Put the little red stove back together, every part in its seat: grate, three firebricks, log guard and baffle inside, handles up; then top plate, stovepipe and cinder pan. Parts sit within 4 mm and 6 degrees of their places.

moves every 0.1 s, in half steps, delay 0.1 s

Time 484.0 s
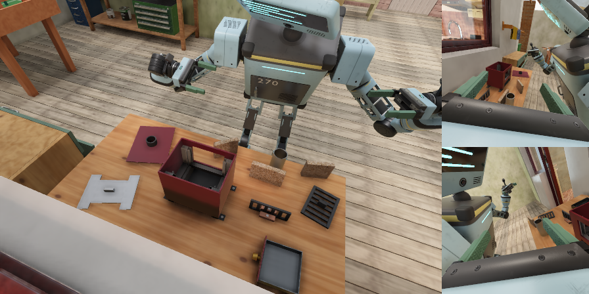C549 R494619437595507469468529410110e450669510 L627606391400507505506512599110e693664433

hold
R500494500 L500494500
R500478500e497480499 L501478502e504478502
R501462502498500501500e500464500 L501460502498500501500e505460504
R501454502e500456500 L501452502e504452502
R500456500e498456501 L500456500e504454502
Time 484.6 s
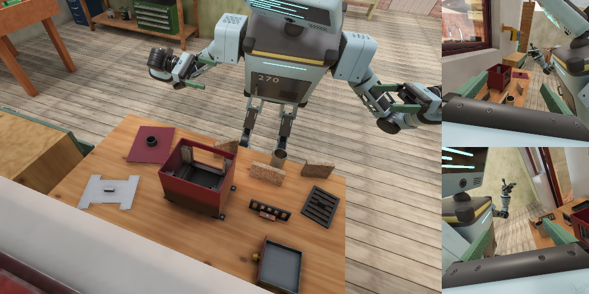C549 R495611438595508468468528410110e450662509 L627598392400506505506512599110e694657433

R499464498e502460503 L499466498e502458506
R499482498502500499500e506474505 L499482498502500499500e500472507
L499498498
hold
hold
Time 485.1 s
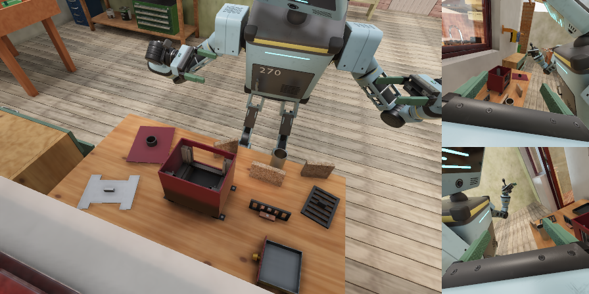C549 R494607437595507469468529410110e451656510 L626594391400507505506511599110e694651434

R500498500
hold
E508499
E530496
E557492
E573490
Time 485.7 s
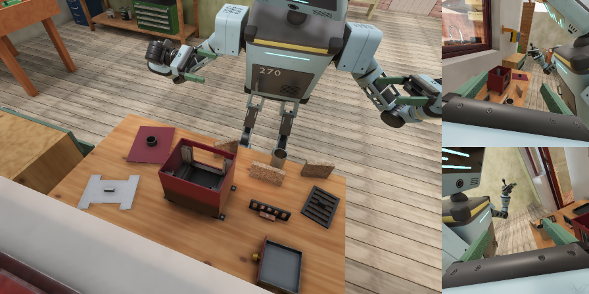C549 R494607437595507468468529410110e450656510 L626594391400507505506512599110e694651434

E567491
hold
hold
hold
hold
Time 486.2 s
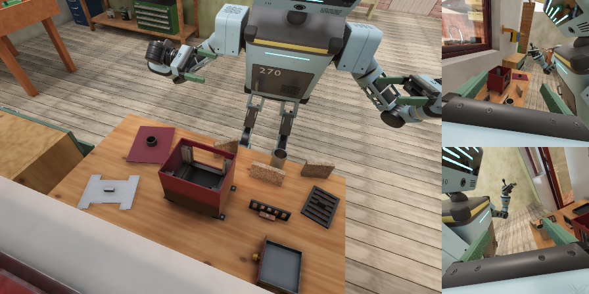C549 R494607437595507469468529410110e450656510 L626594391400507505506512599110e694651434

hold
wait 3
B499496499
B499491498
B498486496
L496498501 B497481495
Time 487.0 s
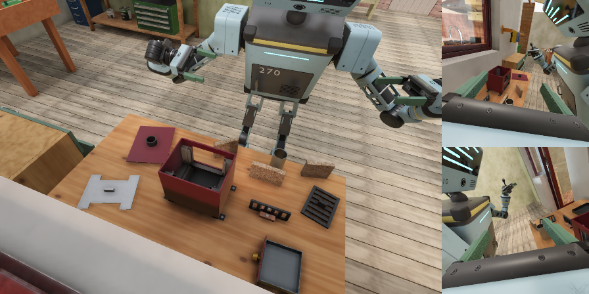C549 R492606438594507468467529410110e447656512 L624594392400507506507512599110e690651435

B497476494
B496472493
B495469493
B495466492
B495465491
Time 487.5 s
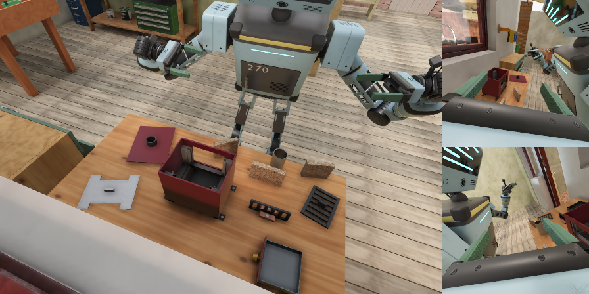C549 R479607446594507466465529411110e437656520 L610593396401507508509512599110e678651437

B495465491
B495464491
B495465492
B495467492
B495470492
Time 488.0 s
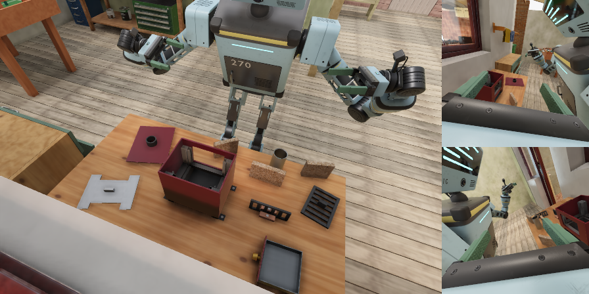C549 R459607457593507463462529412110e419656533 L588593403401507511512512599110e658651442

B496473493
B497477495
B497482496
B498487496
B499492497
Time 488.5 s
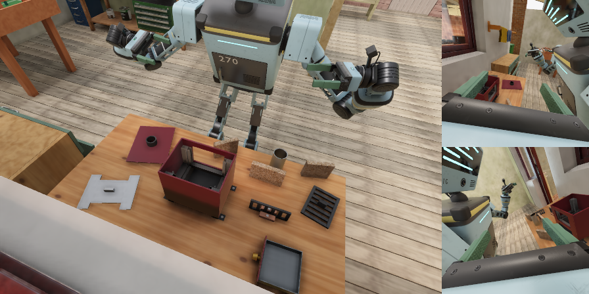C549 R444607466592507461460529413110e406656543 L572593409401507514515512598110e643651446

hold
hold
hold
hold
hold
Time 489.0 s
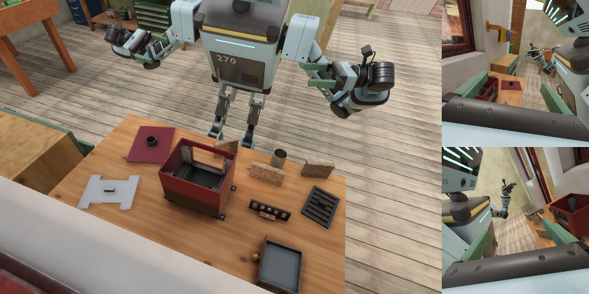C549 R443607467591507460460529413110e406656544 L571593410401507514515512598110e642651446

hold
hold
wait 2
L499502496
L496506489499500498500
L493510481497500497500
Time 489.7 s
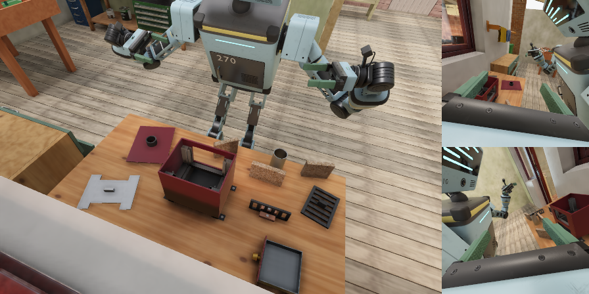C549 R443607467591507460460529413110e406656544 L570594409401507514515512598110e642651446

L488514474497500497500
L485520467496500495500
L482524462495500493500
L479530456495500491500
L478536453495500491500
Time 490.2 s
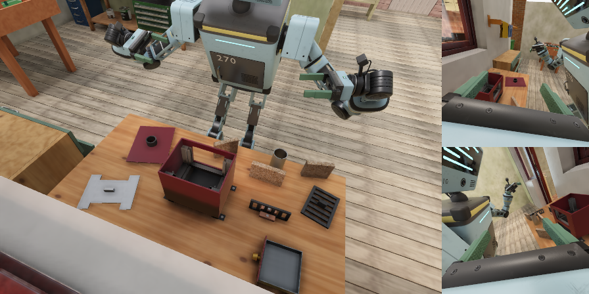C549 R443607467591507460460529413110e406656544 L566600399402513514516515598110e641648441

L477544449493498488500
L473552446492498484500
L474560443491500482500
L476568441490500480500e492482473
L478574442490502478500e495476474
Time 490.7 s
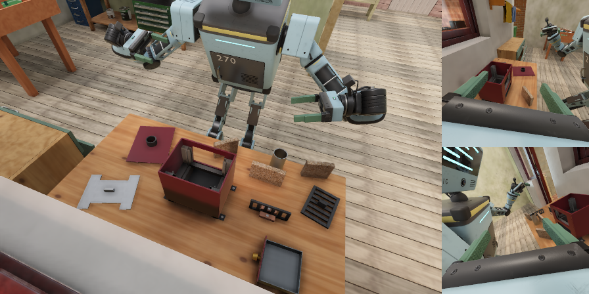C549 R443607467591507460460529413110e406656544 L559615384405528513519520596110e638645434

L483582444490502474500e495476474
L490588446489502472500e495476476
L499592447489502470500e496474478
L509594450488504468500e494474479
L521598454487504466500e497474480
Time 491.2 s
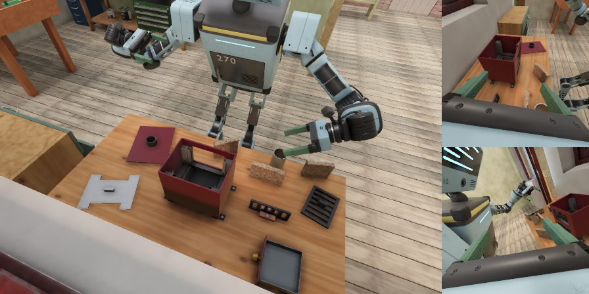C549 R443606467591507460460528413110e406656544 L558639369416553511528523593110e636638427

L531596456487506464500e497474482
L543592460489506464500e497472482
L552590463490508463500e498472484
L563584468490508463500e499474485
L570574471490508463500e500476487
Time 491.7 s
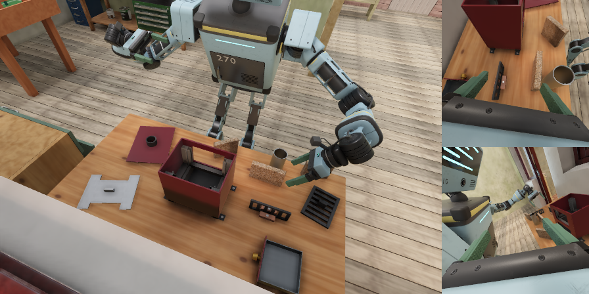C549 R443607467591507460460529413110e406656544 L568663359437577510540521589110e635632423

L574566474493508464500e500476489
L578560479496508467500e501478491
L579548483497508469500e502478495
L578540486496506472500e502482495
L570532489496506474500e500486496
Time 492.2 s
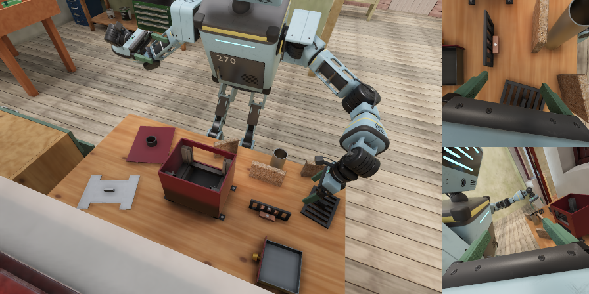C549 R443606467591507460460528413110e406656544 L591680353467594509553510584110e635625420

L566526493500506477500e500486496
L557520493499506481500e500488496
L548516497500504483500e501492497
L537510497500502487500e502492499
L523504498500502494500
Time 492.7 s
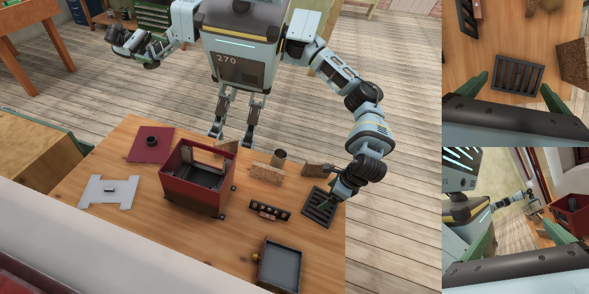C549 R443607467591507460460529413110e406656544 L606685352484598510557501582110e635622419

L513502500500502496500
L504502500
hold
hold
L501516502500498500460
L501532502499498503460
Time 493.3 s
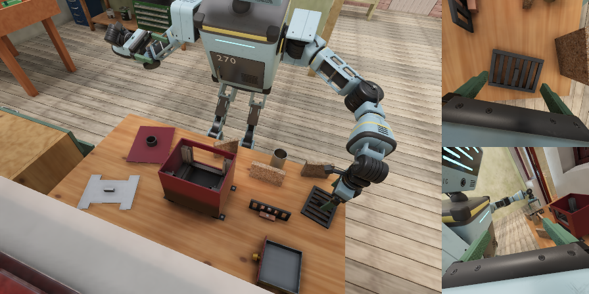C549 R443607467591507460460529413110e406656544 L608686351486598510558500581110e635622419

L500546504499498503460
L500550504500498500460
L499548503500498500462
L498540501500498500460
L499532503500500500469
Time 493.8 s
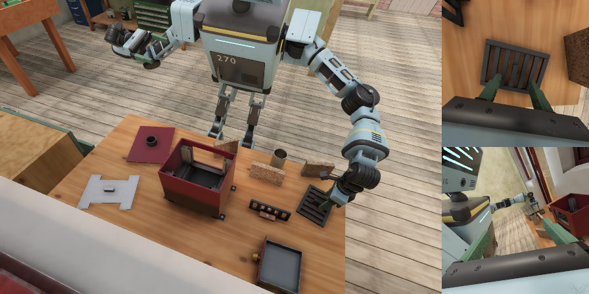C549 R443607467591507460460529413110e406656544 L608698352485598510556501583044e633627419

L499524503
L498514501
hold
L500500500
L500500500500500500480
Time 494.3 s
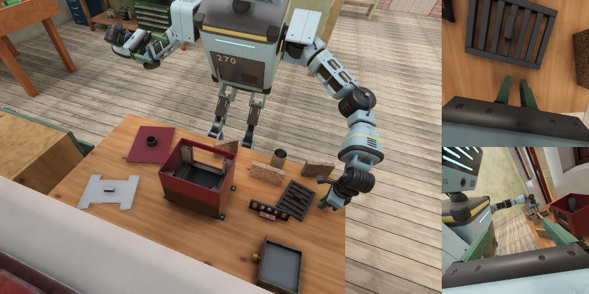C549 R443607467591507460460529413110e406656544 L607703352485598510556500583020e632629419

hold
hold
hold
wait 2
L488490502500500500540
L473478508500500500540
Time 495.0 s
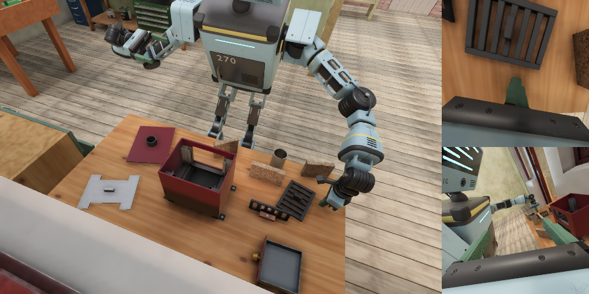C549 R443607467591507460460529413110e406656544 L607703352485598510556500583000e632629419

L454462513500500500540
L438450517
L430444518
L432446517500502500500
L447458513
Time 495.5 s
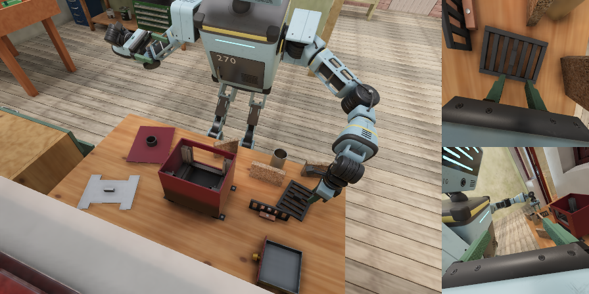C549 R443607467591507460460529413110e406656544 L592690357485598510557500582042e634625419

L465472509
L482488504
hold
hold
hold
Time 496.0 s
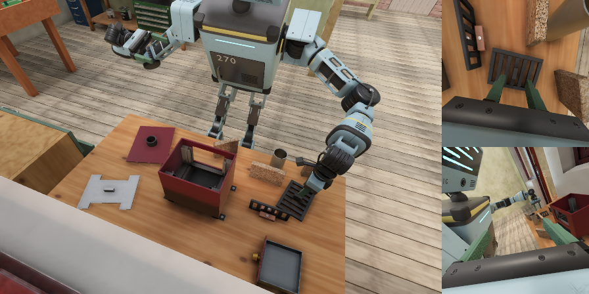C549 R443607467591507460460529413110e406656544 L586685358485598510557500582042e633624418

L498516501
L499534503
L497548503
L497552503
L496548501
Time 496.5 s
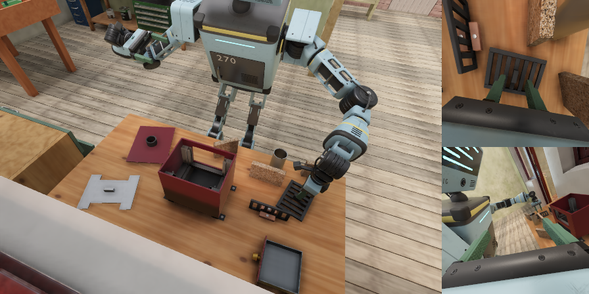C549 R443607467591507460460529413110e406656544 L585693359485598510557500582042e632627418

L498540501500500500478
L498534501
L497528503
L499514503
hold
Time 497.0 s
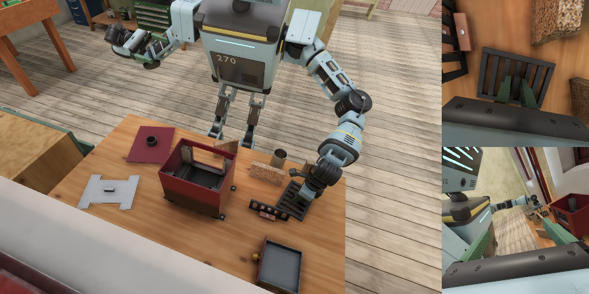C549 R443607467591507460460529413110e406656544 L584703359485598511557500582020e629631418

hold
L500500500500500500480
hold
hold
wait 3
L500484500
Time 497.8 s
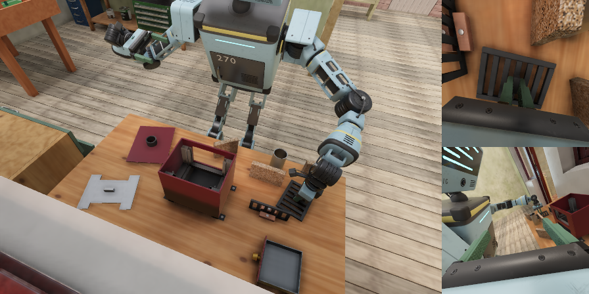C549 R443607467591507460460529413110e406656544 L584703359485598510557500582012e629631418

L500462500
L499428496498496501500
L499400498498492501500
L500386500500490500500
L499386498500488500500
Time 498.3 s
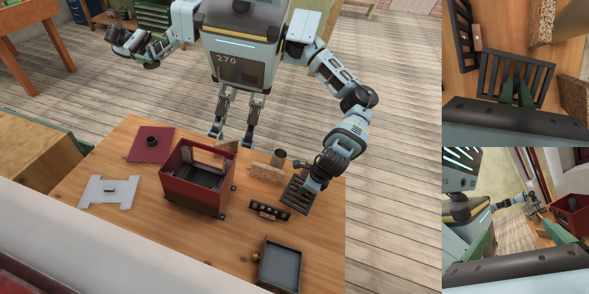C549 R443606467591507460460529413110e406656544 L584684359485598509553500585012e634624419

L499388498501488502500
L497386499501488502500e509458496
L497386499500486500500e504458492
L492390501500484500500e499464492
L475402503500480500500e489472487
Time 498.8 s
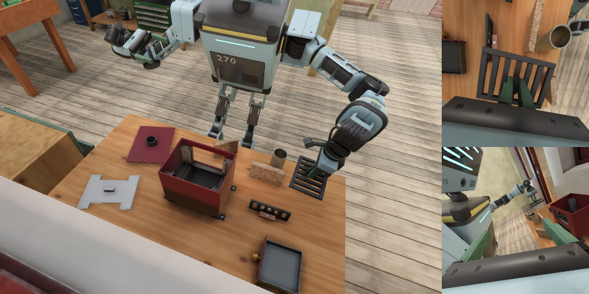C549 R443607467591507460460529413110e406656544 L584654359483598508542500591012e635614417

L454418502498476501500e478480481
L430442503498470501500e467488476
L419466505500466500500e463494475
L408482507500466500500
L407492507500464500500
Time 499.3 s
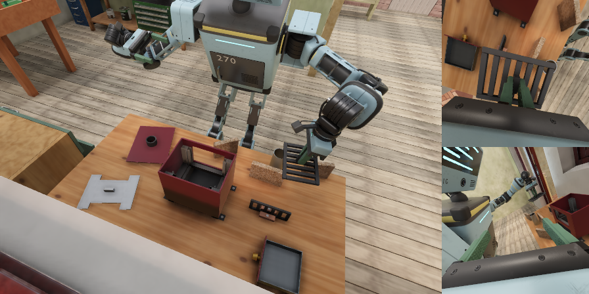C549 R443607467591507460460529413110e406656544 L565642360482598503514500599012e626611411

L408496507501464502500
L413496507501464502500
L415496508500464500500
L421498506498466501500
L427500504498466501500
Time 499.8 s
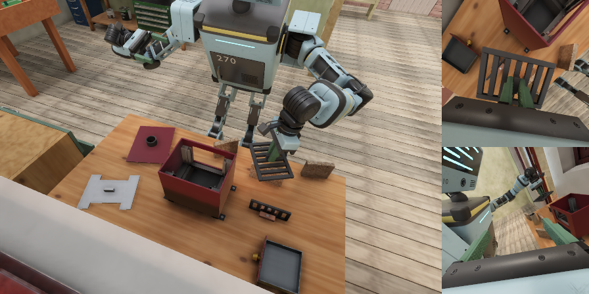C549 R443607467591507460460529413110e406656544 L543642362482598498483499599012e614612405

L431500504500464500500
L434498506500464500500
L434500506500464500500
L434500506501466502500
L436500505499466503500
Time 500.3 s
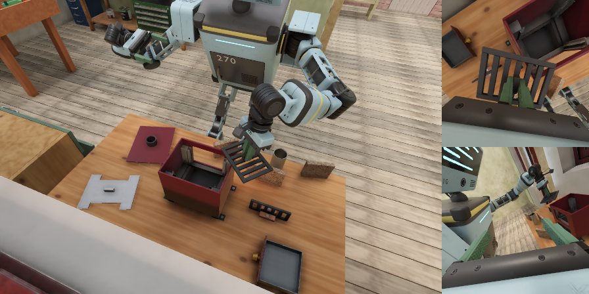C549 R443607467591507460460529413110e406656544 L524644362484598492451499587012e599613401

L436500505498464501500
L434500508500464500500
L434498507500466500500
L436498505500466500500
L436500505500464500500
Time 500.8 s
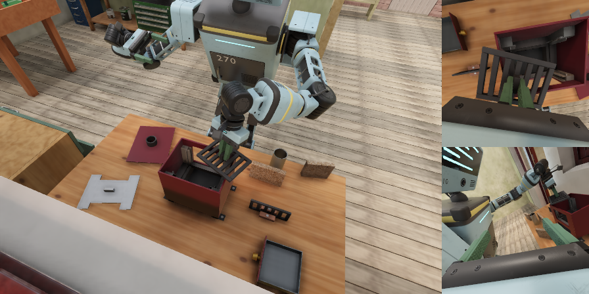C549 R443607467591507460460529413110e406656544 L504645364489599487422499563012e578612400

L436500507498464501500
L438500506498468501500
L445498506500470500500
L457498505500476500500
L472496504498484501500
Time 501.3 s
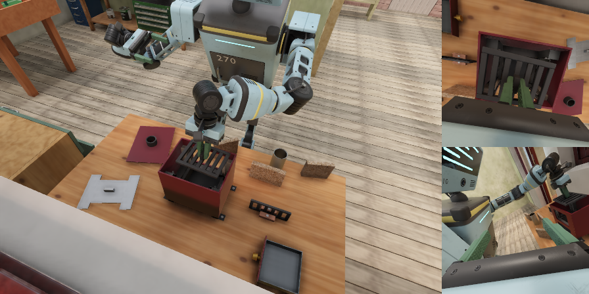C549 R443607467591507460460529413110e406656544 L489647365493599485407500537012e561610403

L488496502
hold
hold
L501506502
L499518503
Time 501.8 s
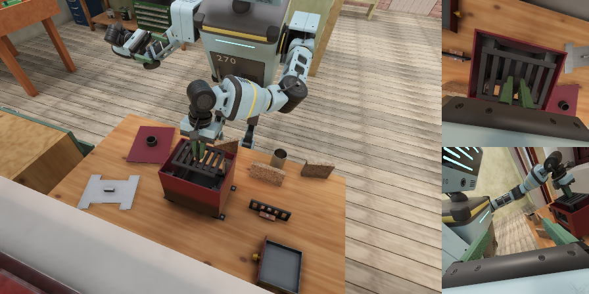C549 R443607467591507460460529413110e406656544 L487648365494598484406499534012e559610404

L499530503
L499534503501500502500
L500534500
L500532500
L501526502
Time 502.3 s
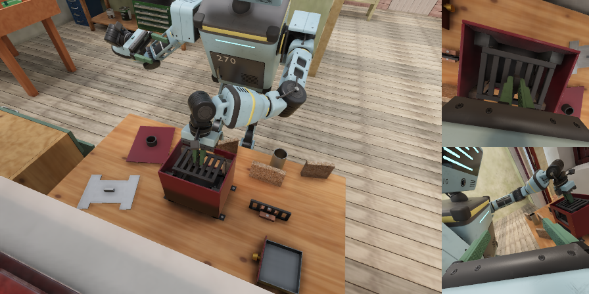C549 R443607467591507460460529413110e406656544 L487658365493598484406499534012e560616404

L501522502
L501518502
L501514502
L500506500
hold
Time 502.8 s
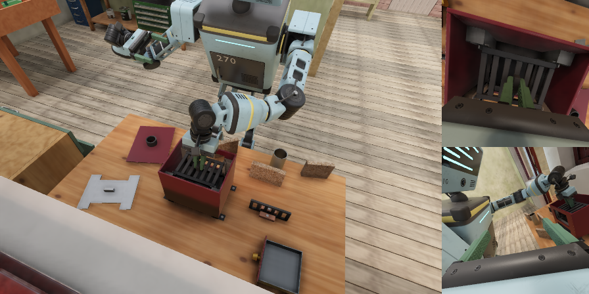C549 R443607467591507460460529413110e406656544 L487664365493598484406499534012e561619405

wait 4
L499494503
hold
L501492502
hold
hold
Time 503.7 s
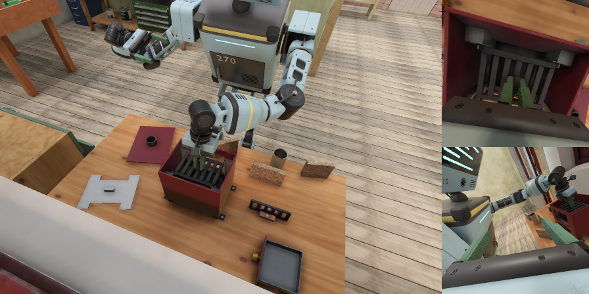C549 R443607467591507460460529413110e406656544 L487664365493598484406499534012e560619405

L501510502
L501528502
L501548502
L500556500
L503560501
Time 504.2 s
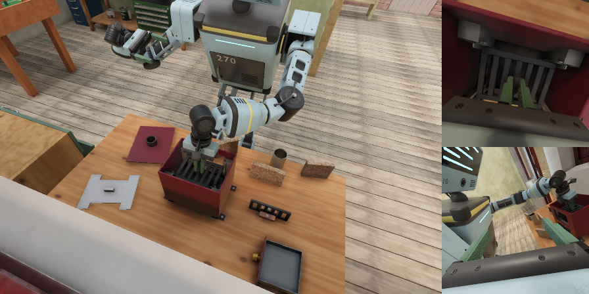C549 R443607467591507460460529413110e406656544 L487670365493598484406499534012e561622406

L503552501
L501536502
L499522503
L501514502
L501510502
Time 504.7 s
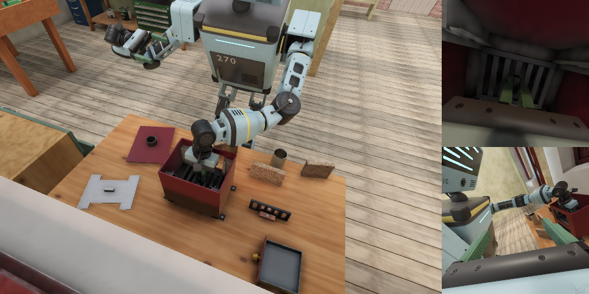C549 R443607467591507460460529413110e406656544 L487685365493598484406499534012e560629408

L500502500
hold
hold
L500500500500500500516
hold
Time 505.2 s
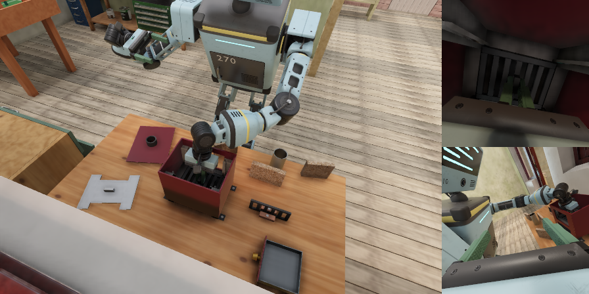C549 R443607467591507460460529413110e406656544 L487686365493599484406499534012e560629408

hold
hold
hold
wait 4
L502502499
hold
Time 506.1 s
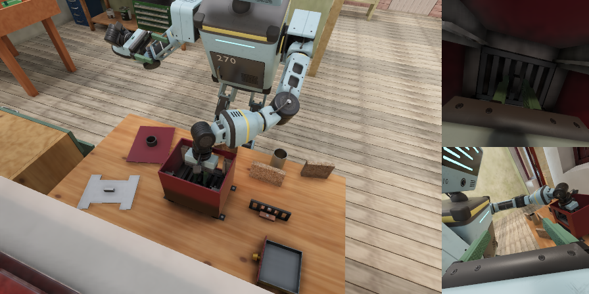C549 R443607467591507460460529413110e406656544 L487686365493599484406499534028e560629408

hold
hold
L500486500
L500466500
L499440498
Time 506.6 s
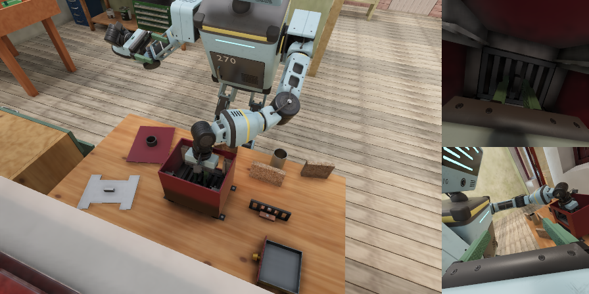C549 R443607467591507460460529413110e406656544 L488684365493599484406499534028e560628408

L500422500
L500412500
L500410500
L500414500
L501424504500500500522
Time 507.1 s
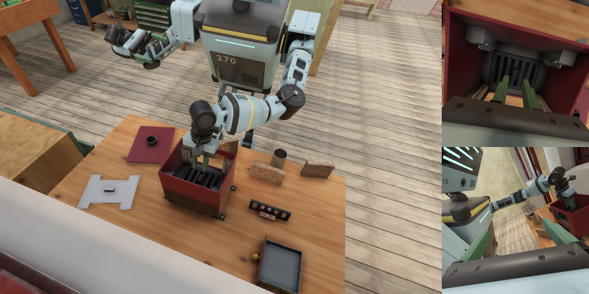C549 R443607467591507460460529413110e406656544 L487660365493599484406499534028e561617404

L507440514498506501500
L517456528494512502500
L526464548493518505500
L535466564490526508500
L540466573488530509500
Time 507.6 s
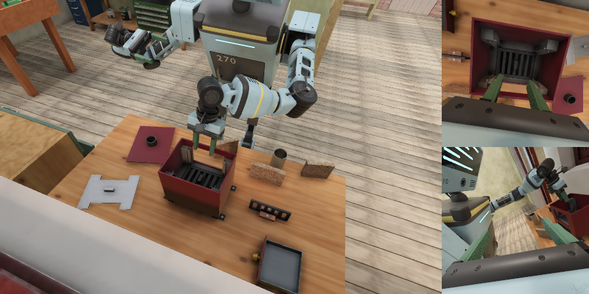C549 R443607467591507460460529413110e406656544 L493647375487597480412498547050e572614401

L541466576488530507500
L540472577490530508500
L536484574490530508500
L536504568490532508500
L535520564491532510500
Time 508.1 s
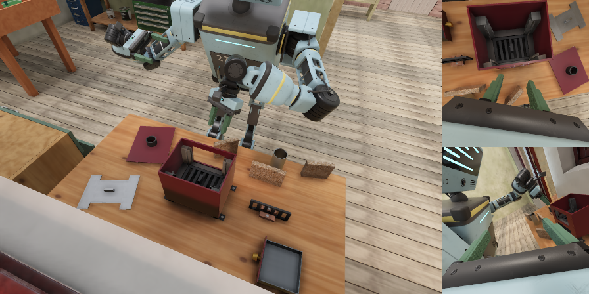C549 R443607467591507460460529413110e406656544 L503641395473593474429499570050e590617401

L531540559492532512500
L529558553492530512500
L528572551492530514500
L527578550494530513500
L526576546493530511500
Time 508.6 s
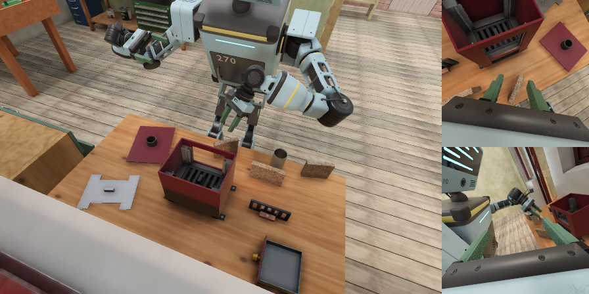C549 R443607467591507460460529413110e406656544 L512657410455586477452499588050e609629408

L524570540493528511500
L518552532495520508500
L512532521498512505500
L504516511499506503500
L501506502
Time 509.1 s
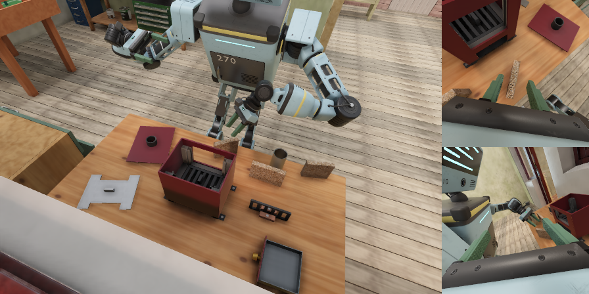C549 R443607467591507460460529413110e406656544 L516670418446582481468500595050e620636415

hold
hold
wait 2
L495514498
L490530497
L488542496e493514505
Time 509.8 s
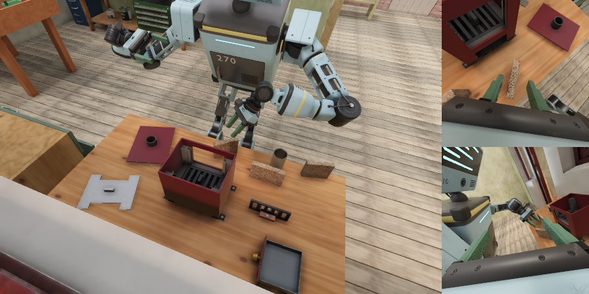C549 R443607467591507460460529413110e406656544 L515672417446582482467500595050e620637416

L487548494
L487544494
L490538495500502500478
L492530496
L493524498500500500500
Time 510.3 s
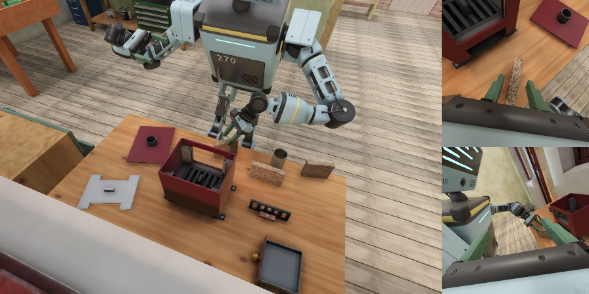C549 R443607467591507460460529413110e406656544 L512683416446582482468500595032e618642417

L496514500
hold
hold
L500500500500500500472
hold
hold
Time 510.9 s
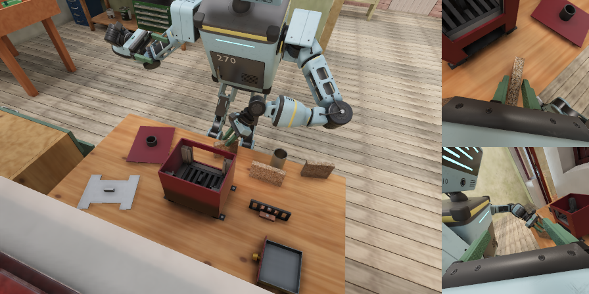C549 R443607467591507460460529413110e406656544 L511686416446582482468500595026e617643418

hold
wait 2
L500486500
L499468498500498500500
L501442491500494500500
L503420486501488502500e494468479
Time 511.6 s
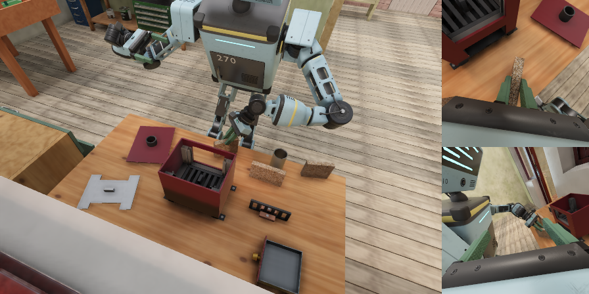C549 R443607467591507460460529413110e406656544 L511683416447583482467500595020e617642417

L506408476499480503500e490462474
L508404469498474501500e483460472
L509400467500470500500e477458472
L508400465500470500500e475454473
L508400465498470501500e471452473
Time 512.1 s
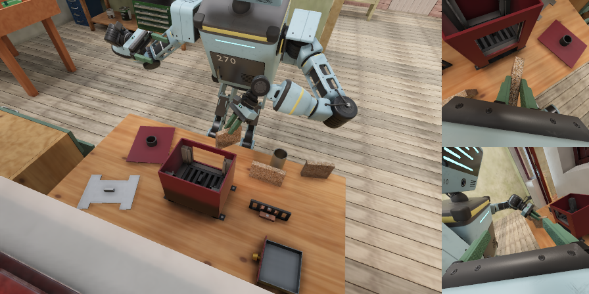C549 R443606467591507460460529413110e406656544 L513656408452583470447500585020e612629409

L508400465499470503500e471450474
L508402465501470502500e470448477
L508404459500470500500e466444478
L504416447498468501500e468448482
L498432432498468501500
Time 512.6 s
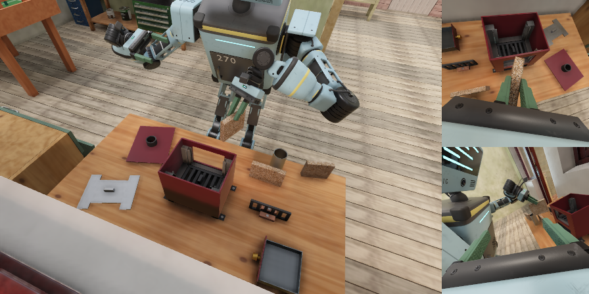C549 R443607467591507460460529413110e406656544 L516630398462583458425500567020e603615402

L493458417498470501500
L486486407498474501500
L483506404500478500500
L479518405500480500500
L481522409498482501500
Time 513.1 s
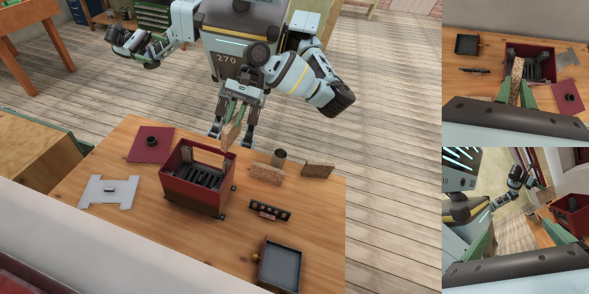C549 R443607467591507460460529413110e406656544 L513625374474583450411500545020e595612401

L482522417498484501500
L488516438498488501500
L492510460498492501500
L496504482
hold
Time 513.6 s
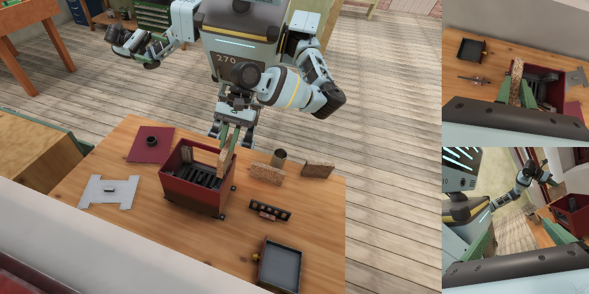C549 R443607467591507460460529413110e406656544 L509629357480582447406500535020e590612400

hold
L496510501
L494524502
L496534501
L500536500
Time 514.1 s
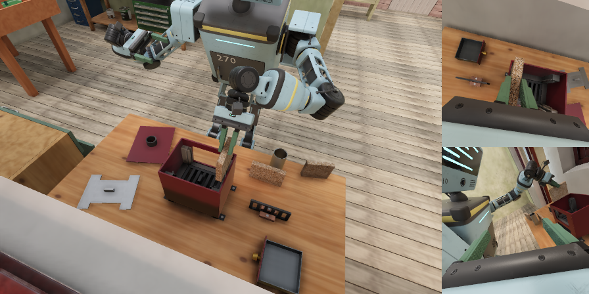C549 R443607467591507460460529413110e406656544 L508633356480582447406500535020e590615401

L504534500
L504532500
L502528499
L500526500
L501536502
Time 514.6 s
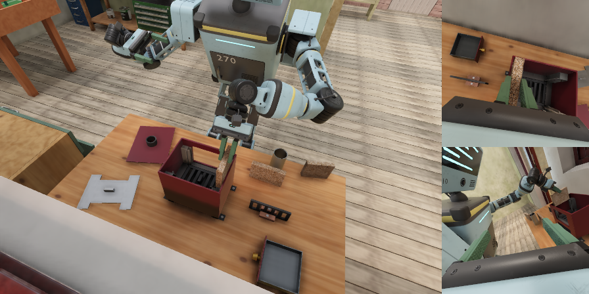C549 R443607467591507460460529413110e406656544 L509642356480582447406500534020e591619401

L501544502
L500544500
L503534501
L512518498
L521504494
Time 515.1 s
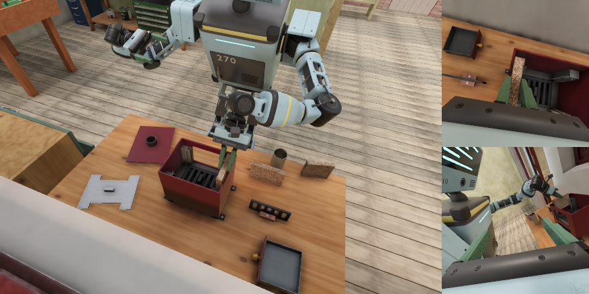C549 R443607467591507460460529413110e406656544 L509653356480582447406500534020e593625403

L526498490
L530500489500498496510
L530500489
L522500492498500494500
hold
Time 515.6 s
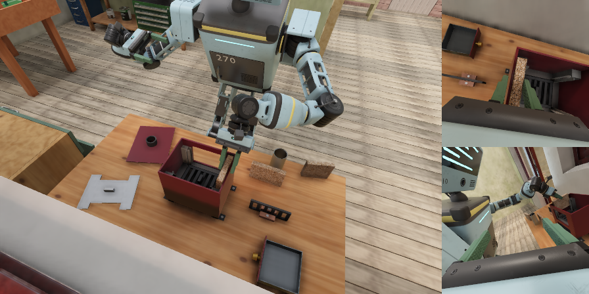C549 R443607467591507460460529413110e406656544 L511654356478582448407497535031e596625403

hold
hold
L522512492
L522524492
L524540491
L524548491e512510504
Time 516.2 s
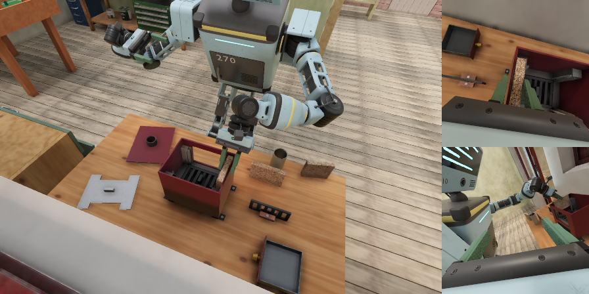C549 R443607468591507460460529413110e406656544 L510656356477582447407497536031e596627404

L524548491
L524544489
L524538489
L524532491
L517520494
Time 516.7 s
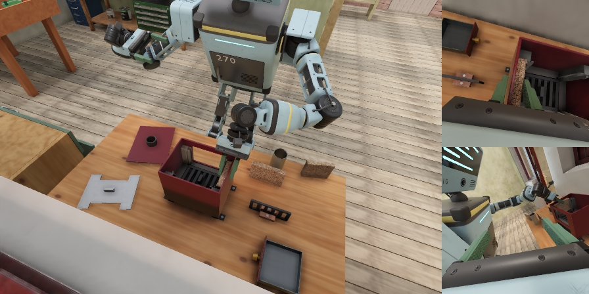C549 R443607467591507460460529413110e406656544 L510664356478582447407498536031e596630405

L509512496500498494506
L505506496500498496500
L498500501
hold
hold
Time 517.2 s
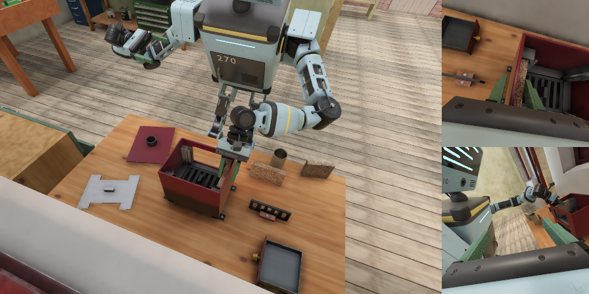C549 R443607467592507460460529413110e406656544 L511666355480582447406499534037e595630405

hold
hold
hold
hold
R507510489501500504460 L500484500
R514524475504502509460 L500466500
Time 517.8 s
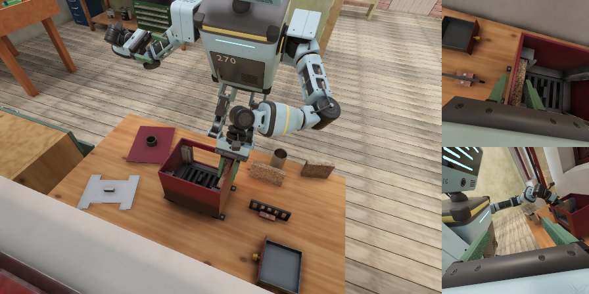C549 R444607466591508460460529413101e405656543 L511664356480583447406500535037e595629405

R523540459505504519460 L502442499
R533556445508504527460 L506428500
R537566435509506531463 L522430500500504500500
R540570430507506531500 L544440503502508499500
R540570430508506533500 L565440503504512499500
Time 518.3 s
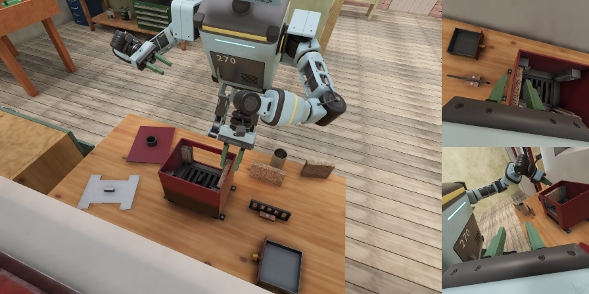C549 R452622451585532458450524417034e399649537 L516647356479583448407500537037e599622403

R540570430510506533500 L578436503504514499500
R540570430510506533500e493494424 L582436503502514499500
R537570428510506533500e506506412 L582438503504514499500
R536566431507506531500e515510413 L578440503504514499500
R533560439507506529500e519510420 L570444504502512499500
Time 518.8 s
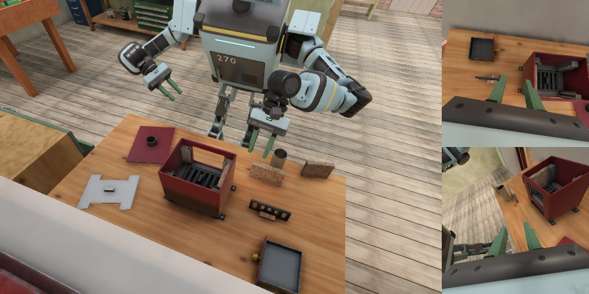C549 R463641432569558458440514421034e398648517 L537630357473584453413499550037e618613407

R526546454507506523500 L555458503501510497500
R517528470506504515500 L537472501501506497500
R505514485 L517488500502502499500
hold
R500500500 L500500500500500500500
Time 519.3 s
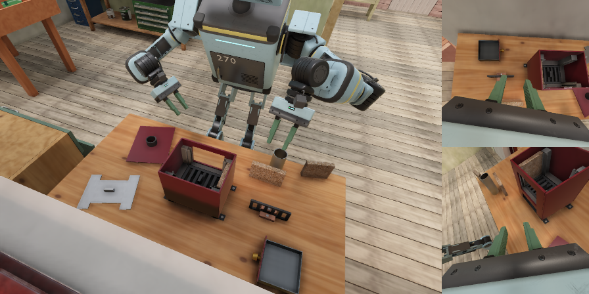C549 R466648425561568459437510423034e401649507 L546623358471585456416499554037e625610410

hold
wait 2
B500502502
B501506508
B502512516
B503519525
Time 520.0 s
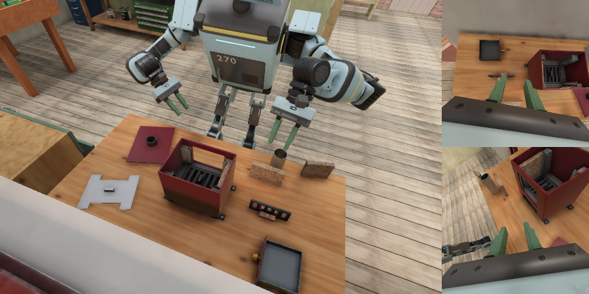C549 R469648423562568460438510422034e404649502 L550623357472585455415500553037e630610411

B504525532
B505529537
B505532541
B505534544
B505534544
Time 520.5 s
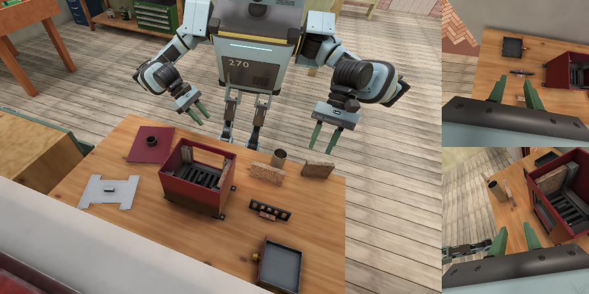C549 R497648408567568468449510414034e422649476 L585623354478585451409500541037e659610419

B504533543
B504531540
B504528536
B504523529
B503517522
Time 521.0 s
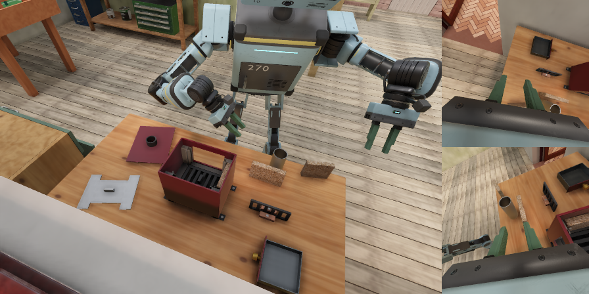C549 R530648397570568479463510408034e444649454 L626623357485585449404499526037e687610431

B502510514
hold
hold
hold
hold
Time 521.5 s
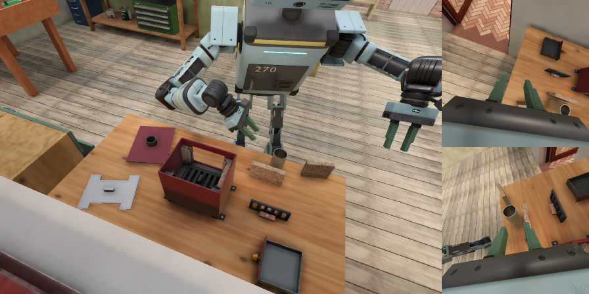C549 R537648395571568481466510406034e448649450 L634623358487585448403499523037e692610433

hold
R508512494500500504500
R516526488500502508500
R528544479498502514500
R537558469498502520500
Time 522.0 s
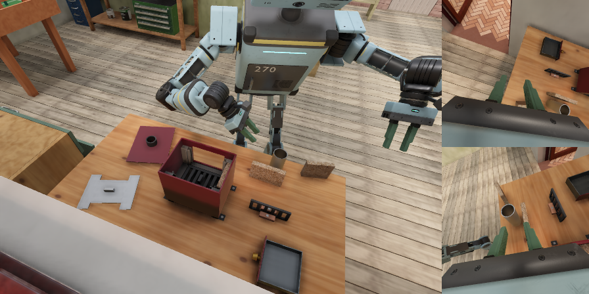C549 R539651394569570481465509407034e450650449 L634623358487585448403500523037e691610433

R543564467498502522500
R541564467498502522500
R529548475498502516500
R518530486500502510500
R508514492500502506500
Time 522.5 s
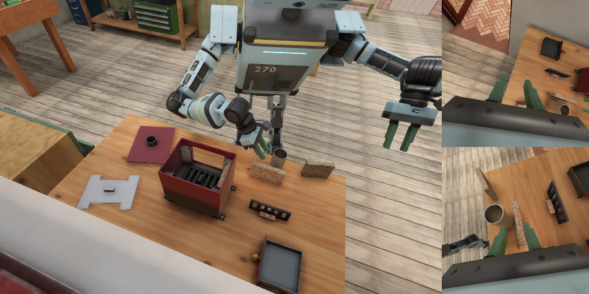C549 R549667385555581479463501407034e462653440 L634623358487585448403500523037e691610433

hold
R500500500
hold
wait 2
R498500500
hold
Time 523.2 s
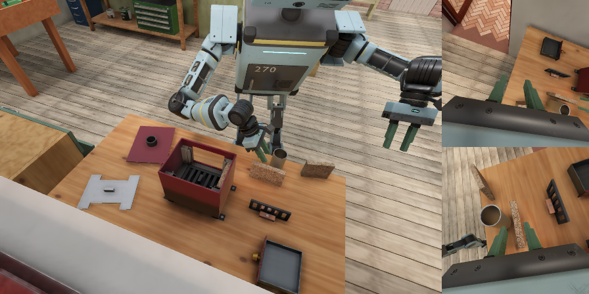C549 R550668384553582479462500408034e464653439 L634623358487585448403499523037e691610433

hold
hold
R504514498
R508530496
R512542496498502500500
R514546494498502498500
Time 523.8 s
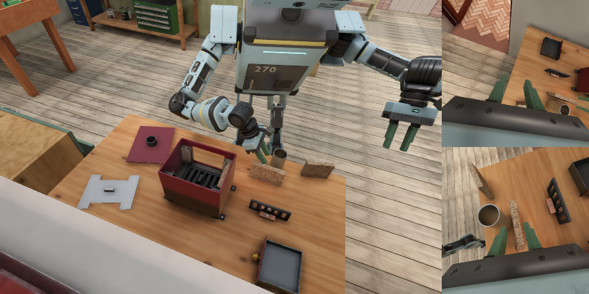C549 R551673384553582478462500408034e465655440 L634623358487585448403499523037e691610433

R512544494
R510538494500500500493
R510532498
R508524500
R504512498
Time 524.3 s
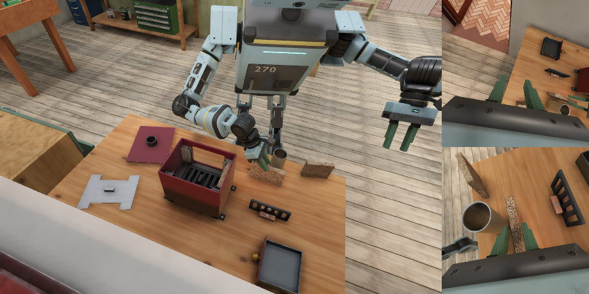C549 R554683382553582478461500408027e467659442 L634623358487585448403500523037e691610433

hold
hold
R500500500500500500473
hold
hold
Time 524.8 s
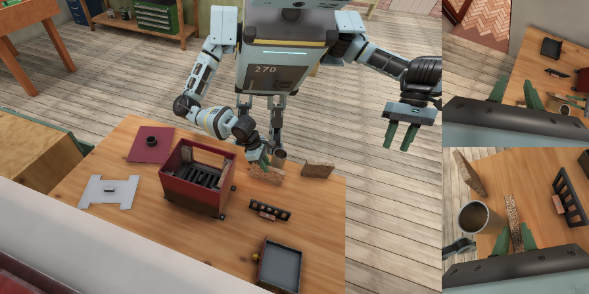C549 R554684382553582478461500408020e468659442 L634623358487585448403499523037e691610433

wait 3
R500482500
R498462500
R494428494
R482402492
R472388489
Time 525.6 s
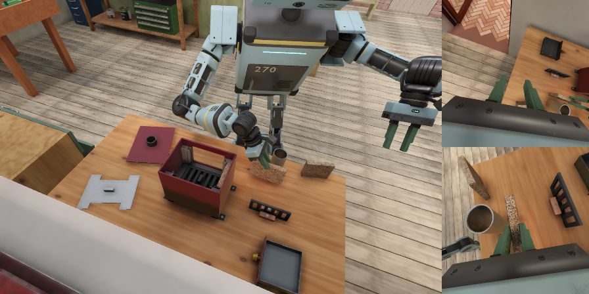C549 R553674382553582478461500408020e466654438 L634623358487585448403499523037e691610433

R468390485
R468392485
R468390485498498498500
R468390485
R464390483
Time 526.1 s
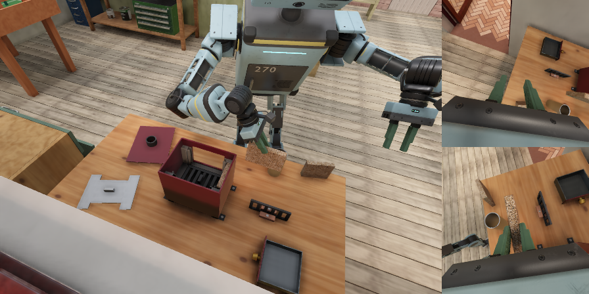C549 R544645378553582478462500407020e463640429 L634623358487585448403499523037e691610433

R458396481
R450402477e492450480
R433420471
R419440464
R407464458500498500500
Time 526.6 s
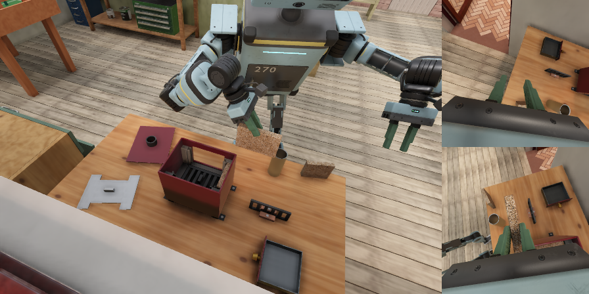C549 R529621372553582478462500407020e459626425 L634623358487585448403499523037e691610433

R401484456e456466521
R397498456e457470525
R397504456498500498500e468482521
R401512456498498498500e480488512
R405520458
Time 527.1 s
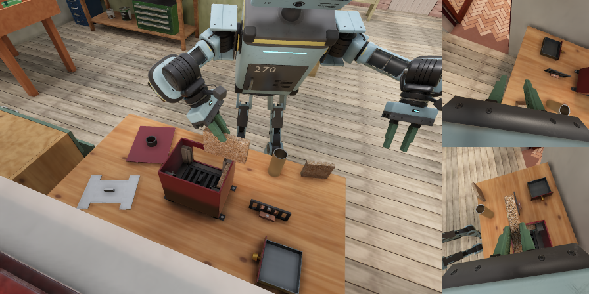C549 R502619360554582479464500407020e451620429 L634623358487585448403500523037e691610433

R409528460
R417532464500500500500
R437526473
R460518483
R482508492
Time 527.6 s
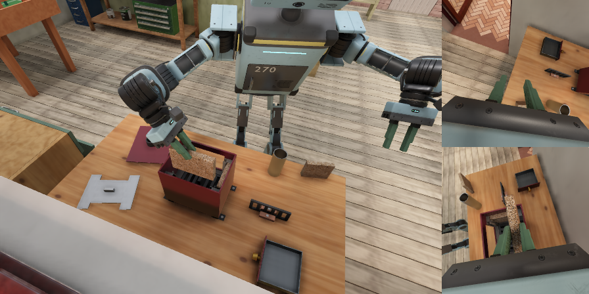C549 R481627350554581479464500407020e449618430 L634623358487585448403500523037e691610433

hold
hold
hold
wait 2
R502494502
hold
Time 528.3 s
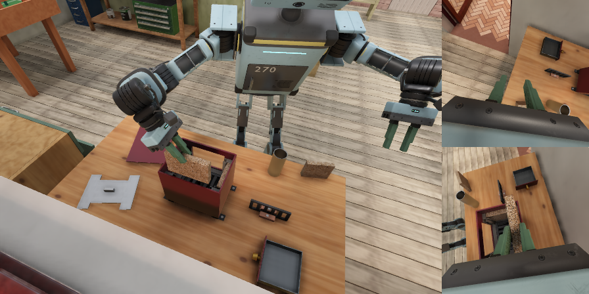C549 R479628349554582479464500407020e450618430 L634623358487585448403500523037e691610433

hold
hold
R500508502498498498500
R500522504
R500532504
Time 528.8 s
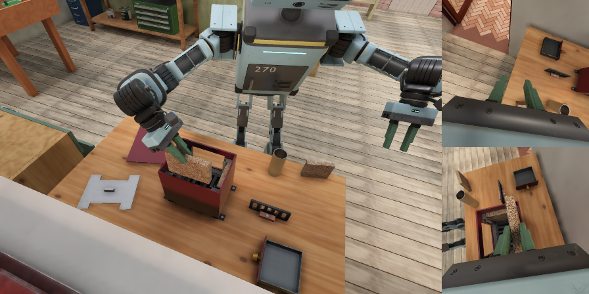C549 R480630349554581479465499406020e449618430 L634623358487585448403499523037e691610433

R500532500500500500500
R500532498
R500530498
R500526500
R498524502
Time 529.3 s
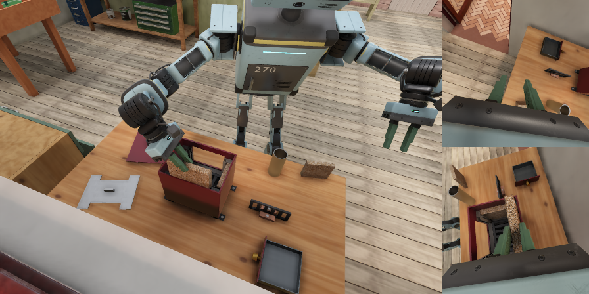C549 R480639349554582479465499406020e449623432 L634623358487585448403499523037e691610433

R500532502
R500544502
R500542500
R498532498
R496514490
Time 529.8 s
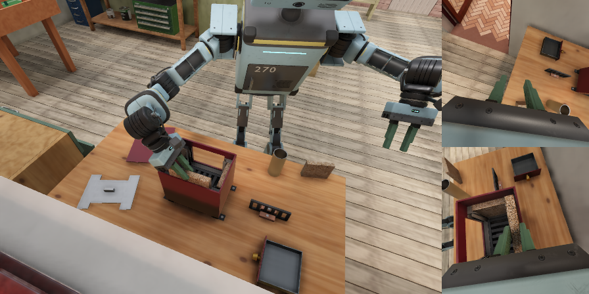C549 R480651349554581479465499406020e449628434 L634623358487585448403500523037e691610433

R494502480
R491494476
R489498470494498502510
R489498470
R489498470
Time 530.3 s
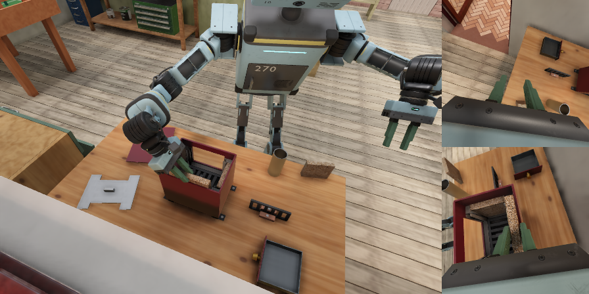C549 R479652347555582482465502406032e452627431 L634623359487584448403500523037e691610433

hold
R492498478492502502500
hold
hold
R492510478
R492524478
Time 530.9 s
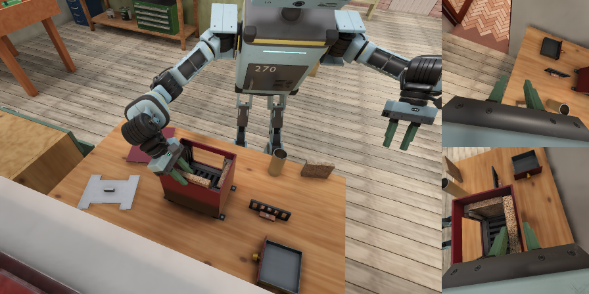C549 R479652347555582482467502406032e452627431 L634623359487584448403499523037e691610433

R492538478
R492546478
R490544478
R490540478
R490534478
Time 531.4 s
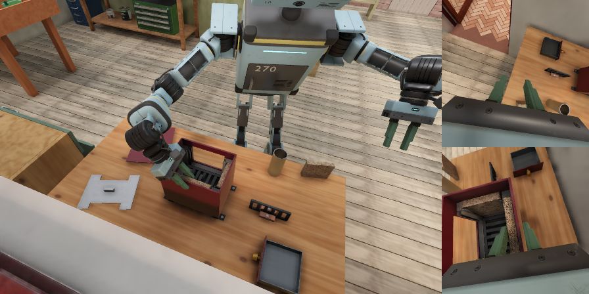C549 R480660347555581482466502406032e452630432 L634623359487584448403499523037e691610433

R490526478
R492516486
R496506492494504502505
R498502496
R500500502
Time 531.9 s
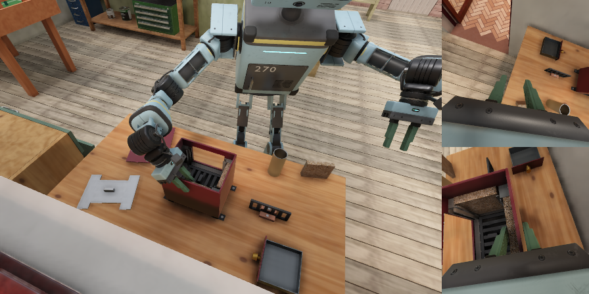C549 R479663346555581479465500406037e451632434 L634623358487585448403499523037e691610433

hold
hold
hold
hold
hold
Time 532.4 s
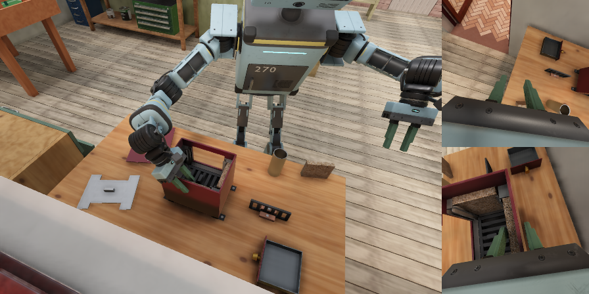C549 R479663347554581479464499407037e450632435 L634623358487585448403499523037e691610433

hold
hold
hold
R498502500
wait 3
R500482500
R500462500
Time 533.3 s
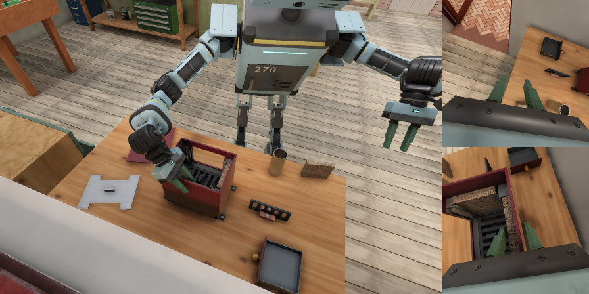C549 R479663347554581479464499407037e450632435 L634623358487585448403499523037e691610433

R498436500
R500420500500500500513
R506428502
R516450506500498500500
R542474515
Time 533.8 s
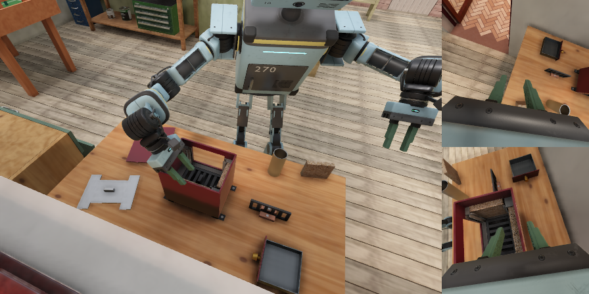C549 R480646348554582479465499407050e449625433 L634623358487585448403499523037e691610433

R568490523500496500500e508522502
R591500530500494500500e512528502
R603500532500494500500e514526500
R607502534500494500500
R607502536502492498500
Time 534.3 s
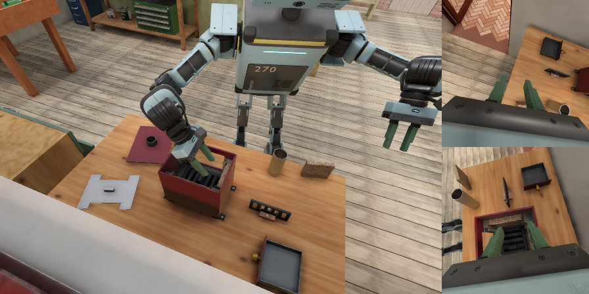C549 R502644355554582481469499405050e452632433 L634623358487585448403500523037e691610433

R605502536502492498500
R607504536500494500500
R607510534500494500500
R603516534500494500500
R603520534500494500500
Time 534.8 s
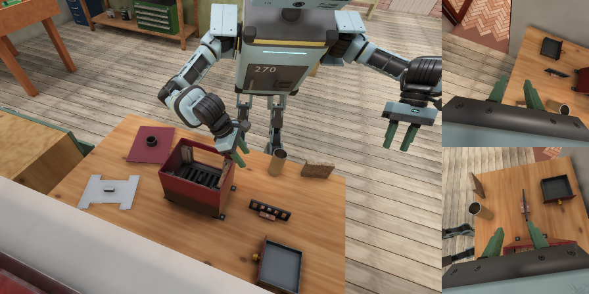C549 R531646365555582485475499403050e461637428 L634623358487585448403500523037e691610433

R603524534500494498500
R603530534500494498500
R601532534500494500500
R601532534500494500500
R601530534500494500500
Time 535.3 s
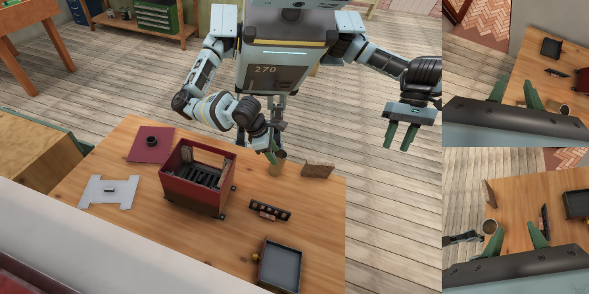C549 R556653373556582488480500402050e472641425 L634623358487585448403500523037e691610433

R601532534500494500500e570524491
R601532534500494500500
R601532534500494500500
R601530534500494500500
R597530532500494500500
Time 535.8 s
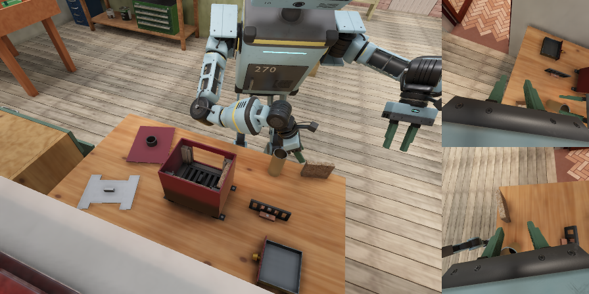C549 R587663383557582492486500401050e495647422 L634623358487585448403500523037e691610433

R589528530500494500500
R568520523
R544514515500498498500
R520506508
hold
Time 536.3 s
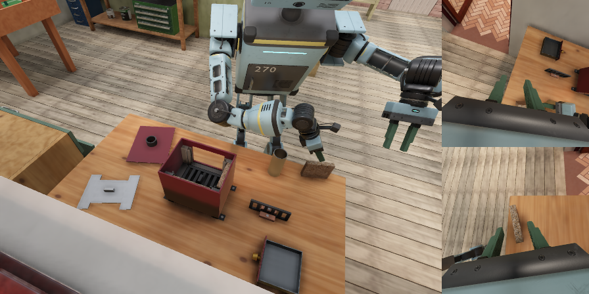C549 R605668389557582494489500401050e507648422 L634623358487585448403500523037e691610433

hold
hold
hold
R504516498
R510532498
R514542498
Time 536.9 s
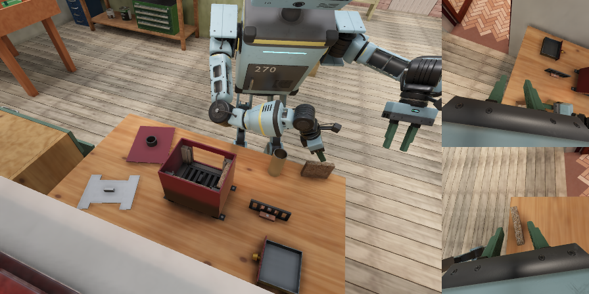C549 R606671389558582494490500401050e508649423 L634623358487585448403500523037e691610433

R516546498498500500500
R514544500
R512538500500500500478
R510532500
R506524498
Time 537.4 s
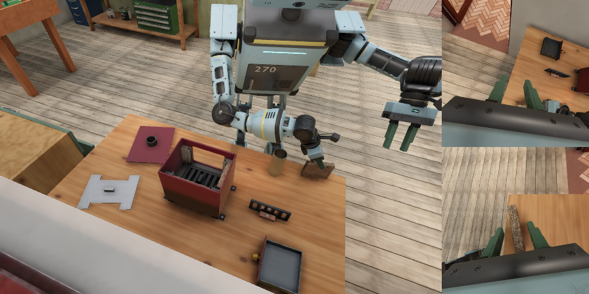C549 R610682388558582494490500401037e511653425 L634623358487585448403500523037e691610433

R504512498
hold
hold
R500500500500500500472
hold
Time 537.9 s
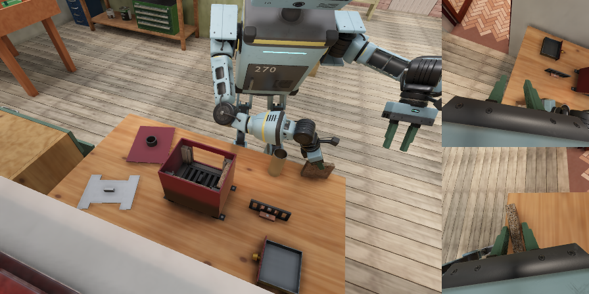C549 R611684388558582494490500401028e512653426 L634623358487585448403499523037e691610433

hold
hold
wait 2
R500484500
R496464500
R486434496498506500500e490486488
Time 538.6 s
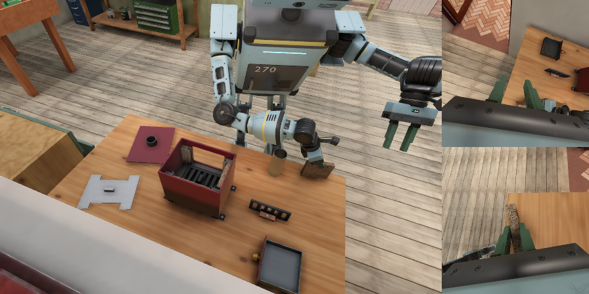C549 R610681388557582494490500401019e511652425 L634623358487585448403499523037e691610433

R468414495500512500500
R452406493500518498500
R442406491500520498500
R440406491500522498500
R440402491500522500500
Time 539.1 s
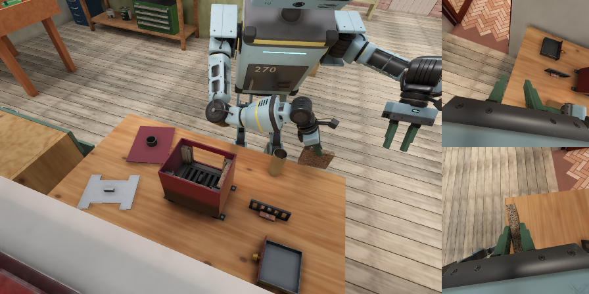C549 R598657387556582485473500404019e502646420 L634623358487585448403499523037e691610433

R440404493500522500500
R438404491498524498500
R434406491498524498500e472468487
R430410491500526500500
R420424488500530500500
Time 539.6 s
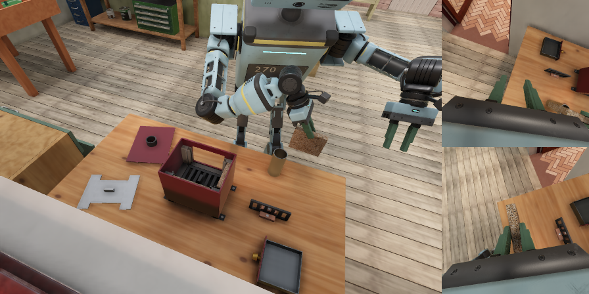C549 R580633385551582472453500412019e494636416 L634623358487585448403499523037e691610433

R410438486500534498500e432456493
R402458486500536498500e408450502
R398476486500536500500e406458512
R398490488500536500500e414476522
R398496488500536500500e413476530
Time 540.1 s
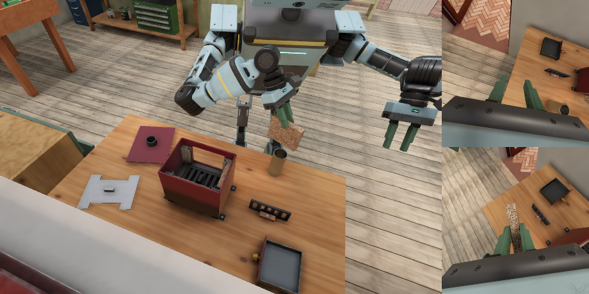C549 R554624382540581458427500432019e472626418 L634623358487585448403499523037e691610433

R398496488498536500500e421476534
R398496488500536500500e431488537
R398498490500538500500e439496539
R398496490500536500500
R398498490500536500500
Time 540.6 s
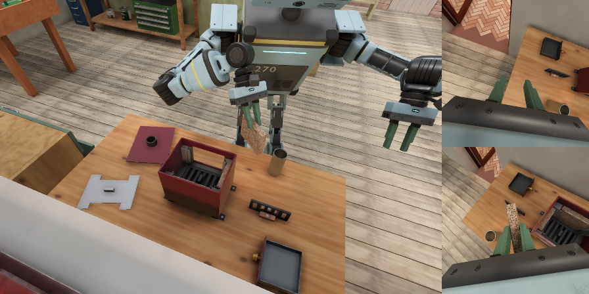C549 R528623379525581447409500458019e457623426 L634623358487585448403499523037e691610433

R398498490500536500500
R398500490500536500500
R396502492500538500500
R396504492500538500500
R398506492500536500500
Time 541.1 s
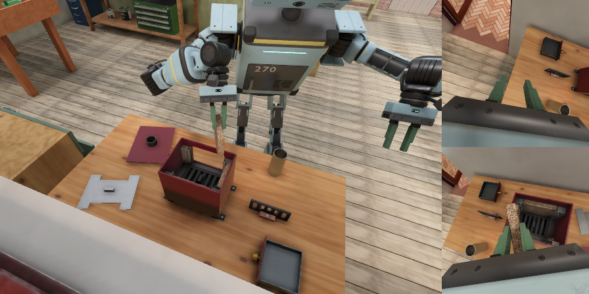C549 R497624376503581442400501495019e440622441 L634623358487585448403499523037e691610433

R398508492500536502500
R400508494498536502500
R404510494498534500500
R410510496500532500500
R430506497500524500500
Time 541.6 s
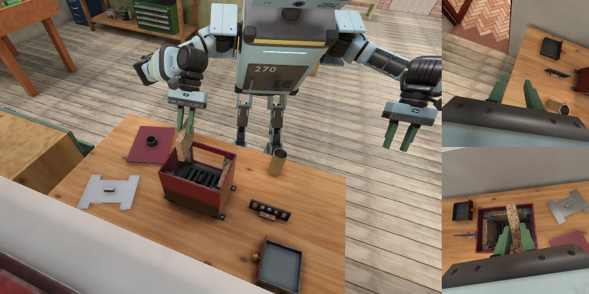C549 R473627374486581443403501525019e433620451 L634623358487585448403499523037e691610433

R456502497500516500500
R480500498500508500500
hold
hold
hold
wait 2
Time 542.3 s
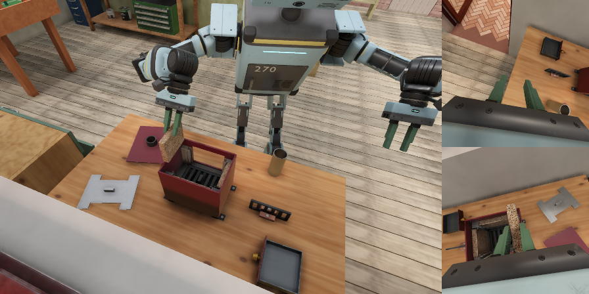C549 R464628373480581445406501535019e431619455 L634623358487585448403500523037e691610433

R502496502
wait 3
R504510500
R506524500
R504532500
R500534502
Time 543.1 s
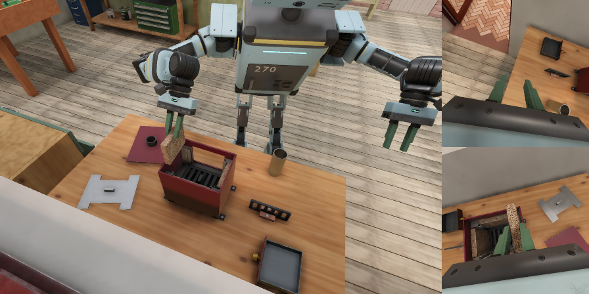C549 R465633373480581445406501535019e430621456 L634623358487585448403499523037e691610433

R498534504
R496532502
R498526500
R500526502
R500534502
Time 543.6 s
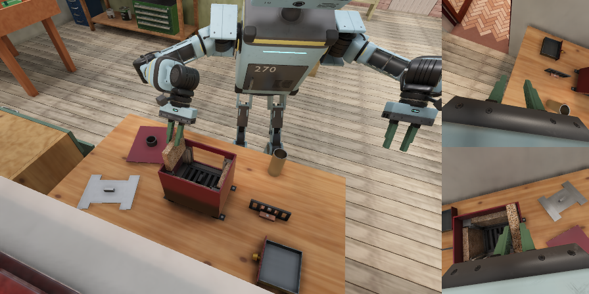C549 R465641373481581445406501535019e430623459 L634623358487585448403499523037e691610433

R500544502
R502544502
R498534500
R488516504
R480504510
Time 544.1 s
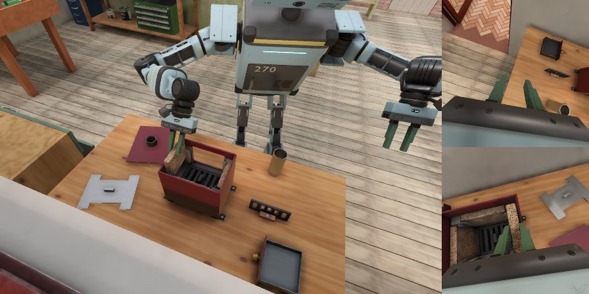C549 R464652373481581445406501535019e429625462 L634623358487585448403499523037e691610433

R476496510
R472500511502500504510
R472500511
R472500511
hold
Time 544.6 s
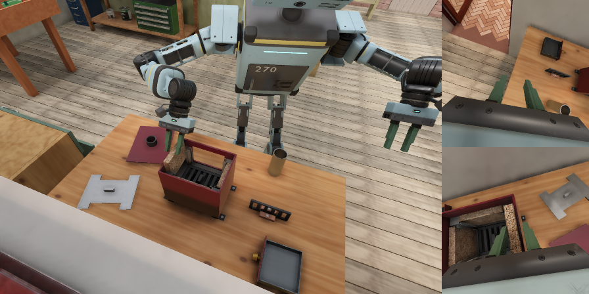C549 R463652374483581444406504534031e427624465 L635623358487585448403499523037e692610434

hold
hold
hold
R480510508e496492504
R480524510e496494506
R478538510
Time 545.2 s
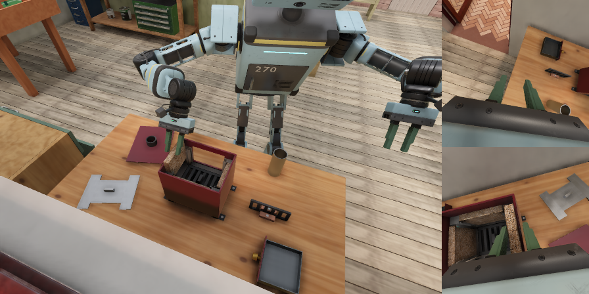C549 R463654374483581444406504534031e427623466 L635623358487585448403499523037e691610433

R478546508
R476546507
R476542508
R476534508
R478528508
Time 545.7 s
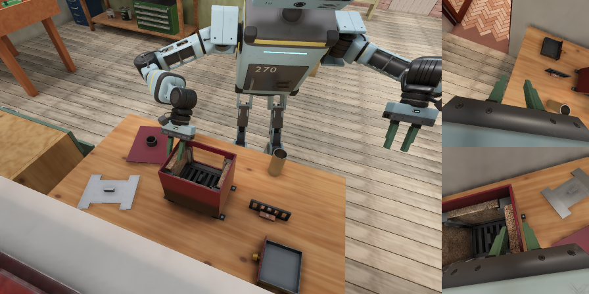C549 R463662374483581444406504534031e427625467 L635623358487585448403499523037e691610433

R486518504
R492508502504502506506
R496502500
R504500500
R506500500
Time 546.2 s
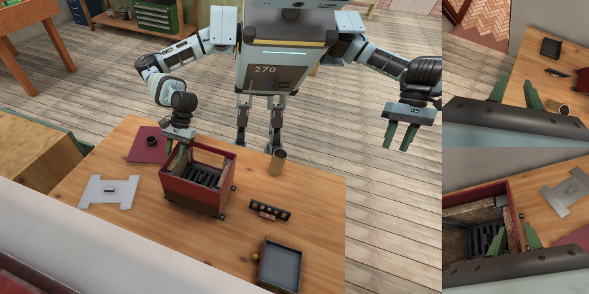C549 R462664374481581445406501535037e428627466 L634623358487585448403500523037e691610433

hold
hold
hold
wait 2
R500486500 L504514502502498500509
R500468500 L506532506504496500500
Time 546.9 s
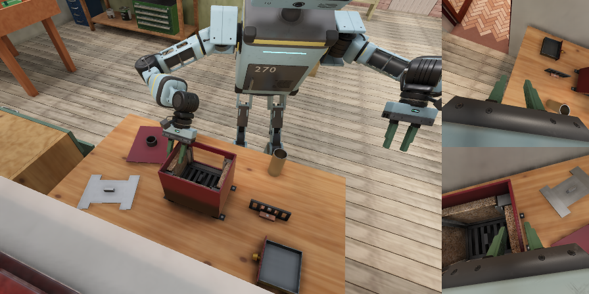C549 R463664374480581445406501535037e429627465 L634623358487585448403499523038e692611434

R500448500 L512558510508494500500
R502436502 L518578512510492498500
R502442502498496500500 L520592514512492498500
R502458504496490500500 L520596516512490498500
R502468508492482502500 L522598516512490500500
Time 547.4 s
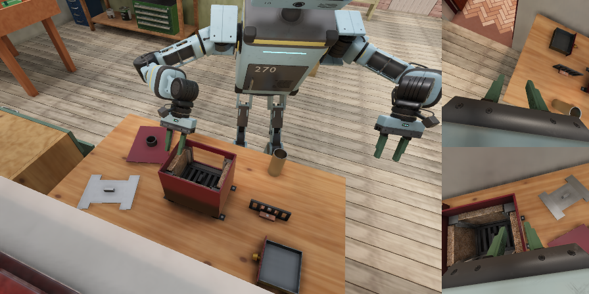C549 R463651374481581445406501534037e428624464 L638640360491589454401499517046e694616437

R504472510490476502500 L522598516514490500500
R504474512488472500500 L522598516514490498500
R504472512488470500500 L522598516512488498500e502522514
R504474514488472502500 L520592516512490498500
R504474512488474502500 L518582514510492498500
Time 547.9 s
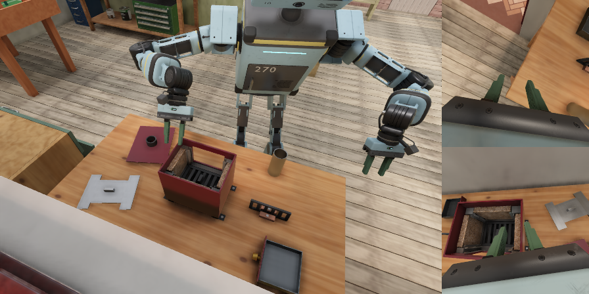C549 R465642377495574433400501509037e422612477 L645670365497594466400499506046e695625443

R506482510492480500500 L512564512508494500500
R502488506496488500500 L508540506506494500500
R500494502498494500500 L504520502
hold
hold
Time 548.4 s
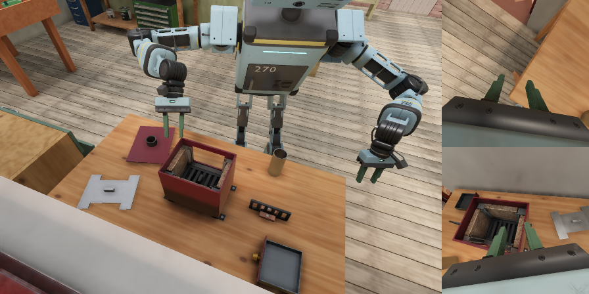C549 R466638379503571429400500496037e421607482 L647682367499596471400499501046e694628443

hold
hold
hold
R498502500 L498498500
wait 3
B500498498
B501494493
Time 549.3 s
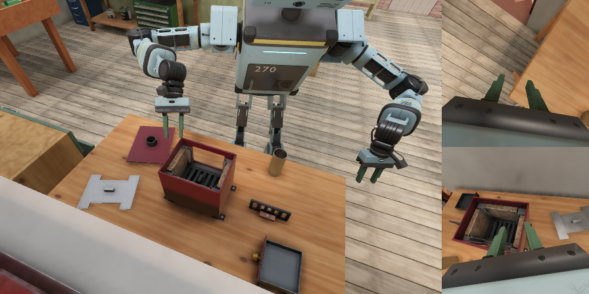C549 R465639379504571429400501496037e421606482 L647682367499596471400499501046e694628443

B501488485
B502482478
B502476472
B503471466
B503468462
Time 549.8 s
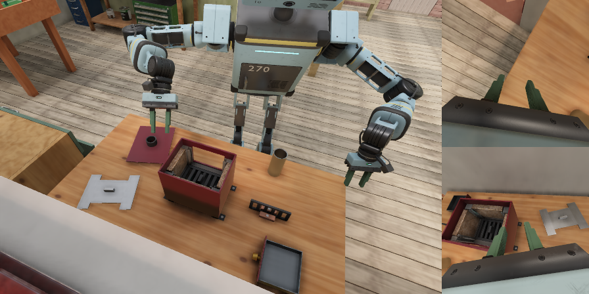C549 R447639387498571429400500503037e408606495 L627682361497596472400499509046e677628431

B503466459
B503466458
R500500500 B503466458
B503467460
B503470463
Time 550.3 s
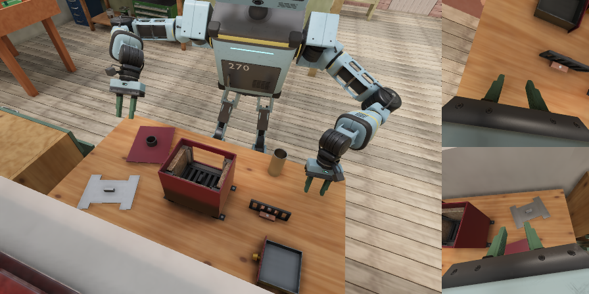C549 R410639406487571430402501519037e389606519 L584682353493596472403499524046e645628414

B502473467
B502478473
B502484480
B501490487
B500495494
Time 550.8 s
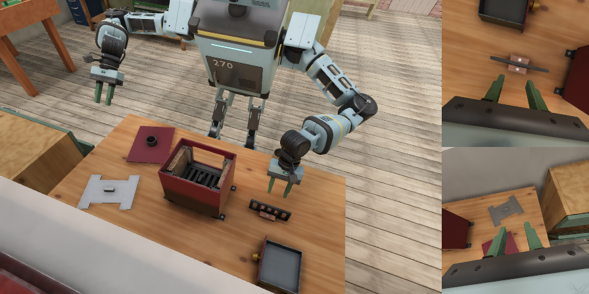C549 R388639423480571432404501529037e380606535 L555682351490596473406500534046e625628407

hold
hold
hold
hold
hold
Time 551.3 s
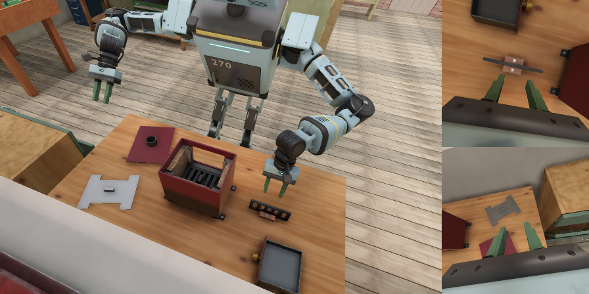C549 R387639424479571432404501530037e380606535 L554682351490596473406499535046e625628407

hold
hold
L501512497
L502524495
L502538493
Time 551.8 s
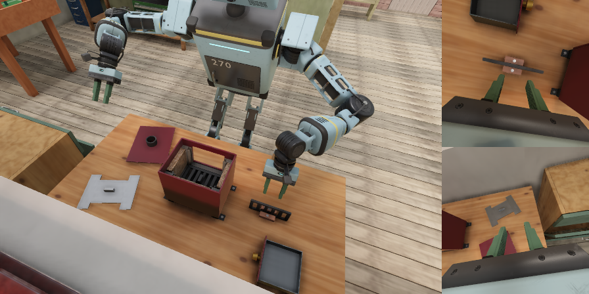C549 R387639424479571432405501530037e380606535 L554684351490596473406499535046e625628407

L503546490
L502548489
L504548488
L501538487
L497526486
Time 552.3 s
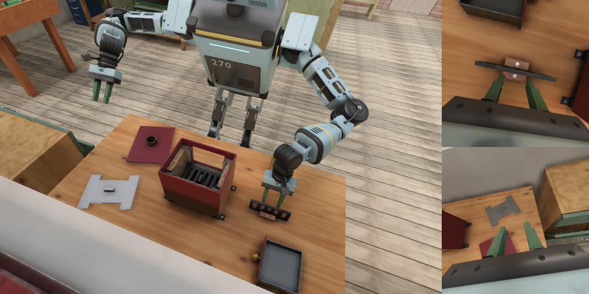C549 R387639424479571432405501530037e380606535 L555697347490596473406499535046e622634407

L495516487
L495510487
hold
hold
L500500500
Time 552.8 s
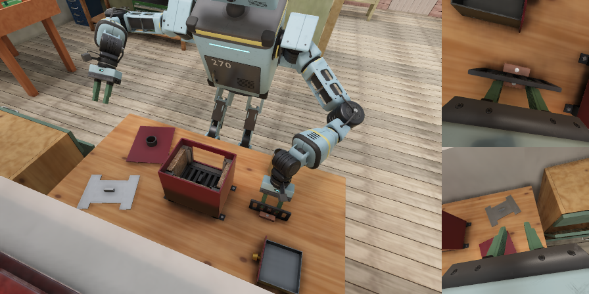C549 R387639424479571432405501530037e380606535 L554699345490596473406499535046e619635406

L500500500500500500460
L500500500500500500460
L500500500500500500460
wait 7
L502500499
hold
hold
L502484499
L502464499
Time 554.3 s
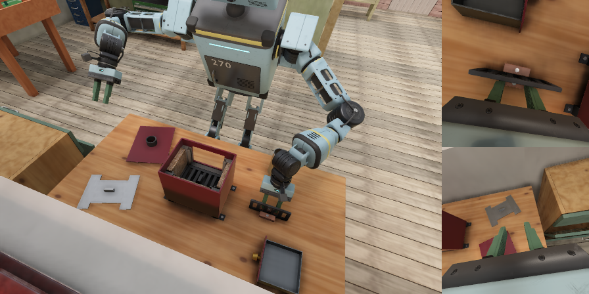C549 R387639424479571432405501530037e380606535 L554699345490596473406500535039e620635407

L496440501500504500500
L491424504500508500500
L485420506498518501500
L480424510498528501500
L475426514500532500500
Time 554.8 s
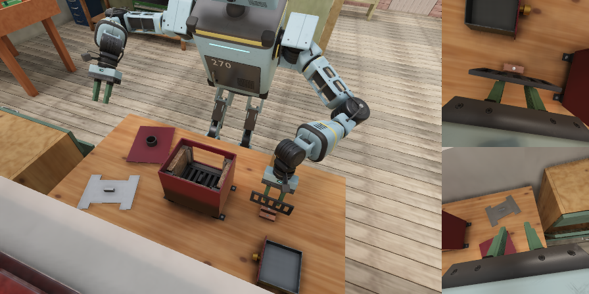C549 R387639424479571432405501530037e380606535 L552682346487596474410500544039e622628405

L471420513500536500500
L471418513500536500500
L472420515500536500500e492466484
L472420515500536500500
L473418514501536502500
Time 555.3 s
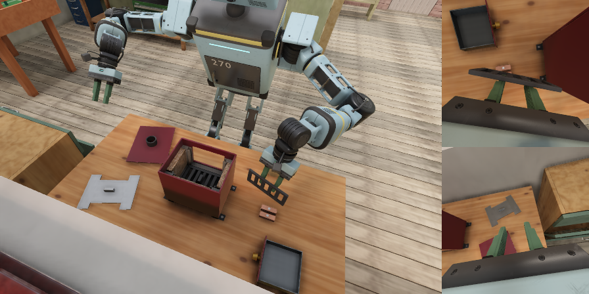C549 R387639424479571432405501530037e380607535 L545661350479596480430500572039e619620401

L473424513501536502500
L473430513500536500500
L472442515500538500500
L472454515498536501500
L473470514498536501500
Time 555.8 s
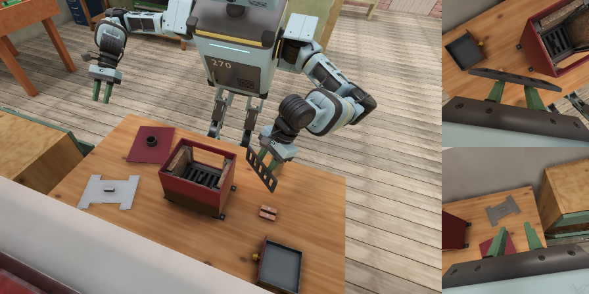C549 R387639424479571432405501530037e380607535 L537642354473596489460499591039e613614396

L475482514500536500500
L474492516500536500500
L474496516501536502500
L474496516501536502500
L473496514500536500500
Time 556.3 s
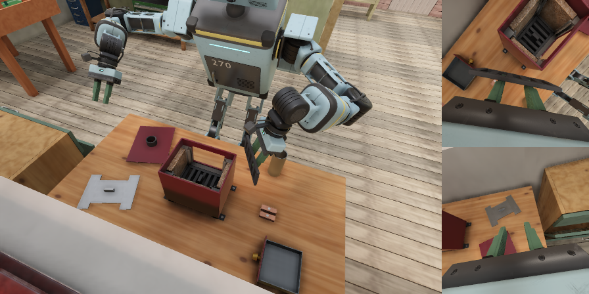C549 R387639424479571432405501530037e380607535 L530639358470595499493499600039e608614394

L473498514500536500500
L476498516500536500500
L476498516500536500500
L476498516498536501500
L474498516501536502500
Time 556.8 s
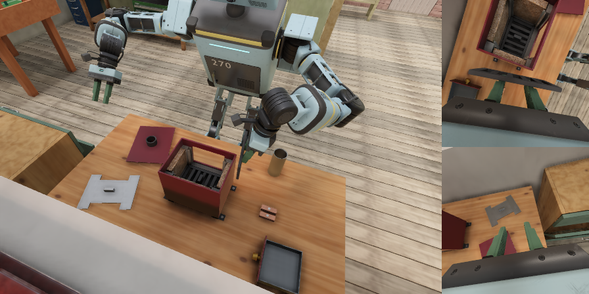C549 R387639424479571432405501530037e380607535 L523639362472595509528499596039e600614392

L476498516501536502500
L476498516500536500500
L476498516500536500500
L475498514500536500500
L475498514500536500500e472482494
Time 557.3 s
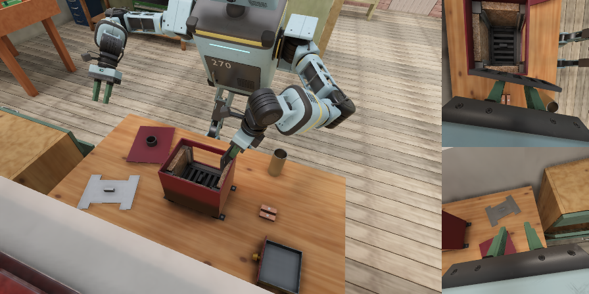C549 R387639424479571432405501530037e380607535 L517639366475595517556499583039e594614390

L476496516500536500500e476472494
L478496515500536500500
L478498515501536502500
L477500513501536502500e473476496
L477500513500536500500
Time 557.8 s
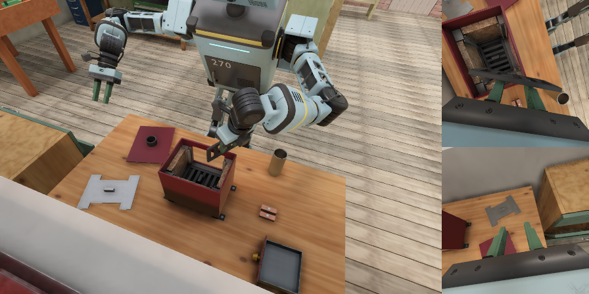C549 R387639424479571432405501530037e380606535 L509639370483595526583500555039e584608388

L477498513500536500500e467478498
L478502515500536500500e467478498
L477500513500536500500e466484500
L477504513500536500500e464488501
L477504513500536500500e467480502
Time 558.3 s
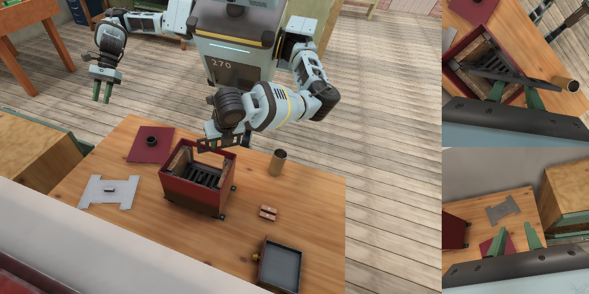C549 R387639424479571432405501530037e380606535 L503640374492595530597500524039e575603388

L477504513500536500500e465482503
L477502513500536500500e463488504
L477504513500536500500e461484504
L476504511500536500500e462482506
L478502510500534500500e464488507
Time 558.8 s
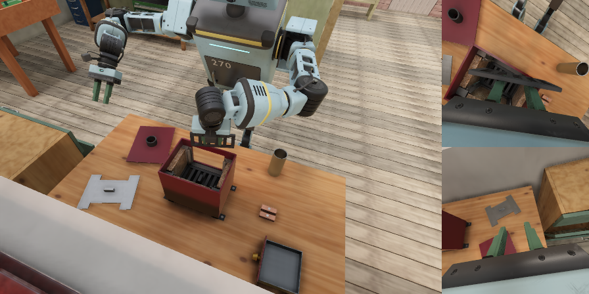C549 R387639424479571432405501530037e380607535 L497642377503595530599501489039e565599389

L481504512500532500500e466496507
L484502508500526500500e472496506
L491500505500516500500e484490504
L495498504e494492502
L498496501500502500500e496496501
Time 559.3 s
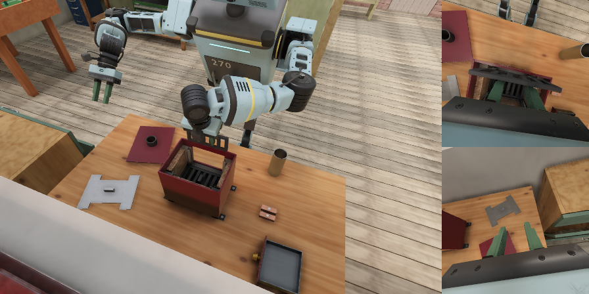C549 R387639424479571432405501530037e380606535 L493643379509595528594501467039e559597391

Le498500501
L502500499502500499500
hold
L500498500
L498510501
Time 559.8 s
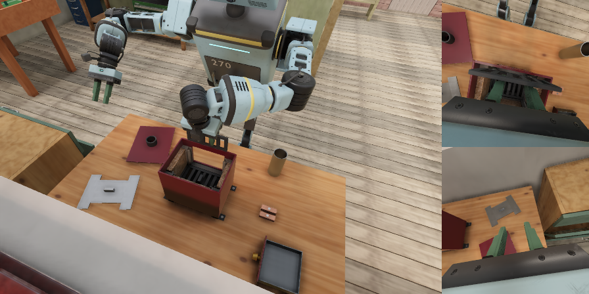C549 R387639424479571432405501530037e380607535 L492643379510595529594501466039e558597391

L499522503
L501532502
L500534500
L500534500
L500530500
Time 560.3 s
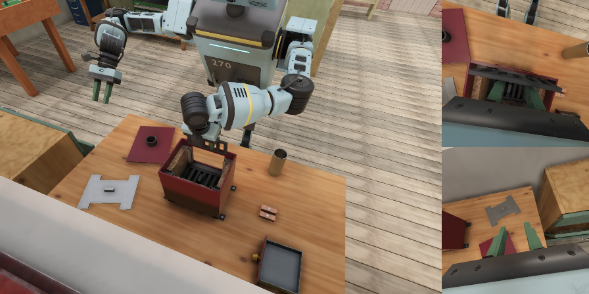C549 R387639424479571432405501530037e380607535 L492651380510595529594501466039e559602391

L498526501
L499526503
L501524502
L502518499
L500508500
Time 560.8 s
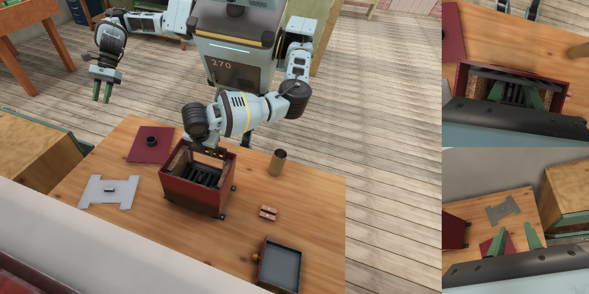C549 R387639424479571432405501530037e380607535 L492658380510595529594501466039e559606391

L500502500
hold
hold
L500510500
L500526500
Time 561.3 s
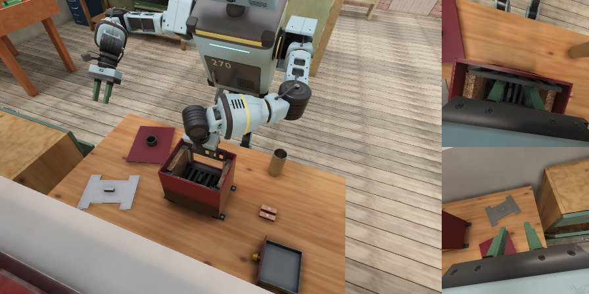C549 R387639424479571432405501530037e380607535 L492660380510595529594501466039e559606391

L500544500500502500500
L498554501
L501556502
L500546500
L500532500
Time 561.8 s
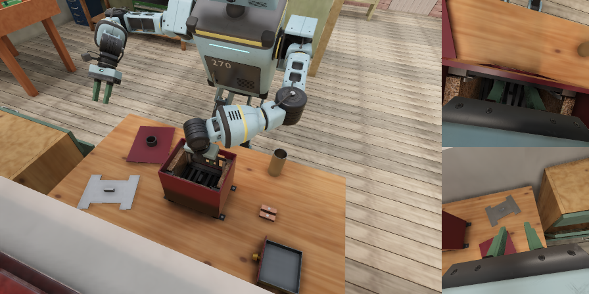C549 R387639424479571432405501530037e380607535 L492674380510595528594501465039e558614392

L498522501
L500516500
L500510500
L500504500
hold
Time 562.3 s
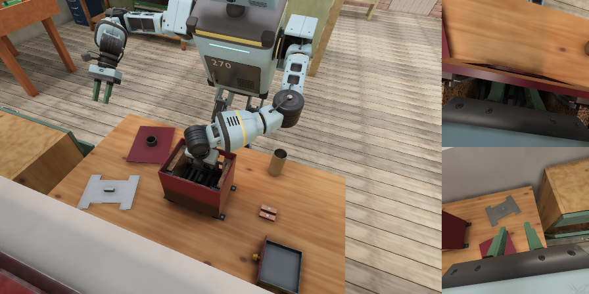C549 R387639424479571432405501530037e380607535 L492679380510595528594501465039e557616392

hold
L500502500500500500510
L500502500500500500507
hold
hold
hold
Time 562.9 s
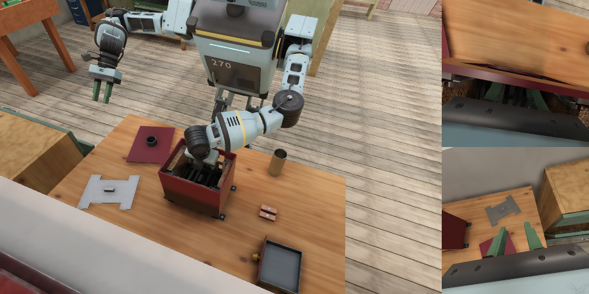C549 R387639424479571432405501530037e380607535 L492679380510595528594501465046e557616392

hold
hold
hold
hold
hold
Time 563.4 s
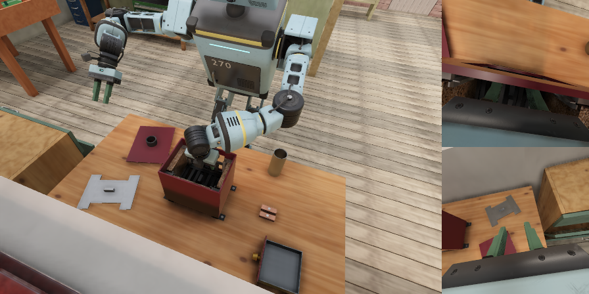C549 R387639424479571432405501530037e380607535 L492679380510595528594501465046e557616392

R502510489500498500533 L496492489
R503522473498496501500 L492480479
R504540454498494501500 L492458479
R507554440498490501500 L495438487
R511564427497488499500 L496418491
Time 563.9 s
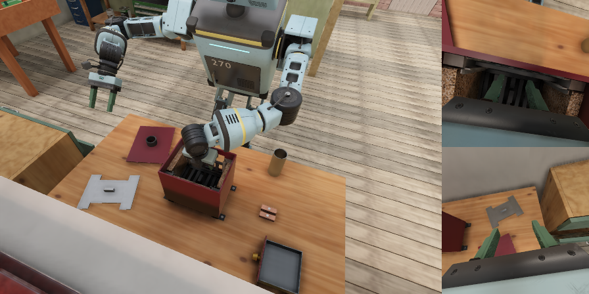C549 R388647414483570431403501525070e380618527 L491671376509595528594501465046e555612392

R511566423496488500500 L499408492
R509568424496488501500 L501416491
R509568424496488501500 L509432490500496500500e507458497
R510568421496488501500 L532448483502488499500
R509568422496488501500 L556458474506478498500
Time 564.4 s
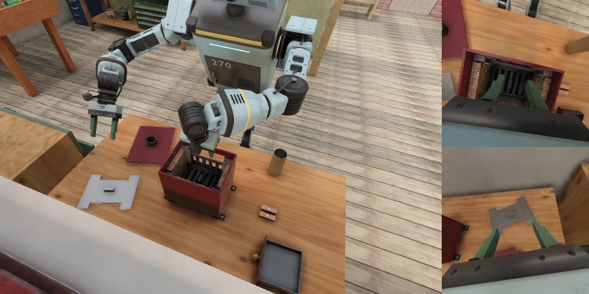C549 R390665393491567427401501513070e385635509 L493650373508595529595501469046e558600391

R511568423496488501500 L577466466508472499500
R509566424496488500500 L588468462508468499500
R508564426496488500500 L596474459508466499500
R507558433496490501500 L596482459508464499500
R504544449498492501500 L596490459507464502500
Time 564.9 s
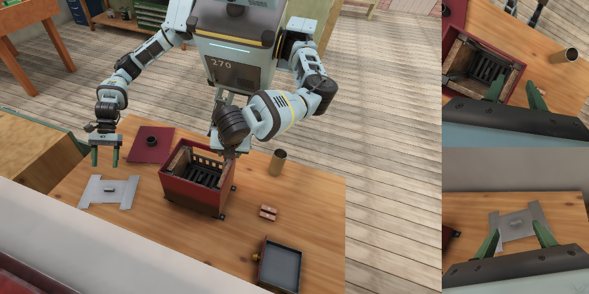C549 R393683372499565424400501502070e395645491 L517642363499593537600502499046e579599388

R503528469498496501500 L594494460507464502500
R499510485498498501500 L594496460509464501500
R499502496 L594498460509466501500
L591498459507466502500e555496509
Re496494500 L584496461506468500500
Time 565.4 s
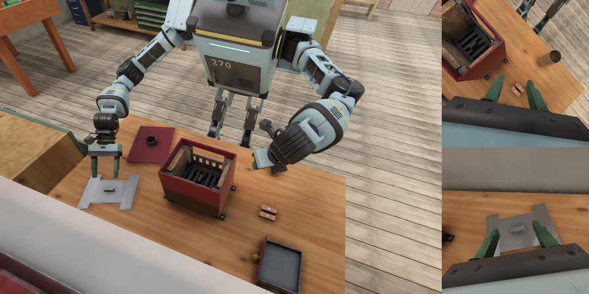C549 R393687368501565424400501500070e397646487 L543641351484590541595502532046e597600390

L564496471504476500500
L540498482503486501500
L520502490502494499500
hold
hold
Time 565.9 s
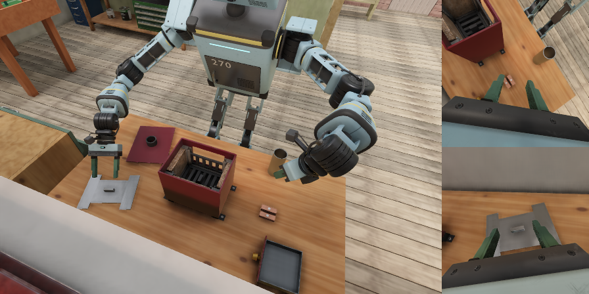C549 R393687368501565424400501500070e397645487 L553641347478588541590501544046e602599391

hold
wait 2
R502500499
R504500499
hold
R500500500
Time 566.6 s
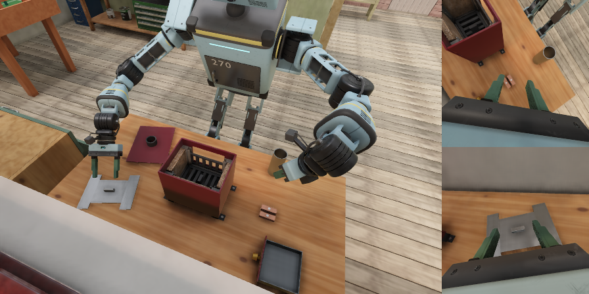C549 R393686368501564424400501500070e397645487 L553641347479589541590501544046e602599391

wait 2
R500512494
R499528487
R500540483
R499544481
R500540483
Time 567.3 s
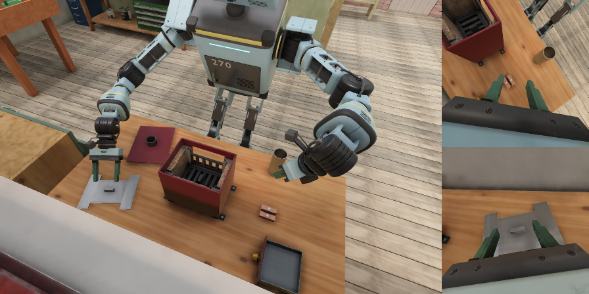C549 R393693365501564424400501500070e401648482 L553641347479589541590501544046e601599391

R501534485500502500478
R499528487
R501524491
R499514496
hold
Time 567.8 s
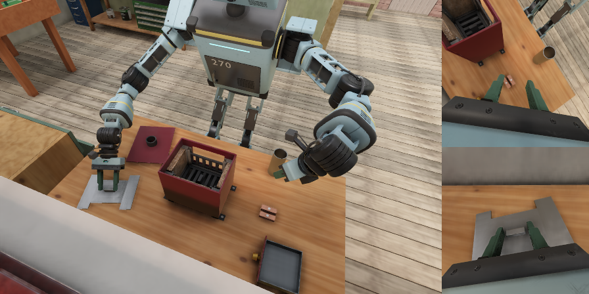C549 R393701362500564424400501501048e404649478 L553641347479589541590501544046e601599391

hold
R502498499500500500460
R500500500500500500460
R500500500500500500460
R500500500500500500490
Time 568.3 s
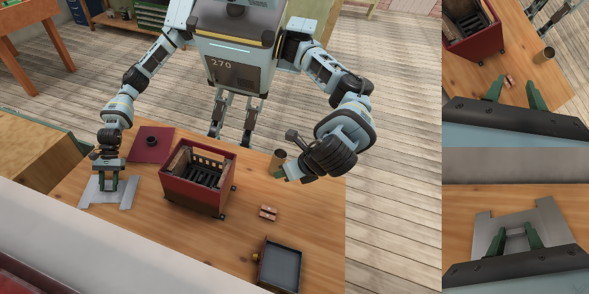C549 R393701361500565424400501501040e405649478 L553641347479589541590501544046e602599391

R500500500500500500490
R500500500500500500490
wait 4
R500484500
R502464499
R509432496498502501500
R521406498
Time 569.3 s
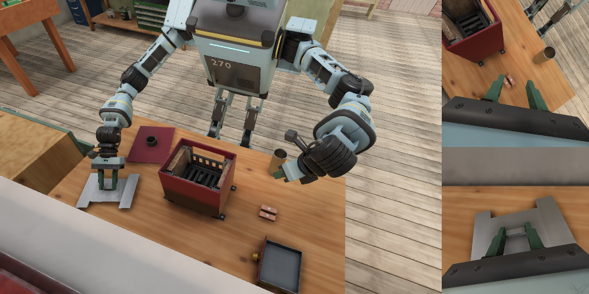C549 R394695361500565424400501501039e402648479 L553641347479589541590501544046e601599391

R532396500498504501500
R539398500 L501500502
R542398499499504498500
R542396499497504499500
R543396501498504501500
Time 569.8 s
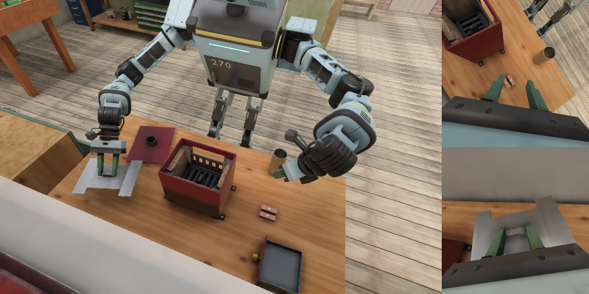C549 R404668362497565424400501505039e398642480 L553641347479589541590501544046e602599391

R543400501500504500500
R551400498498504501500
R561408498497506499500
R575426501497508499500e514480463
R588442501498508501500
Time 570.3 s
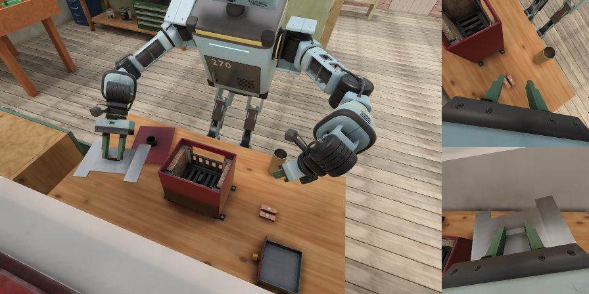C549 R419645362492565424401501511039e400636472 L553641347479589541590501544046e602599391

R597466501500510500500
R603482501500510500500
R605492500498510501500
R605496500497510499500
R606500502499510498500e554494451
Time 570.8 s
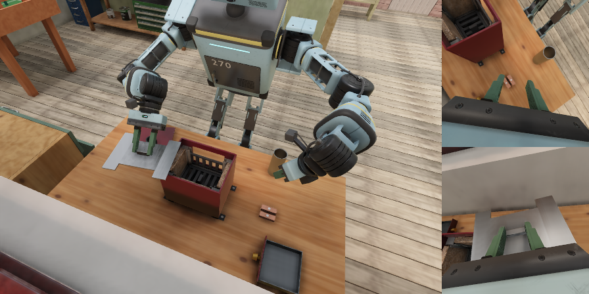C549 R447641362484565426402501521039e413637459 L553641347479589541590501544046e602599391

R606502502500510500500e545470449
R603504501498510501500e540452448
R600508503500510500500e545446451
R596510504500510500500e552444452
R589512502500508500500e554446456
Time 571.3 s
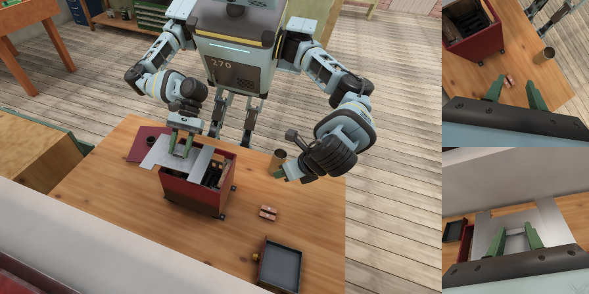C549 R475643363477565428405501532039e426625445 L553640347479589541590501544046e602599391

R567512502500506500500e544456468
R544504502498504501500e529468480
R519500504e514482491
R505500502e503494497
R498496501499500498500
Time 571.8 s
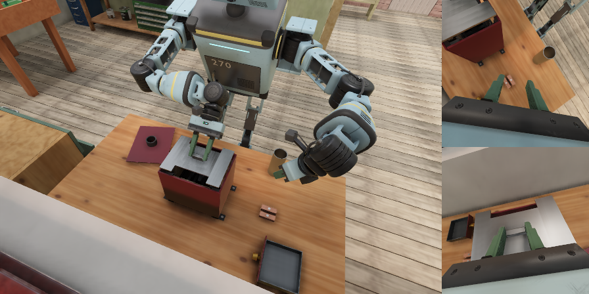C549 R485646363474565429406501535039e433618440 L553641347479589541590501544046e602599391

hold
hold
R501506502e502498499
R501516504e500496500
R501520504e499494498
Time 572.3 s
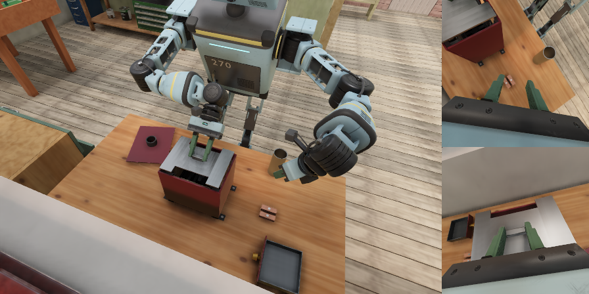C549 R485647363475565429406502535039e433618440 L553640347479589541590501544046e602599391

R501520502e499496498
R500522500e500504500
R500522500e503508501
R501524502e503512501
R501520502e501510502
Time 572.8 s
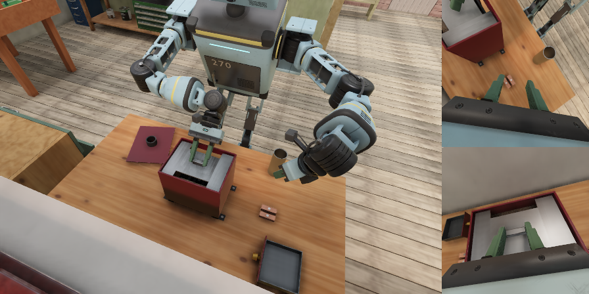C549 R485654363474565429406502535040e433619440 L553641347479589541590501544046e602599391

R501518502e502502499
R501510502e500496500
Re501492497
R501498502
hold
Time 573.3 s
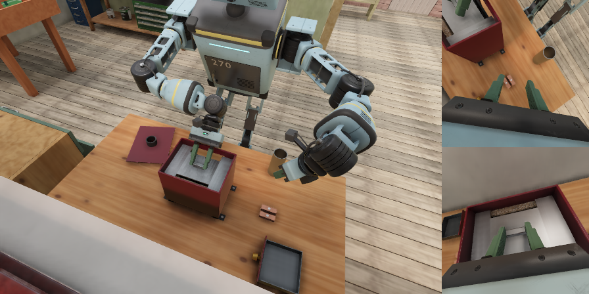C549 R485658363475565429406501535039e433620440 L553641347479589541590501544046e602599391

hold
R500500500500502500516
hold
hold
hold
hold
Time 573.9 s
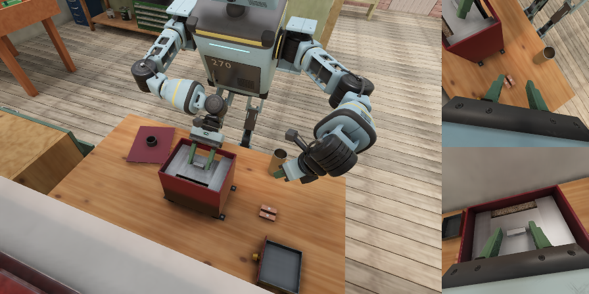C549 R485658363474565429407502536055e433619440 L553641347479589541590501544046e602599391

hold
hold
R500484500
R498466501500500500523
R493454503
R479452508500504500500
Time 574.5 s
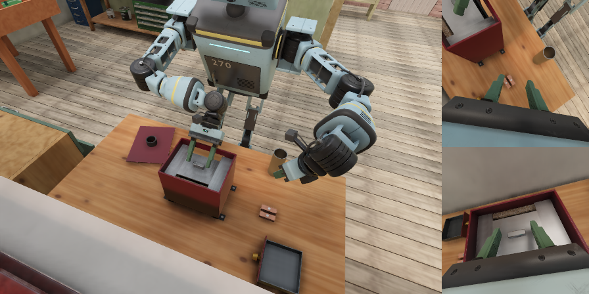C549 R485654363474565429407501536069e433618440 L553641347479589541590501544046e602599391

R453462516502508499500
R426478524502512499500
R406484529502516499500
R398484535504518499500e431488537
R397490539504518499500e429492544
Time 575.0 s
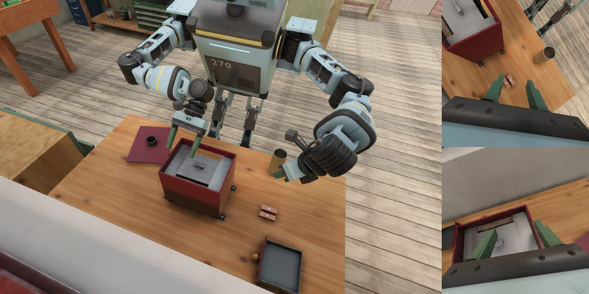C549 R464645370466567434412502547078e417613446 L553641347479589541590501544046e602599391

R399502543502520499500e434498547
R405524547502518499500e438508551
R413540553504516499500
R425556555502516499500
R434568557502514499500
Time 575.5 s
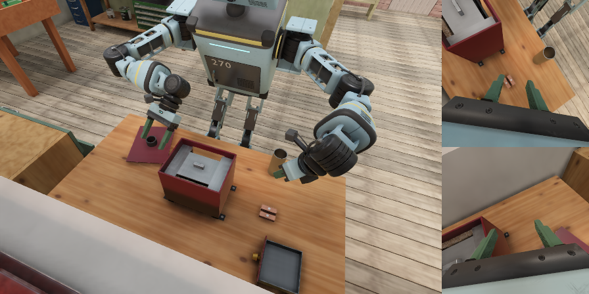C549 R441651382458569441419502559078e403615458 L553641347479589541590501544046e602599391

R442574556502512499500
R444576556502512499500
R445578558502512499500e470526555
R445578558502512499500
R448572554502512499500
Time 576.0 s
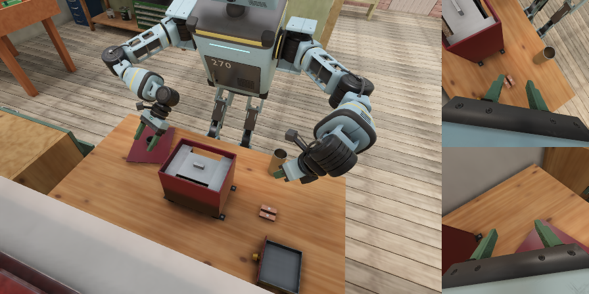C549 R424674400451570448428502569078e392625477 L553641347479589541590501544046e602599391

R450568549501510497500
R461552538502508499500
R475534525502506499500
R489516511
R497504503
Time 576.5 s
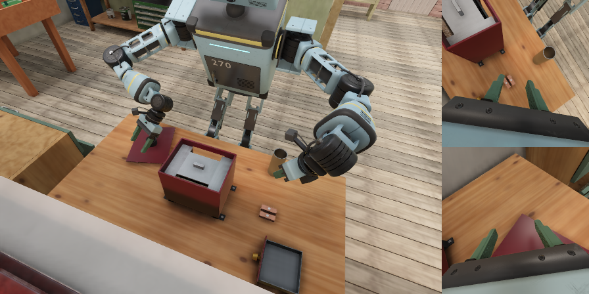C549 R415686408449571452433502574078e389629485 L553641347479589541590501544046e602599391

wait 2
B499500500
B491501500
B476502500
B460502500
B452502500
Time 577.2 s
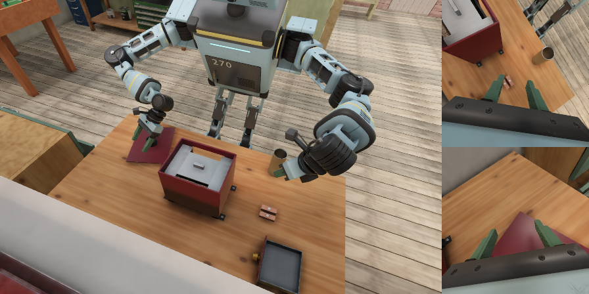C549 R418686414449572452433501574078e392629494 L556641352479588542590501544046e605599400

B452503500
B460503500
B474502500
hold
hold
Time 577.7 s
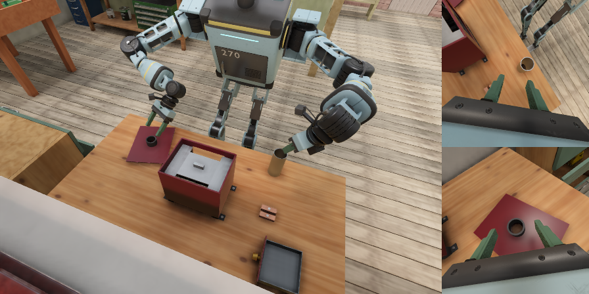C549 R427685434449571452433502574078e400629511 L565640373478589541590502544046e613599416

hold
hold
hold
hold
hold
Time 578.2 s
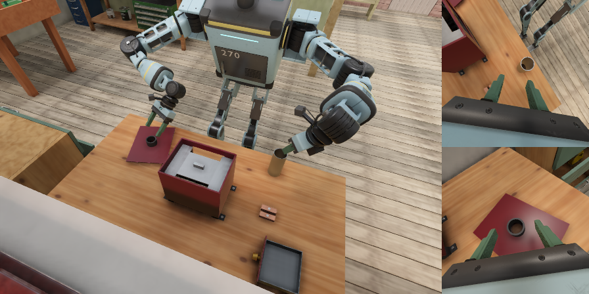C549 R426685433449571452433502574078e400629510 L564640371479589541590501544046e613599415

R495514493
R491528488
R488540485
R485544482
R488540485
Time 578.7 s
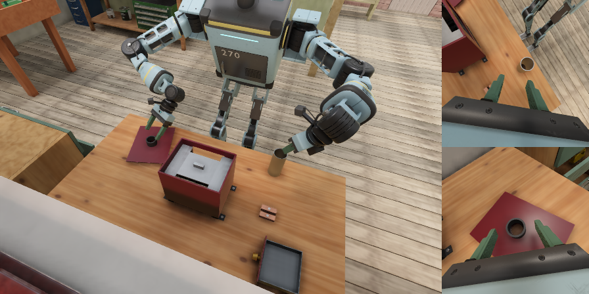C549 R424691431449571452433502574078e401631510 L564641371479589541590501544046e613599416

R489536489500500500478
R490528491e505502492
R493524494e503496490
R496512495
hold
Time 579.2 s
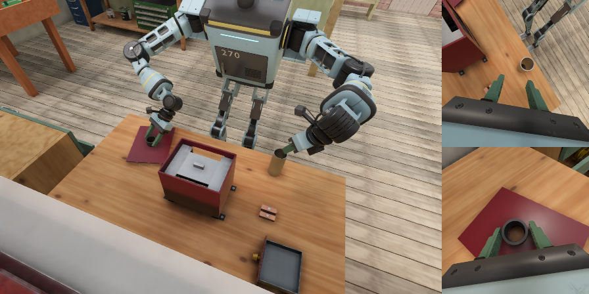C549 R421701427449571452433501574056e403634507 L564641371479589541590501544046e613599416

hold
R501498502500500500460
R500500500500500500460
R500500500500500500460
R498500501500500500490
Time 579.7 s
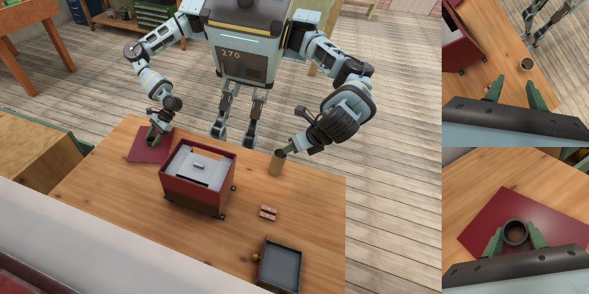C549 R422700427449571452433502574049e403633508 L564641371479589541590501544046e613599416

R498500501500500500490
R498500501500500500490
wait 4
R500486500
R502466499
R509432496500496500500
R521404494496492501500e485458499
R533388496496488501500e487454494
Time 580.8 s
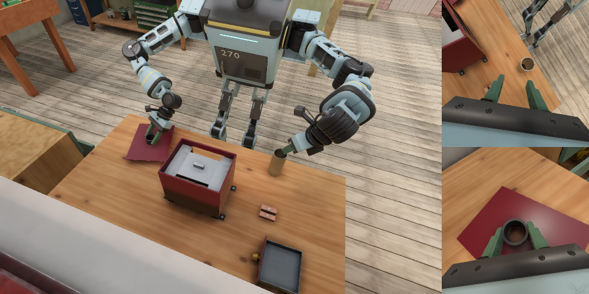C549 R423692427450572452431501573049e400628508 L564641371479589541590501544046e613599416

R540386493498484501500e489456494
R542390492498482501500e494458490
R542390492496484501500e494456490
R542390492496484501500e495454487
R541390491496482501500e500454483
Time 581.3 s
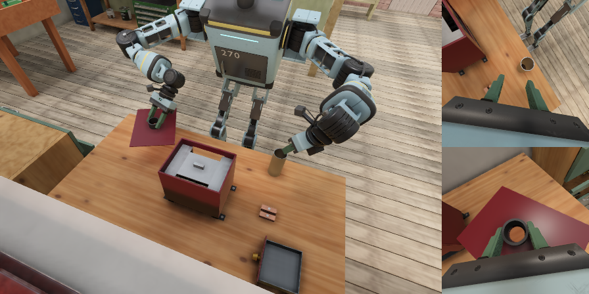C549 R433665426458572445421501562049e398617506 L564640371479589541590501544046e613599416

R548396486496480501500e501456480
R555400477496476501500e510458470
R563420463498470501500e516464464
R567442451498466501500e518474463
R567466444496466500500e521486464
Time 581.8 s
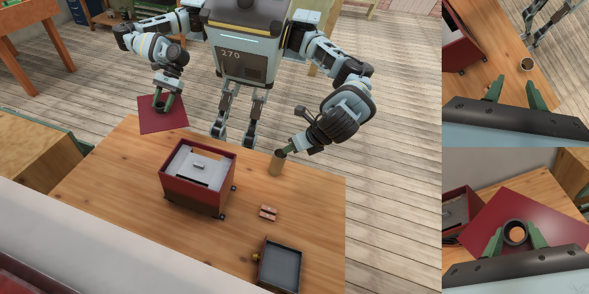C549 R447642420472572437409501541049e401607498 L564641371479589541590501544046e613599416

R565480441496466500500e524494463
R563490441498466501500e526498462
R564492439498466501500e528498461
R566492436498466501500e532498460
R562494433497466499500e536498459
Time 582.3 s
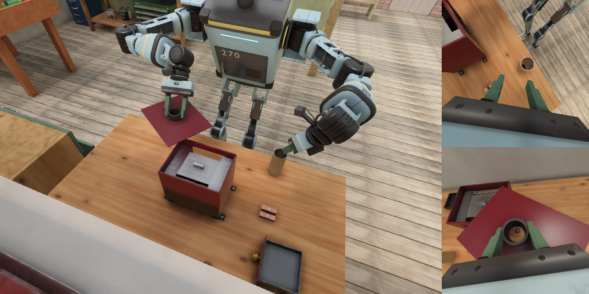C549 R465640403494571430400501509049e409607487 L564641371479589541590501544046e613599416

R560494428497466499500e539500457
R555498421498466501500e545500455
R551498414497468499500e552500452
R544502408497470499500e559502452
R538504410497472499500e566504449
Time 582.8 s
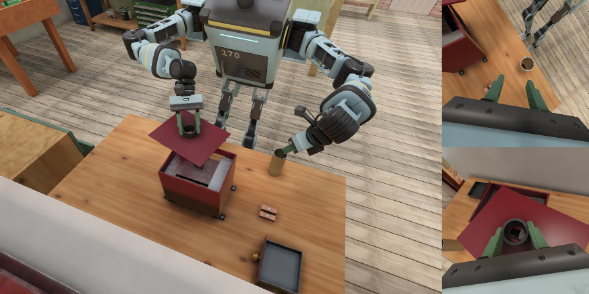C549 R480641381517571432403501477049e422608474 L564641371479589541590501544046e613599416

R534502416497474499500e568504455
R525498437497482499500e557504465
R515494460497490499500e539502479
R506494483498496501500e520500490
Re504496499
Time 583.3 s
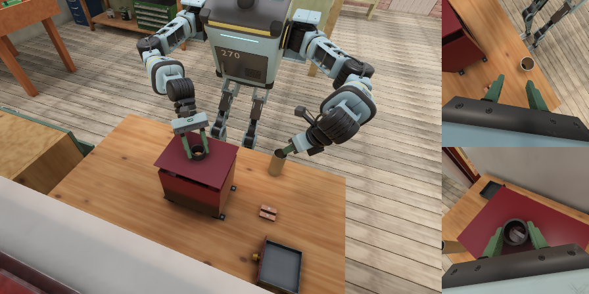C549 R487644363530571436409501459049e436609466 L564641371479589541590501544046e613599416

R501490502497500499500
hold
R499494503
R500502504
R500512504
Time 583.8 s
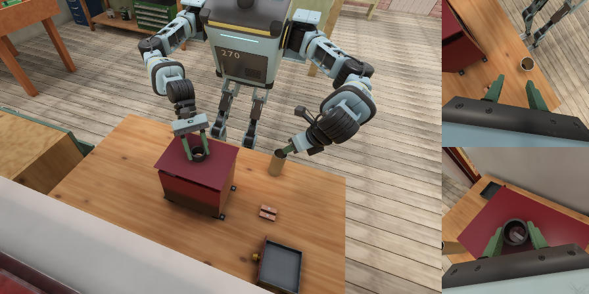C549 R487644363530571436409501459049e435610466 L564641371479589541590501544046e613599416

R501514502
R501512502
R501510502
R499510503
R499508503
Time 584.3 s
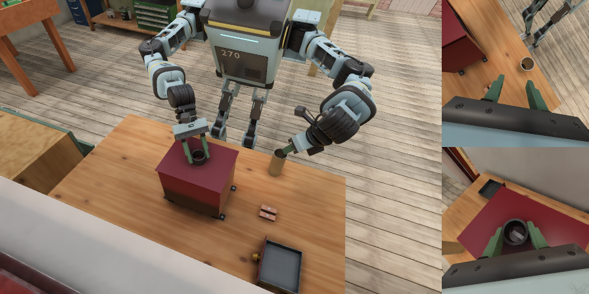C549 R487649363530571436409501459049e436612467 L564641371479589541590501544046e613599416

R501506504
hold
hold
R500502500500500500516
R500502500
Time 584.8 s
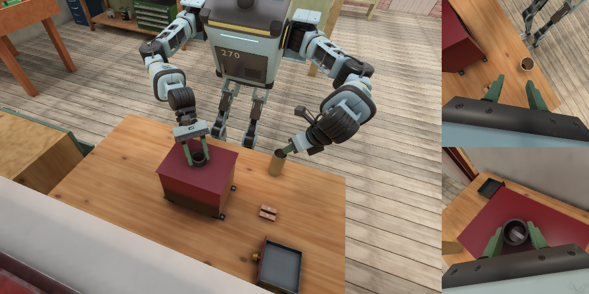C549 R487651363530571436409501459049e436613467 L564641371479589541590501544046e613599416

R499506503500500500500
hold
R498504501
hold
hold
R500484500 L501504504501494502540
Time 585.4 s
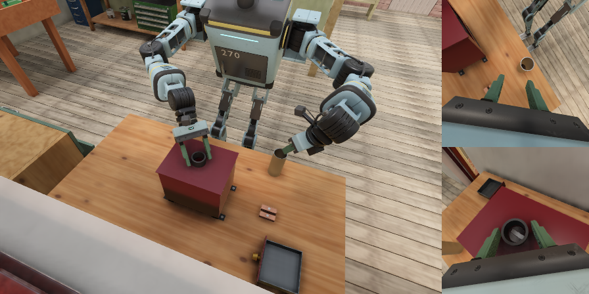C549 R487651363530570435409501459065e436613467 L564641371479589541590501544046e613599416

R500468500 L501508508501488504540
R497454503 L506516515502480506538
R489452511500502500500 L508522521505472507500
R472464528498506501500 L509524522505468507500
R453482546497508499500 L507524523504466509500
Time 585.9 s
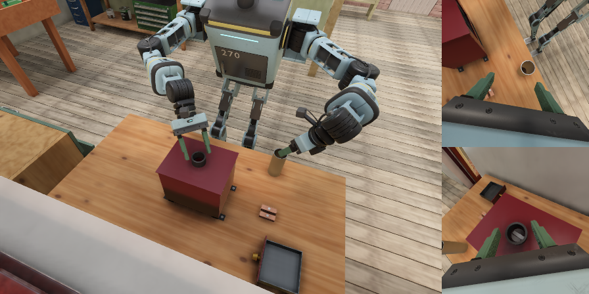C549 R486641365529570435408501460065e431608469 L565645375468586539580503559086e624603420

R435494559499512498500 L507524525504464509500
R426496569499514498500e417494564 L507526525505464509500
R425496574498514501500 L509526522505466509500
R424496574498514501500 L509524522504466509500
R424500574499516498500 L509524522504466509500
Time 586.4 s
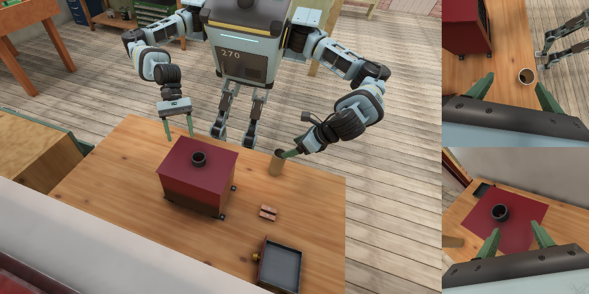C549 R467639383521568430404500471065e410608486 L568652381450582528556506583087e641608430

R424498574497516499500 L509526522505466509500
R424498574498514501500e447496580 L509526522505466509500
R423498572500514500500e451492585 L510526522505464509500
R428496568499514498500e458492585 L510524522505466509500
R434498564497512499500 L510526522504466509500
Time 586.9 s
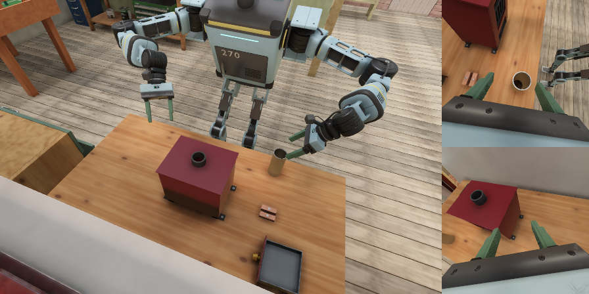C549 R446639403511567427401501486065e396607509 L570659387437576513525505597087e653609441

R450500549498510501500 L510526520503466507500
R467498532500506500500 L512524519503466507500
R484500515 L512524519505466509500
L511524517505470509500
L508518514502478506500
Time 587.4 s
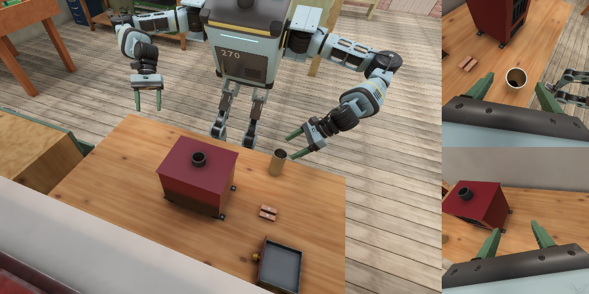C549 R437638413507566425400501492065e392607519 L573666393430571494492501600087e661608452

L505510509501484504500
R500500500500502500500
L501502502
hold
hold
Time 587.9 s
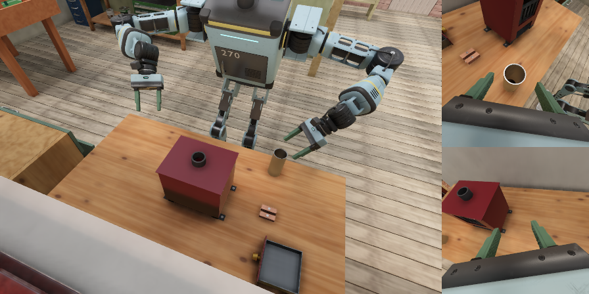C549 R437638413506566425400501493065e392607519 L574668394429570488483500599087e663607455

L493514498
L483530496
R499500498 L476544494
L473550496
L474548495e478518472
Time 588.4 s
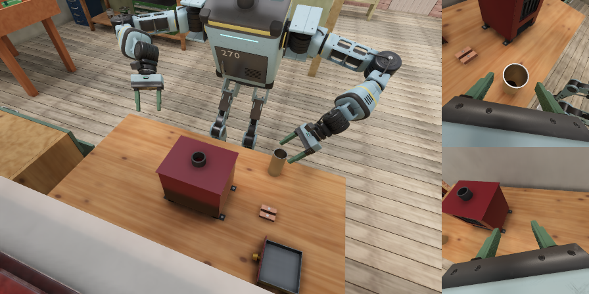C549 R437638413506566425400501493065e392607518 L569676393429570488483500599087e659611450

L477540496e483510477
L481532496
L484530498500500500478
L487526499
L489522498
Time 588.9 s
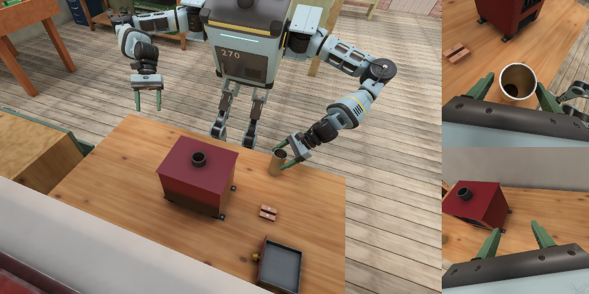C549 R437638413506566425400501493065e392607518 L565685392429570488483500599079e656614445

L493514498
hold
hold
L500498500499500498460
L500500500499500498460
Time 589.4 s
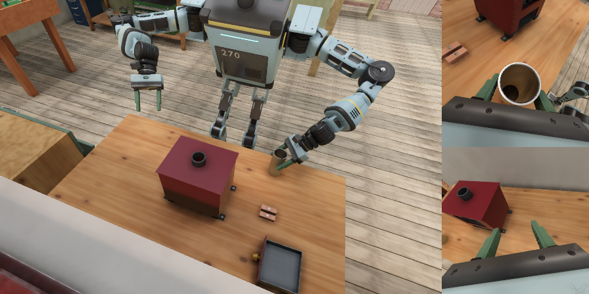C549 R437638413506566425400501493065e392607518 L563687392430570488483500599059e654615444

L500500500500500500460
L500500500500500500490
L500500500500500500490
L500500500500500500490
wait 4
L500484500
L497464499
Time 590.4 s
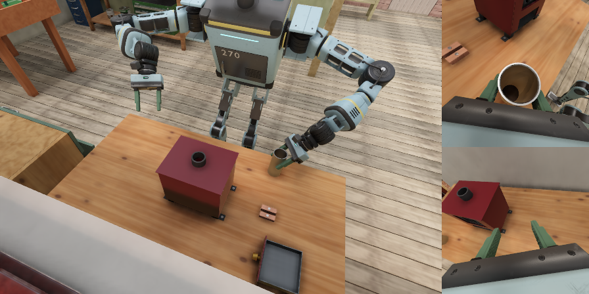C549 R437638413506566425400501493065e392607518 L564687392430570488483500599056e654615444

L483444496500494500500
L468430495500486500500
L452420493500480500500
L441416491500476500500
L434416489500472500500
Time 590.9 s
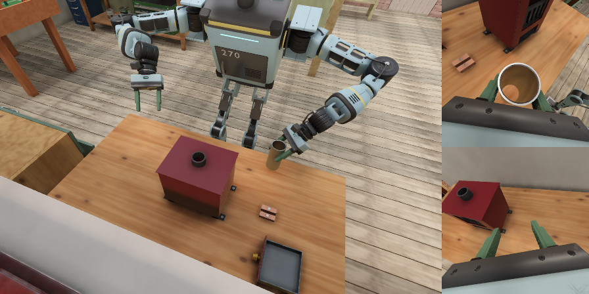C549 R437638413506566425400501493065e392607518 L557672391431570482474500597056e655611444

L434416489501472502500
L434414489501472502500e460480457
L436414488500472500500
L436416488500472500500
L436416488501472502500
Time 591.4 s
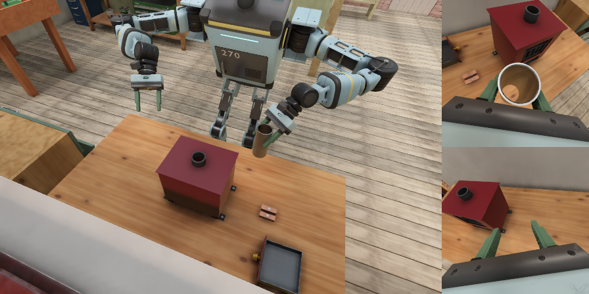C549 R437638413506566425400501493065e392607518 L537646388439571463449500586056e642605430

L436416488501472502500
L436416488500470500500
L430422484500470500500e405456453
L425430477500470500500
L420450464500470500500
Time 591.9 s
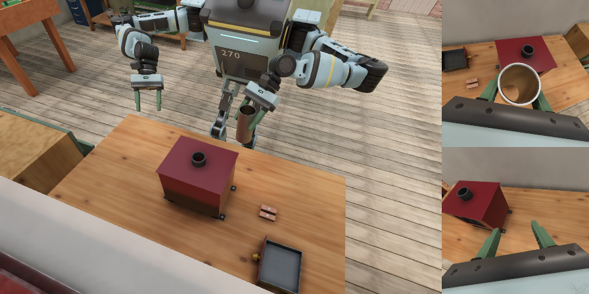C549 R437638413506566425400501493065e392607518 L519624384451571449427499569056e618596418

L416472453498468501500
R500500500 L414494443498470501500
L416510438500472500500e387494490
L423520438500476500500e392496498
L431518443498478501500
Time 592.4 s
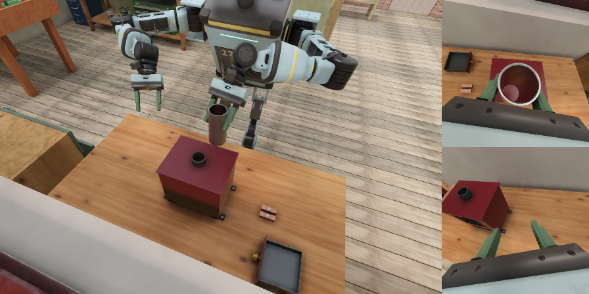C549 R437638413506566425400501493065e392607518 L498620371466571439412499548056e592593413

L449516455498484501500
L467516470500490500500
L485508484500494500500
hold
hold
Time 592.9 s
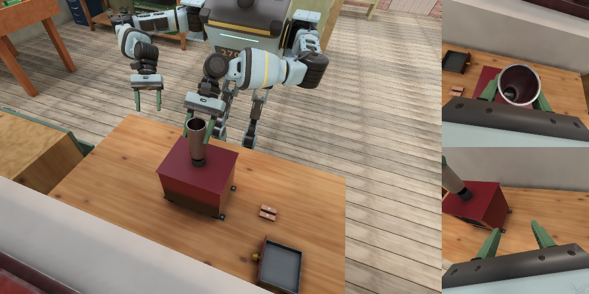C549 R437638413506566425400501493065e392607519 L486624361475571434406500535056e574593415

hold
L500512500
L500524500
L500526500
L500520500
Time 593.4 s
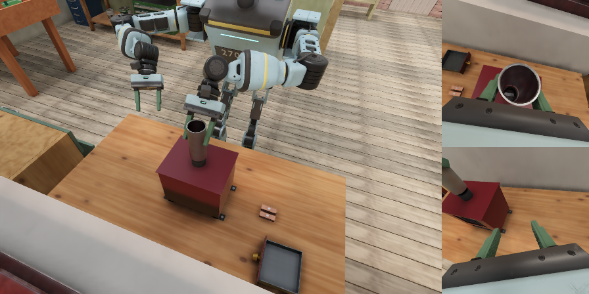C549 R437638413506566425400501493065e392607519 L486627361475571434406500535056e574595414

L500520500
L500522500
L500526500
L500530500
L500536500
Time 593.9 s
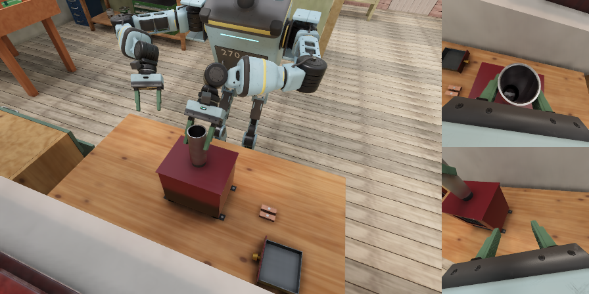C549 R437638413506566425400501493065e392607519 L486632361475571434406500535056e574598414

L500536500
L500534500
L500532500
L500534500
hold
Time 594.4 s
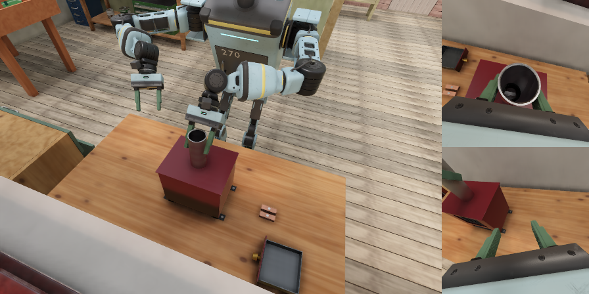C549 R437638413506566425400501493065e392607519 L486636361475570433406500535056e574600414

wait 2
L499526498
L499516498
L500506500
L500498500
hold
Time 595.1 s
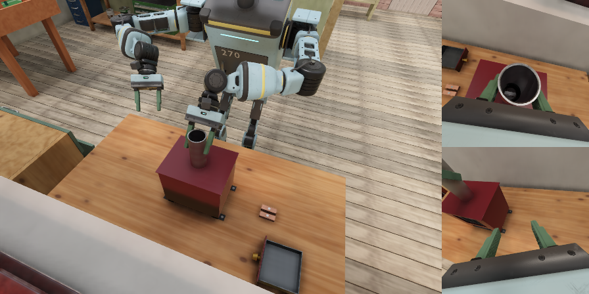C549 R437638413506566425400501493065e392607519 L486636361475571434406500535056e574600414

L500496500
hold
hold
L500500500
L500504500500500500525
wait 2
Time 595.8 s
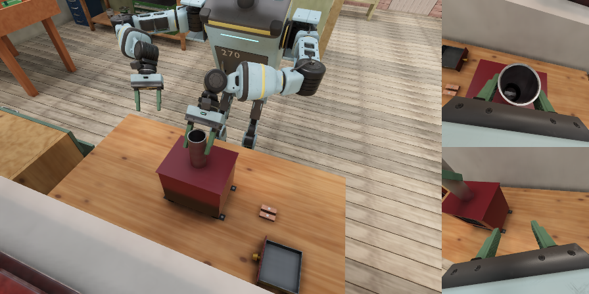C549 R437638413506566425400501493065e392607519 L486636361475571434406500535077e574600414

hold
hold
hold
L504490511
L509478522
L515460533
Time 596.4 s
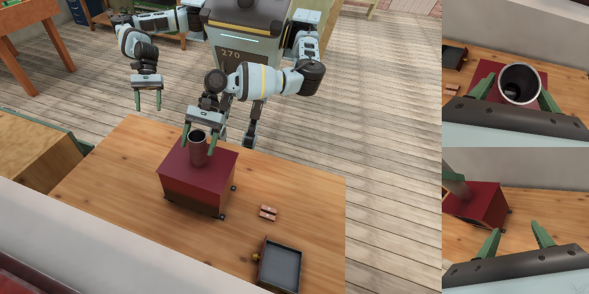C549 R437638413506566425400501493065e392607519 L486634362475571434406500535081e575599414

L521448537500496500471e519462499
L528436528502486499500e511456502
L535432512502478499500
L539442502504472499500
L545456500504468499500
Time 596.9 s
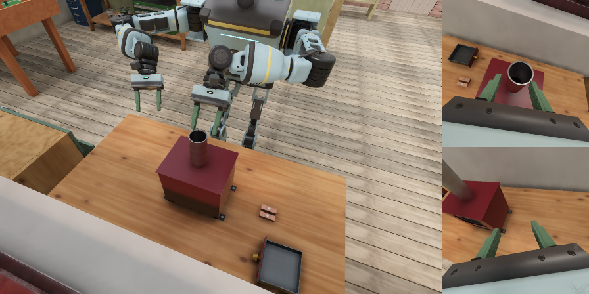C549 R437638413506566425400501493065e392607519 L494619369483572432403500524052e578589414

L543472501504466499500
L540480499502468499500
L530492499502478499500
L520498501502486499500
L511500500502492499500
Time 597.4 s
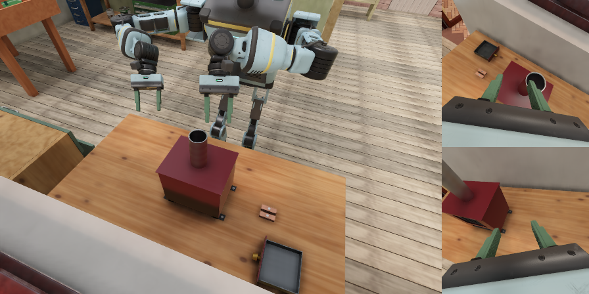C549 R437638413506566425400501493065e392607519 L504613369501574432400500498052e578586415

hold
hold
hold
hold
B503500500
B511502500
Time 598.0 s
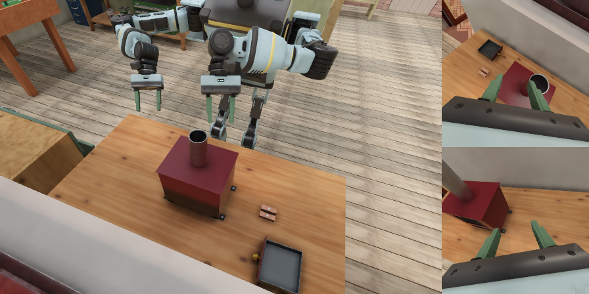C549 R437638413506566425400501493065e392607518 L505613369503574433400500496052e578586415

B523504500
B534506500
B544507500
B552508500
B558509500
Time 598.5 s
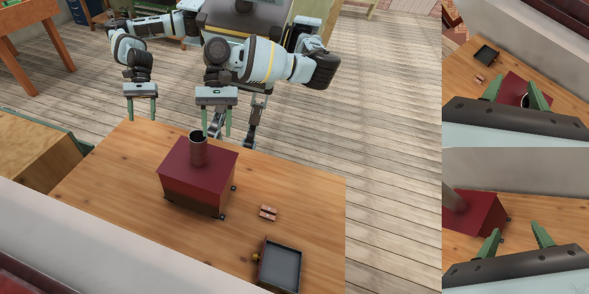C549 R433638393506566425400501493065e388607499 L501613350503574433400500496052e574586395

B562510500
B564511499
B562511499
B559510500
B553509500
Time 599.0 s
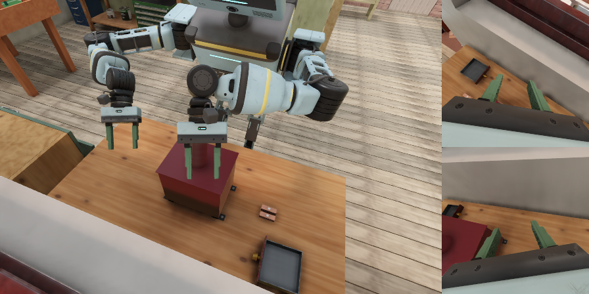C549 R425638359506566425400501493065e381607465 L493613315503574433400500496052e567586361

B546507500
B537506500
B527504500
B515503500
hold
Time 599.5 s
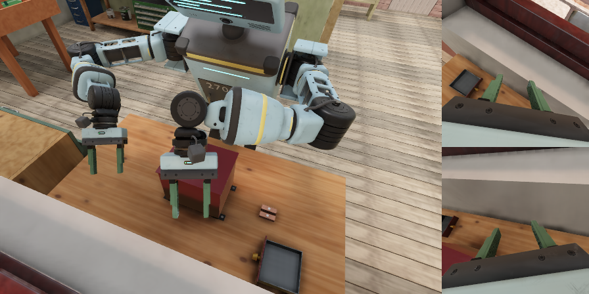C549 R422639341506566426400501493065e378607448 L489613297503574433400500496052e563586344

hold
hold
hold
hold
hold
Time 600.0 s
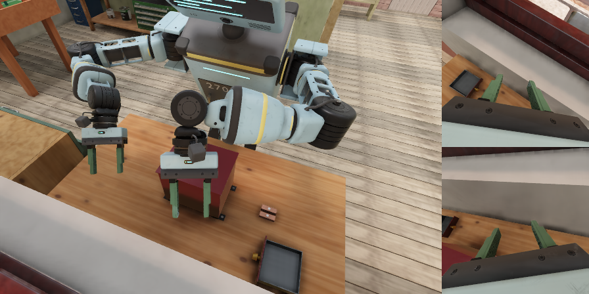C549 R422638341506566425400501493065e378607447 L490613297503574433400500496052e563586343

hold
L507510502500496500500
L515524501500490500500
L526544501503480501500
L535558502503472503500
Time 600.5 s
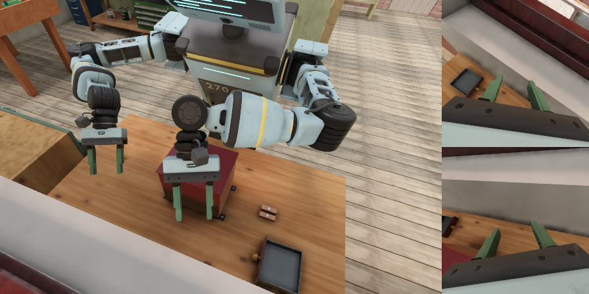C549 R422638341506566425400501493065e378607447 L493618298508575434401500488052e564588342

L540568504503470501500
L545572504503468501500
L545574504503466501500e507520497
L545572504503466503500e506510498
L545572504503466503500e508506499
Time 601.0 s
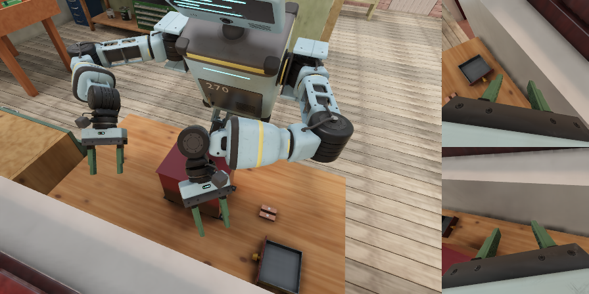C549 R422638341506566425400501493065e378607447 L504636298525576440408499461052e566595341

L545574504503466501500e504516499
L543572505503468501500
L543574507503468503500e506530498
L545572506503466503500e504520499
L543574507503466503500e506528500
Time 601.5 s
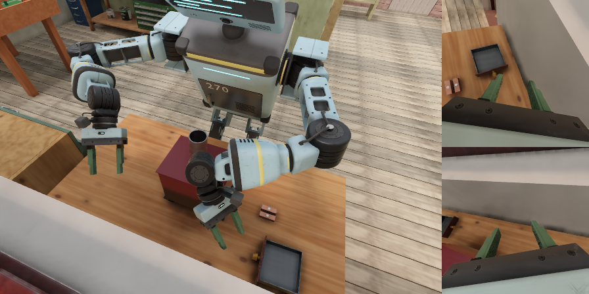C549 R422638341506566425400501493065e378607447 L517658300542579455427499431052e568601341

L542574508503468501500
L543572505503466501500
L543574505503466503500
L542572508503468503500
L540568508503470501500
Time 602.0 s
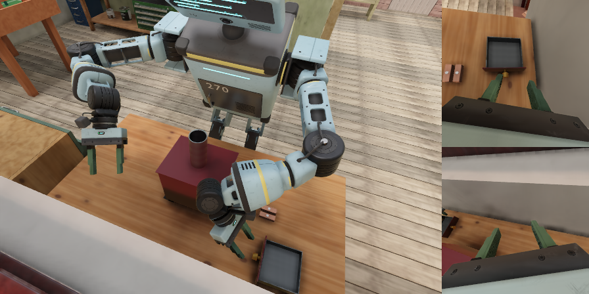C549 R422638341506566425400501493065e378607447 L529678302552580472453500412052e570613341

L534562506503472501500
L526546505501478502500
L517530504501486502500
L507514502
hold
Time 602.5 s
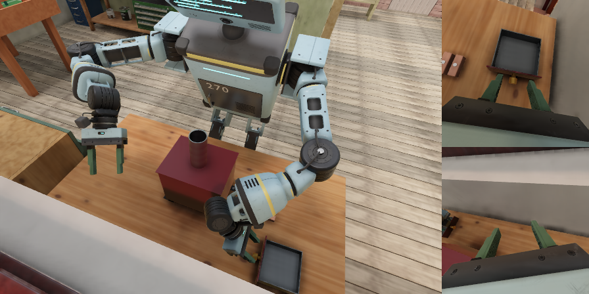C549 R422638341506566425400501493065e378607447 L535689303556581483469501405052e571620343

L500500500500500500500
hold
L500502500
L504514499
L507528497
L511542496
L513548495
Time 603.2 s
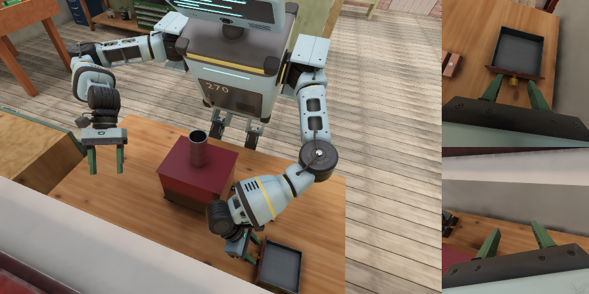C549 R422638341506566425400501493065e378607447 L537695303556581483469501405052e570623343

L513544495
L509536496500500500478
L508530499
L507524497
L506514498
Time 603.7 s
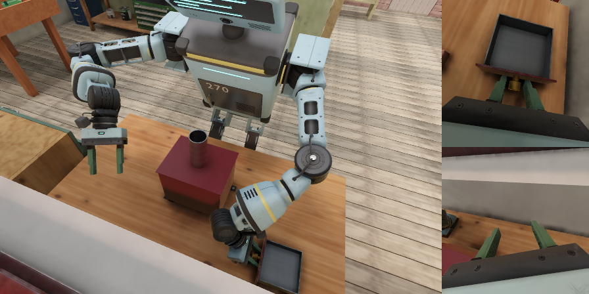C549 R422638341506566425400501493065e378607447 L539705302556581483469501405030e570628345

hold
hold
L500498500500498500470
hold
L500500500
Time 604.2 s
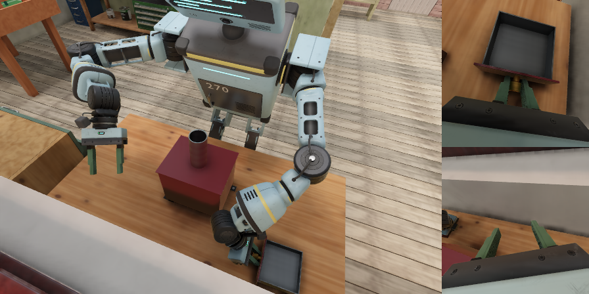C549 R422638341506566425400501493065e378607447 L540705302556581483470501405021e569628345

hold
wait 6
R513494506500496500522
R527484513500490500500
R547472521503482501500
R565464529503476501500
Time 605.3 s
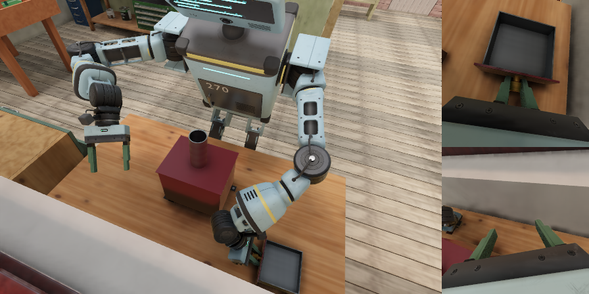C549 R428635344512567426401501485087e377606447 L540705302556581483470501405021e569628345

R579458534503470501500
R585456538504468500500
R586456540504468500500e505474481
R586456540503468501500e507474478
R586458540503466501500e511476472
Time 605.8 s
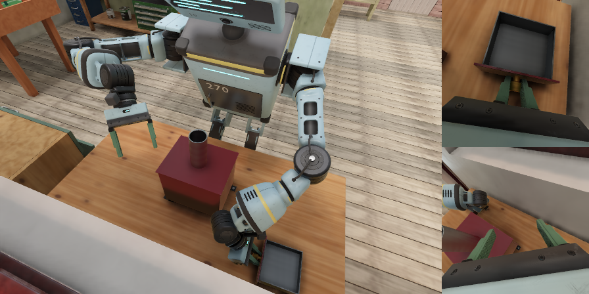C549 R448625353529569434408500460087e378601444 L540705302556581483470501405021e569628345

R586462540503466501500e512476470
R587470542503468501500
R587476542504468500500
R579482538503468501500
R571490535503472501500
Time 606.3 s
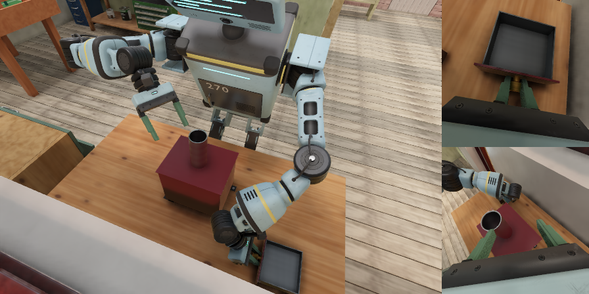C549 R471616364547571447425501434087e382595435 L540705302556581483470501405021e569628345

R556496528503480501500
R534500517503486501500
R516500509500492500500
hold
hold
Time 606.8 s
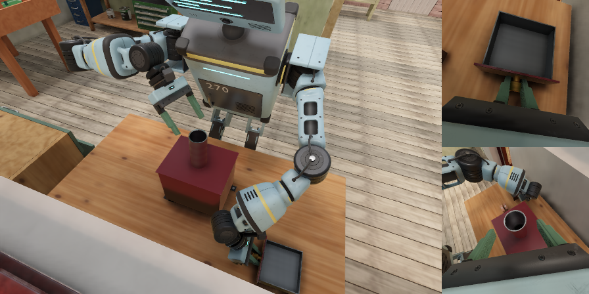C549 R482615370553572455435500424087e386594427 L540705302556581483470501405021e569628345

hold
R506516493
R513530489
R518544485e512516480
R520550484e512518480
R518548485
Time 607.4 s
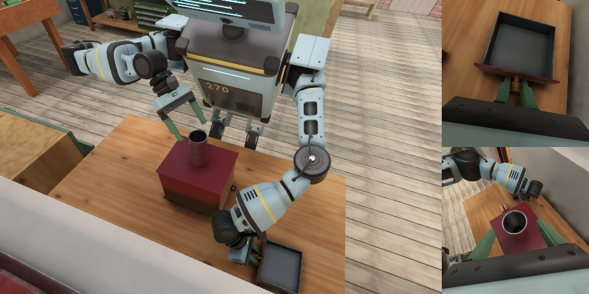C549 R485622367553572455435501424087e388598424 L540705302556581483470501405021e569628345

R517540487
R515534488
R513530491500500500478
R510526492
R508522493
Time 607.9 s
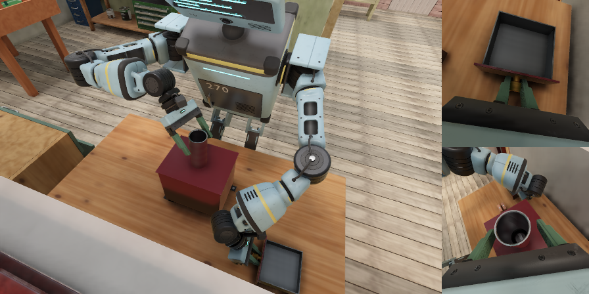C549 R489632364553572455435501424075e391603420 L540705302556581483470501405021e569628345

R505512496
R502504499
hold
R500500500500500500460
R500500500500500500460
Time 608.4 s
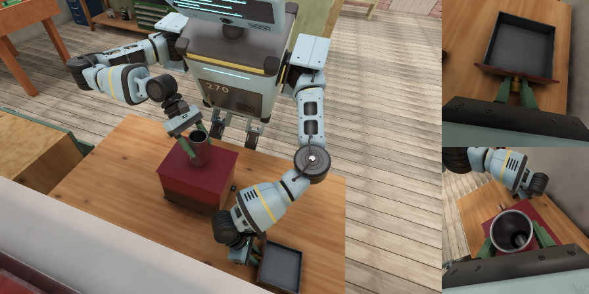C549 R490635363553572455435501424065e391604419 L540705302556581483470501405021e569628345

R500500500500500500460
R500500500500500500490
R500500500500500500490
R500500500500500500490
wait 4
R498500501497500499500
R497502499
R497508499497500499500
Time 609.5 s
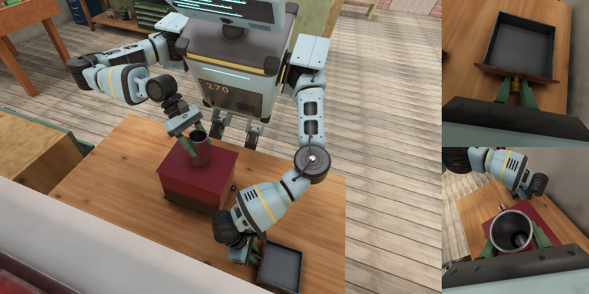C549 R490635363554571455435501424056e391605419 L540705302556581483470501405021e569628345

R497514499497500499500
R497522499 L500500500
R499530498
R499532498
hold
hold
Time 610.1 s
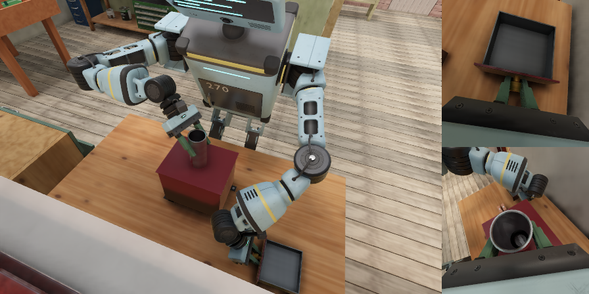C549 R489635363555570454435501424056e390606421 L540705302556581483470501405021e569628345

R499524498
R499516498e503500497
R499506498e501494497
R499498498e501492497
hold
R499496498 L500500500
hold
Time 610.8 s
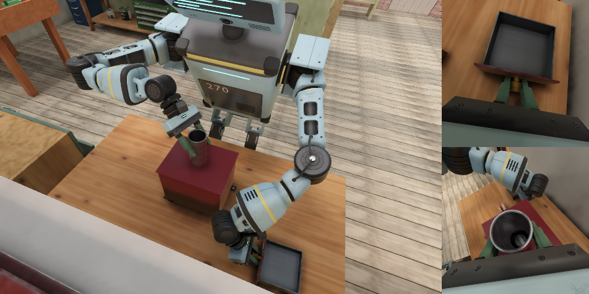C549 R490635363554570455435501424056e390605420 L540705302556581483470501405021e570628345

hold
R497500499
R497504499498500501532
hold
R499504498500500500500
hold
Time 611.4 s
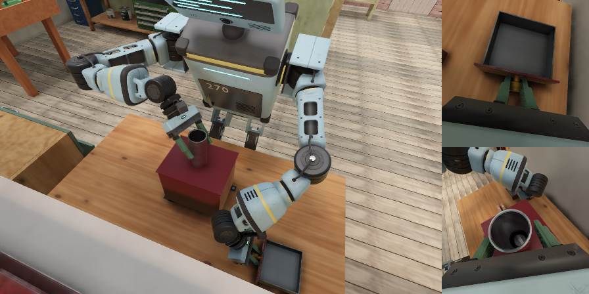C549 R489635363554570454435500424081e390605420 L540705302556581483470501405021e570628345

hold
hold
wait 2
R492490507 L500482500
R483478513 L498462501500502500500
R471462524 L499436498499508498500e519458488
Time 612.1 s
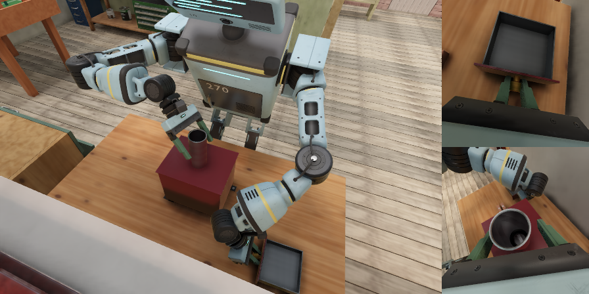C549 R488634364554570454435500424088e390605421 L539703302555582483470501405021e570628345

R463452531 L498420501499516498500
R457450532500504500500 L500420500499526498500
R453456529500510500500 L499436503499532498500
R450462521499518498500 L500460504499536498500
R445470513499524498500 L499484509499536498500
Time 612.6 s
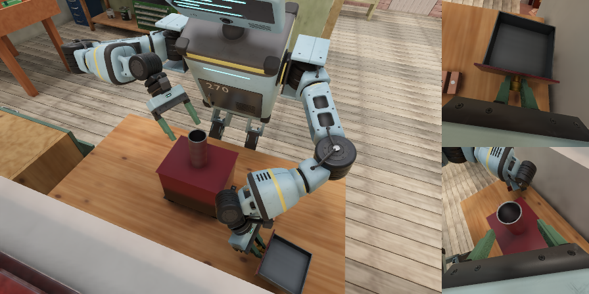C549 R476621372551570450430500429088e381598436 L539684302549581469446500416021e581614342

R439474508498528501500e480478555 L500496511499536498500
R437474509498532501500 L499498509499536498500
R436474512497534499500 L497498510499534498500
R434474513497534499500 L498498511499534498500
R433474511499532498500 L499498513499536498500
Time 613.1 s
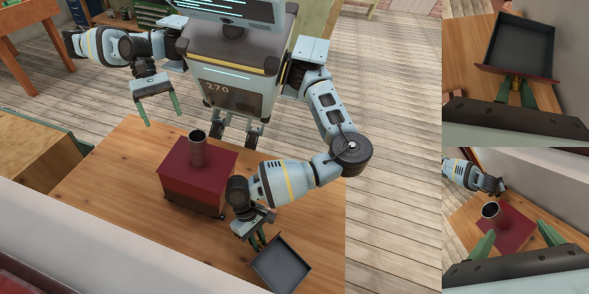C549 R460614374536568437413500450088e377594448 L539684305538581455423501436021e588612342

R435474510499532498500 L499500513497536499500e529486504
R434474513498534501500 L500502517497536499500
R434474513498534501500 L503502525499534498500
R439474513497532499500 L505504535499534498500
R444478511499528498500 L508508544497536499500
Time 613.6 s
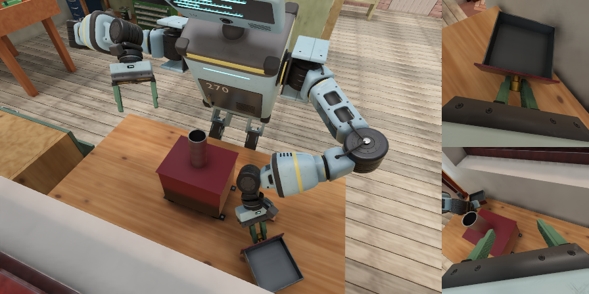C549 R441607378514567427402501482088e375593463 L539685311519581444405501470021e599610344

R458482508500520500500 L513512555498536501500
R472488506500514500500 L516516564500536500500e550498517
R486496503 L520516567499534498500
L519514566497532499500
L513512551500524500500
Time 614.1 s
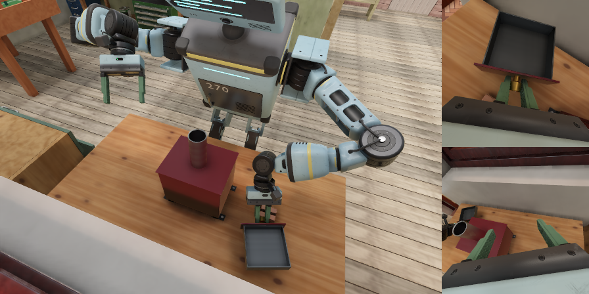C549 R434604379506567426400501493088e375592467 L543689328499580440400501503021e612611349

L508508531500514500500
L504504516498508501500
R500500500
hold
hold
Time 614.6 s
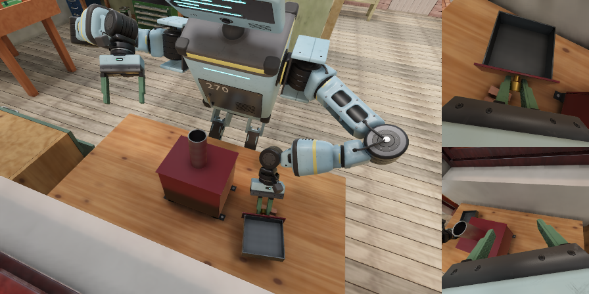C549 R434604379506567426400501493088e375592467 L545690332494580441401501511021e615612351

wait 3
L499496498
hold
L500498500
hold
B499500500
L500498500 B494499500
B483497500
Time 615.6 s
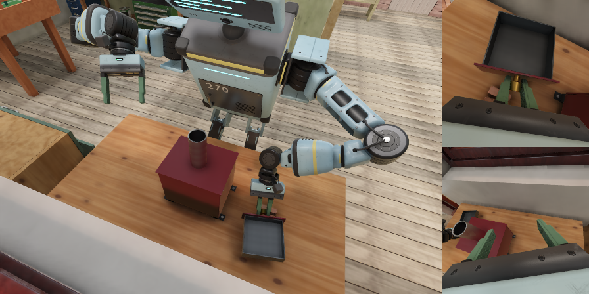C549 R434604379506567426400501493088e375592468 L545690332494580441401501511021e615612352

B471495500
B460493500
B452492501
B445491501
B440490500
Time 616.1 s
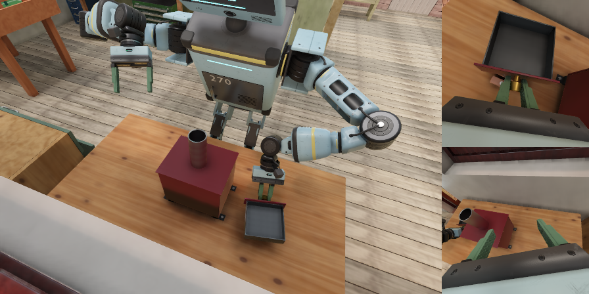C549 R438604399506567426400501493088e380592490 L549690352494580441401501511021e620612375

B437489500
B436489501
B438489501
B443490500
B450492500
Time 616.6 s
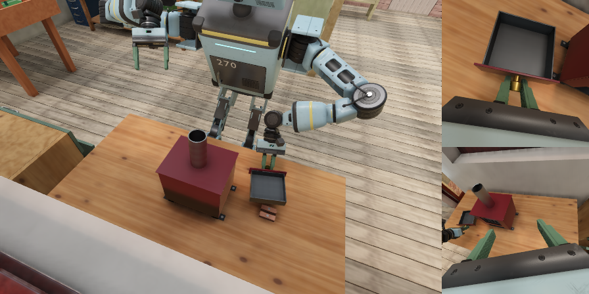C549 R445604434506567426400501493088e386592523 L556690387494580441401501511021e627612409

B458493500
B468495500
B479496500
B491498500
hold
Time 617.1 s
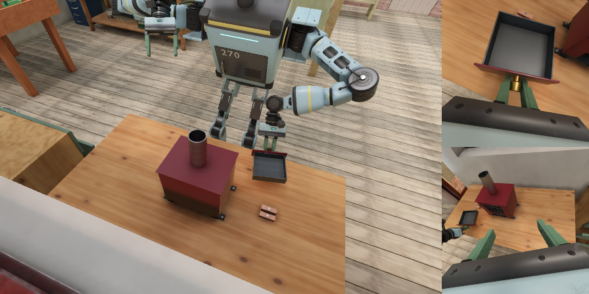C549 R449604452506566425400501493088e389592538 L559690405494580440401501511021e630612423

hold
hold
hold
hold
hold
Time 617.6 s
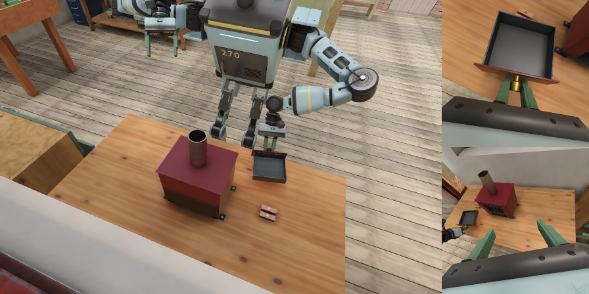C549 R448604451506567426400501493088e389592538 L559690404494580441401501511021e630612423

hold
L486500509498502501500
L468504523498504501500
L444508538498508501500
L424510548500512500500e418524471
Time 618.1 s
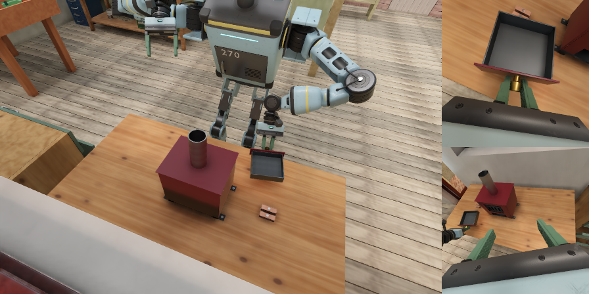C549 R449604451506567426400501493088e389592539 L556691407493580441401500512021e627613422

L410514551500514500500e401524469
L402514546500514500500e393528477
L397516539500514500500e396532486
L394514530498514501500e399528494
L396514520498514501500e406522500
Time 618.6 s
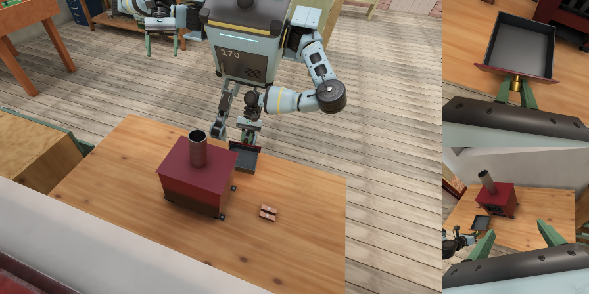C549 R448604451506567426400501493088e389592539 L529695420486581443403501525021e595623416

L404510511498512501500e418514504
L426508507498510501500e440510506
L452504503498506501500e463506503
L479500502
L494498500499502503500
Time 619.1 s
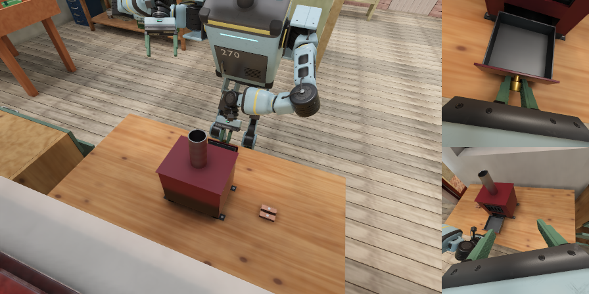C549 R448604451506567426400501493088e389592539 L509698422481581444406501533021e581625417

hold
hold
L496498489
L491498478
L491498471
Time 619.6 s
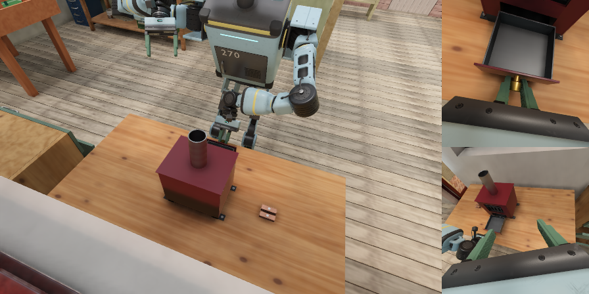C549 R448604451506567426400501493088e389592539 L507698420480581445406500534021e581625417

L492498473
L491496476
L492496479498498501500
L496498489
hold
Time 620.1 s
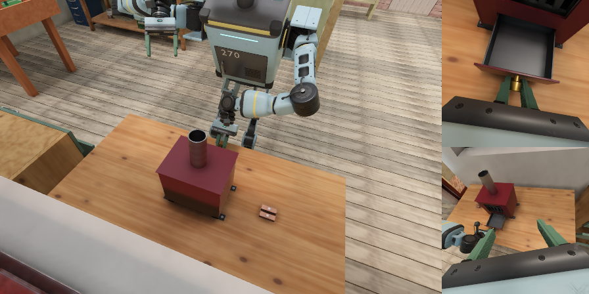C549 R448604451506567426400501493088e389593539 L505698414481581445406500533021e581624416

L500498500
hold
L499498498
L494498485
L489498470e495488498
L483498455
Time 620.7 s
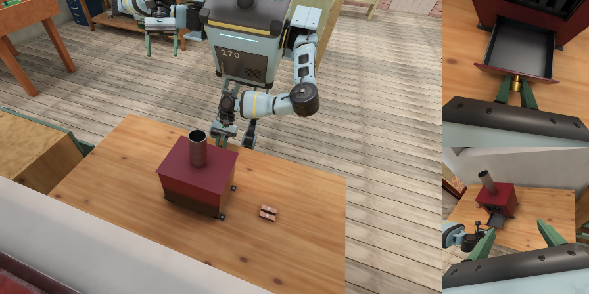C549 R448604451506567426400501493088e389592539 L504698411481581445406500533021e580623416

L479500444
L478500438
L479498439
L479498444e485490499
L481498450
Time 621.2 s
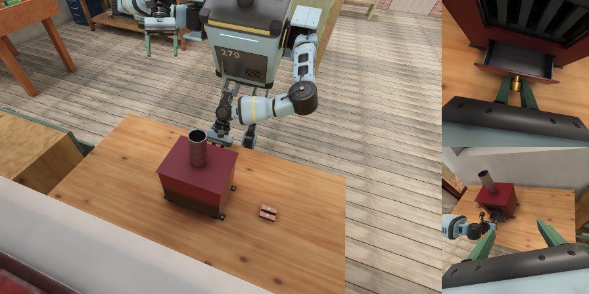C549 R448604451506567426400501493088e389592539 L499699396481581445406500533021e578621416

L488498462
L493498475
L494500483
L495500487
L497500493
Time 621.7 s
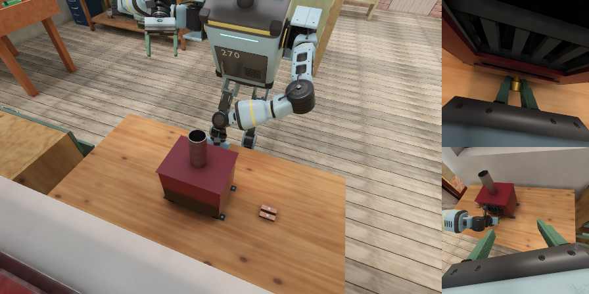C549 R448604451506567426400501493088e389592539 L496699388480581445406500533021e576621416

L500500496497500499500
hold
hold
L500502496500500500517
hold
hold
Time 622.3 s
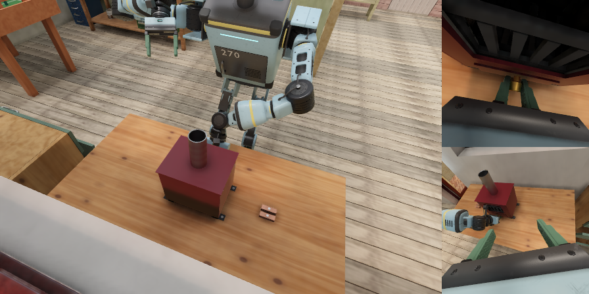C549 R449604451506567426400501493088e389593539 L496699387480581445406500534030e576621416

hold
hold
hold
L503488503
L508476514
L514462527
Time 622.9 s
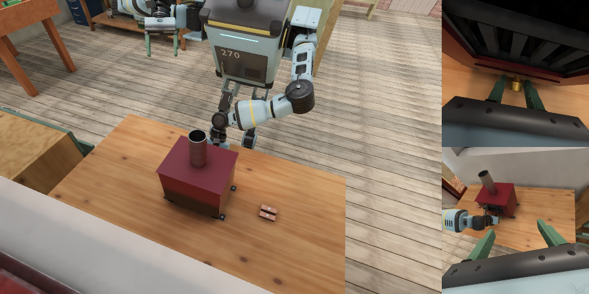C549 R448604451506567426400501493088e389593539 L496697388480581445406500534038e577620416

L526452529
L544456513e545464489
L563468497e560466490
L579474483e579472493
L590478477e590476500
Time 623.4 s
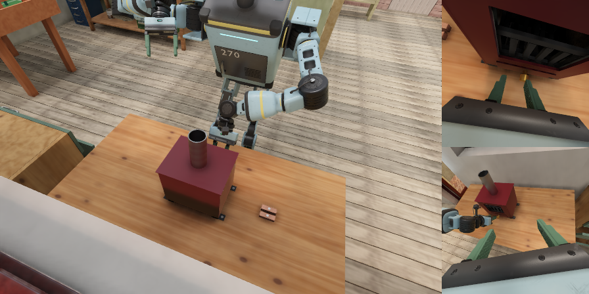C549 R448604451506567426400501493088e389593539 L508686391480581445406500534038e591612413

L591476474e592474506
L591478474e592476512
L587480475e590478517
L579480476e581480521
L560486483
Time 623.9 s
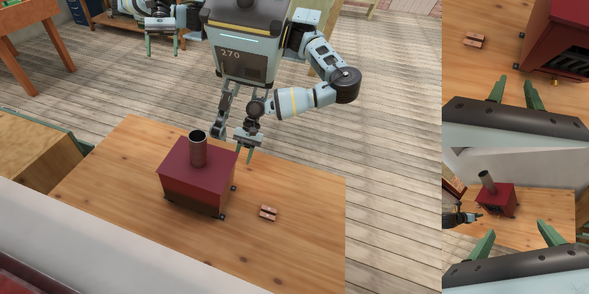C549 R448604451506567426400501493088e389592539 L532680385480581445406500534038e616606417

L537492490
L518498495
hold
hold
hold
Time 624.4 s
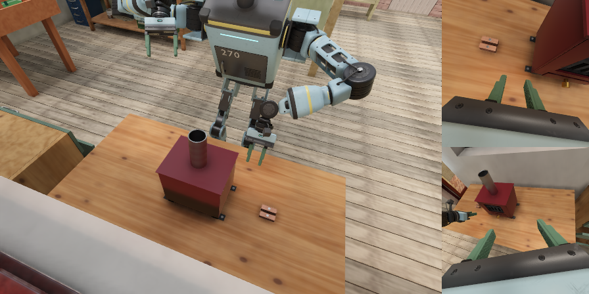C549 R448604451506567426400501493088e389592539 L539678383480581445406500534038e621605419

hold
hold
hold
hold
hold
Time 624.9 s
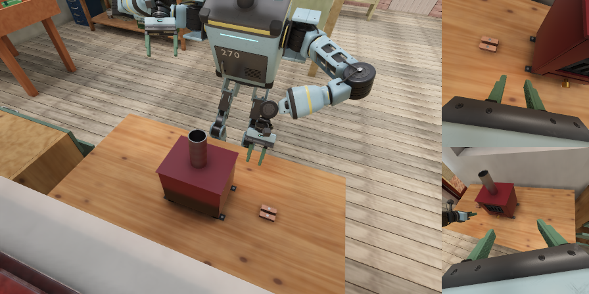C549 R448604451506567426400501493088e389592539 L539679383480581445406500534038e621605419

hold
hold
hold
hold
hold
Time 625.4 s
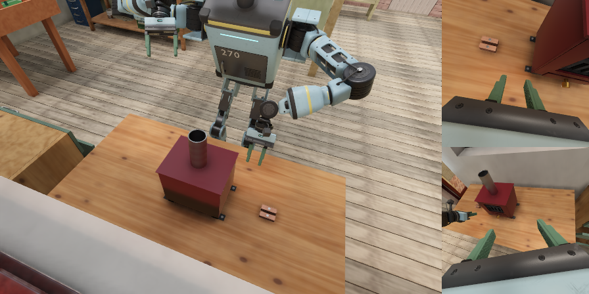C549 R448604451506567426400501493088e389592539 L539679383480581445406500534038e621605419

done
